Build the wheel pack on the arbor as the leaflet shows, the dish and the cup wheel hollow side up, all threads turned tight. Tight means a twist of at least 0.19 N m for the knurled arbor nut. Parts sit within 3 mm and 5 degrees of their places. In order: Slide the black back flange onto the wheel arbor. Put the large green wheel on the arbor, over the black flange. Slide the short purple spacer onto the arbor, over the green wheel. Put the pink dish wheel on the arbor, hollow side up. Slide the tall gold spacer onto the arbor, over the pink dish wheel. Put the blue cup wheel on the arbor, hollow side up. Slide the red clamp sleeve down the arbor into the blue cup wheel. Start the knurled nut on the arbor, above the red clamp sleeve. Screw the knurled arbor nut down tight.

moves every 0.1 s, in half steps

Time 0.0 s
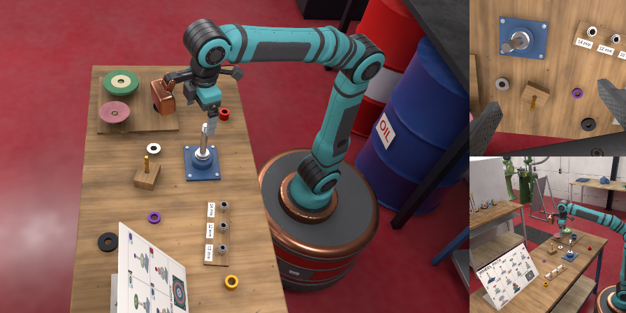C550 R503701449500600500549500413110

R502498501
R500496491498500504500
R496496477493498508500
R494494458488496518500
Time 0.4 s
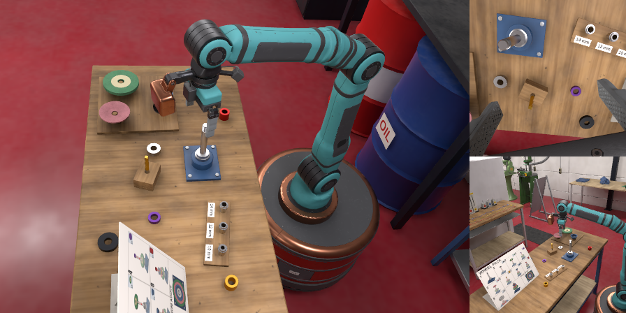C550 R502700447498600498549500413110

R489492441481494526500
R485490428475492536500
R482488419471490543500
R481486413467488550500
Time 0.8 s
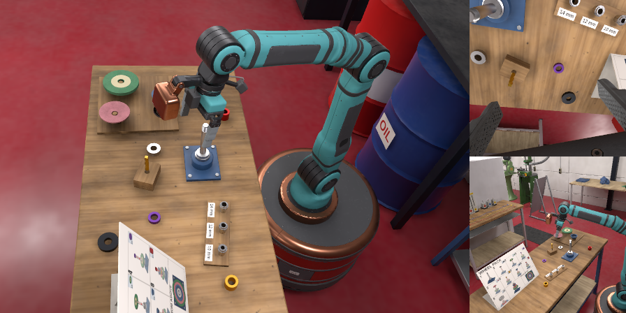C550 R499699435480597485553498415110

R481484413465488552500
R480482412464488553500
R481480411463488553500
R483482414464488551500
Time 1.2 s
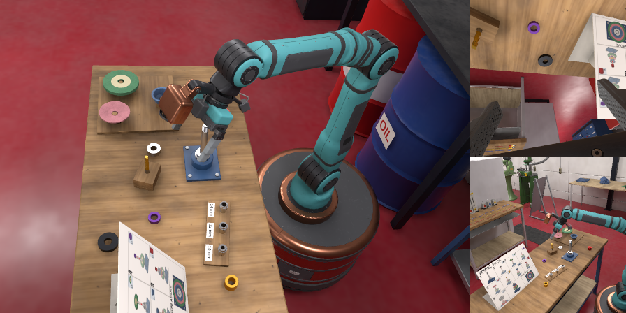C550 R496697421456583466559499419110

R484482417468490546500
R488484427472492539500
R491484438479494532500
R495488458485496522500
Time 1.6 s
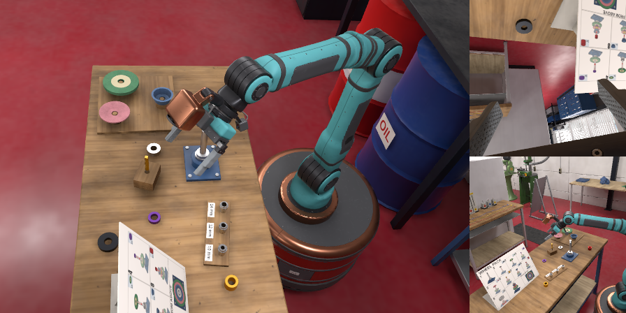C550 R494695410442567454563500422110

R498492474
hold
hold
hold
hold
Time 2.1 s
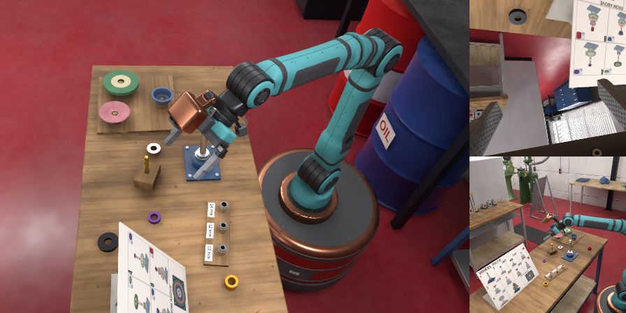C550 R493695407440564452563500422110

hold
hold
R502496504
hold
hold
R503496502
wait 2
E501503
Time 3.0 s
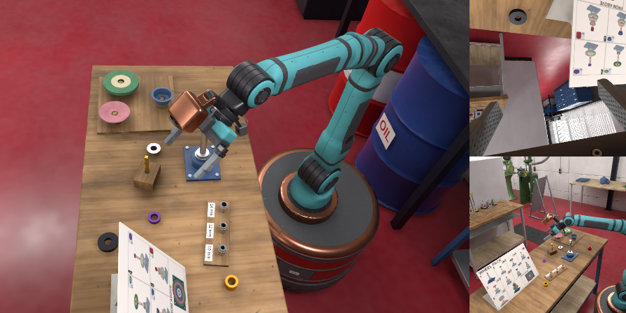C550 R494694408440564452563500422110

E505521
E512549
E518575
E520582
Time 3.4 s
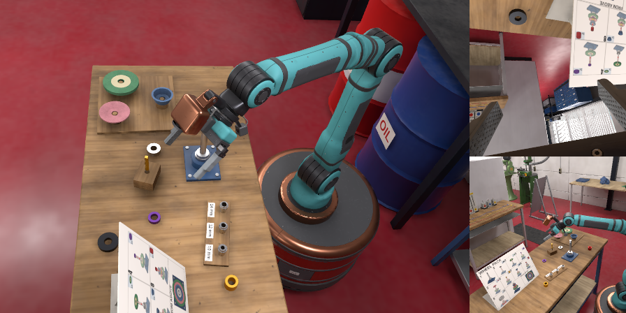C550 R494694408440564452563500422110

E517566
hold
hold
hold
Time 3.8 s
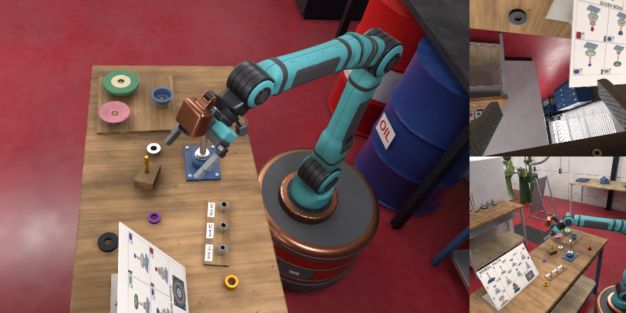C550 R494694408440564452563500422110

hold
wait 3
R493512499
R483528496501502498500
R467556494501504496500
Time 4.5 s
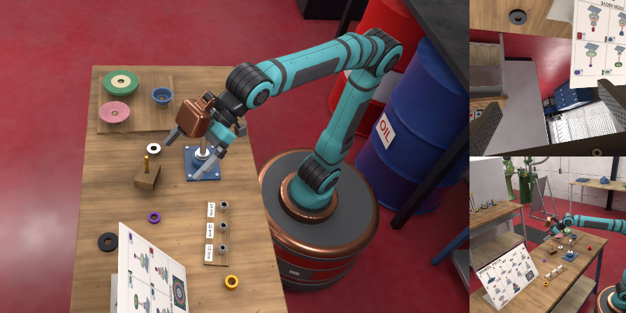C550 R493696407440564452563500422110

R455578489501508496500
R442600487502512494500
R432616483505516494500
R426626482506516492500
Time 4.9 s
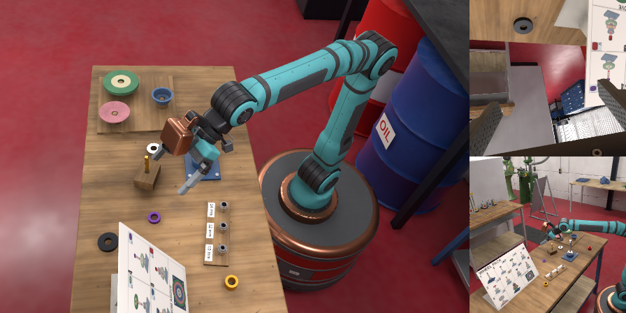C550 R484710405440567456558499419110

R424632480506518492480
R423632481506518492500
R424632481505518492500
R424632482504518493500
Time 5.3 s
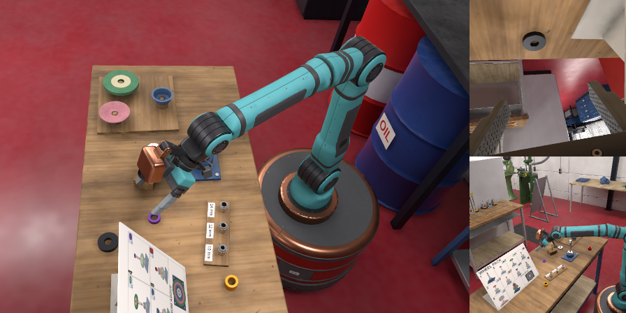C550 R472731402439571464550499414090

R426630480504518493500
R431620480503514495500
R439606480503510495500
R452582483
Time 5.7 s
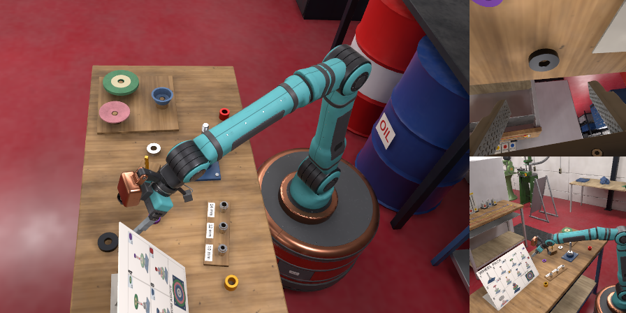C550 R460751398439574471543499410090

R466558488
R479534492
hold
hold
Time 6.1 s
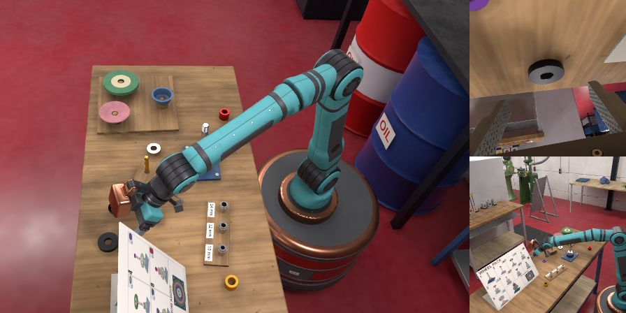C550 R456759396440574472542499409090

hold
hold
R493510497
R482524492
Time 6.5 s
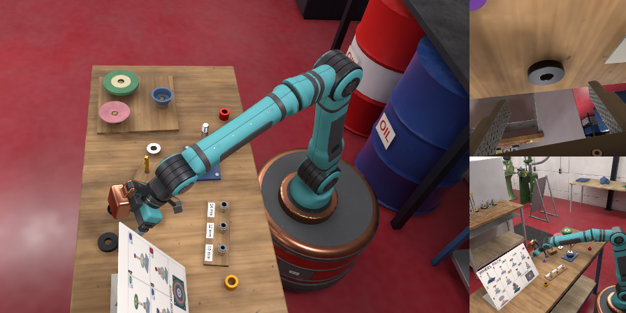C550 R455760396439574472542500409090

R469540486
R461548484502502501482
R463546485
R468540488
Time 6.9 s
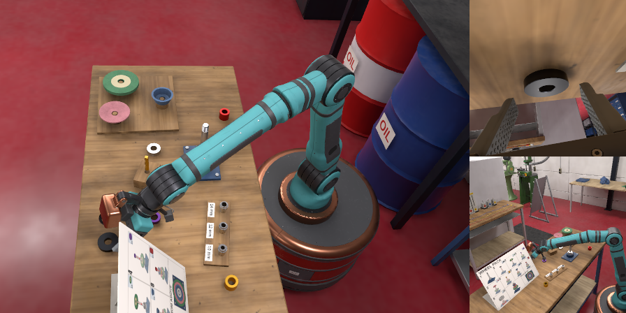C550 R449768393439575473541500409072

R476528491
R482522492
R489512495
R495506498
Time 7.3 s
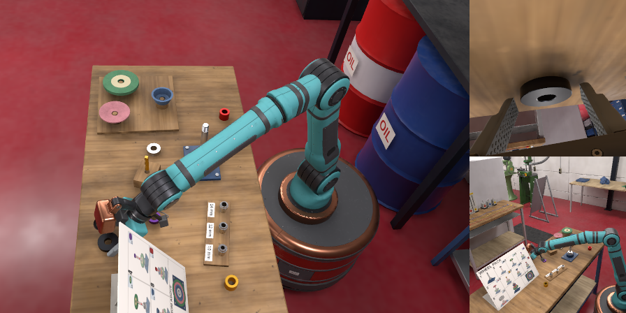C550 R446771392439574473541500409072

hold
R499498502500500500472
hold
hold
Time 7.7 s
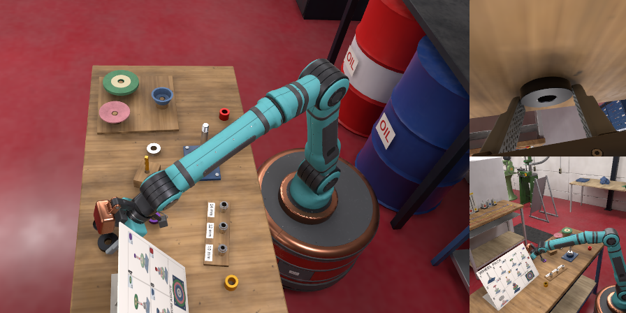C550 R446772392439574473541500409055

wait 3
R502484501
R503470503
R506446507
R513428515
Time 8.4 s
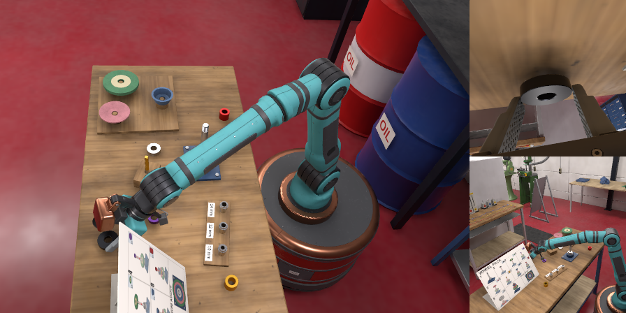C550 R446767392439575473541501409056

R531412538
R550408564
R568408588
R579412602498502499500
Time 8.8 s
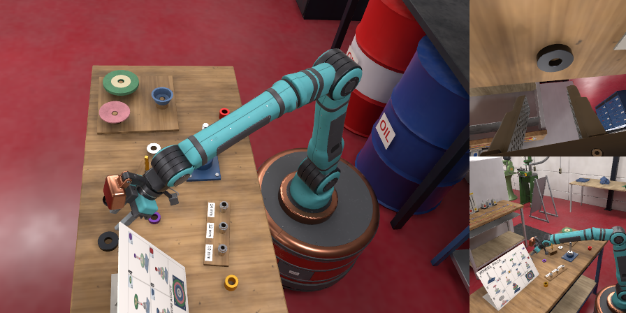C550 R454753402439574473541500409044

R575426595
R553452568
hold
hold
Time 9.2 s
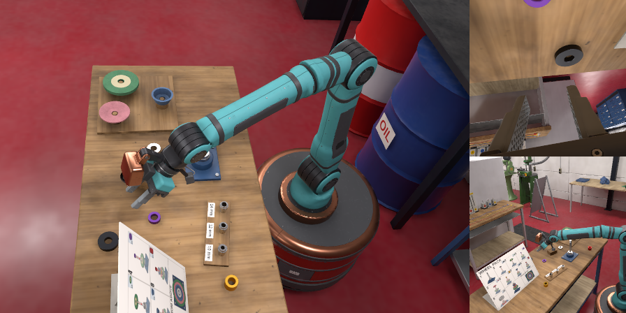C550 R462746412439574473541500409044

hold
hold
R502502486500502500500
R503508469500504500540
R502516440500506500540
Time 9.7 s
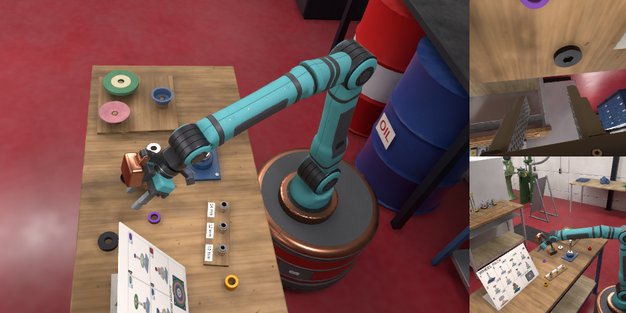C550 R462746410439575473540500408045

R500524424500510500540
R488542425499510502523
R474558442499510502500
R469560462
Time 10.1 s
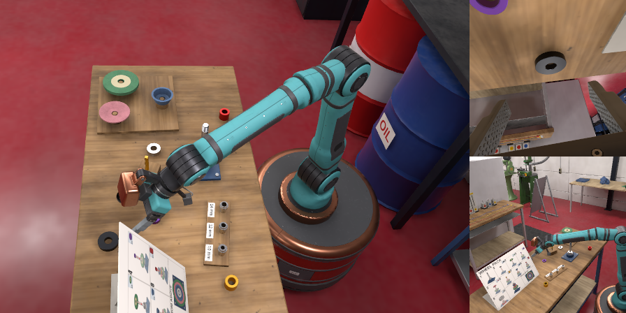C550 R460753399437574477535500406090

R472548479500504500500
R482530491
hold
hold
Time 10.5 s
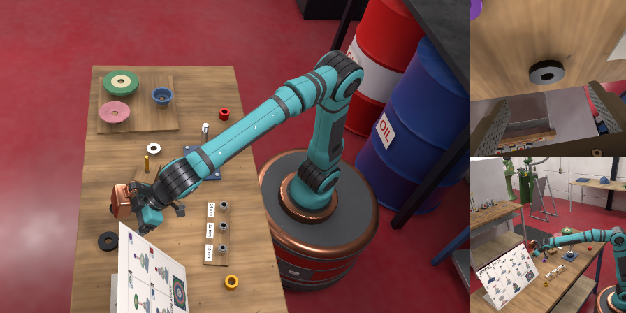C550 R456759396437575478533500406090

hold
hold
R490510499
R479522493
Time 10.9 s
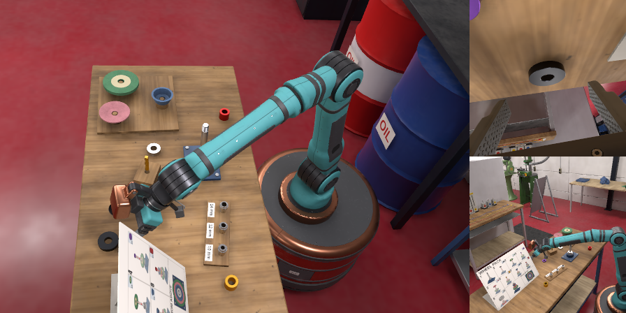C550 R456760396437574478533500406090

R464540487
R457548485500500500482
R458548487
R465540490
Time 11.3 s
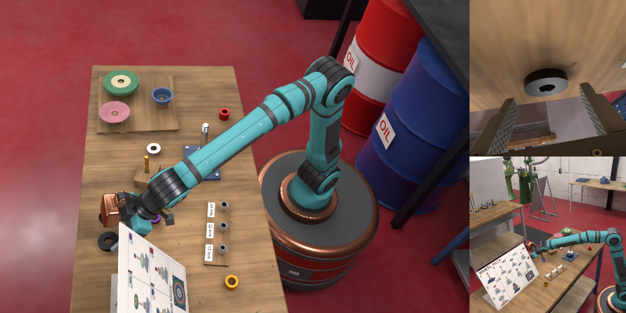C550 R449767394437575478533500406072

R475530493
R481522493
R489512496
hold
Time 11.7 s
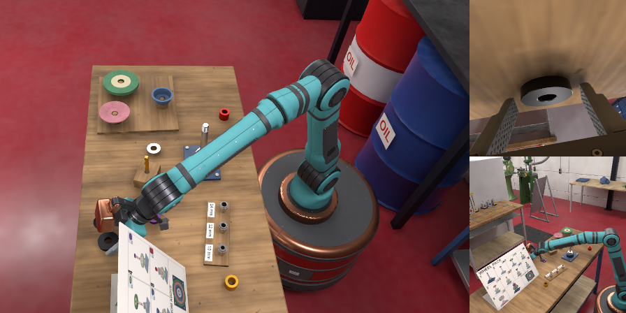C550 R446771393437575478533500406072

hold
R499498502499500502472
hold
hold
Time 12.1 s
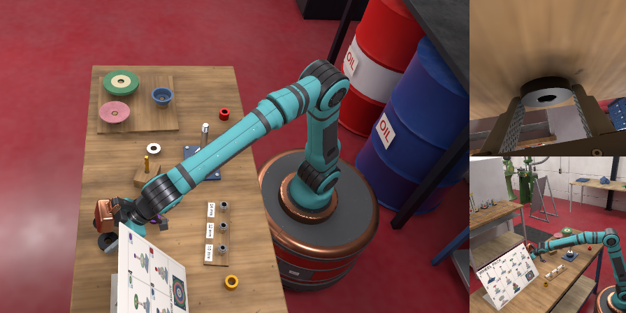C550 R446771393437574478533500406056

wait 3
R502486501
R501470503
R506446506
R512426515
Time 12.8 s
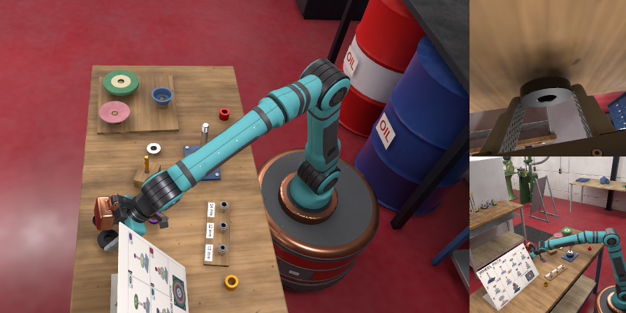C550 R446767393437574478533500406056

R531410538
R549404564
R569404588500498500500
R580410603
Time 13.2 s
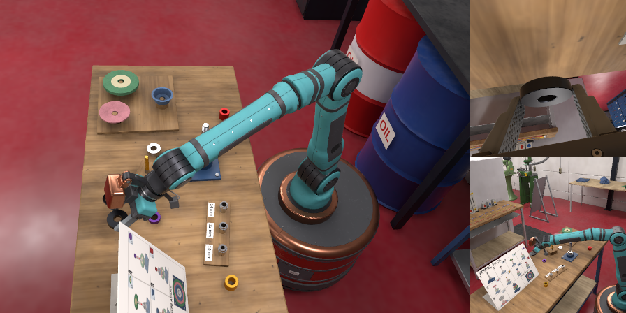C550 R453753403437574477534500406056

R585416609
R589422613500498500500
R591424614
R590424614500498500500
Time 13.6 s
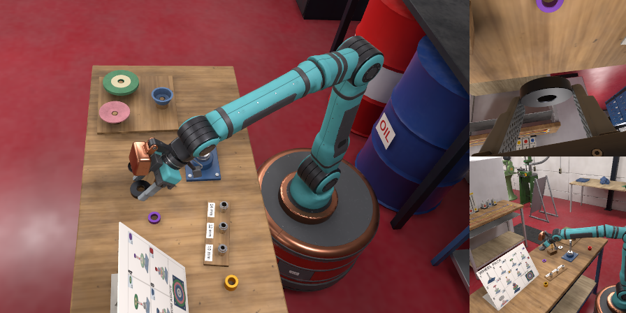C550 R467741420437574476535500406056

R592426615
R592430615
R592430618500498500500
R594432619
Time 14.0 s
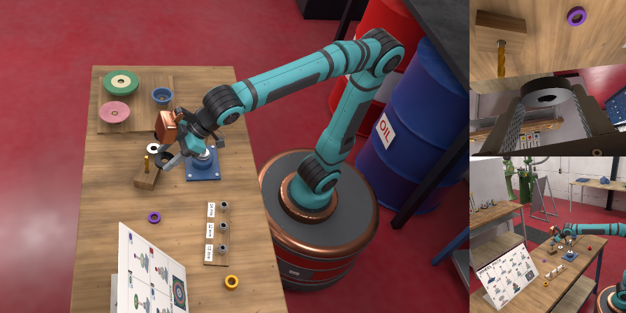C550 R481730438437574476536500407056

R594434619
R594438618500498500500
R593444615
R588452609
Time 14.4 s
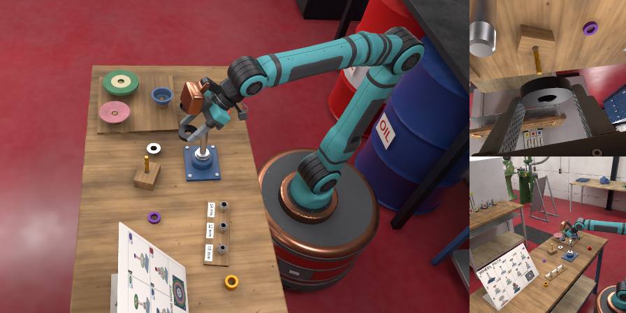C550 R496721457437574475537500407056

R576470592
R559492573
R537512547
R522522526
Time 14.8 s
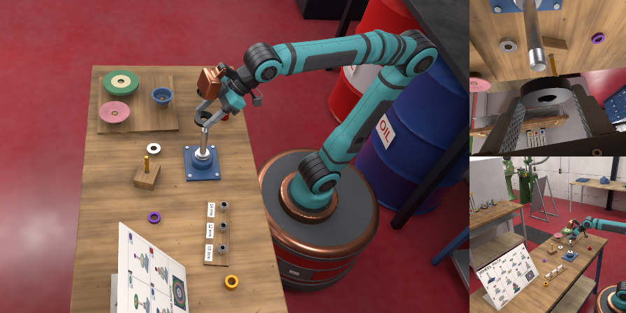C550 R504720467437574475537500407056

R510518513
hold
hold
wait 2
E500492
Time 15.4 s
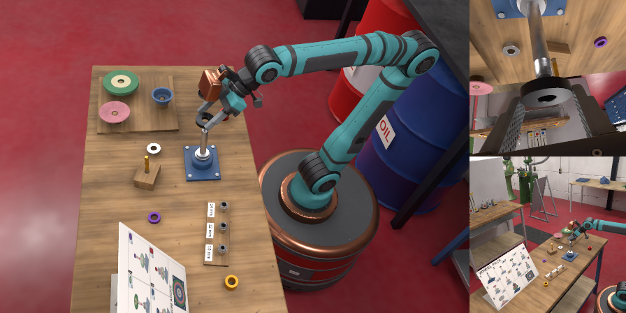C550 R505722468438574475537500407056

E500469
E500436
E500404
E500383
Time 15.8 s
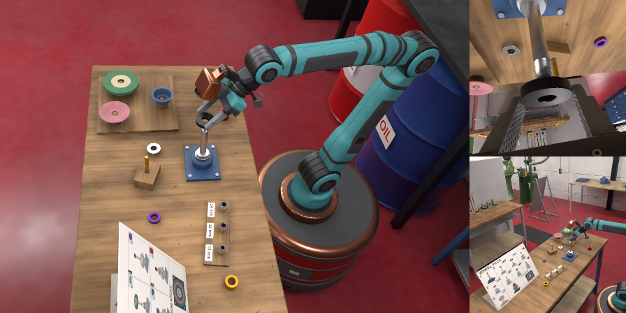C550 R505722468438574475537500407056

E500379
R502498501 E500393
E500424
hold
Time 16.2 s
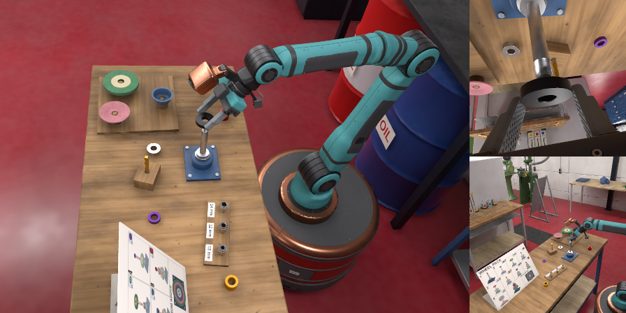C550 R505722468438574475537500407056

hold
hold
hold
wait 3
R506504500
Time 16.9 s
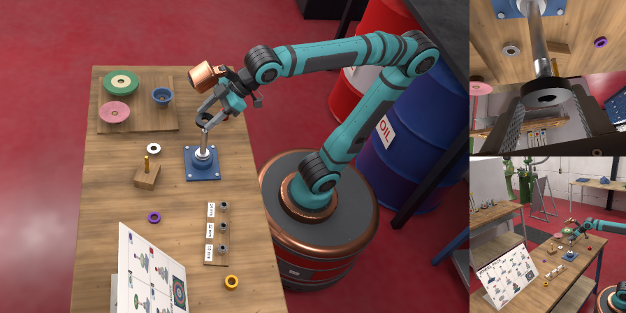C550 R505722468438574475537500407056

R508512501
R508520501
R506522500
R504528500
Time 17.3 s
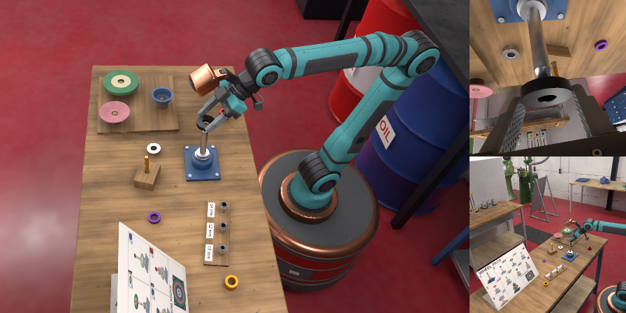C550 R506725468437574475537500407056

R502534501
R502546501
R502554501
R502562501
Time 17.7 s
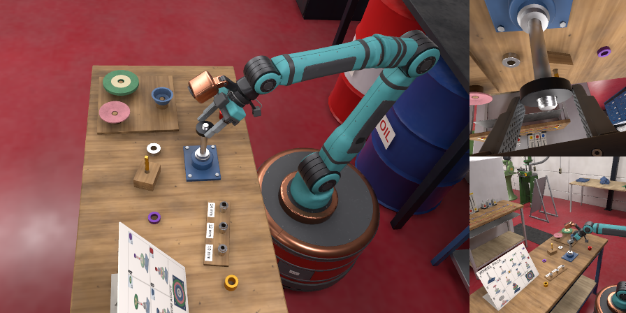C550 R506732468437574475537500407056

R502564501
R502566501
R504566501
R504566501
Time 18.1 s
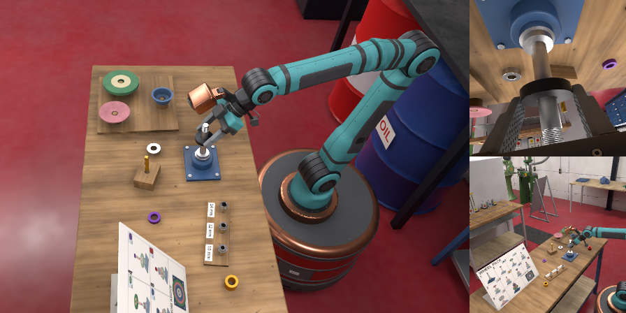C550 R506743468437574475537500407056

R504564501
R504558501
R504552501
R502540501
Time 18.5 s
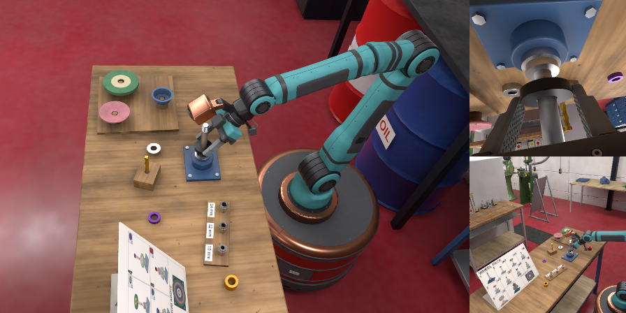C550 R506753468437574475537500407056

R502528501
R502514501
hold
hold
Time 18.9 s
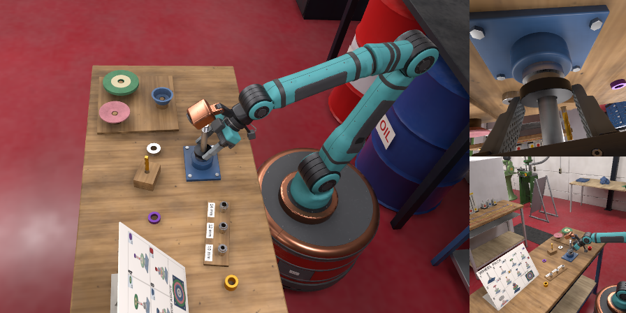C550 R506757468437574475537500407056

hold
R502498501
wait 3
R502498501500500500512
hold
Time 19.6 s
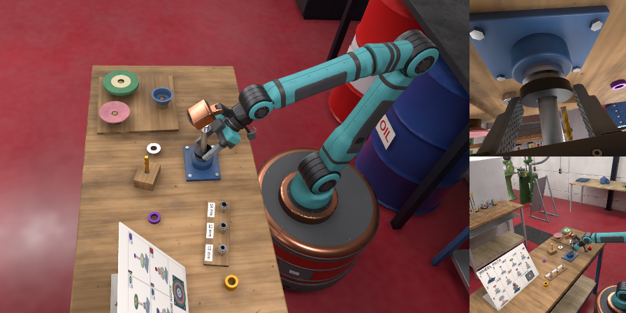C550 R506757468437574475537500407068

hold
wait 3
R515484506
R527468513
R547440527496502499500
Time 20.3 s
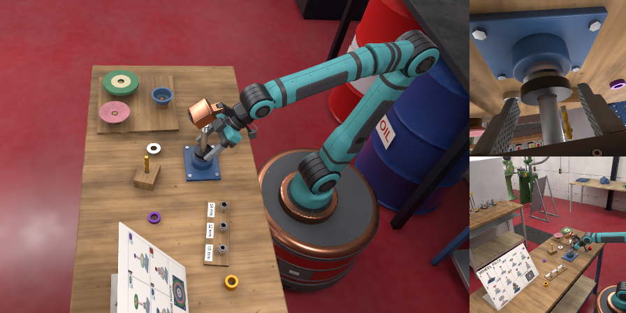C550 R507755469438574475537500407068

R558424544492504499500
R544428569482508497500
R521444590474512496500
R496462603467514496500
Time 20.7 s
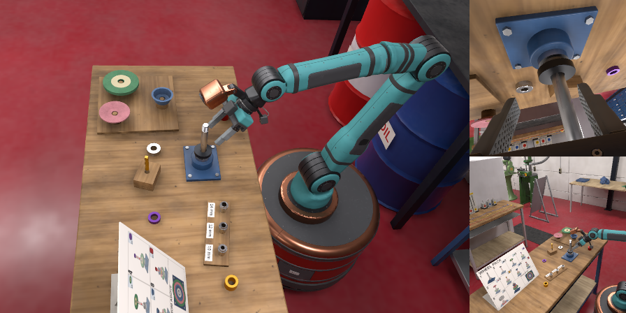C550 R514745478438573471533492406068

R475474608463516496500
R459482609461518496500
R445488609458520495500
R432490614452524494500
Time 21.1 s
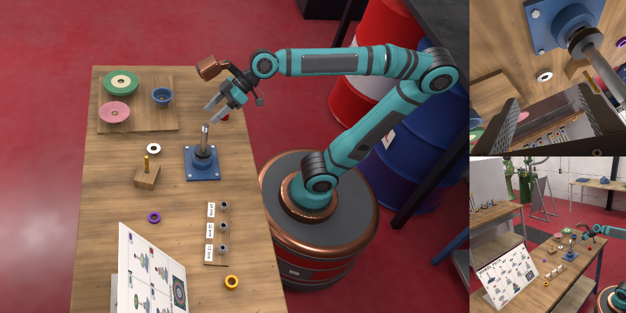C550 R509742494437568462525471407068

R421492618448526493500
R416492622442528493500
R411496623440530492500
R408498623438530492500
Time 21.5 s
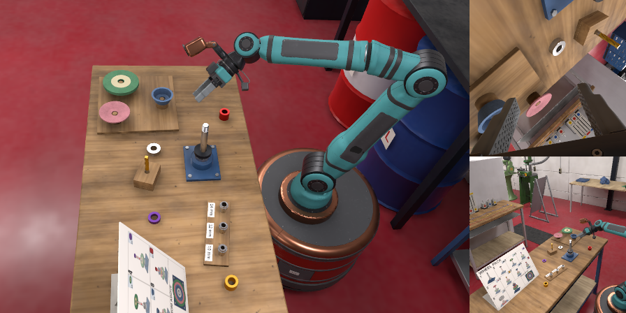C550 R496741513433558452510444418068

R405502622438530493500
R403506621436530491500
R401512622436530492500
R396516623438530492500
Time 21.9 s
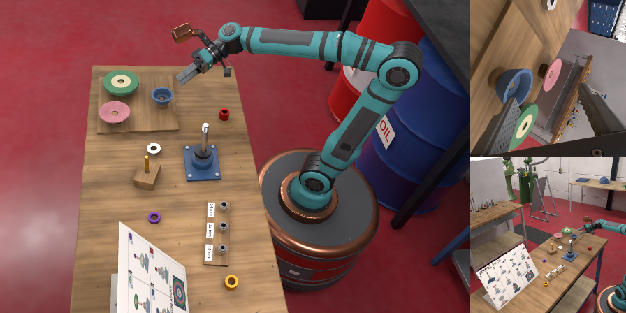C550 R481742532428543446495419442068

R393526625439530494500
R389536623442528494500
R389546611448526493500
R393554588457522494500
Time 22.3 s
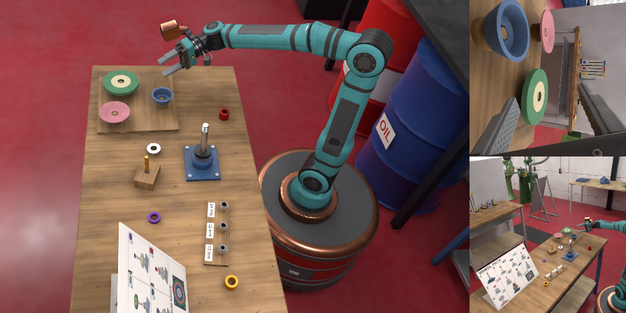C550 R463747551421529446484405472068

R404552558466516497500
R424546524479510499500
R445532502
R469518493
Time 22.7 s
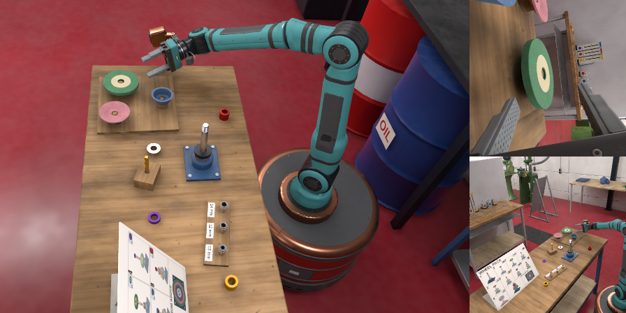C550 R449755557418523447481403488068

hold
hold
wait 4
R504496498
R505496496
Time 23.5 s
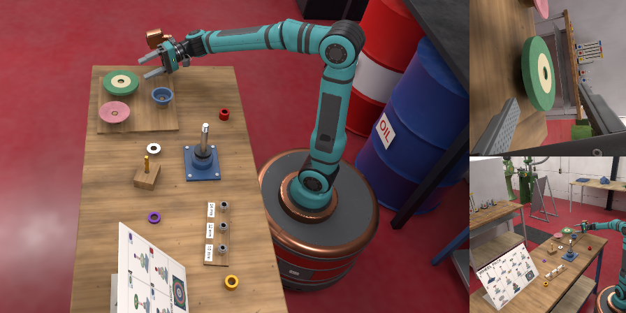C550 R447756557418522448481403488068

hold
hold
hold
E500501
E500514
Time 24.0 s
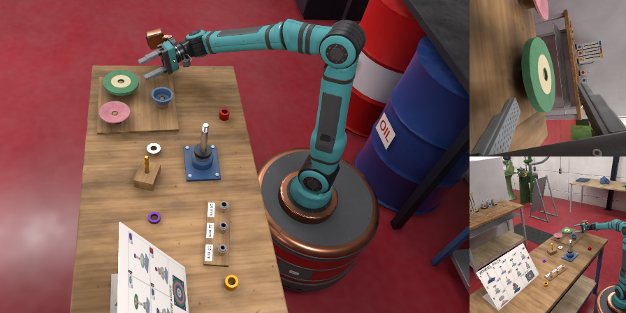C550 R447756556418522448481403488068

E500541
E500575
E500604
E500620
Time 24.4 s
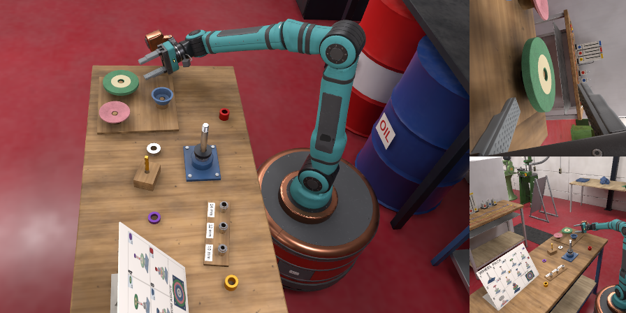C550 R447756556418522448481403488068

E500618
E500599
E500565
hold
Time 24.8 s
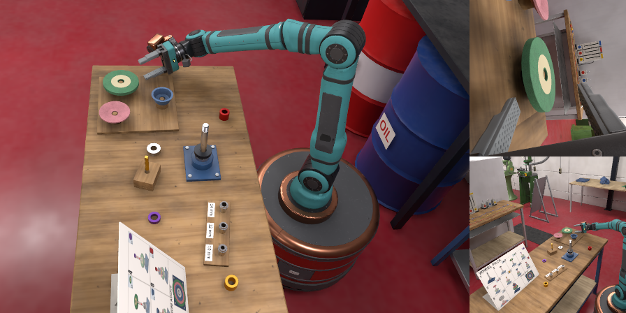C550 R447756556418522448481403488068

hold
hold
hold
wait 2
R491500492
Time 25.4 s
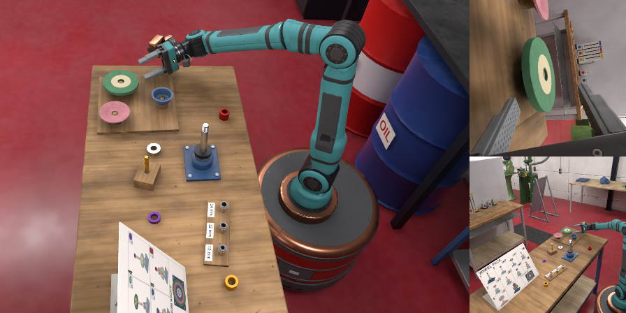C550 R447756556418522448481403488068

R482504484
R472508478
R466508474
R465506476
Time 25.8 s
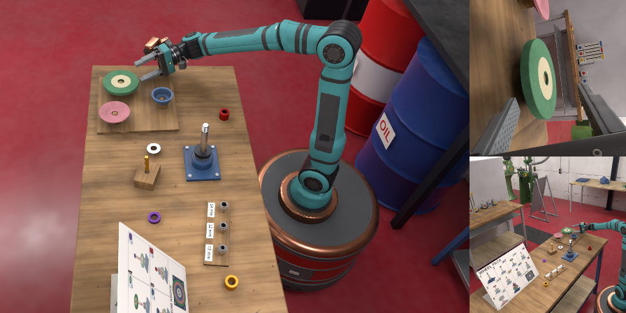C550 R443757554418522448481403488068

R465506476
R469506478
R474504481
R484502488
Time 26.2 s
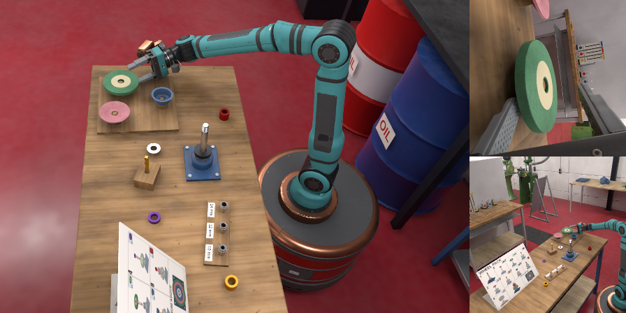C550 R438759550418522448481403488068

hold
hold
R501496498500500500460
R503496499500500500460
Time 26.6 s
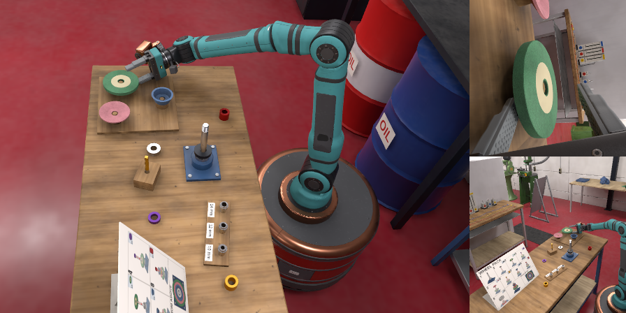C550 R437759549418522448481403488058

R503496499500500500460
R503496499500500500464
hold
hold
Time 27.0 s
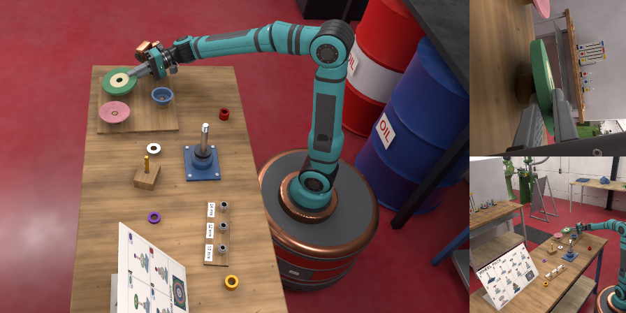C550 R437759549418523448481403488012

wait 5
R503494499
hold
hold
R503482499
R503468499
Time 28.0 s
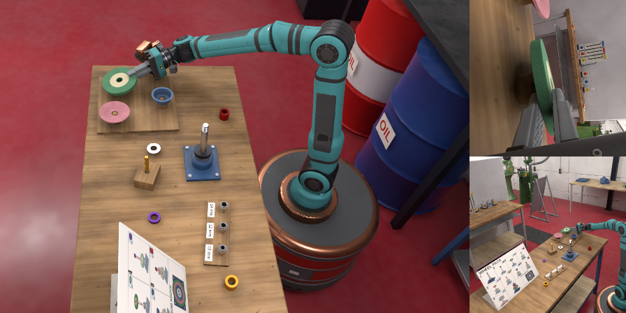C550 R437759549418523448480403488012

R505444499
R511424493
R535410470498496503500
R562408442495490504500
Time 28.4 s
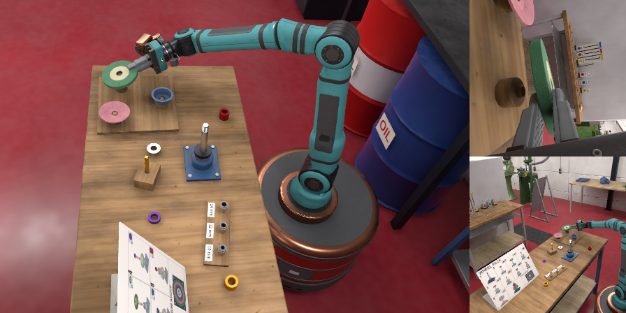C550 R438749548418523447481403488012

R586414417493486507500
R603424402493484507500
R612434395492480509500
R616438389492478509500
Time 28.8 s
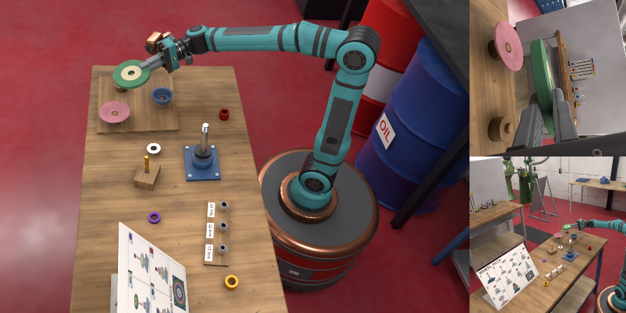C550 R452737534422519440485402489012

R617440388492478509500
R619442387492478509500
R620442387491476509500
R621442385490476510500
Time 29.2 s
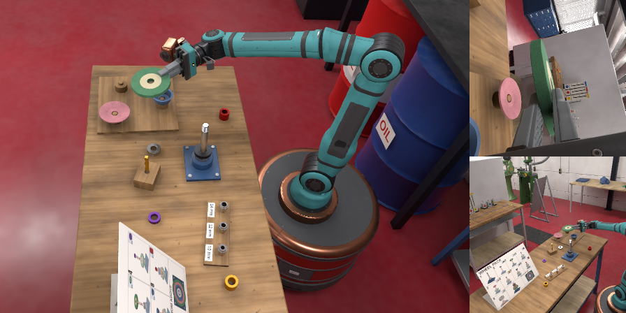C550 R470729517429513431490401492012

R620446385490476510500
R622448387490476510500
R621450387491476508500
R621454387491478508500
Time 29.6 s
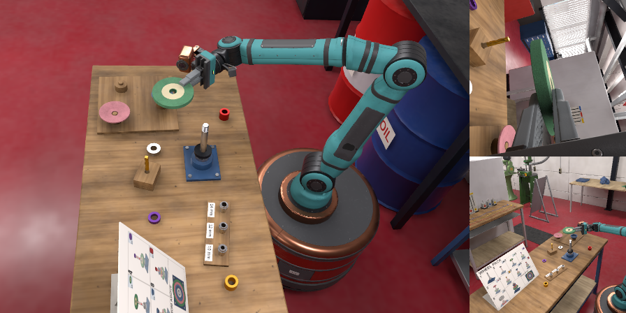C550 R489721499438506422495400496012

R619462388494480508500
R614474393494482508500
R596492410495486506500
R573510432496488504500
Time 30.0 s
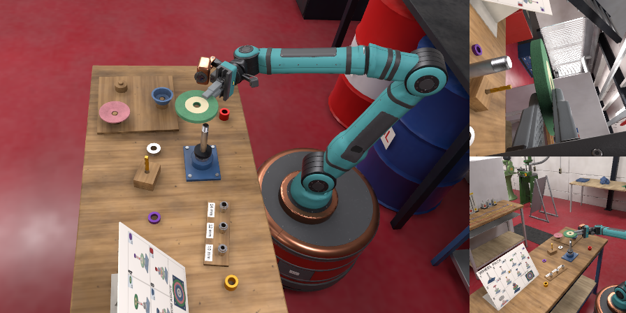C550 R506716482446501416499400499012

R546524458
R524530478
R510522491
hold
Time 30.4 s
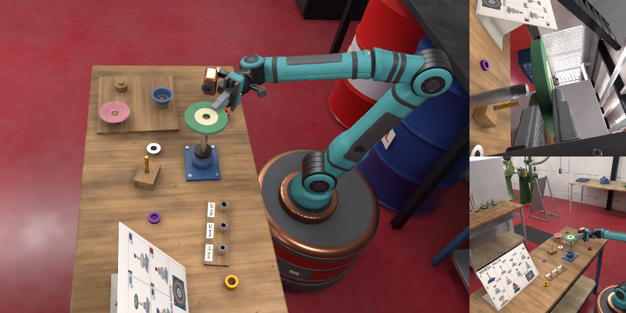C550 R512721476448500414500400499012

R503502500498500501500
hold
hold
hold
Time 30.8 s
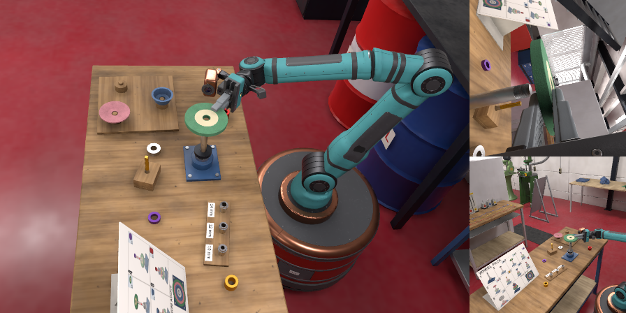C550 R512721476448500414500400500012

hold
hold
R501498502
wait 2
R501506502
R501516502
R501522502
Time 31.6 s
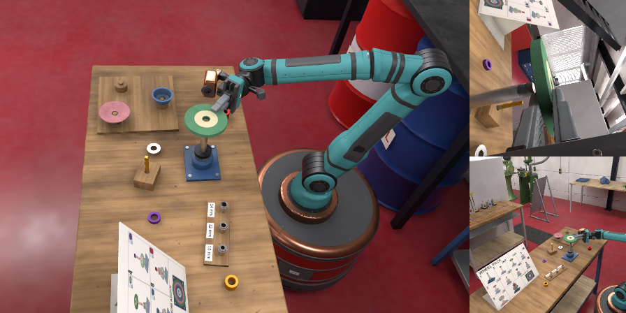C550 R512723477448500414500400500012

R501524502
R502524501
R503526500
R503534501
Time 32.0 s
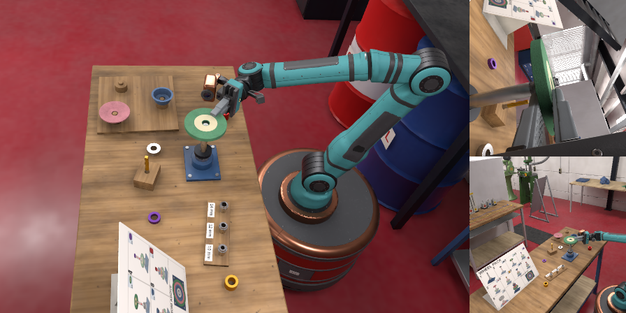C550 R512728476448500414500400500012

R501544502499500498500
R501554502
R502560500
R502566501
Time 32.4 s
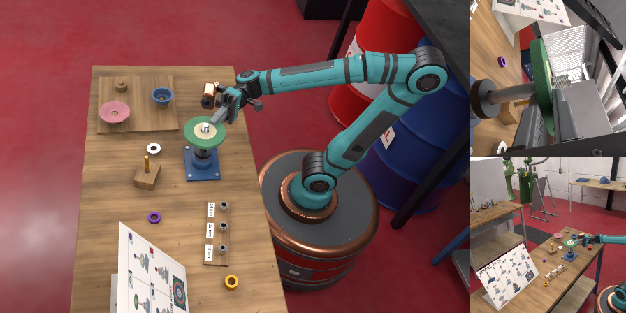C550 R512736476448500414500400500012

R501564502
R501566501
R501564501
R501560501
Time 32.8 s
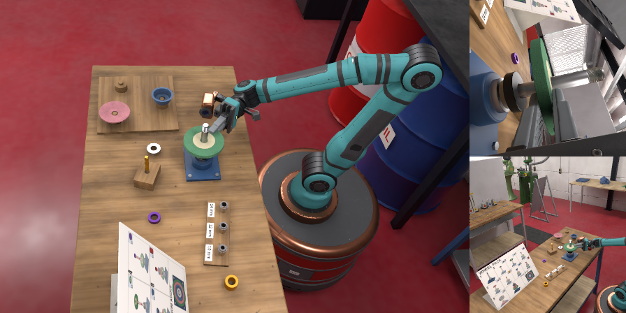C550 R512747477448500414500400500012

R503552500
R502542501
R503528500
R503514500
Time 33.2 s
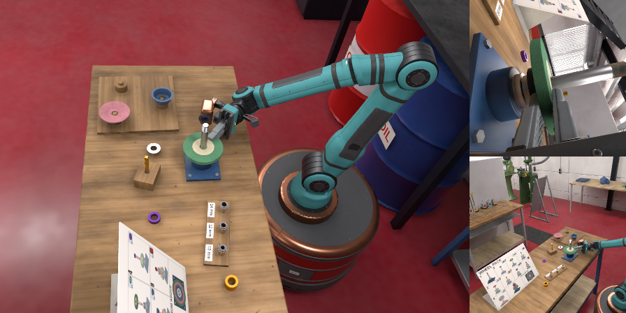C550 R512754477448500414500400500012

hold
hold
hold
R502498500500500500500
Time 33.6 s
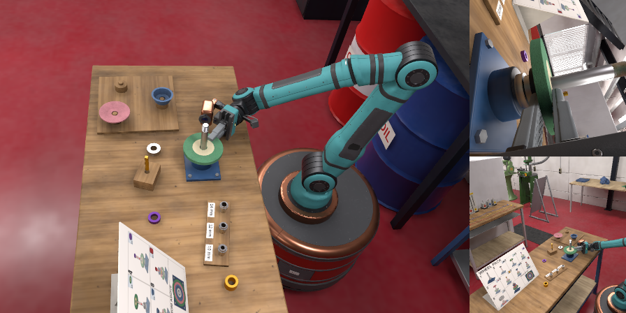C550 R512754477448499414500400501012

hold
hold
hold
R502498500500500500510
hold
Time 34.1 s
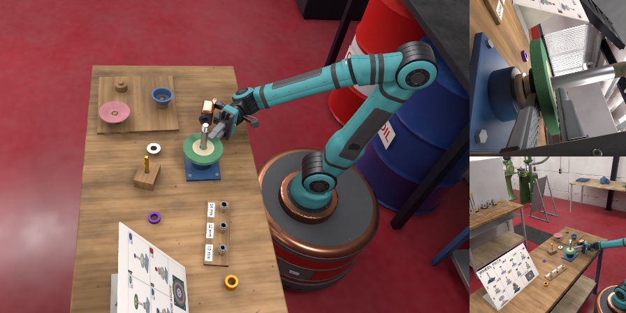C550 R512754476448499414500400500022

hold
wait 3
R511500517
R521500533
R530498549
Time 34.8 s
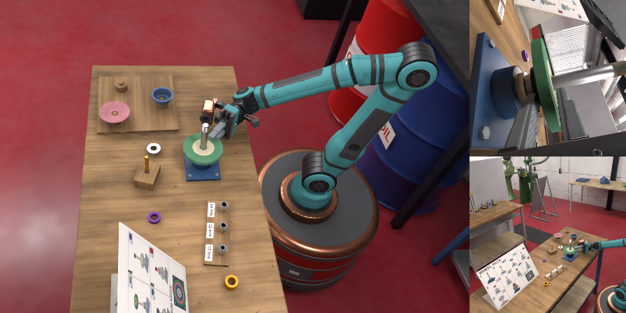C550 R513754478448500414500400500022

R537488555502500500500
R544466544508498502500
R548440523516496505500
R547418477530494512500
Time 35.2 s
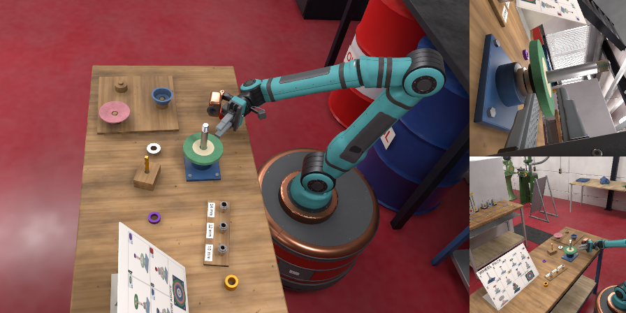C550 R519751485449502414501400497022

R541410434542490518540
R532416401550490522540
R522428388555488524540
R513442384557488525500
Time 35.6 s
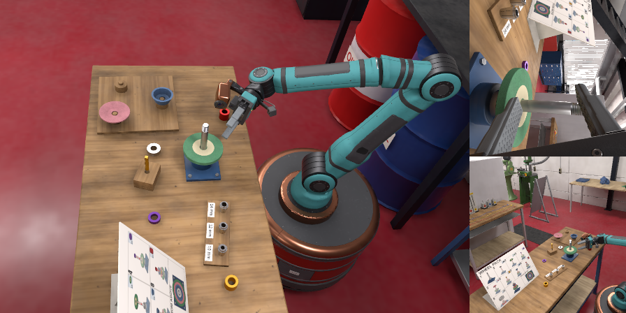C550 R524738473453518414512404473070

R503454384556488526500
R492468385559488526500
R481480383558488527500
R468494385561486526500
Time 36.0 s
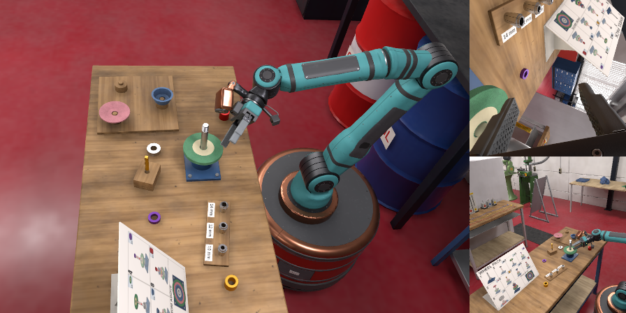C550 R524733455454539420526420446070

R456506388560486527500
R443520394560486528500
R431532402559486526500
R419544410558486526500
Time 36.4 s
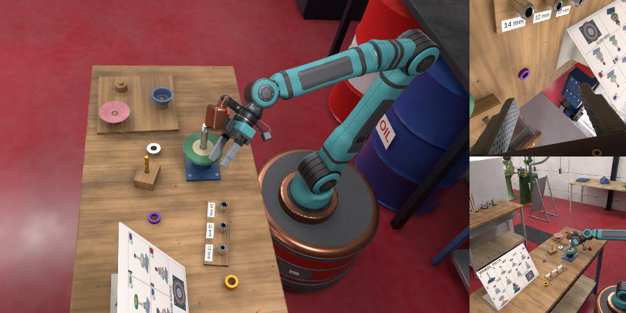C550 R516735438453557433541446426070

R407552420559486525500
R394564431559486526500
R384572444558488527500
R388578454551490524500
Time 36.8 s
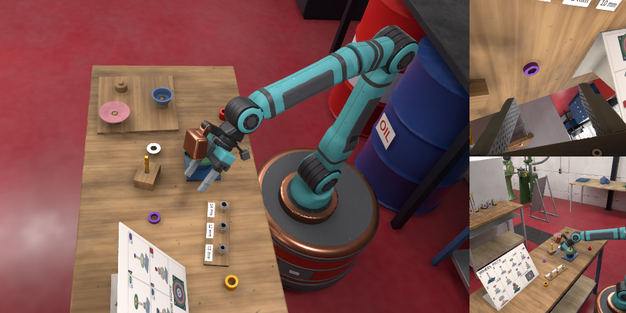C550 R500745426449570450552478417070

R401580462542490519500
R426572472527494513500
R449560479516496508500
R473540487
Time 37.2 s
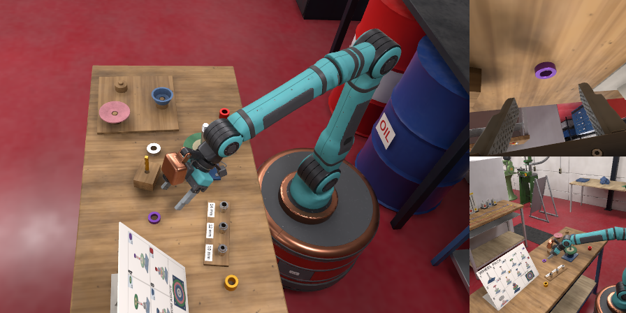C550 R486757421445574461556499417070

R487520494
hold
hold
hold
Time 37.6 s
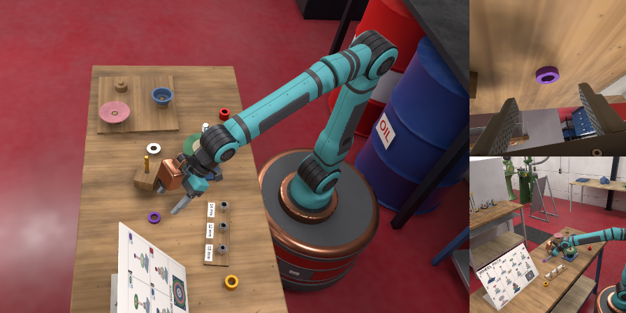C550 R484760420444574462556500417070

R492508494
R480520487
R468536476
R461546471500500500482
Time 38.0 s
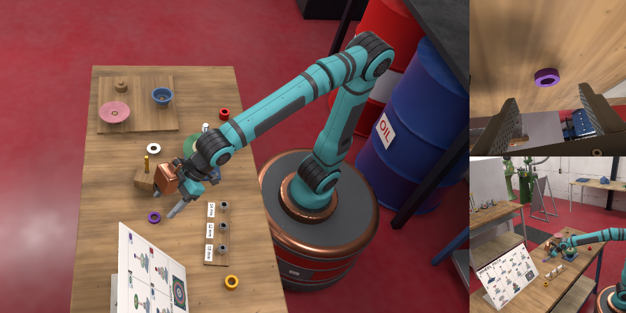C550 R481764418444574462556500417070

R463546473
R469538479
R477530484
R483522489
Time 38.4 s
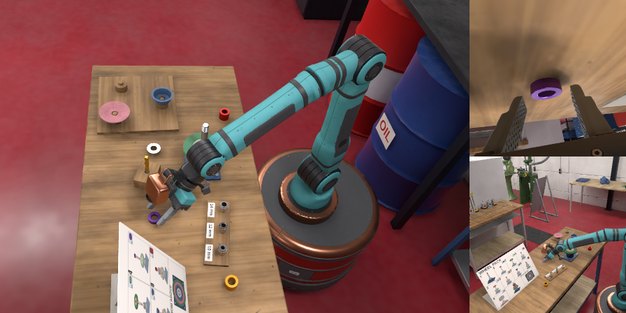C550 R476770414444574462556500417052

hold
R495506497
hold
R500498500500500500472
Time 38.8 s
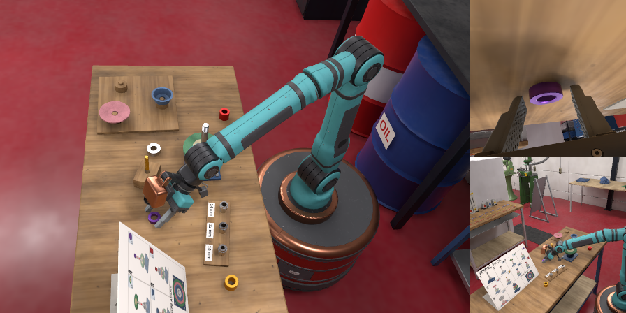C550 R475772413444574462556500417052

hold
hold
hold
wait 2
R502484501
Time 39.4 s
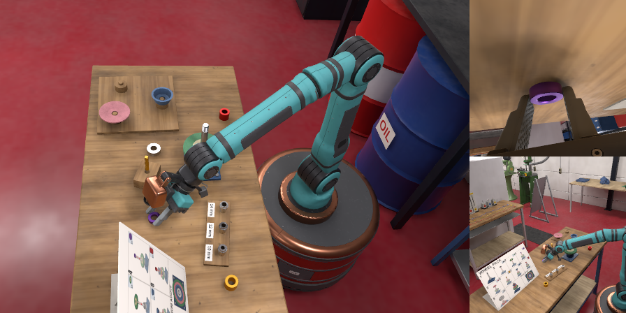C550 R474772413444574462556500417035

R502466504
R506440509500502500500
R511418520
R526400547500506500500
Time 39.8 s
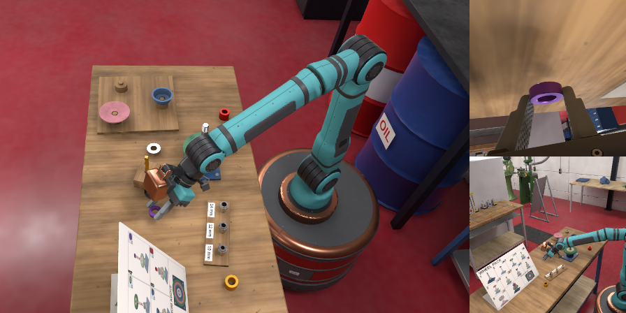C550 R475763415444574463556500417035

R540386573499508502500
R555382599499512502500
R562384614500514500500
R566388621500514500500
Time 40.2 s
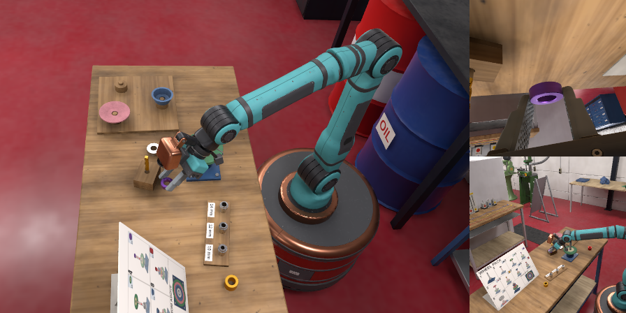C550 R483745429442574466551500414035

R569392623501514498500
R571394626500516500500
R571398628500516500500
R573404628502514501500
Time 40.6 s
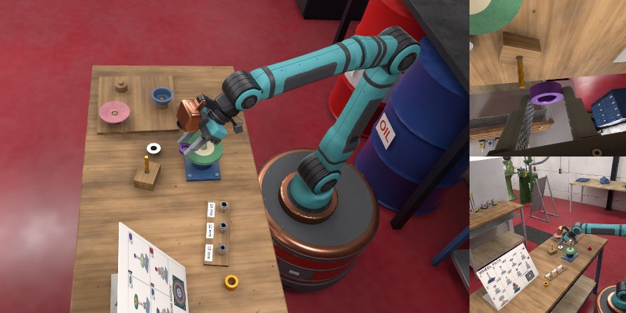C550 R494729449439573470544499410035

R572414625503512499500
R567438611503510499500
R555466591501508498500
R537498560500506500500
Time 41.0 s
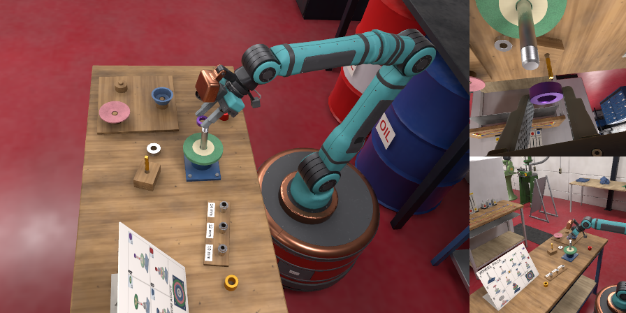C550 R504720466438574474539500408035

R521518533
R509520515
hold
hold
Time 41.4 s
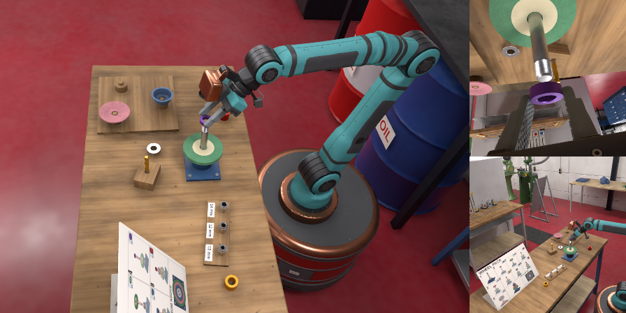C550 R505723469438574474538500407035

hold
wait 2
R503506499
R503514499
R503520499
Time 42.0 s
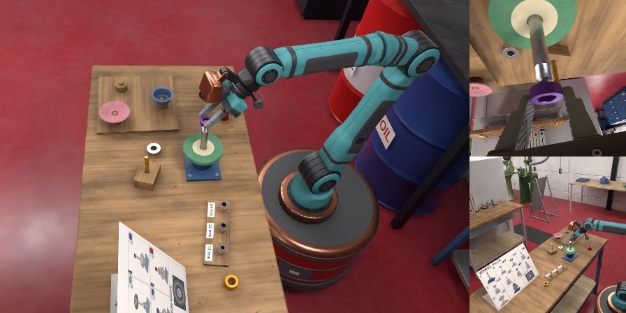C550 R506724468438574475538500407035

R503524499
R503530499
R502536501
R502544501
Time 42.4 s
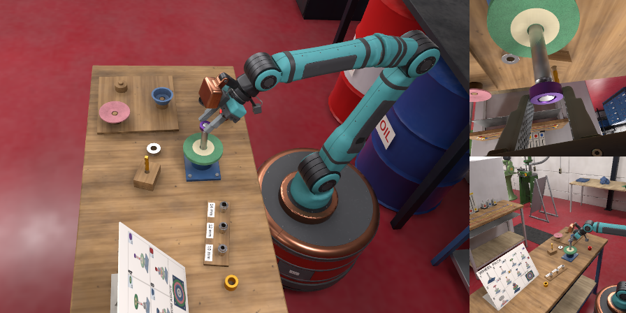C550 R506729468438574474538500407035

R502554501
R502560501
R502562501
R504564502
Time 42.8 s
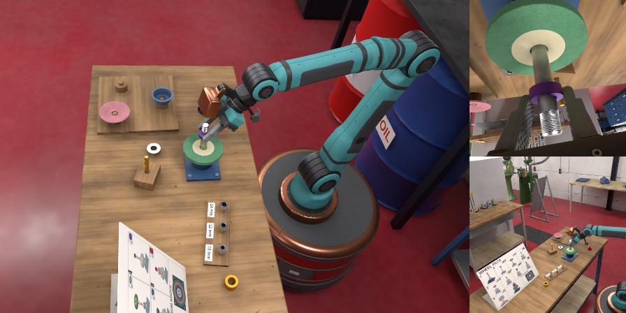C550 R506739468438574475538500407035

R504564502
R502558501
R502550501
R502536501
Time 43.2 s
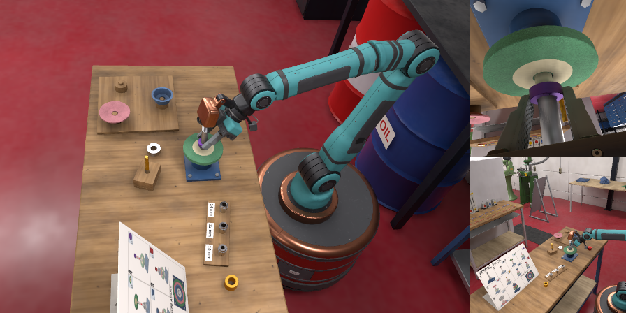C550 R506748468438574474538500407035

R504526502
R502514501
hold
hold
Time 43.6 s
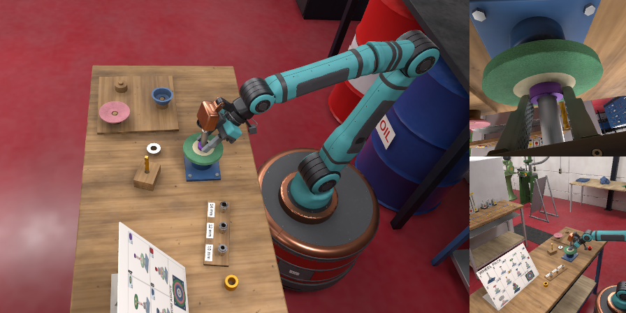C550 R506751468438574474538500407035

hold
hold
R502498501500500500513
hold
hold
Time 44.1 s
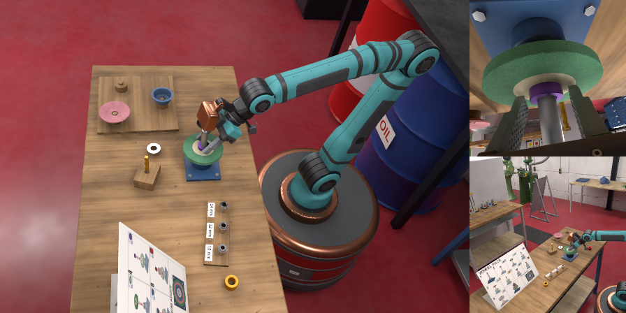C550 R506751468438574475538500407048

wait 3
R515484506
R528466511500500500540
R543436517500502500540
R543414517500504500540
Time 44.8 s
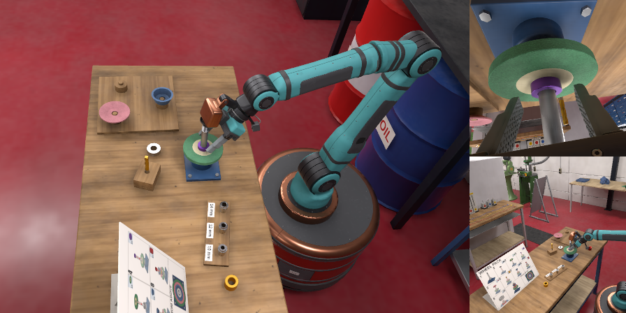C550 R509747469438574475538500407071

R499406504501506498539
R441414492501510496500
R384436494502514494500
R353460509500516494500
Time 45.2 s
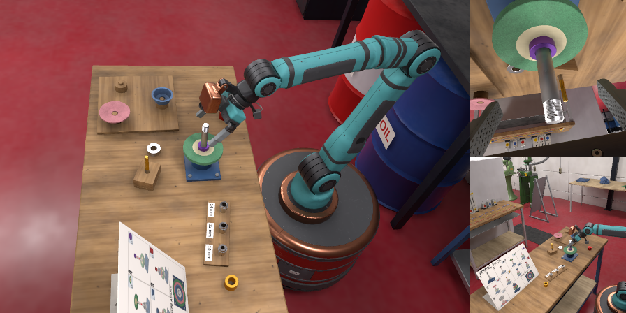C550 R504733469438575478533500406110

R345480537500518494500
R346494559502518494500
R352506581501520496500
R360514594501520496500
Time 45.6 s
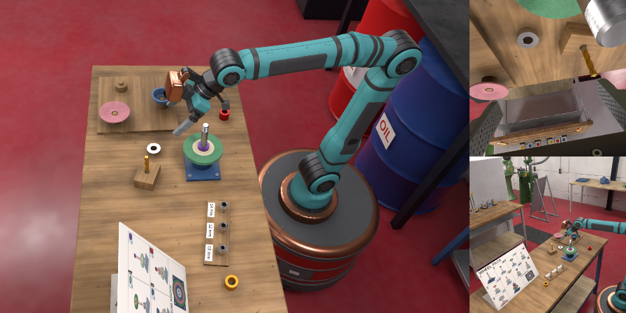C550 R479731476439578484524499403110

R367522605501520496500
R373526612503520495500
R378532615503520494500
R382538614503518494500
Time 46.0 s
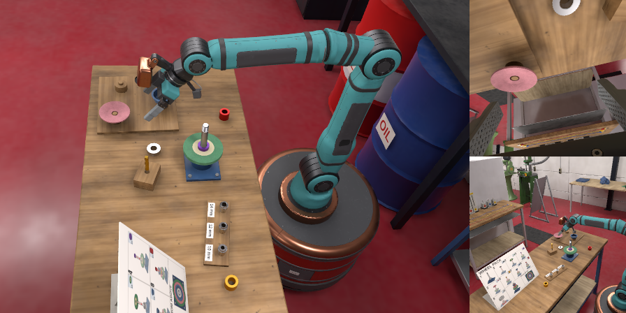C550 R458735493440580491514499401110

R394550597503514496500
R407562574502512498500
R431564546
R454556522
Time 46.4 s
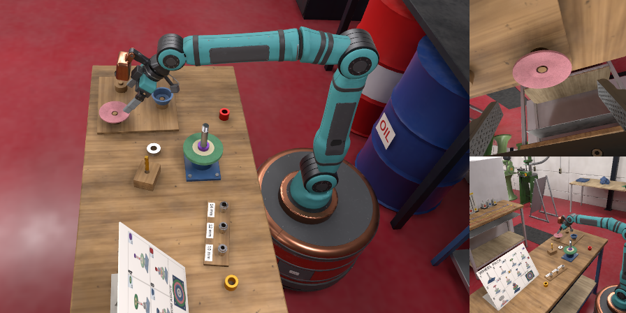C550 R443744506442581496507500400110

R475536508
hold
hold
hold
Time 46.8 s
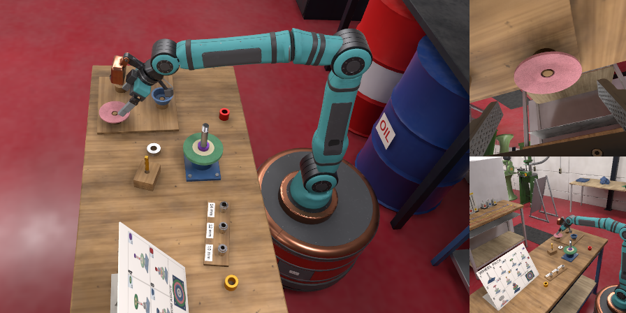C550 R439749507441581497506500400110

hold
R502498498
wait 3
R504496496
hold
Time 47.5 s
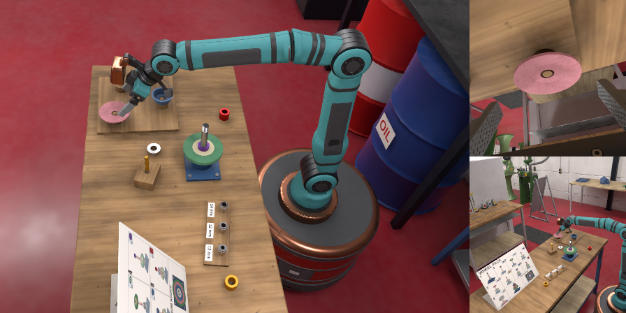C550 R439749507441581497506500400110

hold
hold
hold
R492510500
R482524497
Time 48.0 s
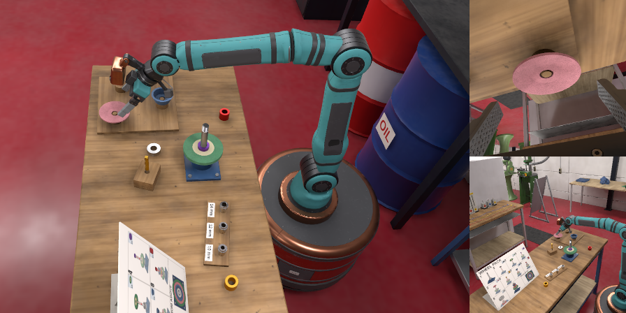C550 R439750507441581497506500400110

R470544496
R464552496
R466550498
R472542498
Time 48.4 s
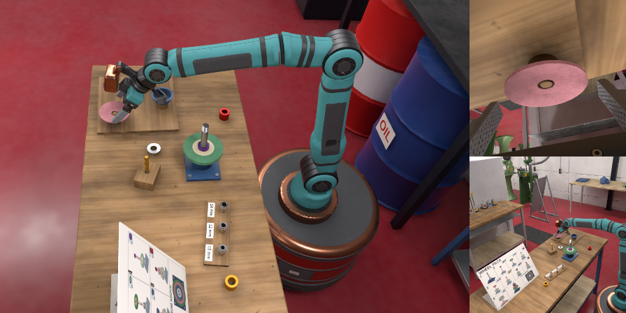C550 R433758506442581497506500400110

R478532499
R484522497
R490514497
hold
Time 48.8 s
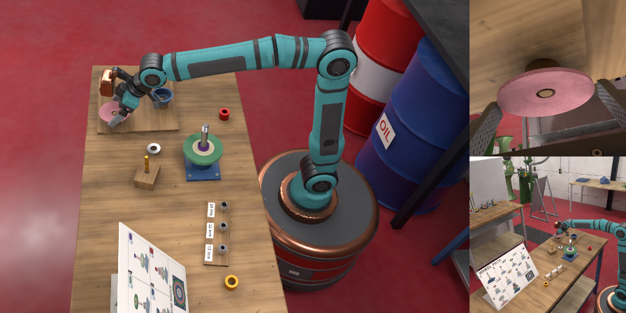C550 R430762506441581497506500400110

hold
R502498500500500500478
hold
hold
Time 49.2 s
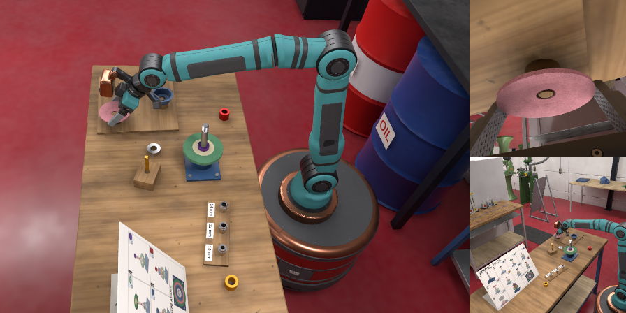C550 R430763506441581497506500400099

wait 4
R502484500
R502468498
R504442498
R512422495
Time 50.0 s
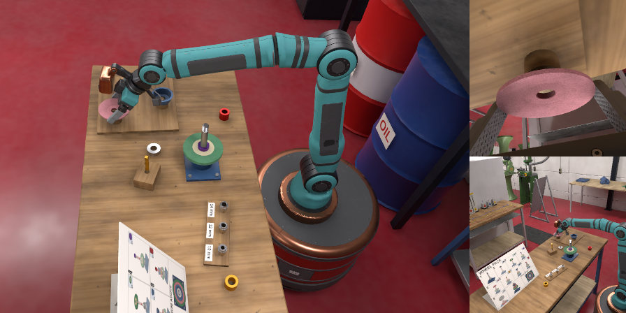C550 R430758506442581497506500400099

R539406482500496500500
R570400468500492500500
R599402452500488500500
R618408445500486500500
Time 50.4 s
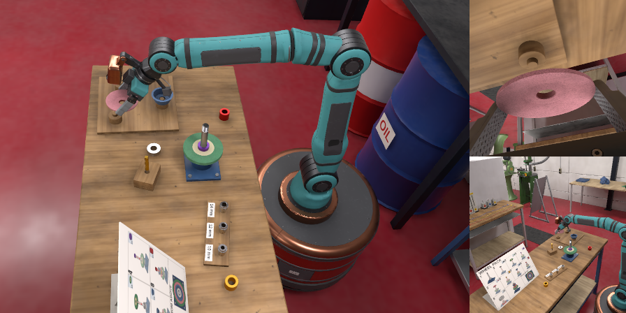C550 R440743501442581494510500401099

R626416439500484500500
R631420438500482500500
R633424437500482500500
R635426436498480500500
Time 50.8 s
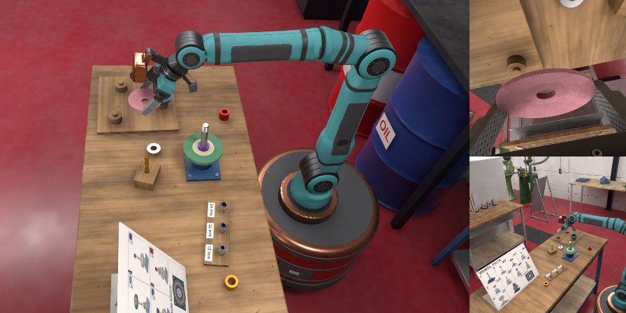C550 R460731491442581489519501402099

R636428433498480500500
R638432433498480500500
R639438432500482500500
R638444431500482500500
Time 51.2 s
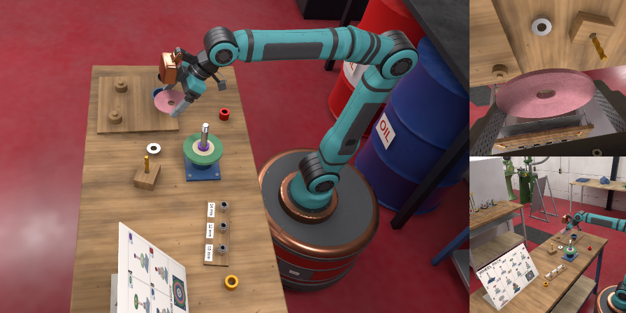C550 R482721481443581483529500404099

R637458431500484500500
R630472434498486499500
R610494444498488499500
R583514458
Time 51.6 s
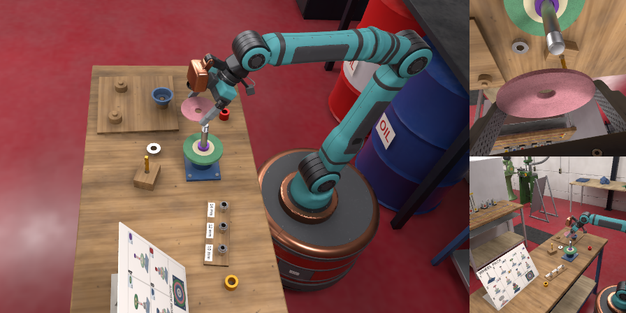C550 R501717471445581479536500407099

R551528472501494498500
R527532485
R513524494
hold
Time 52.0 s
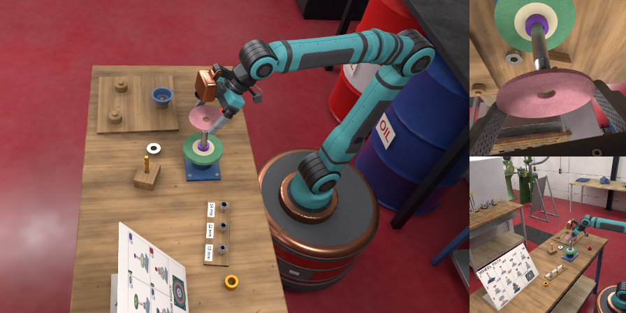C550 R506722468446581478538500407099

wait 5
R501498503
hold
hold
hold
R502506501
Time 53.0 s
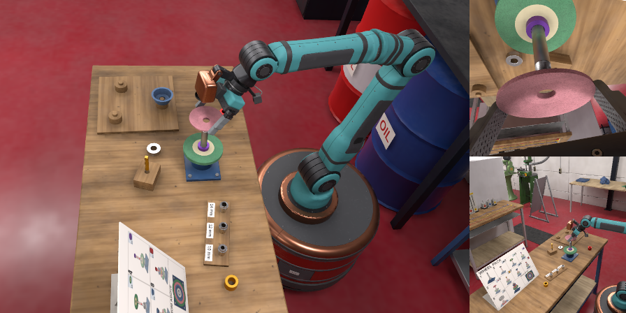C550 R506722468446581478538500407099

R502514501
R502522501
R502526501
R502532501
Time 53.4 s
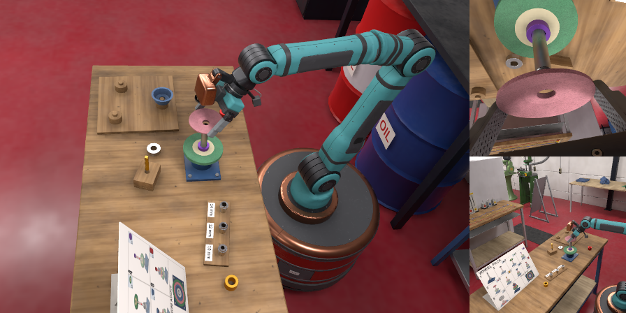C550 R506725468446581478538500407099

R502540501
R502550501
R502560501
R502564501
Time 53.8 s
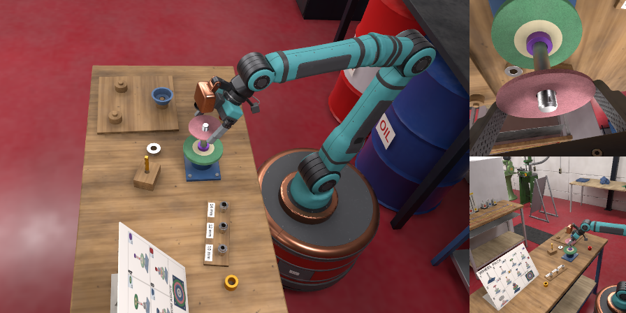C550 R506733468446581478538500407099

R502568501
R504562502
R502556501
R504544502
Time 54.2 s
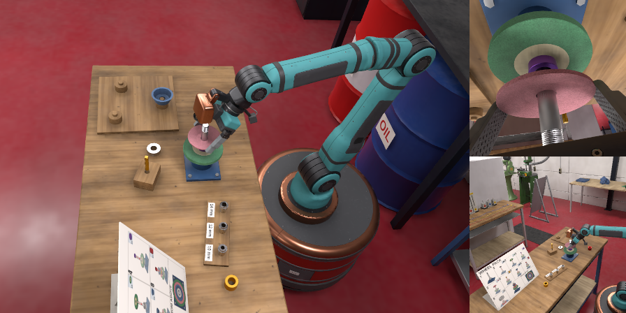C550 R506743468446581478538500407099

R502530501
hold
R502506501
hold
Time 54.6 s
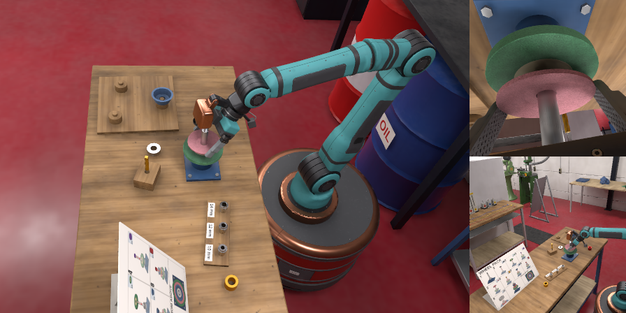C550 R506748468446581478538500407099

hold
hold
R502498501500500500511
hold
hold
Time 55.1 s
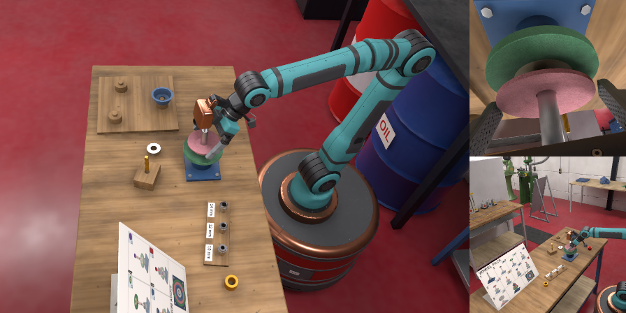C550 R506748468446581478538500407110

hold
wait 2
R513484505
R524466510
R546440514499498502500
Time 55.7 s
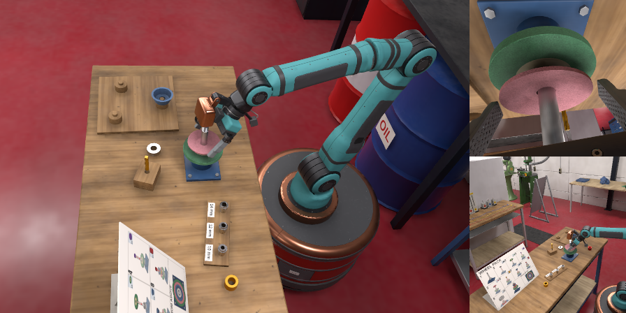C550 R507745469446581478538500407110

R565422509500494500500
R592430481500484500500
R609450446500474500500
R605478406500462500500
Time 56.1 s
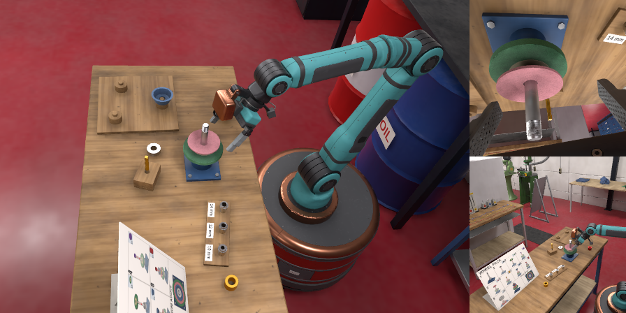C550 R521735465448581473546501411110

R592500376500456500460
R569516353501450498500
R554522340499448497500
R537526334500444497500
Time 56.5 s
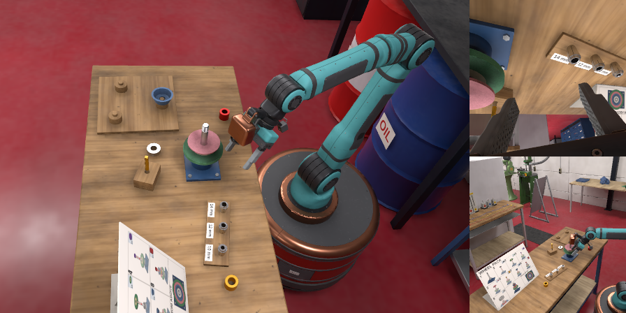C550 R532737443456581462567501426070

R525526330498442499500
R516526329499442499500
R511526328499442498500
R506526328499444498500
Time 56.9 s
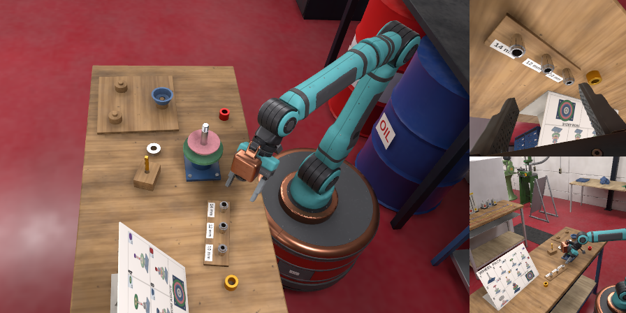C550 R534741417471582451587501450070

R503526330499446498500
R501528332497450499500
R498534337497452499500
R496546355497460499500
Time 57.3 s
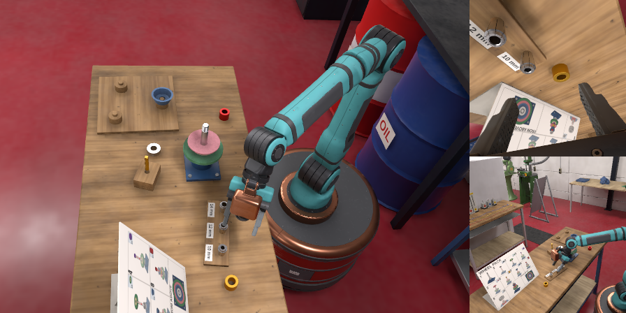C550 R534746391485582445597500475070

R495558378498468501500
R496562413498480500500
R497554443
R497536470
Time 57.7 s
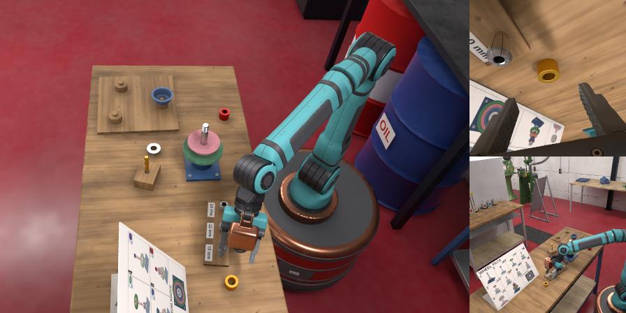C550 R534755377491582443599500486070

R498518488
hold
hold
hold
hold
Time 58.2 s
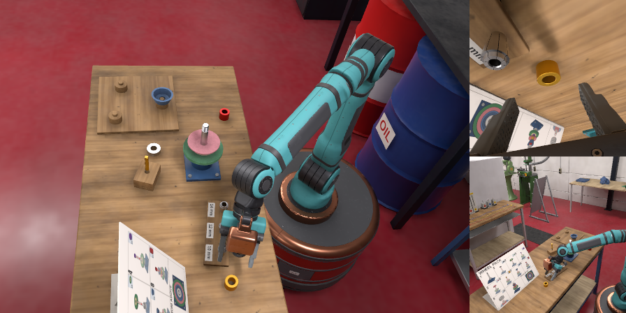C550 R533757376492581443599500486070

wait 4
R501510494
R499524482
R497544468
R496554460500498500482
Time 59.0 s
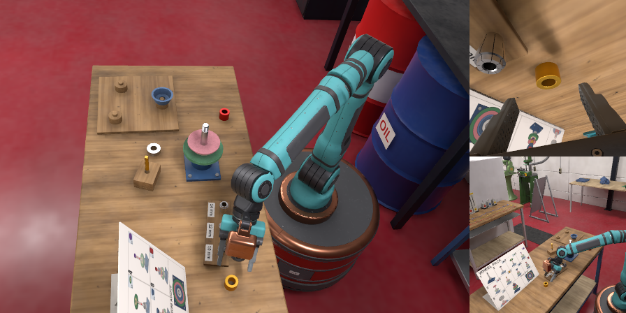C550 R533760373492582443599500486070

R497552464
R498544470
R499530478500500500500
R500524484
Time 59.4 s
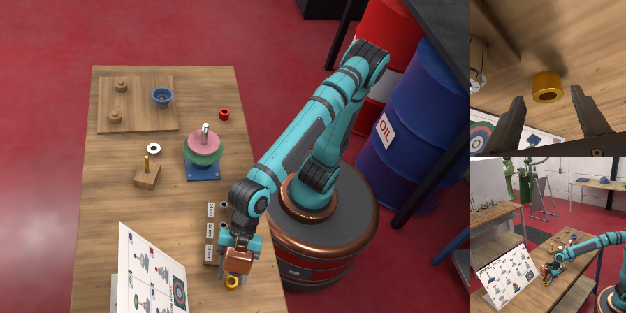C550 R532768368492582443599500487052

R499514490
R499506496
hold
R502498502500500500472
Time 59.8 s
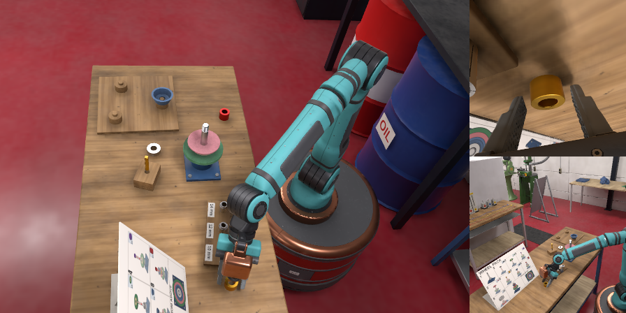C550 R532770366492582443599500486052

hold
hold
hold
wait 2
R500484502
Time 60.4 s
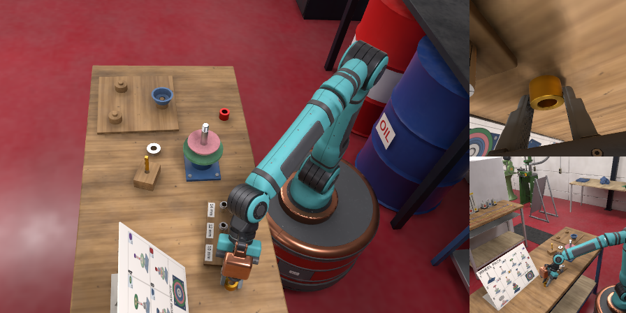C550 R532770366492582443599500486035

R500468502
R497446510500504500500
R495428523500508500500
R486416557500516500500
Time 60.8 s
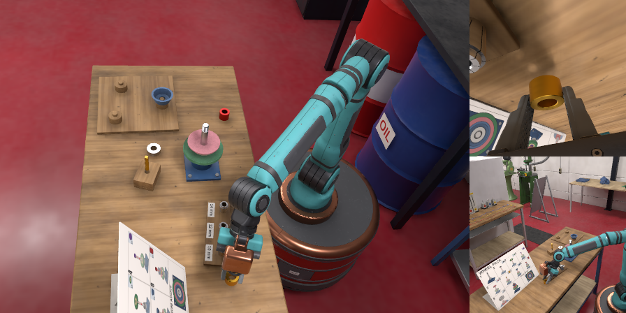C550 R532762368491582443599500484035

R476412591498524500500
R469414621498532500500
R464420640500538500500
R462424648500544502500
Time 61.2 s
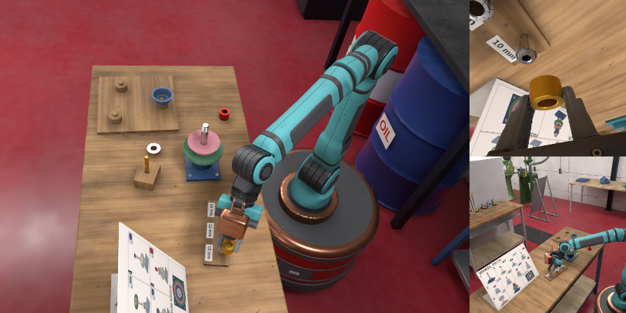C550 R527749386482581445595499468035

R460428653503548501500
R460428654501550502500
R459428657500552500500
R459428656500552500500
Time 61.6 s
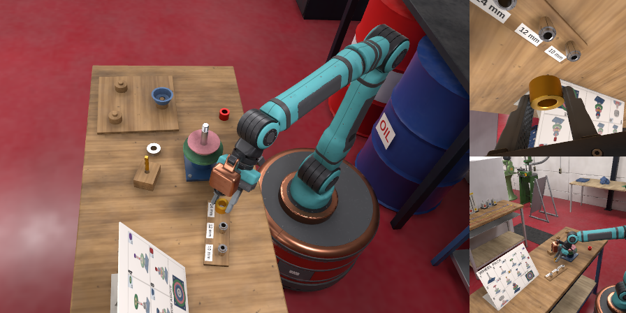C550 R520738410468581452583499444035

R460428658502552499500
R461430657503552500500
R461430658501552502500
R461432658501550501500
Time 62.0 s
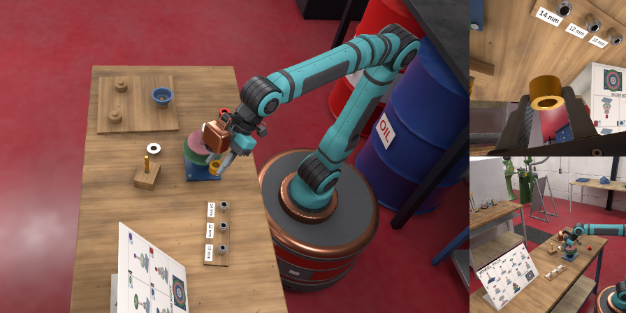C550 R514728434456582462564499424035

R462434659501548501500
R465440655502544501500
R467446650502540501500
R472466628502532501500
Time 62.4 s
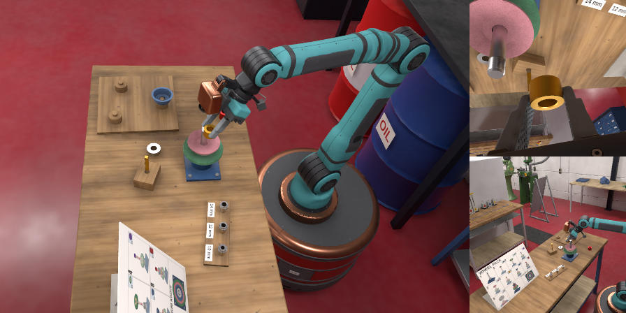C550 R508718458449581473545499411035

R477486603502524501500
R485508568
R492522538502508501500
R497520516
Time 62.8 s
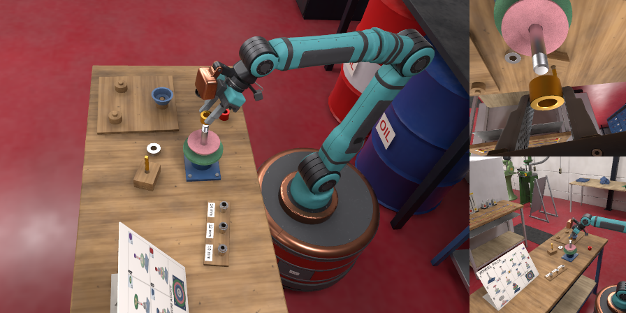C550 R506720468446581478538500407035

hold
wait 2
R502500501
hold
hold
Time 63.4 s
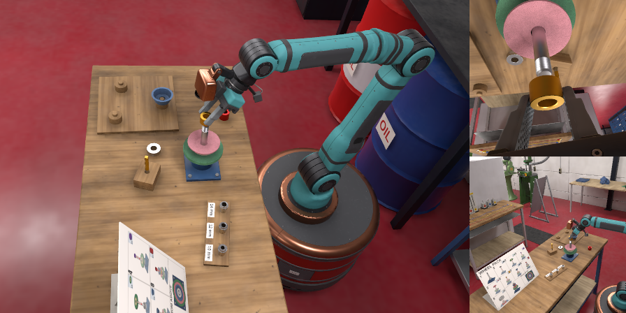C550 R506721469446582478537500407035

hold
hold
R503498499
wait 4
R504506501
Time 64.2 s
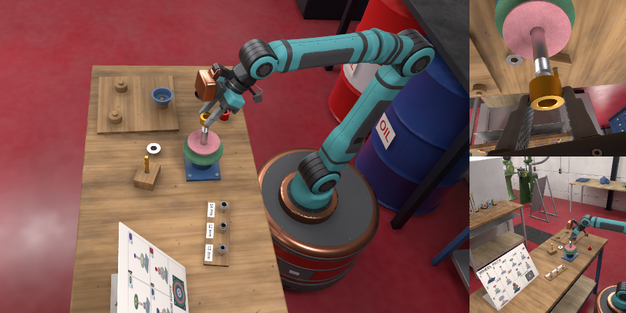C550 R506721468446582478537500407035

R504514501
R504522501
R502524501
R502528501
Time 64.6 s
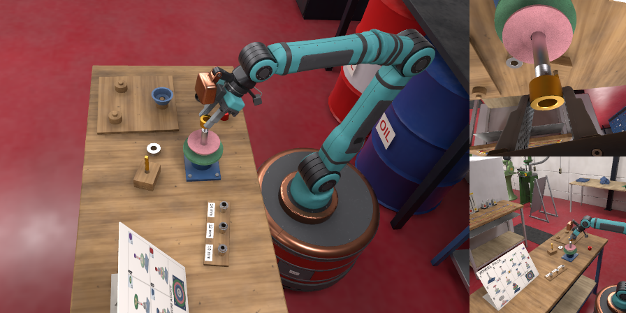C550 R506724468446582478537500407035

R502536501
R502546501
R502554501
R504560501
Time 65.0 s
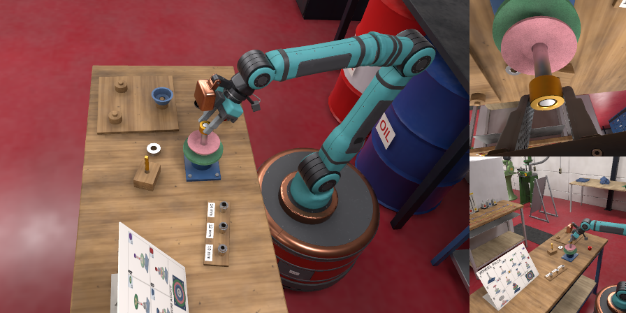C550 R506731468446582478537500407035

R504562501
R504558501
R502550501
R502538501
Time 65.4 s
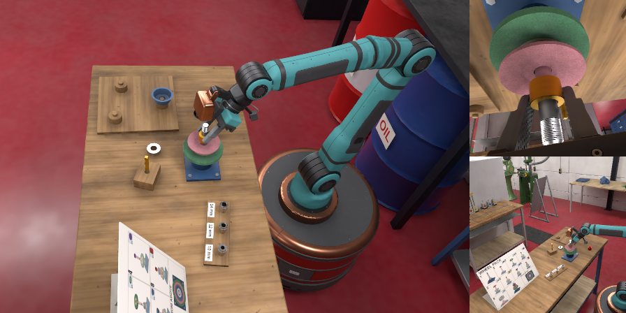C550 R506741468446581478537500407035

R504526501
hold
hold
R502500501
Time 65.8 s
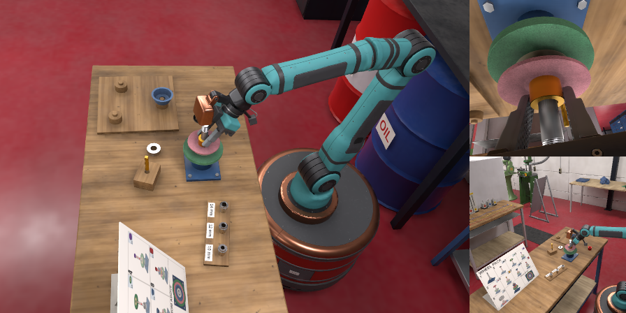C550 R506744468446581478537500407035

hold
hold
R502498501500500500513
hold
R502498501
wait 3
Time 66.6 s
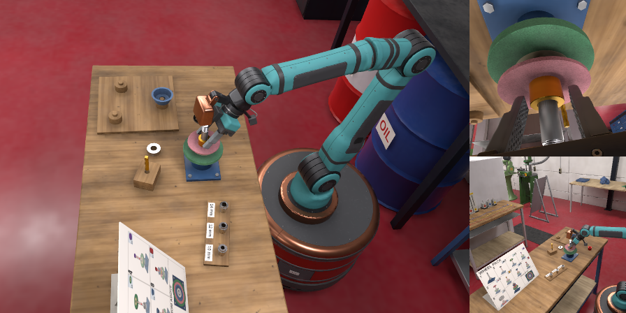C550 R506744468446582478537500407048

R513482505
R523464512500500500540
R541438521500502500540
R554422537500504500540
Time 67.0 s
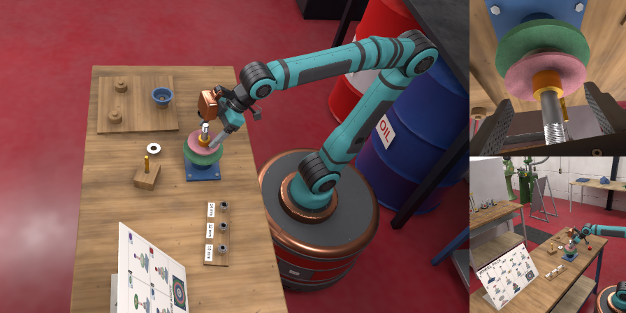C550 R509739470446582479537500407092

R552426570500510500528
R539444608501516498500
R507472635501524498500
R473494648501528498500
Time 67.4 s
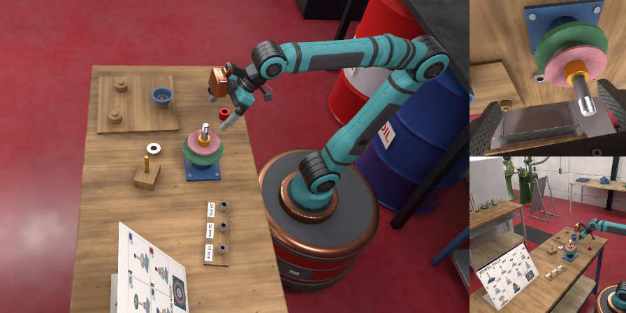C550 R514730486445582483529500404110

R440510649501530498500
R417516643501532498500
R400518637502534499500
R391520632502534500500
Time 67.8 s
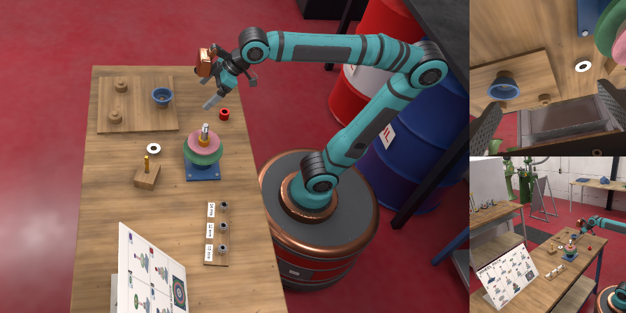C550 R502733508444582492512499401110

R385522625502532500500
R382526619502530500500
R390542598502526500500
R405556574502520500500
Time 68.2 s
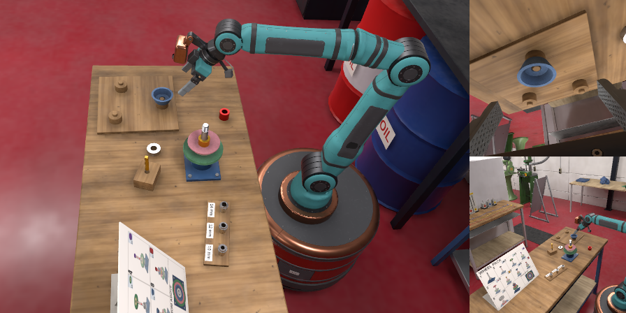C550 R484738525444583501497499400110

R429562545
R453554522
R475536510
hold
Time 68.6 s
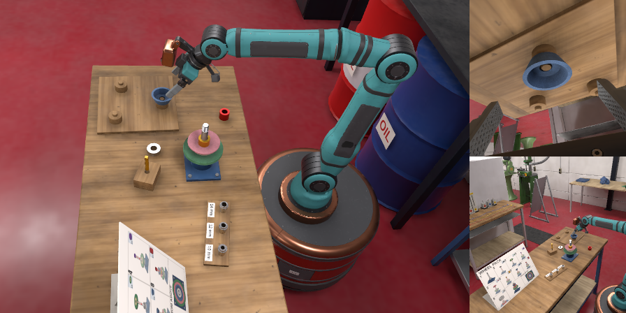C550 R476746529444583504493500400110

hold
hold
hold
R494512498
R484526499
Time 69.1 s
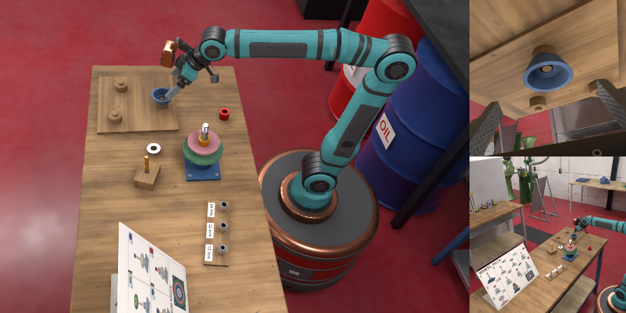C550 R475747529444583504493500400110

R472546500500502500500
R464554500500502500482
R466554500
R470544500
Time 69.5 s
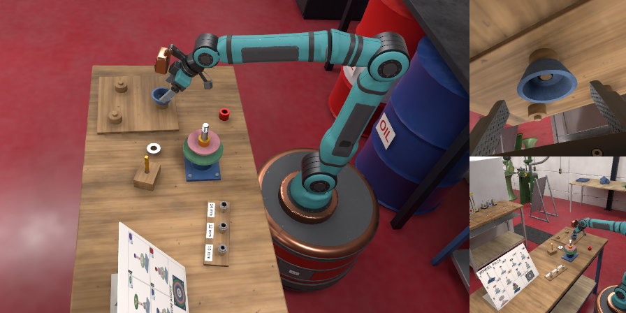C550 R470755529444583504492500400092

R478532500
R484524501
R492514501
hold
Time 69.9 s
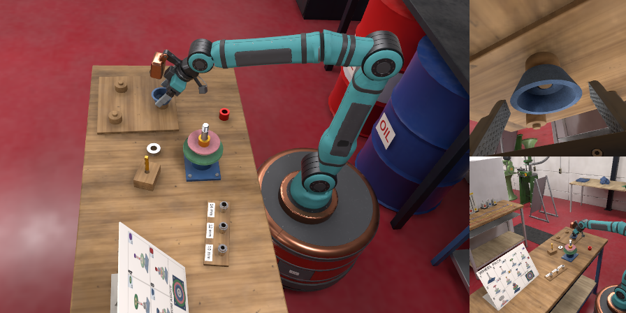C550 R467759530444583504492500400092

R500502500
R502500500500500502472
R502498500
hold
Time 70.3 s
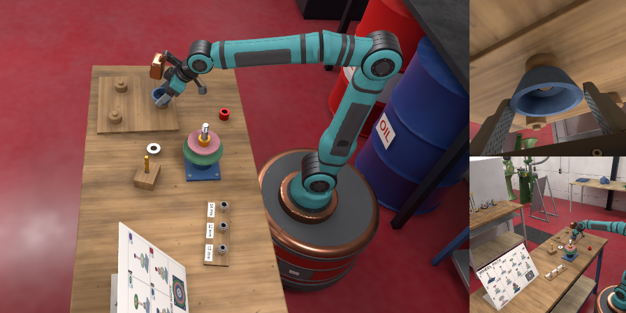C550 R467760530444582504492500400074

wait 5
R502496498
hold
hold
R504482500
R504466500
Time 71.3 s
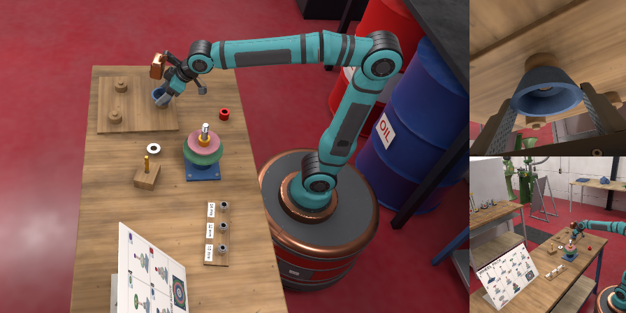C550 R467760529443582504492500400074

R504442498500498500500
R507422491
R521406466500492500500
R540396439500486500500
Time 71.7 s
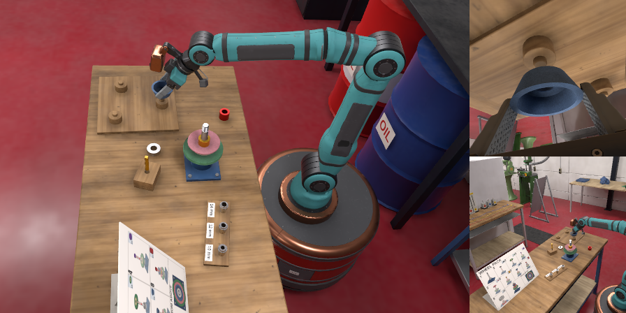C550 R467750528444583504494500400074

R556396410500480500500
R567402393500476500500
R574406383498474500500
R578412377498472500500
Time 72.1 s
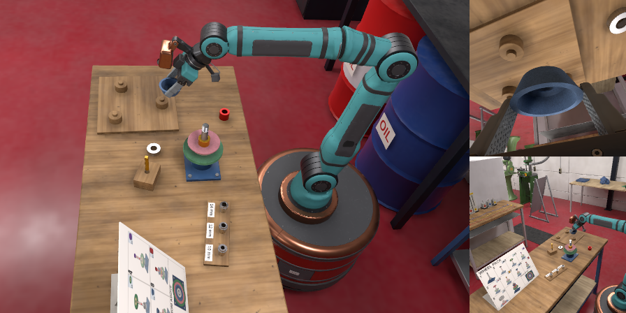C550 R477734513444583498505501400074

R580414376498470500500
R581416375498470500500
R583422371498470500500
R585430370498470500500
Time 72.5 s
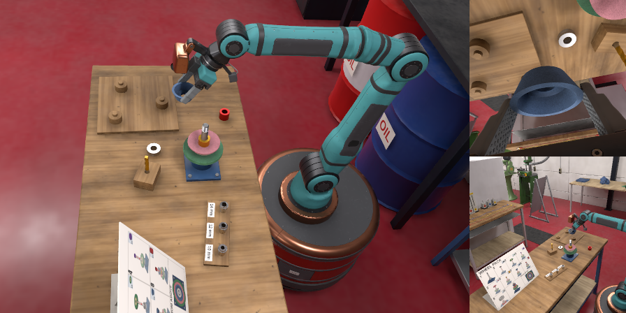C550 R489721493445582489521500402074

R584442372500472500500
R582460378500476500500
R571486398498482499500
R555510421498486499500
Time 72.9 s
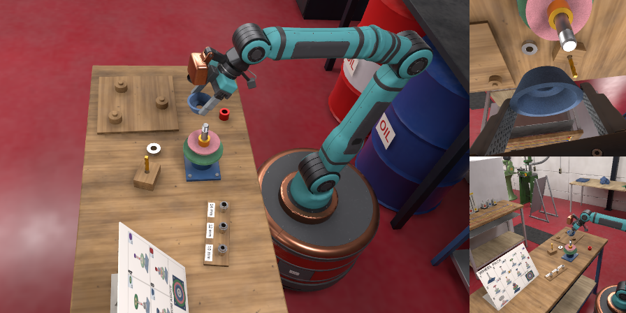C550 R501714474446582482533501406074

R534526451
R518532475498494499500
R508524490
R505514498
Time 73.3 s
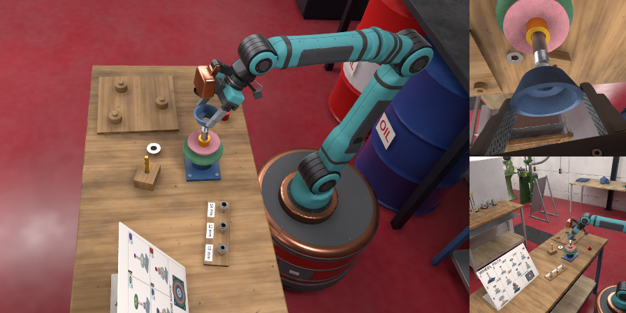C550 R505718468448582479537500407074

hold
hold
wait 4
R501498503
hold
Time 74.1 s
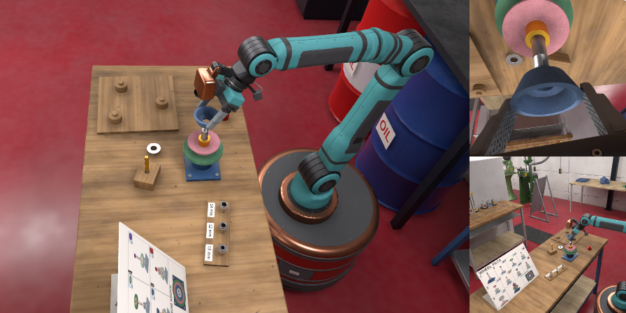C550 R505719468448582478537500407074

hold
R502498501
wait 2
R502506501
R502514501
R502522501
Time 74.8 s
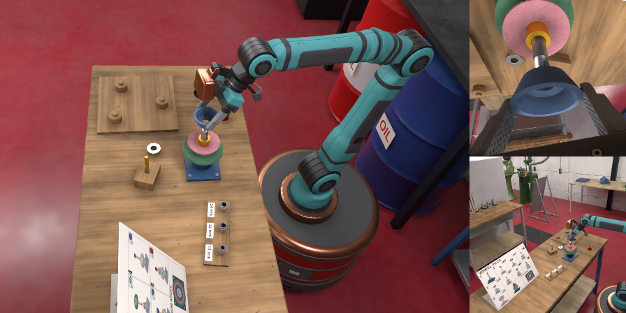C550 R505721468448582478537500407074

R502524501
R504528501
R504532501
R502542501
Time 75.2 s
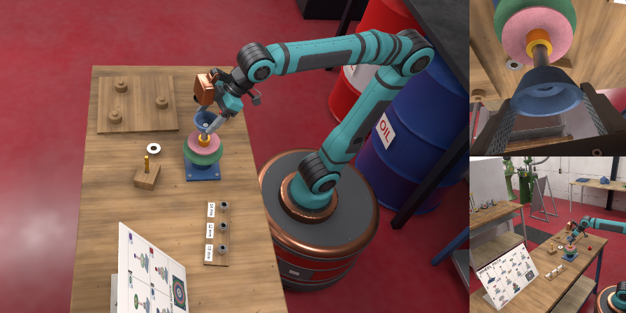C550 R505725468448582478537500407074

R502552501
R502554501
R502548501
R502538501
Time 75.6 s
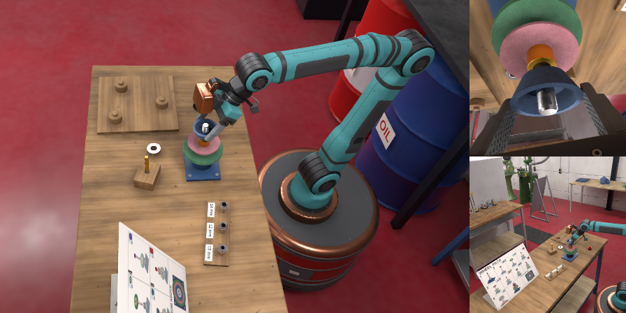C550 R505733468448582478537500407074

R502526501
R502516501
hold
hold
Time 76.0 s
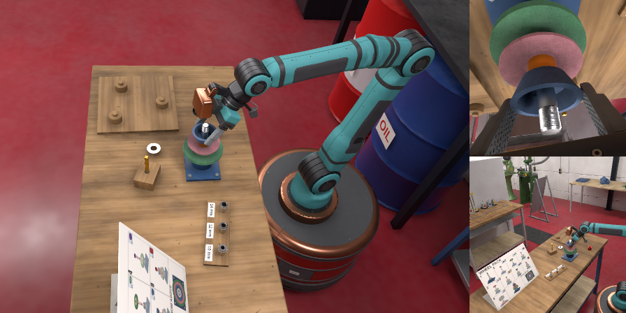C550 R505737468448582478537500407074

hold
hold
R502498501500500500514
hold
hold
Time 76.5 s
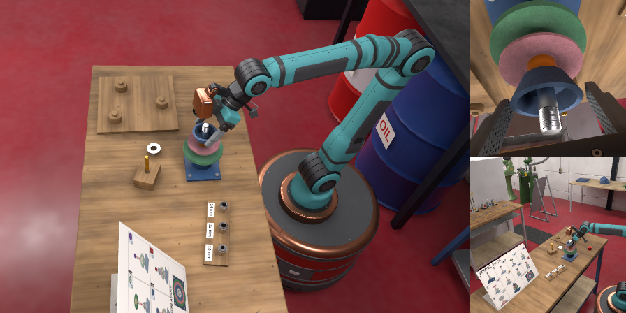C550 R505737468448582478537500407088

hold
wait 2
R513482505
R524464510
R543438522500502500500
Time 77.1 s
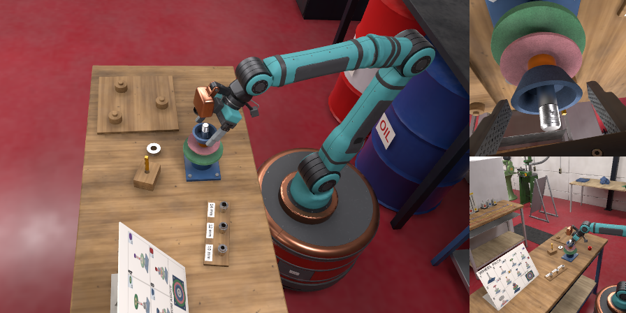C550 R507735469448582478537500407088

R559422535500506500500
R571438569500514500500
R576470603501520498500
R574508630501528498500
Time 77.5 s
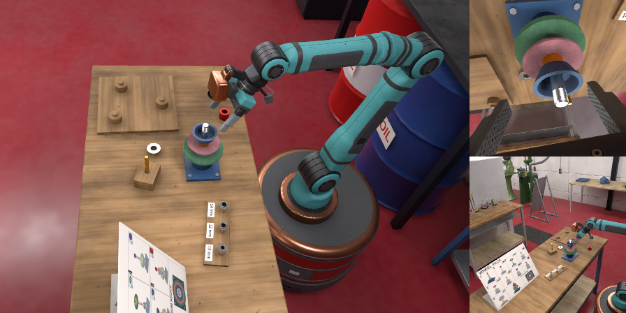C550 R516726477447582481532499405088

R568536643501534496483
R564552649501536496500
R561560651503538497500
R560564652503538496500
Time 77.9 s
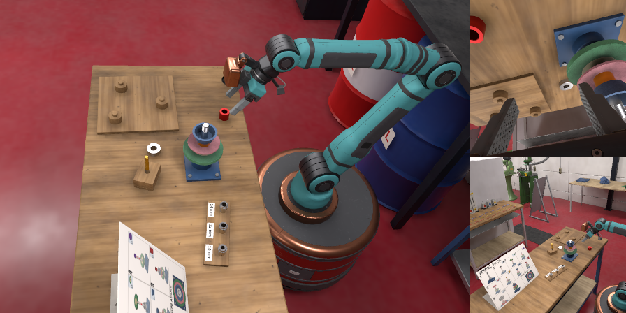C550 R526733500446583491515499401071

R555568648503536496500
R538578626502530496500
R518586597502524498500
R498582562502516498500
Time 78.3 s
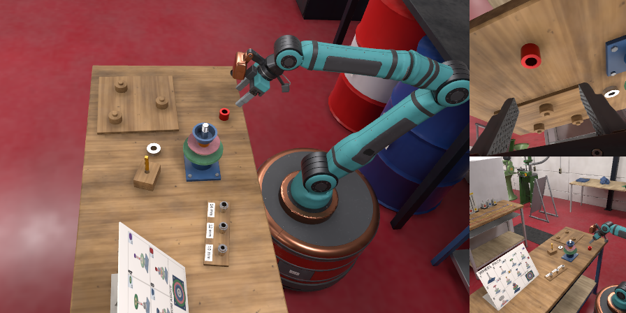C550 R533744520446584500498499400071

R487568534
R487544517
hold
R496508502
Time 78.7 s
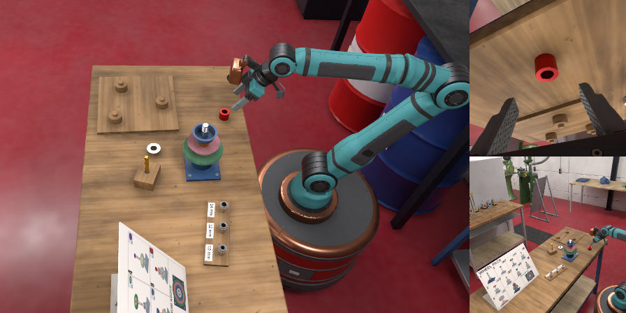C550 R531753524447585503494500400071

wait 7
R500500502
hold
hold
R490512501
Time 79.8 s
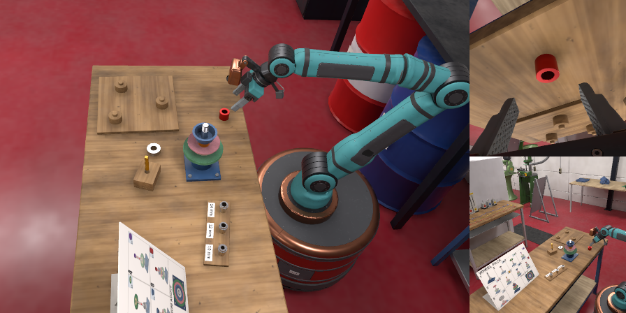C550 R531753524447585503494500400071

R482528499
R470546500
R464556502500500500482
R464554502
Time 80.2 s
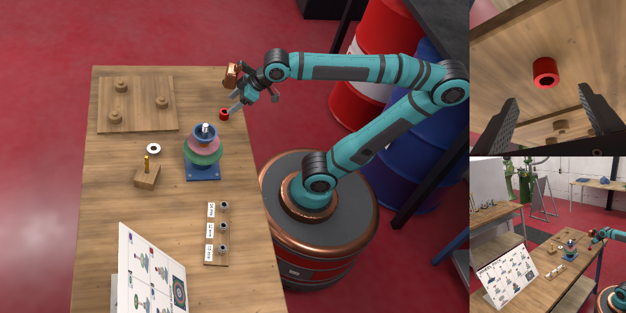C550 R527759524447585503494500400058

R470546502
R478536501
R484528501
R490516503
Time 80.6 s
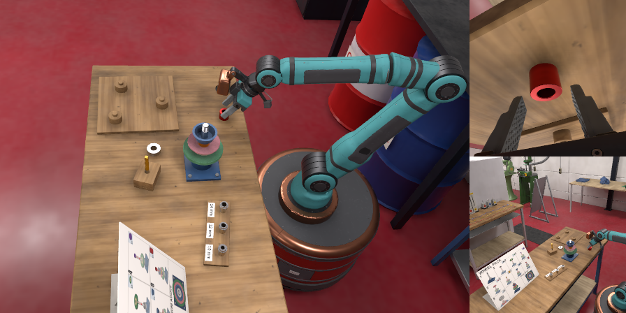C550 R523766524447585503494500400053

hold
R498502502
R500500500500500500472
hold
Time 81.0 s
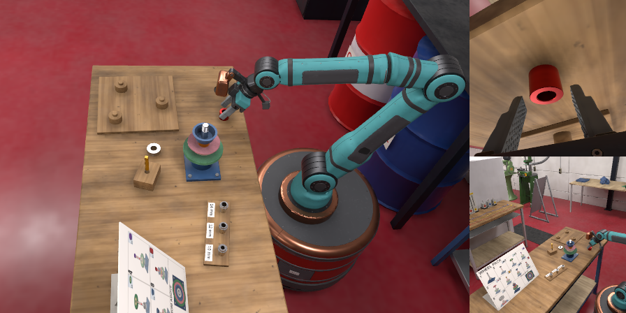C550 R522767525447585503494500400043

hold
hold
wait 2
R502484502
R500468500
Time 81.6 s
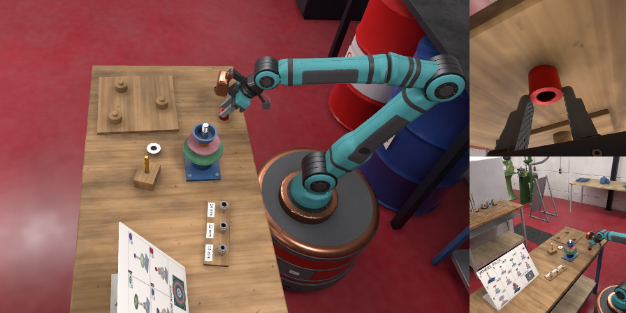C550 R522766525447585503494500400035

R500442496500498500500
R495420484500496500500
R489400459500488500500
R480386429500482500500
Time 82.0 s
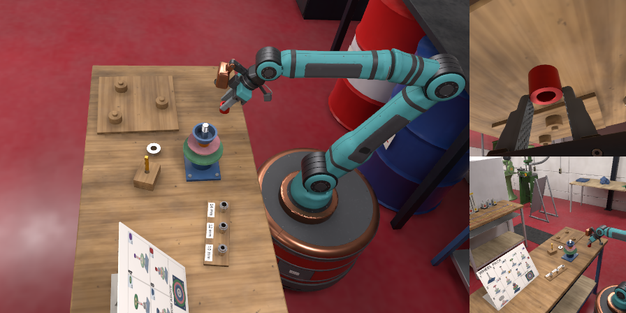C550 R521754521447585502497500400035

R472382405500476500500
R466382391500472500500
R464384379498470500500
R462386374498468500500
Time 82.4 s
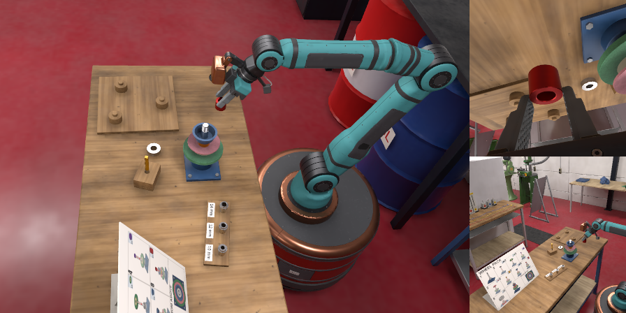C550 R516736504447585495512501401035

R462388370498468502500
R461394368498468502500
R461404365498470502500
R462416367498472500500
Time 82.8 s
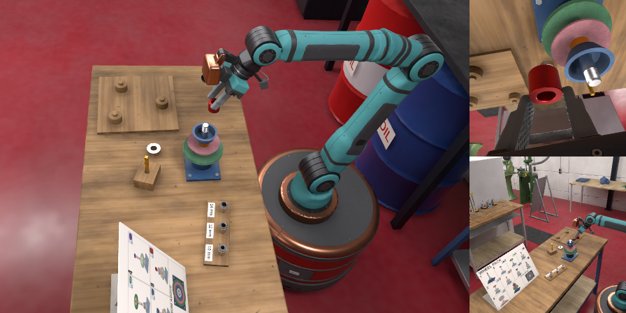C550 R510720483449585486528501404035

R467444384498478499500
R474472406498482499500
R484500440
R493518468
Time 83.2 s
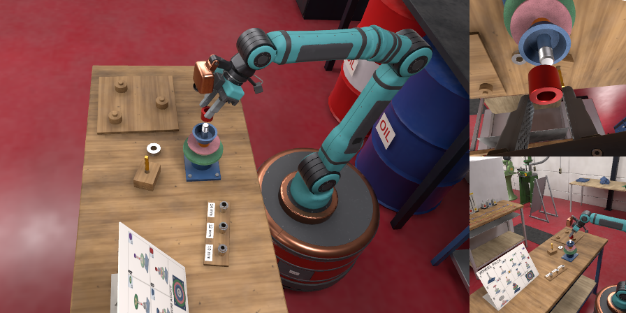C550 R505716469451585481536500407035

R499518487
hold
R501504498
hold
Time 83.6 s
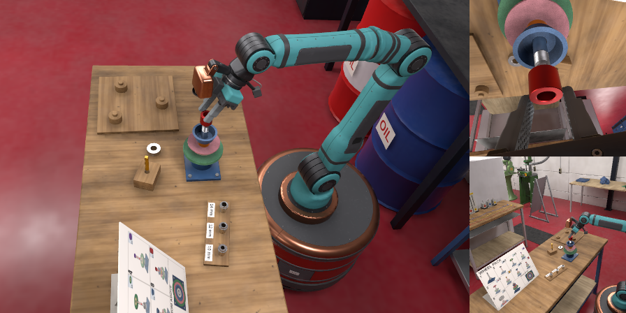C550 R505718468451585480537500407035

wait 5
R504498501
hold
hold
R504504501
R504512501
R504518501
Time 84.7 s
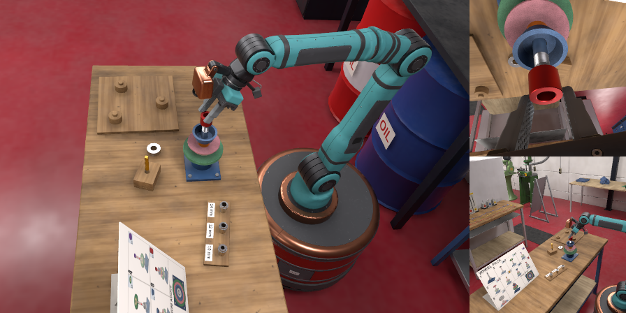C550 R505719468451585480537500407035

R502522501
R502524501
R502528501
R502536501
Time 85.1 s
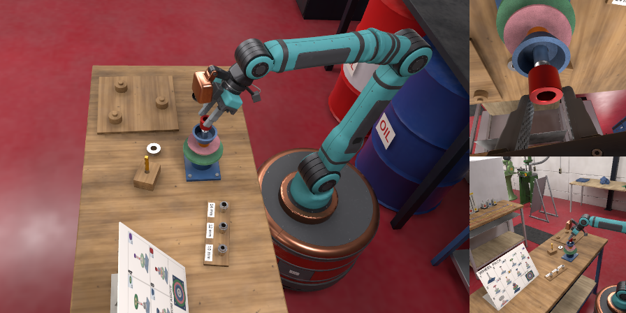C550 R505723468451585480537500407035

R502544501
R504546501
R504540501
R504532501
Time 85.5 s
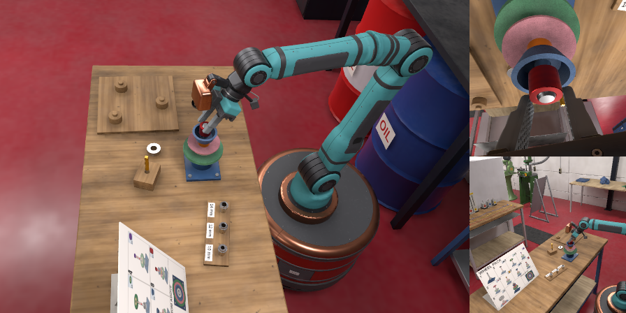C550 R505730468451585480537500407035

R502522501
R502512501
hold
hold
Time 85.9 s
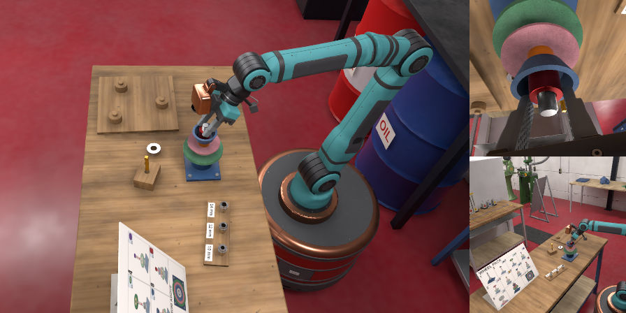C550 R505733468451585480537500407035

hold
R504500501500500500513
hold
hold
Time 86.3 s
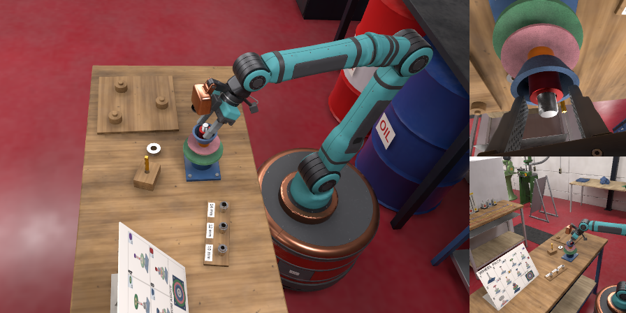C550 R505733468451585480537500407048

hold
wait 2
R511480504
R520460508500500500530
R535430516503498499500
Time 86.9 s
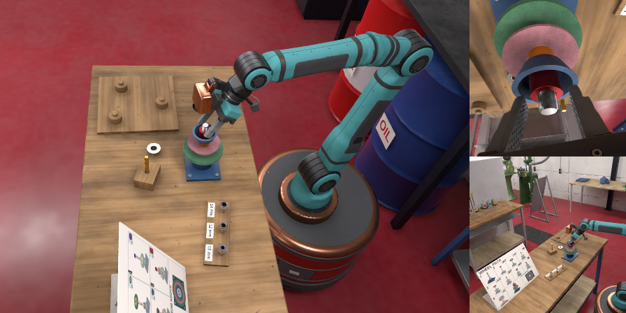C550 R507731469451585480537500407051

R534412518504496495500
R488426508510490487500
R432460496513484477500
R384506493519478469500
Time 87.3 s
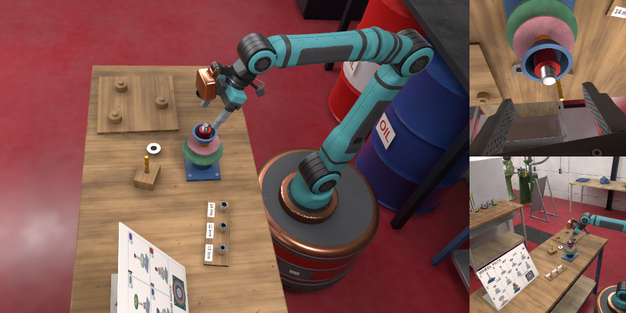C550 R507720470456588482541501409078

R362542500523474464500
R362570514524472460500
R369586526523472460500
R378600538525472461500
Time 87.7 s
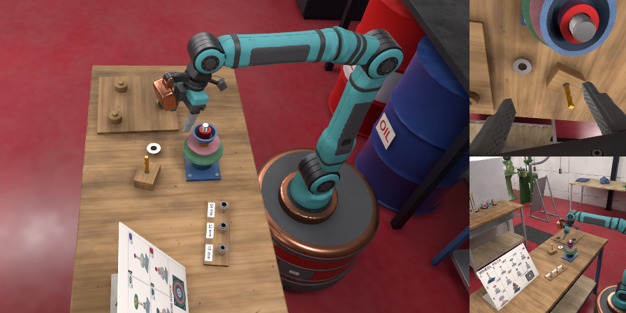C550 R485729471477597488554502416078

R389608543523474465500
R412614539519478469500
R438614529516482475500
R468598518
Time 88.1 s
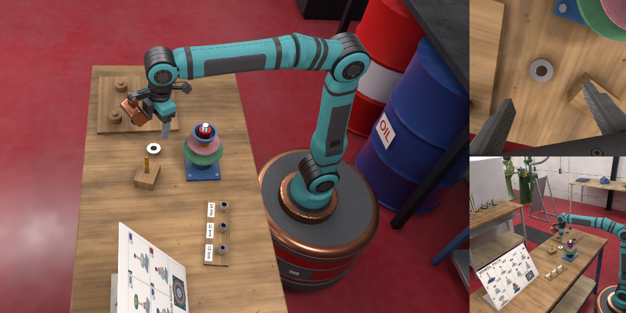C550 R470746477496600497565500424078

R487576510506494492500
R497546503
hold
hold
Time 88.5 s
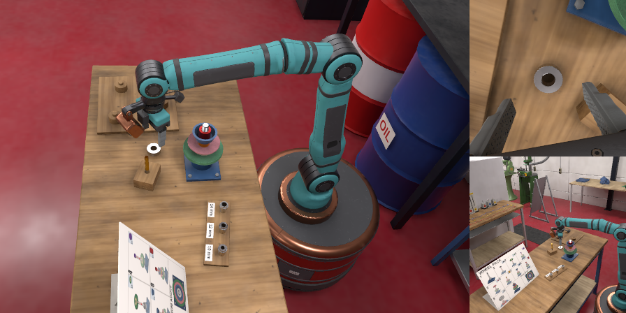C550 R468756478500600500567500426078

hold
hold
R503498500
R503500500
R503514500
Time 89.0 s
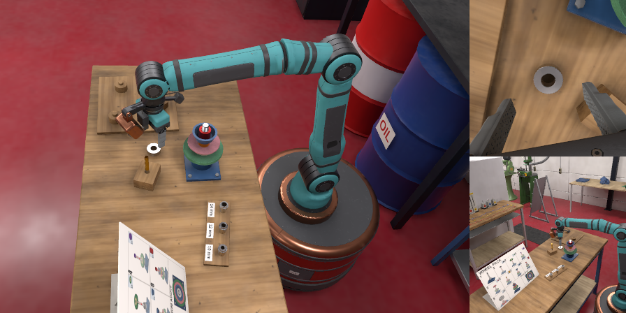C550 R467757478500600500567500426078

R503532500
R503554500
R501566499500500500482
R503564500
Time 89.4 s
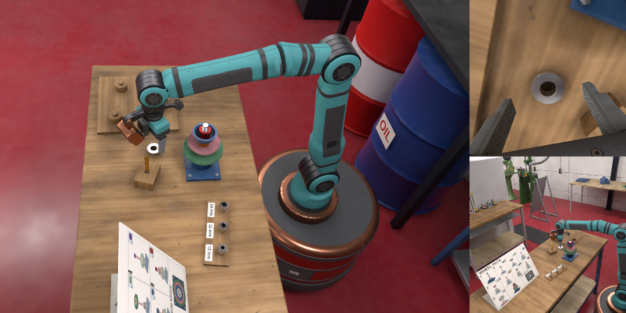C550 R468765478500600500567500426078

R503552500
R503540500
R503530500
R503520500
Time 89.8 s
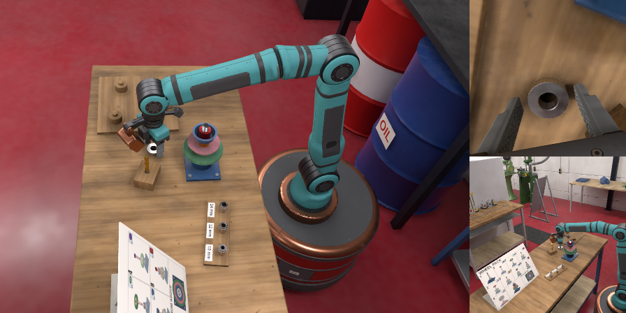C550 R468772478500600500567500426060

hold
hold
R501498499500500500472
hold
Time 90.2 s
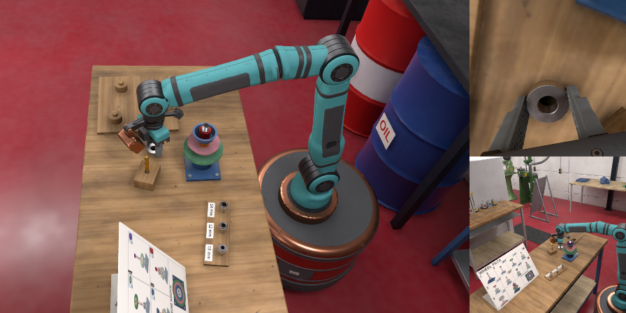C550 R468773478500600500567500426044

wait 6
R503496500
hold
hold
R503482500
R503466500500498500500
R504442501500488500500
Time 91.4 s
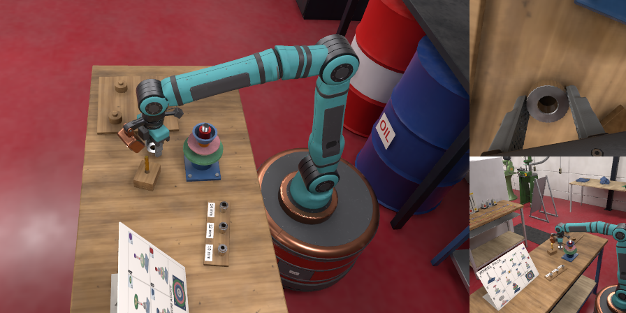C550 R468772478500600500567500426043

R507422501500474500500
R517402505500450500500
R527390507500430500500
R538390504500414500500
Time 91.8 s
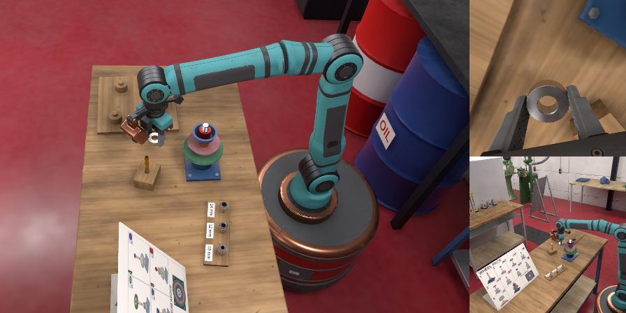C550 R469758478500600500582500442043

R546396499500408500500
R552404494500404500500
R554412490500402500500
R556416486500402500500
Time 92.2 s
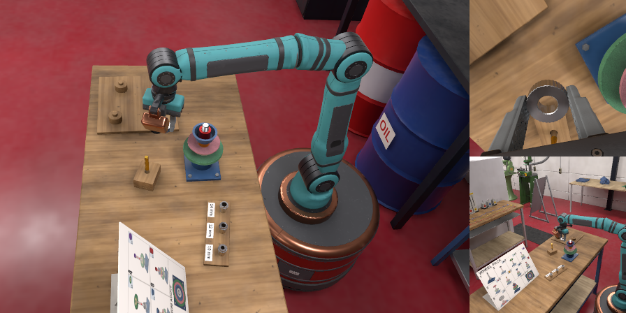C550 R477743478500600500599500490043

R559420486500402500500
R562424484500402500500
R566426482500400500500
R569426479500400500500
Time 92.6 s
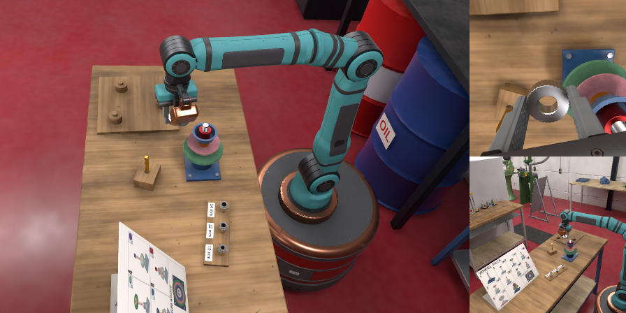C550 R486731475499600500591501542043

R576430478501402498500
R584436476501406498500
R589446473500410500500
R583468476500422500500
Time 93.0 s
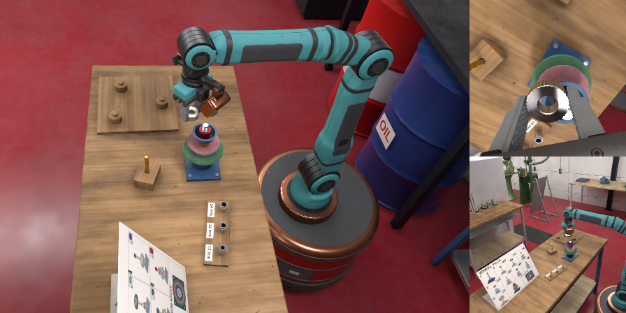C550 R498721472500600500557500582043

R572494481500438500500
R548516487500458500500
R528526494
R514520497
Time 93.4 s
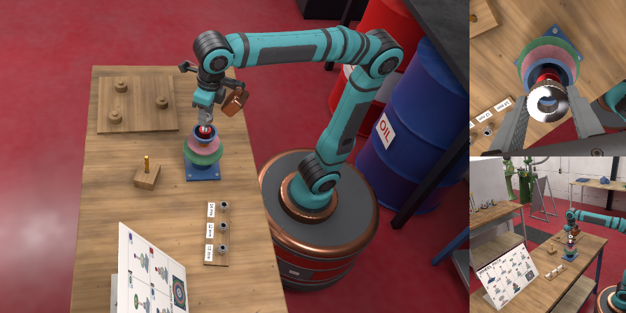C550 R507722469499600500532500595043

hold
hold
R503500501
hold
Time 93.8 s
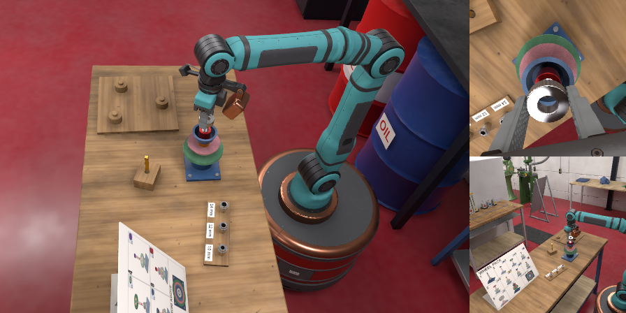C550 R508724469499600500531500595043

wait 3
R500498500
R500502500
R500506500
R501510502
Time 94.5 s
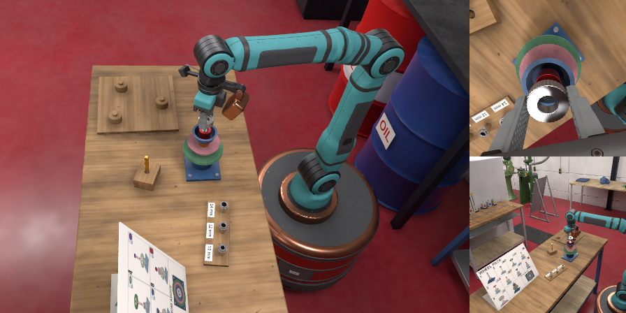C550 R507725469500600500531500595043

R501512502
R503512501
R503512501
R503512501
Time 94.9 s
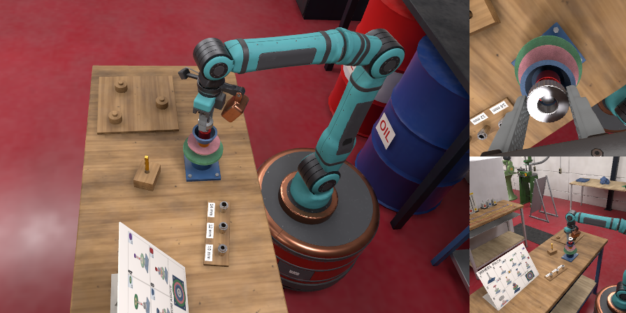C550 R507727469499600500531500595043

R503512501
R502512499
R502514499
R502514499
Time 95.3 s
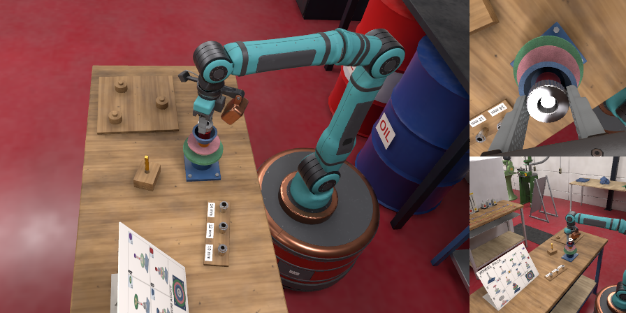C550 R507729469500600500531500595043

R503510501
R503498501
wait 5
R502498499500506500500
R500498500500544500500
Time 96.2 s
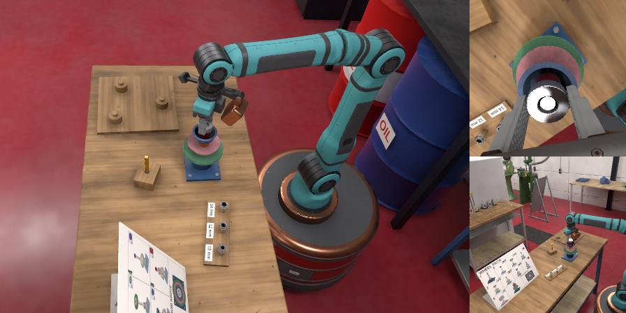C550 R507730469499600500533500594043

R500498500500588500500
R500498500500624500500
R500498500500642500500
R500498500500648500500
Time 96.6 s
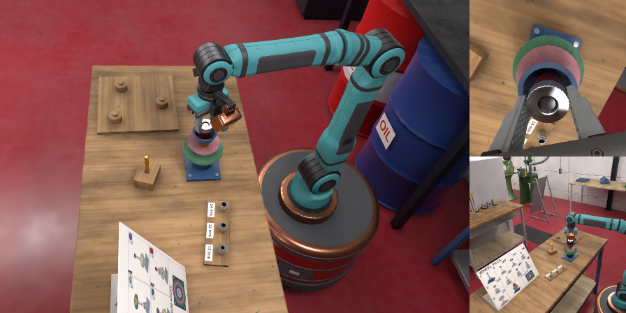C550 R507730469500600500583500556043

R500498500497650500500
R500498500497650501500
R500498500498650499500
R500498500498650500500
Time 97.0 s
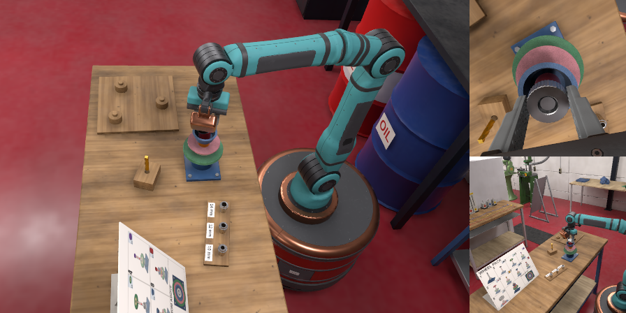C550 R507730469500600500598500479043

R500498500498652500500
R500498500498652501500
R500498500498652501500
R500498500499650501500
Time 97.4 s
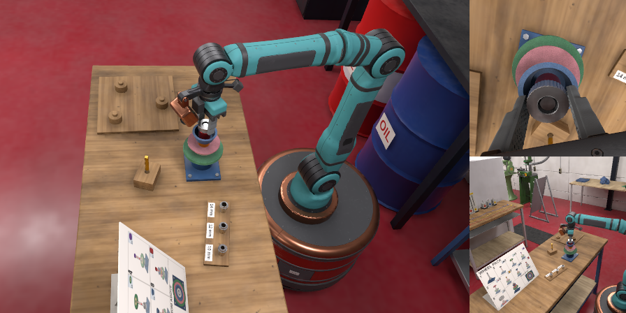C550 R507730469500600500552500414043

R500498500499650502500
R500498500499652502500
R500498500500652502500
R500498500500652500500
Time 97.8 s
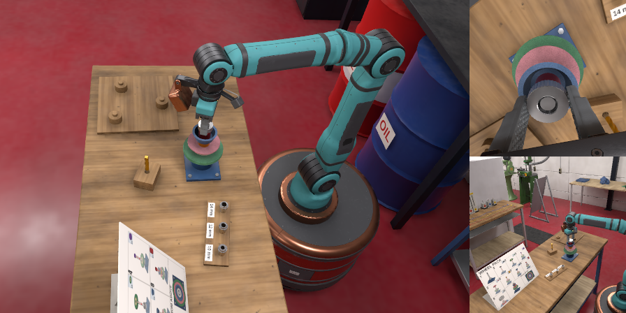C550 R507730469500600500473500404043

R498498500498650500500
R498498501498650501500
R498498501498650501500
R499498501499652501500
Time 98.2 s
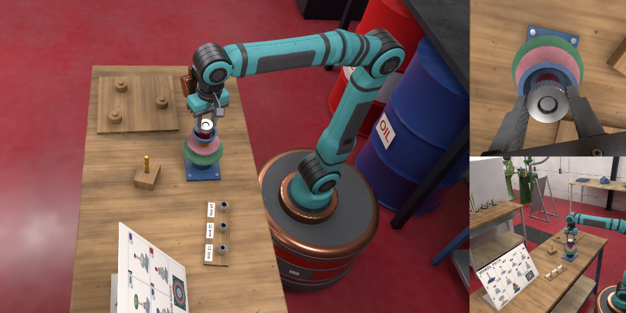C550 R507730469500600500412500453043

R499498502499652502500
R499498502499652502500
R500498502500652502500
R500498502500652500500
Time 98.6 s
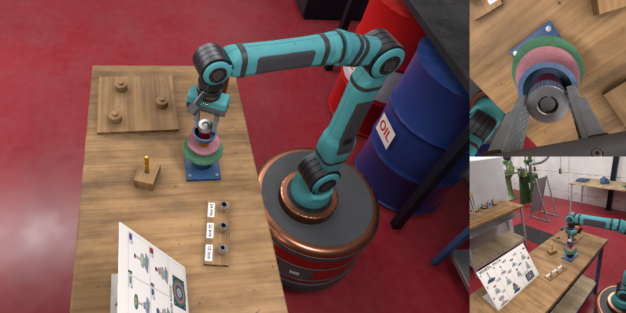C550 R507730469500600500406500533043

R500498502500644500500
R501498502500614500500
R501498502500576500510
R501498501500540500509
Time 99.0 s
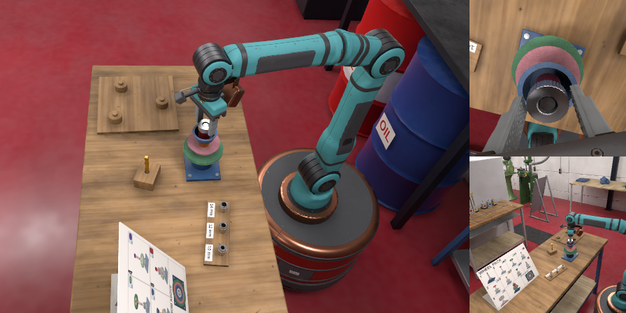C550 R507730469500600500440500580053

hold
hold
hold
hold
hold
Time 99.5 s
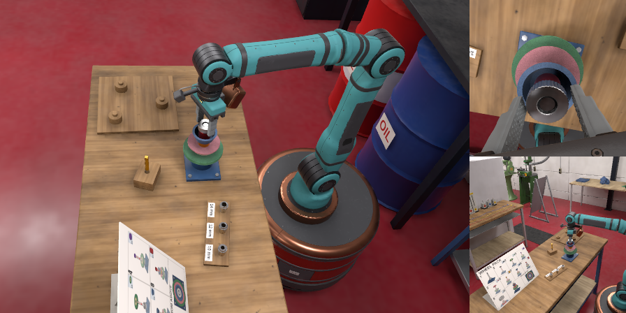C550 R507730469500600500444500583052

R502498501500454500500
R502498501500408500500
R502498501502370501500
R503498500501356501500
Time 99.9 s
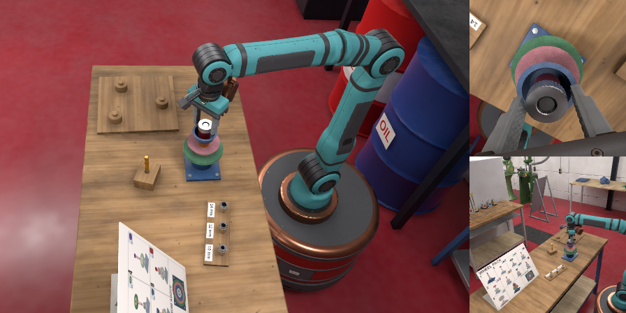C550 R507730469500600500412500548052

R503498501501350502500
R503498501500348500500
R502498502500346500500
R502498500500346500500
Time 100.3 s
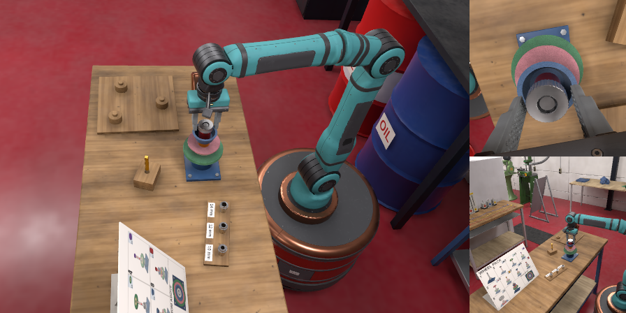C550 R507730469500600500405500468052

R502498500500346500500
R503498499500346500500
R503498500500346500500
R503498500500346500500
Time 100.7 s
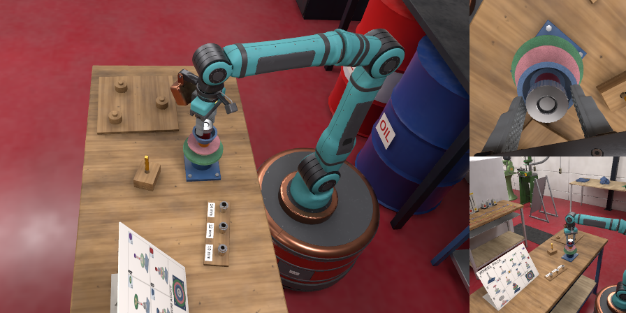C550 R507730469500600500460500408052

R503496501500346500500
R503496501500346500500
R502498502500346502500
R502498502500346502500
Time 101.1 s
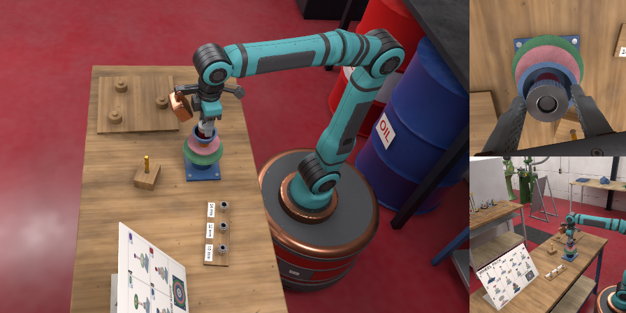C550 R507730469500600500542500409052

R502498501500346500500
R502498501500346500500
R501498501500346500500
R501498502500346500500
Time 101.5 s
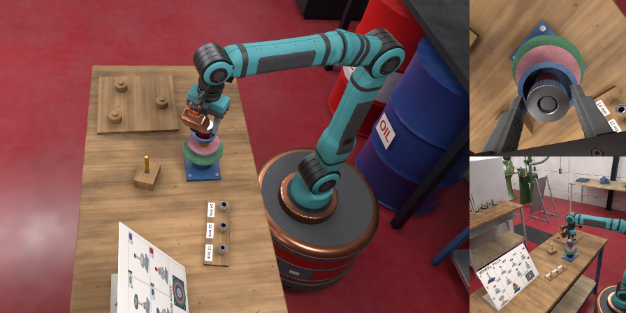C550 R507730469499600500596501470052

R503498501500346500500
R502498500500346500500
R502498500500348500500
R502498500502348500500
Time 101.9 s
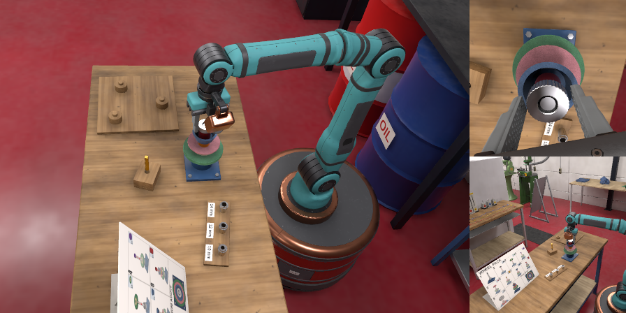C550 R507730469499600500586501551052

R502498501502346501500
R502498501503346500500
R501496501501346499500
R503496501502354499500
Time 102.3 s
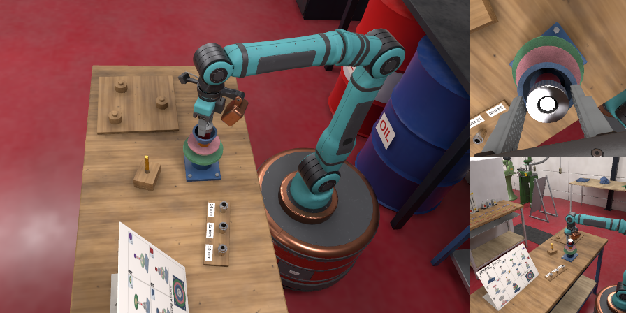C550 R507730469500600500520500598052

R503498501500392500500
R502498500
hold
R502498500500492500478
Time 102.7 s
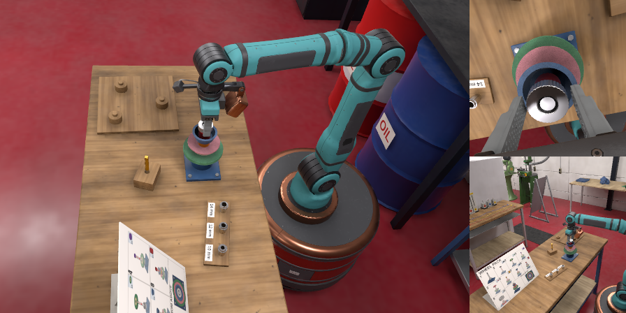C550 R507730469500600500484500599052

hold
hold
hold
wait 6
R502500502500546500500
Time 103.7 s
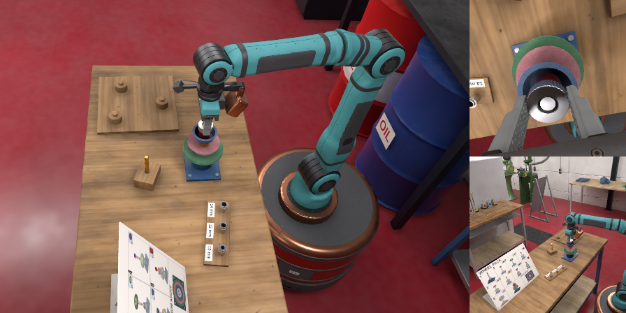C550 R507730469500600500484500599043

R502500502500592500500
R502500502500628500500
R502500502500644500500
R502500502500648500500
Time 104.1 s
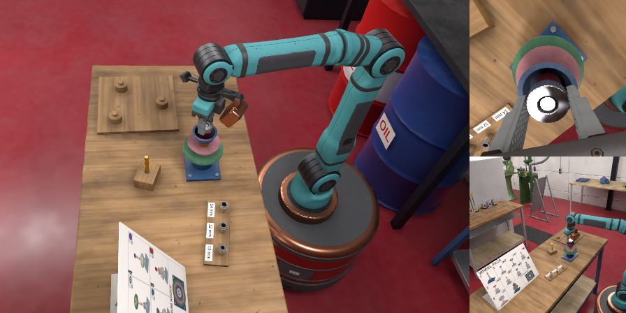C550 R507730469500600500548500588043

R503500501500650500500
R503500501498652501500
R501500501499652501500
R502500501497652501500
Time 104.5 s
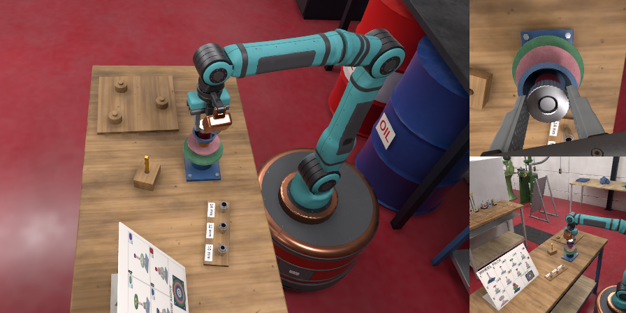C550 R507730469500600500597500525043

R502500501497652501500
R502500502498652500500
R502500502500652500500
R502500501500652500500
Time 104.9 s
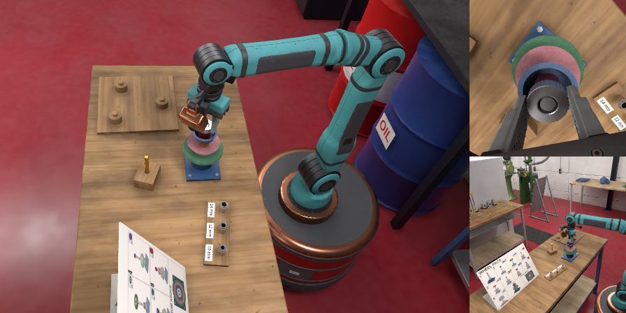C550 R507731469500600500584500445043

R501500502500652500500
R501500502500652500500
R502500501500652500500
R502500501500652500500
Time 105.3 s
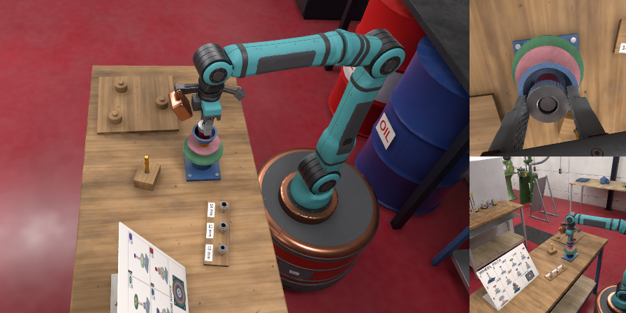C550 R507731469500600500517500401043

R501500502500652500500
R502500502500652500500
R500500502498652500500
R501500502498654501500
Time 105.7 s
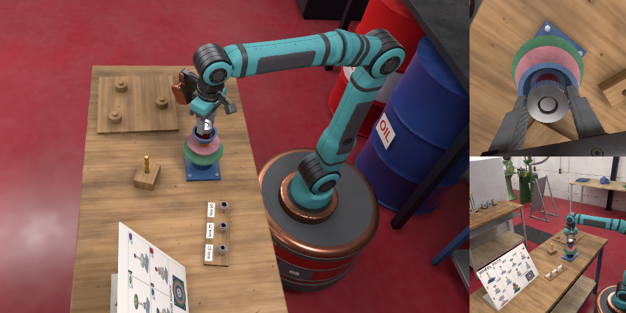C550 R507731469500600500439500421043

R501500502498654501500
R501500501500652500500
R501500503500652500500
R501500503500652500500
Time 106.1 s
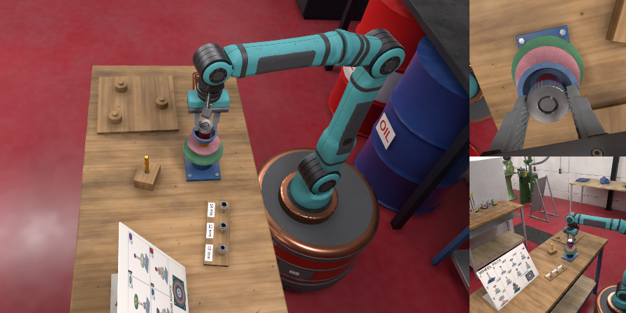C550 R507731469500600500400500492043

R502500502500652500500
R502500502500652500500
R503500503500646500500
R502500504500614500500
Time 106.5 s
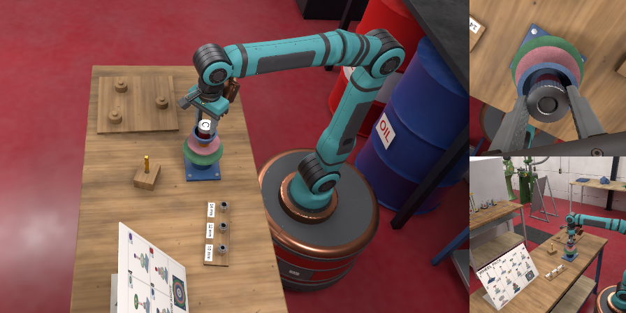C550 R507731469500600500425500566043

R502498503500576500510
R503498503500540500509
hold
hold
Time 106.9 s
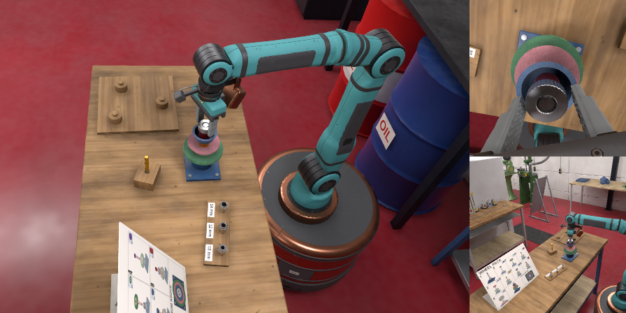C550 R507731469500600500444500583053

hold
hold
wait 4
R502498501500454500500
R502498501500408500500
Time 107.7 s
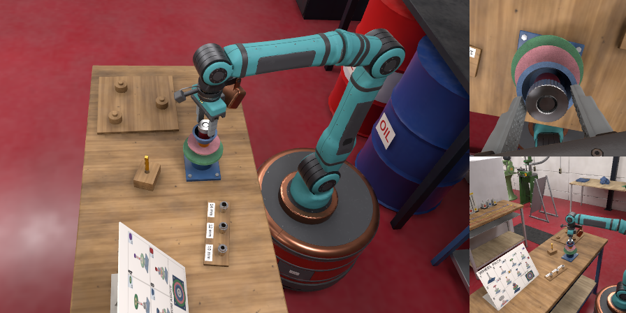C550 R507731469500600500440500580052

R500498500500370500500
R501498499500354500500
R502498499501348502500
R502498499501348502500
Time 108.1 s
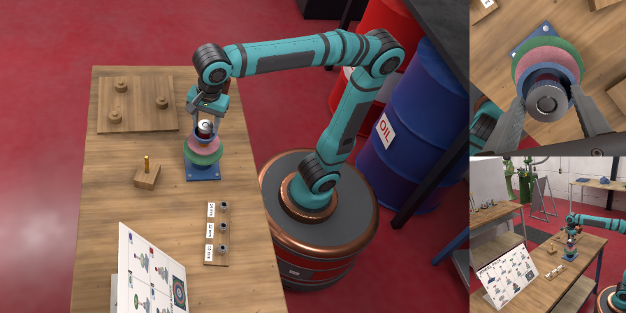C550 R507731469500600500402500519052

R502498500500346502500
R502498500500346500500
R502498500500346500500
R504498502500346500500
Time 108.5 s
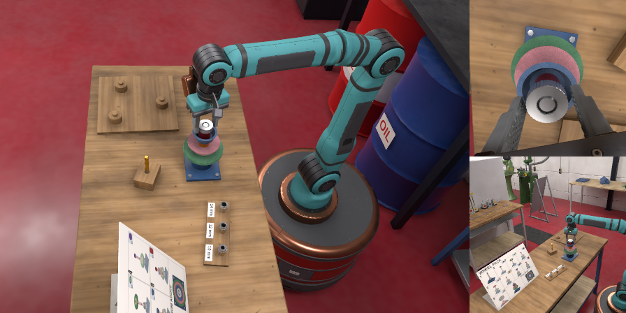C550 R507731469500600500420500440052

R503498502500346500500
R503498500500346500500
R503498501501346502500
R502498499501346502500
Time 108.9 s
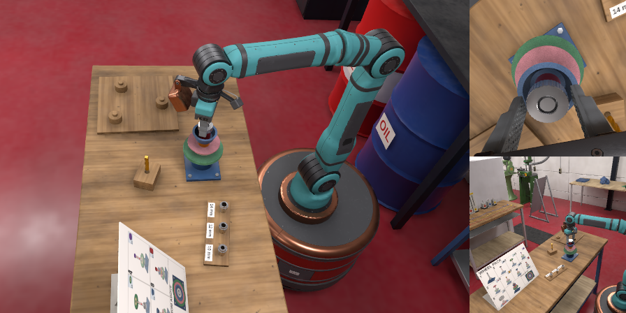C550 R507731469500600500491500400052

R502498502500346500500
R502498502500346500500
R501498503500348500500
R502498501500348500500
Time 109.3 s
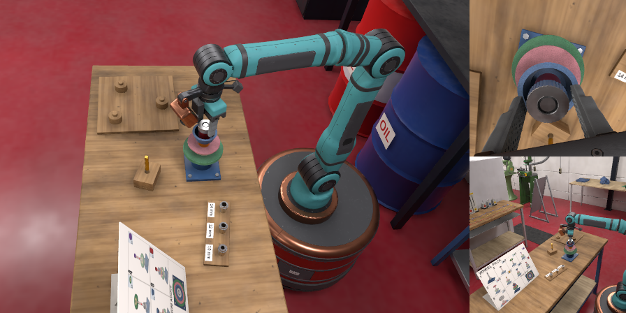C550 R507731469500600500568500427052

R503498500500346500500
R503498500500346500500
R503498501500346500500
R502496502500346500500
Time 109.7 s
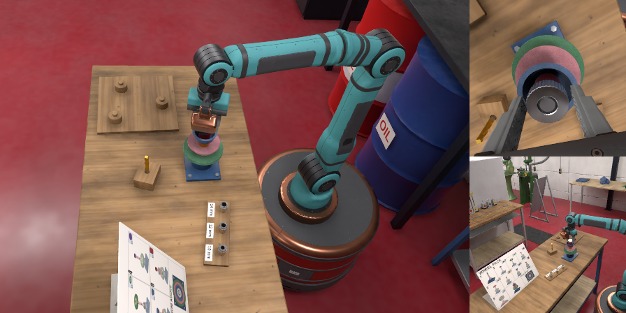C550 R507731469499600500600501501052

R500496500500346500500
R500498500502346500500
R502498501502346501500
R502498501502346501500
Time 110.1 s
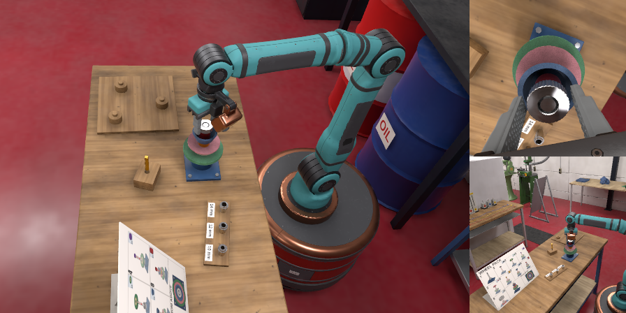C550 R507731469499600500566501575052

R503498500501346499500
R503498501502354499500
R502498499502394499500
R502498500500438500500
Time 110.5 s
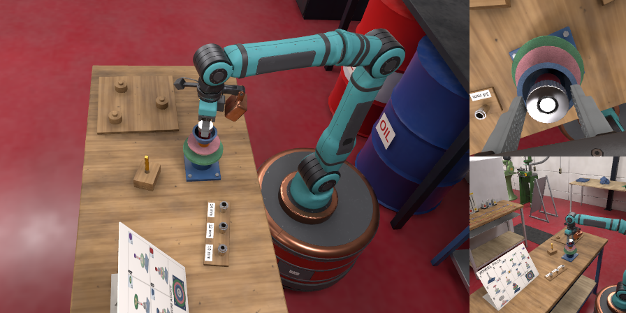C550 R507731469500600500495500600052

hold
R502498500500490500478
hold
hold
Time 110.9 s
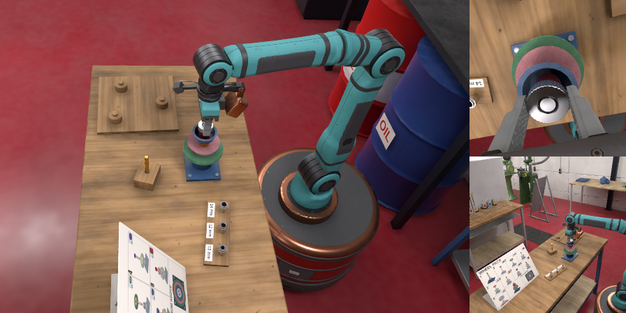C550 R507731469500600500483500598044

hold
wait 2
R502498500500546500500
R502498500500592500500
R502498500500630500500
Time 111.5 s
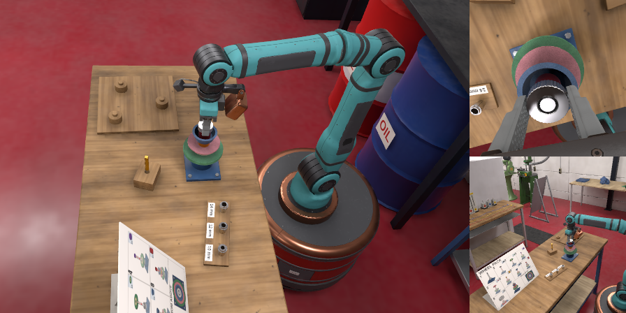C550 R507731469500600500501500600043

R502498500500644500500
R502498502498650500500
R503498501498652501500
R503498501498652501500
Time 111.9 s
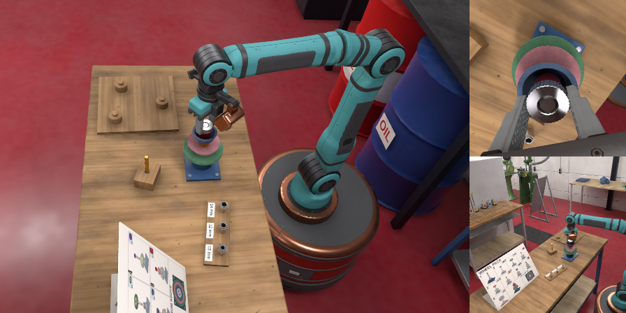C550 R507731469500600500572500569043

R501498501499652501500
R502498501499652502500
R502498501497652501500
R502498500498652502500
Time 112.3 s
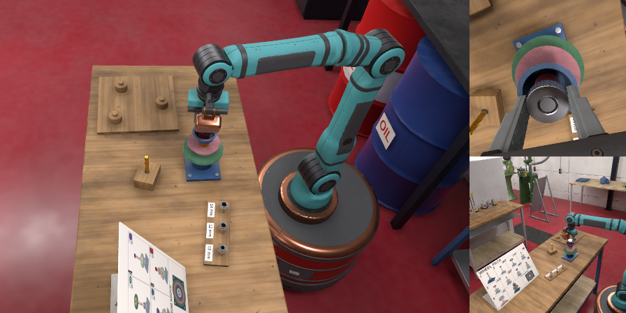C550 R507731469500600500600500494043

R502498500498652502500
R502498499500652500500
R502498499500652500500
R501498502500652500500
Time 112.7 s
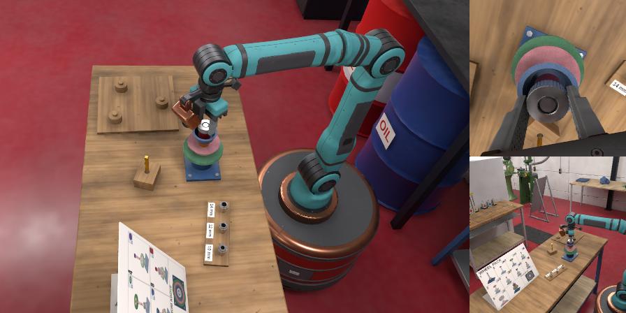C550 R507731469500600500563500422043

R502498501500652500500
R502498501500652500500
R502498501500652500500
R502498500500652500500
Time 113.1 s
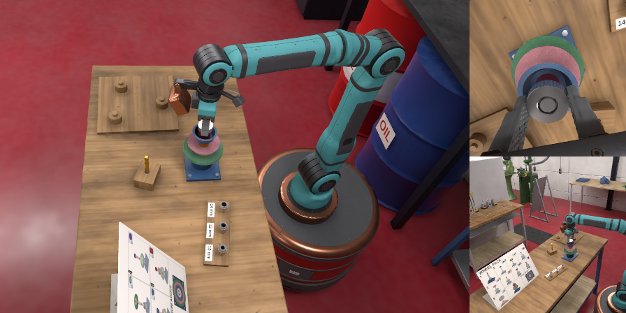C550 R507731469500600500486500401043

R502498500500652500500
R501498502500652500500
R501498502498654501500
R501498501499654501500
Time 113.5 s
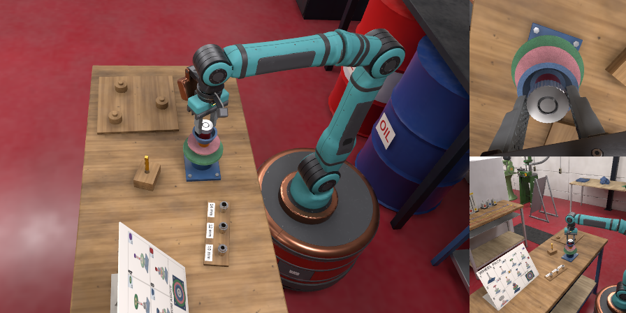C550 R507731469500600500417500444043

R502498501499652502500
R502498501499652502500
R502498500500652500500
R502498502500652500500
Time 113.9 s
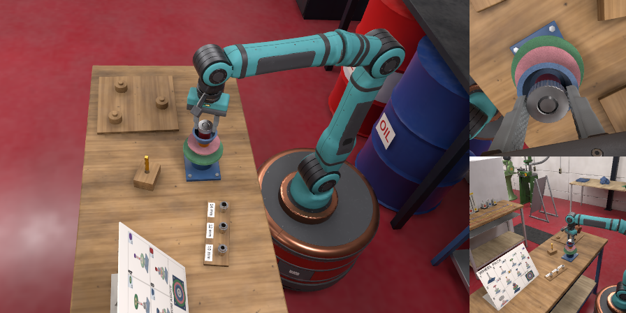C550 R507731469500600500403500523043

R502498501500646500500
R501498502500614500500
R501498502500576500510
R501498501500540500509
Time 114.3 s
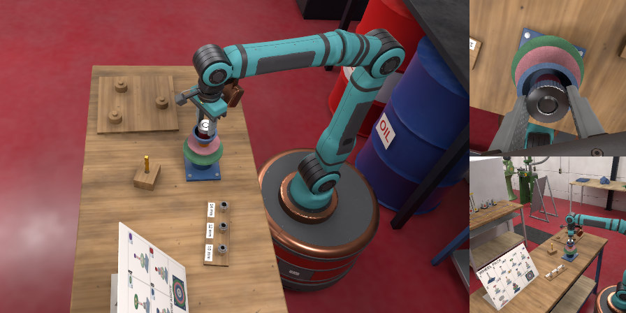C550 R507731469500600500438500578046

hold
hold
hold
hold
hold
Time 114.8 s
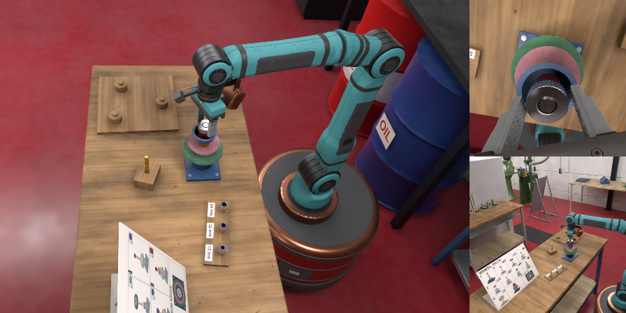C550 R507731469500600500444500583052

R503498499499454502500
R503498499499408502500
R503498500500370500500
R501498501501354501500
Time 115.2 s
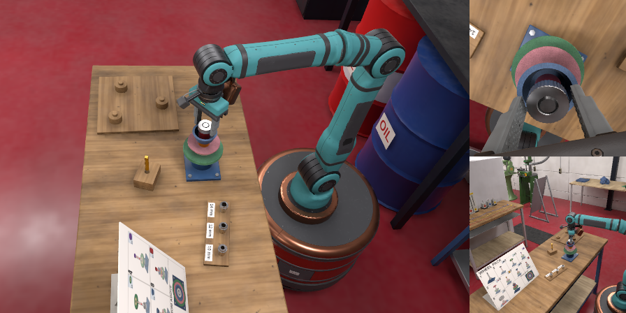C550 R507731469500600500418500557052

R503498500501348502500
R503498501501346502500
R502496502500346500500
R502496500502346500500
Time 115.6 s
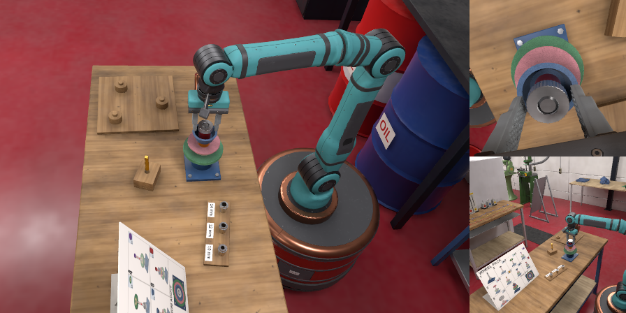C550 R507731469500600500402500478052

R502498500502346500500
R502498501500346500500
R502498501500346500500
R501498501500346500500
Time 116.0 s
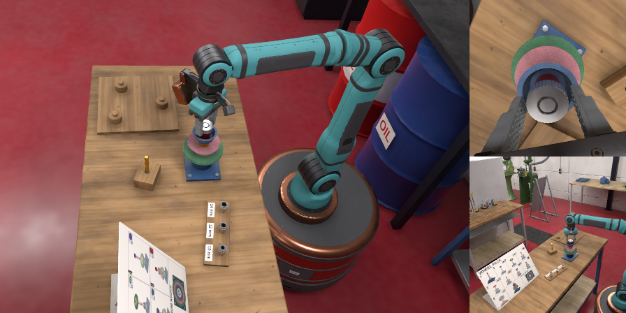C550 R507731469500600500451500413052

R503498501500346500500
R503498501500346500500
R502498502500346500500
R502498500500346500500
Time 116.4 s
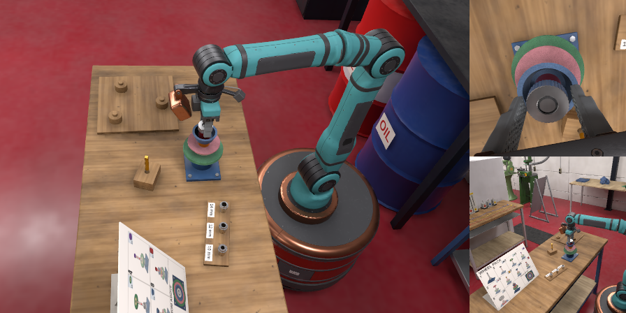C550 R507731469500600500532500405052

R502498501500346500500
R502498501500346500500
R501498501500346500500
R503498500500348500500
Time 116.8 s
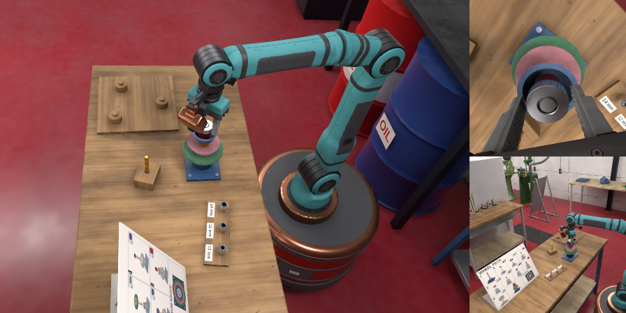C550 R507731469500600500592500461052

R503498501500348500500
R502498500500346500500
R502496500500346500500
R502496500500346500500
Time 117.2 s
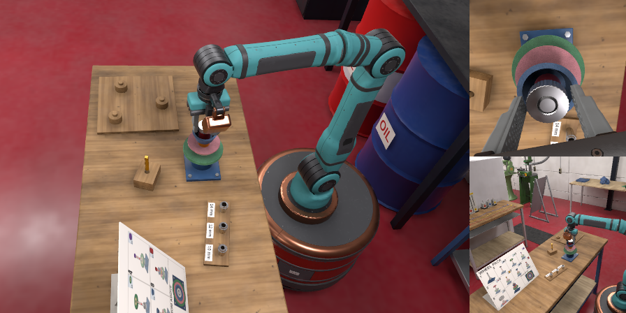C550 R507731469499600500591501542052

R502496501500346500500
R502498501500346500500
R501498501501346499500
R503498501502354499500
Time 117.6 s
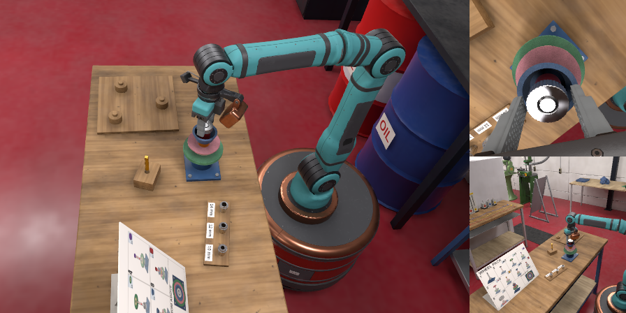C550 R507731469500600499530501595052

R503498501502392499500
hold
R502498500
R502498500500490502478
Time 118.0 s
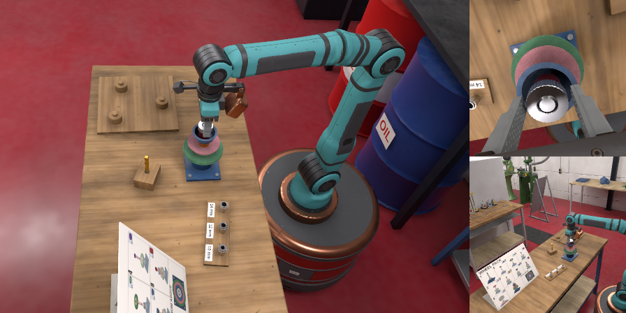C550 R507731469500600500484500599052

hold
hold
R502498500500500500500
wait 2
R502498500500546500500
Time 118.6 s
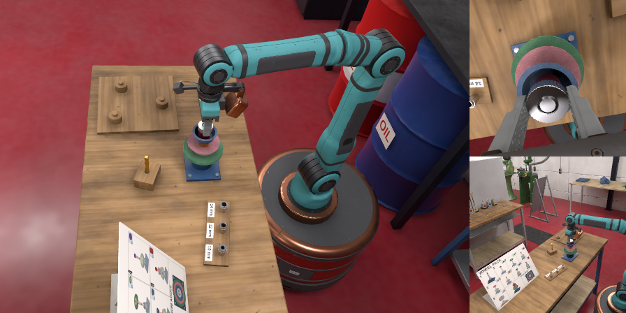C550 R507731469499600500482500598043

R502498500500592500500
R502498500498630500500
R502498500498644500500
R502498502498650500500
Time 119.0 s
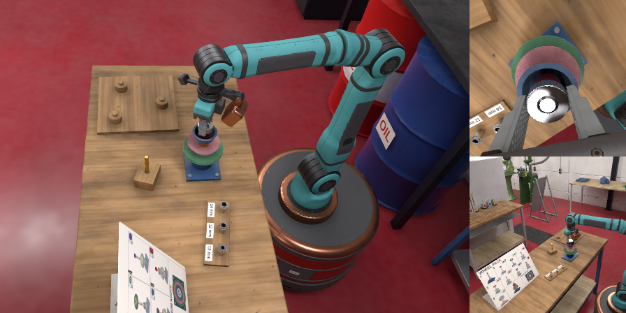C550 R507731469500600500538500592043

R503498501498652501500
R503498501498652501500
R503498500499652501500
R502498501497652501500
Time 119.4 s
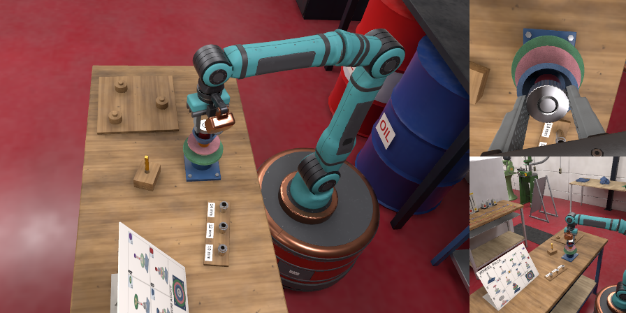C550 R507731469500600501594500534043

R502498501497652501500
R502498500498652502500
R502498500500652502500
R502498501500652500500
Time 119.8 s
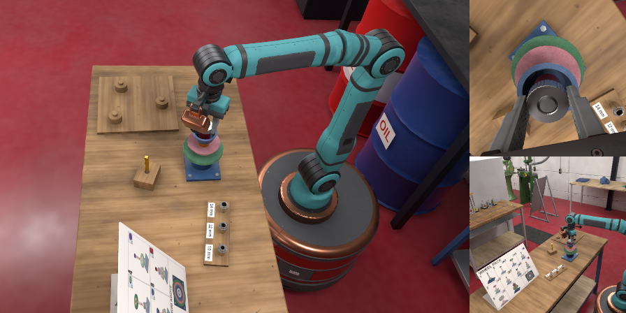C550 R507731469500600500589500454043

R503498501500652500500
R503498500498652501500
R502498501499652502500
R502498501500654500500
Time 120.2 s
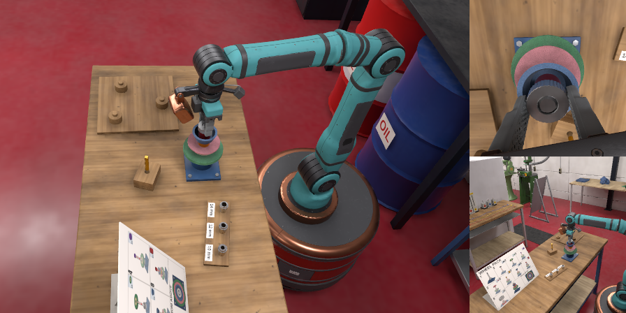C550 R507731469500600500527500404043

R502498501500654500500
R502498500500652500500
R502498500500652500500
R503498501500652500500
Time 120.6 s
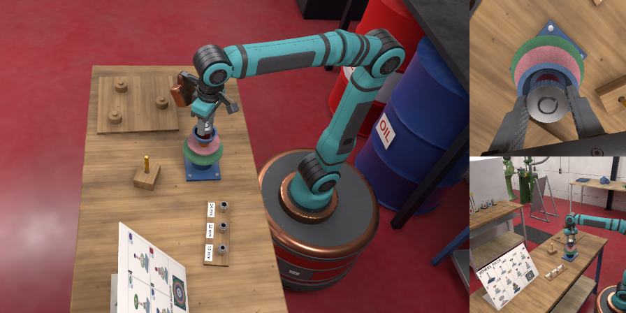C550 R507731469500600500447500415043

R503498501498652501500
R503498500499652501500
R502498501499652502500
R502498501499652502500
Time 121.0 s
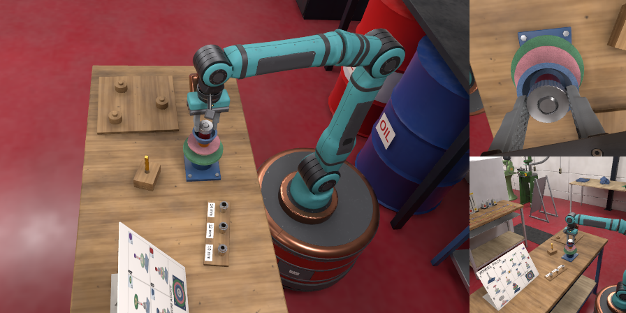C550 R507731469500600500402500482043

R502498500498652500500
R502498500498652500500
R502498501498646500500
R503498501500614500500
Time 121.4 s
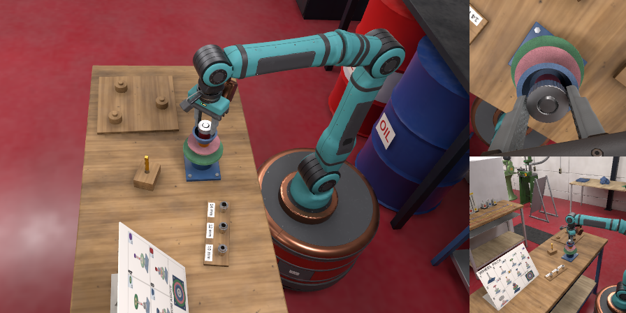C550 R507732469500600500420500560043

R503498500500576500510
R503498500500542500509
hold
hold
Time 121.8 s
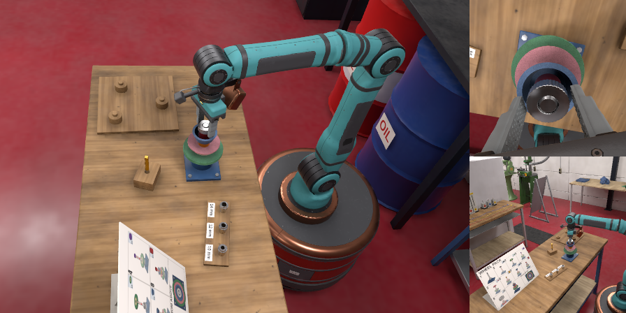C550 R508732469500600500444500583052

hold
R502498501
hold
hold
R502498501500454500500
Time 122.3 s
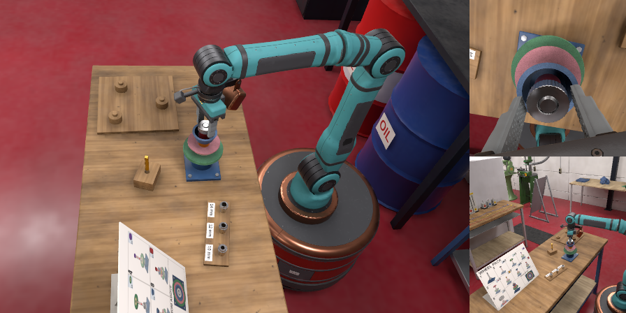C550 R507732469500600500444500583052

R502498501500410500500
R502498501500376500500
R501498501500362500500
R501498502501356502500
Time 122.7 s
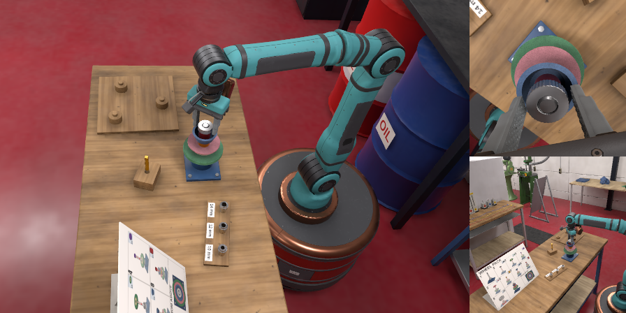C550 R507732469500600500406500533052

R503498501501354502500
R502498501500352502500
R502496500500354500500
R502498500500354500500
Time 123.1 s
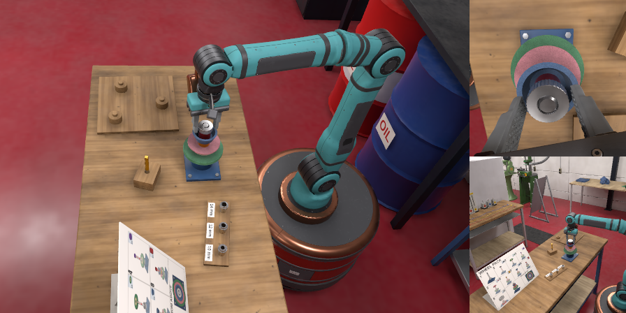C550 R507732469500600500410500455052

R502498501500354500500
R502498501500352500500
R501498501501352501500
R503498500501354502500
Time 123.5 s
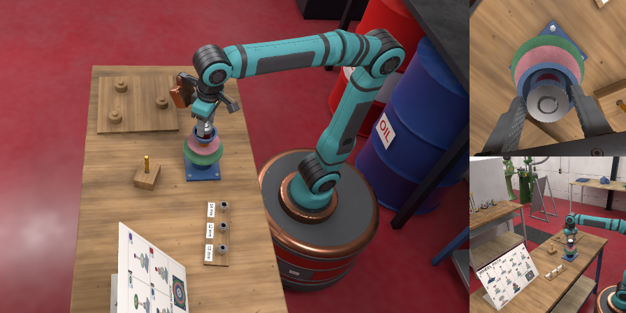C550 R507732469500600500470500405052

R503498501501354502500
R502496502500354500500
R502496502500360500500
R502498500500398500500
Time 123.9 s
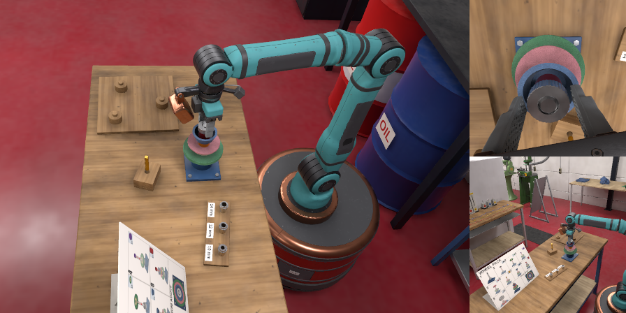C550 R507732469500600500545500411052

R502498501500440500500
hold
R502498501500492500478
hold
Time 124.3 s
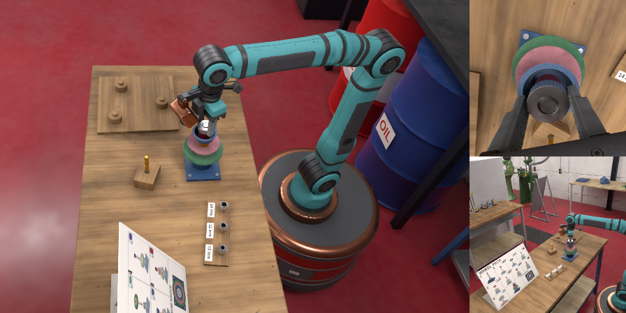C550 R507732469500600500560500420044

hold
R502498501500500500500
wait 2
R502498501500544500500
R502498501500590500500
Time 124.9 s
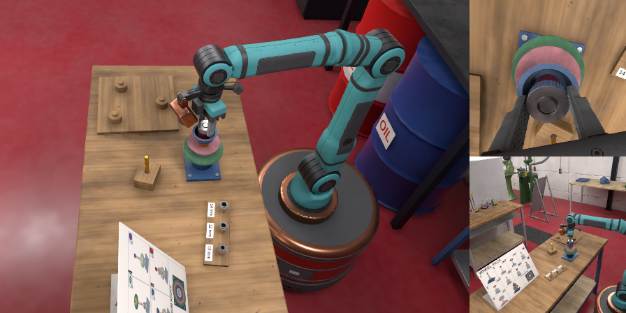C550 R507732469500600500551500414043

R502498501500626500500
R502498501500640500500
R502498501498646499500
R502498502498648500500
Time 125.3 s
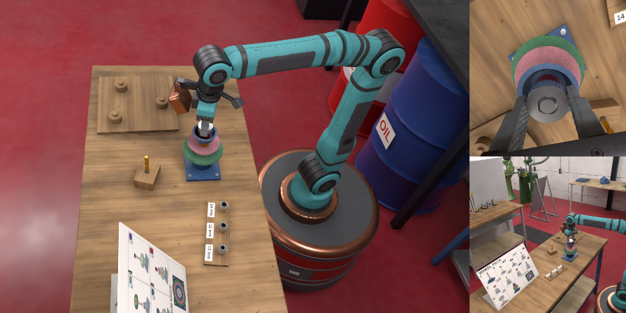C550 R507732469500600500479500402043

R500498502498648500500
R501498502498648501500
R501498502498648501500
R501498502498646501500
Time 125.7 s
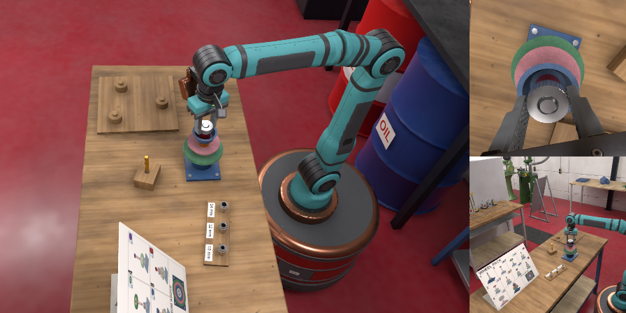C550 R507732469500600500415500447043

R502498501499630502500
R502498501500612500500
R501498502500588500500
R502498502500568500500
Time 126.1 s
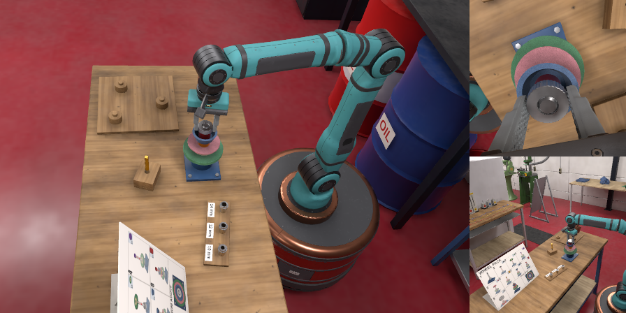C550 R507732469500600500400500504043

R502498502500544500500
hold
hold
hold
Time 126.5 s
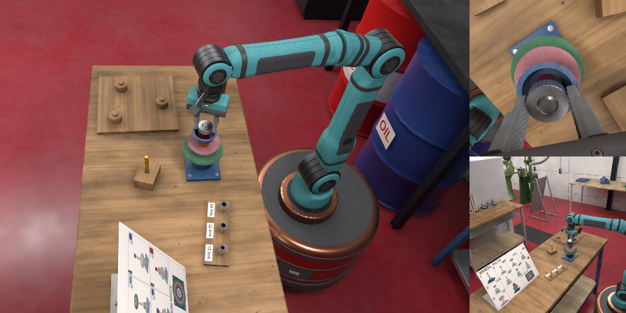C550 R507732469500600500402500518043

hold
hold
R502498500500538502500
R502498500500568500500
R502498500500566500500
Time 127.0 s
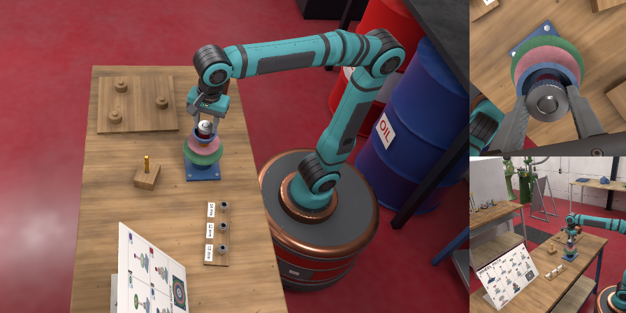C550 R507732469500600500405500532044

R501498502500544500500
hold
R501498502
hold
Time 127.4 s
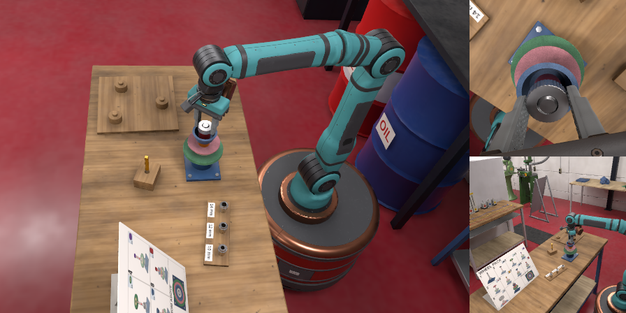C550 R507732469500600500412500548044

hold
hold
R501498502500502500519
hold
hold
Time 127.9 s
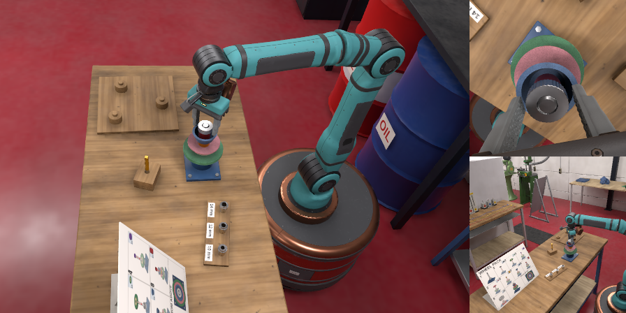C550 R507732469500600500412500548063

hold
R504486500
R504468500
R507442501496498509500
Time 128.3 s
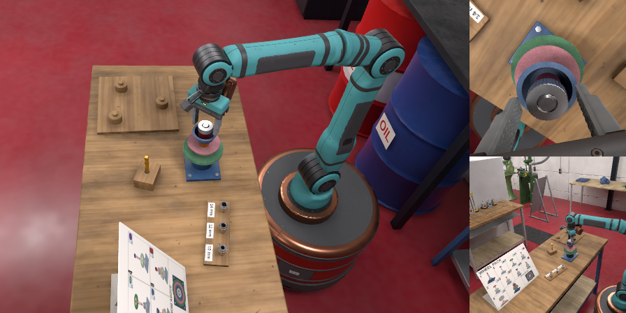C550 R507730469500600500413500549063

R512416505492494523500
R524402510487490537500
R536400515484486550500
R545416517485486549500
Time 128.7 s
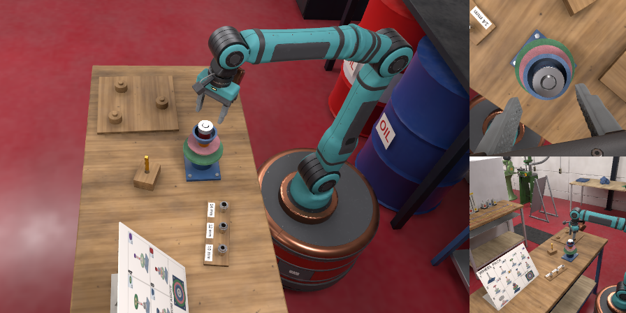C550 R510717470485599494412489545063

R548438518488488538500
R539460516492494524500
R525480510
hold
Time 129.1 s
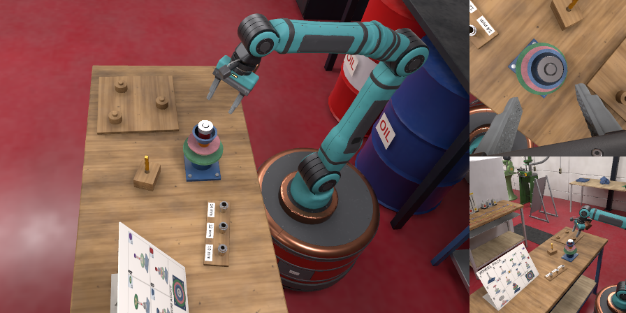C550 R516709473469594488412476542063

hold
hold
hold
hold
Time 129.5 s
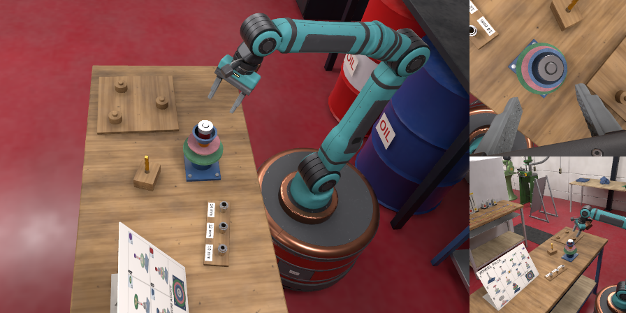C550 R517709473468594488413476542063

hold
hold
hold
hold
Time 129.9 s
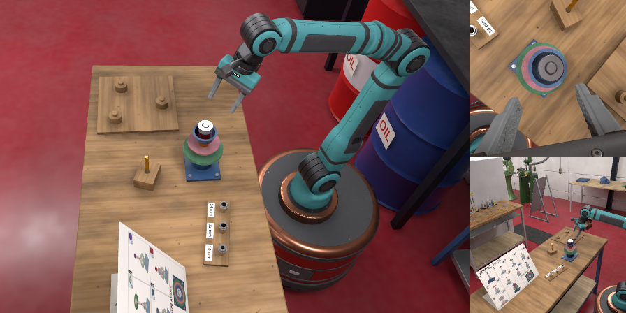C550 R517709473468594488413476542063

hold
hold
hold
hold
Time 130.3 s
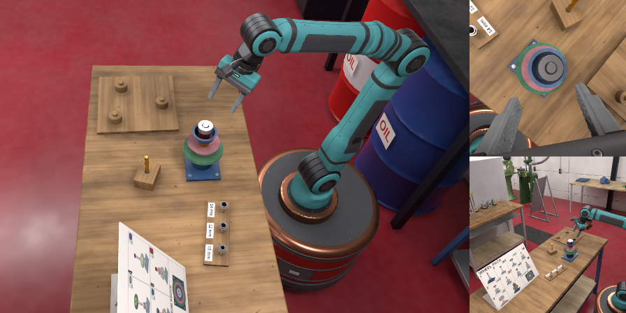C550 R517709473468594488413476542063

done
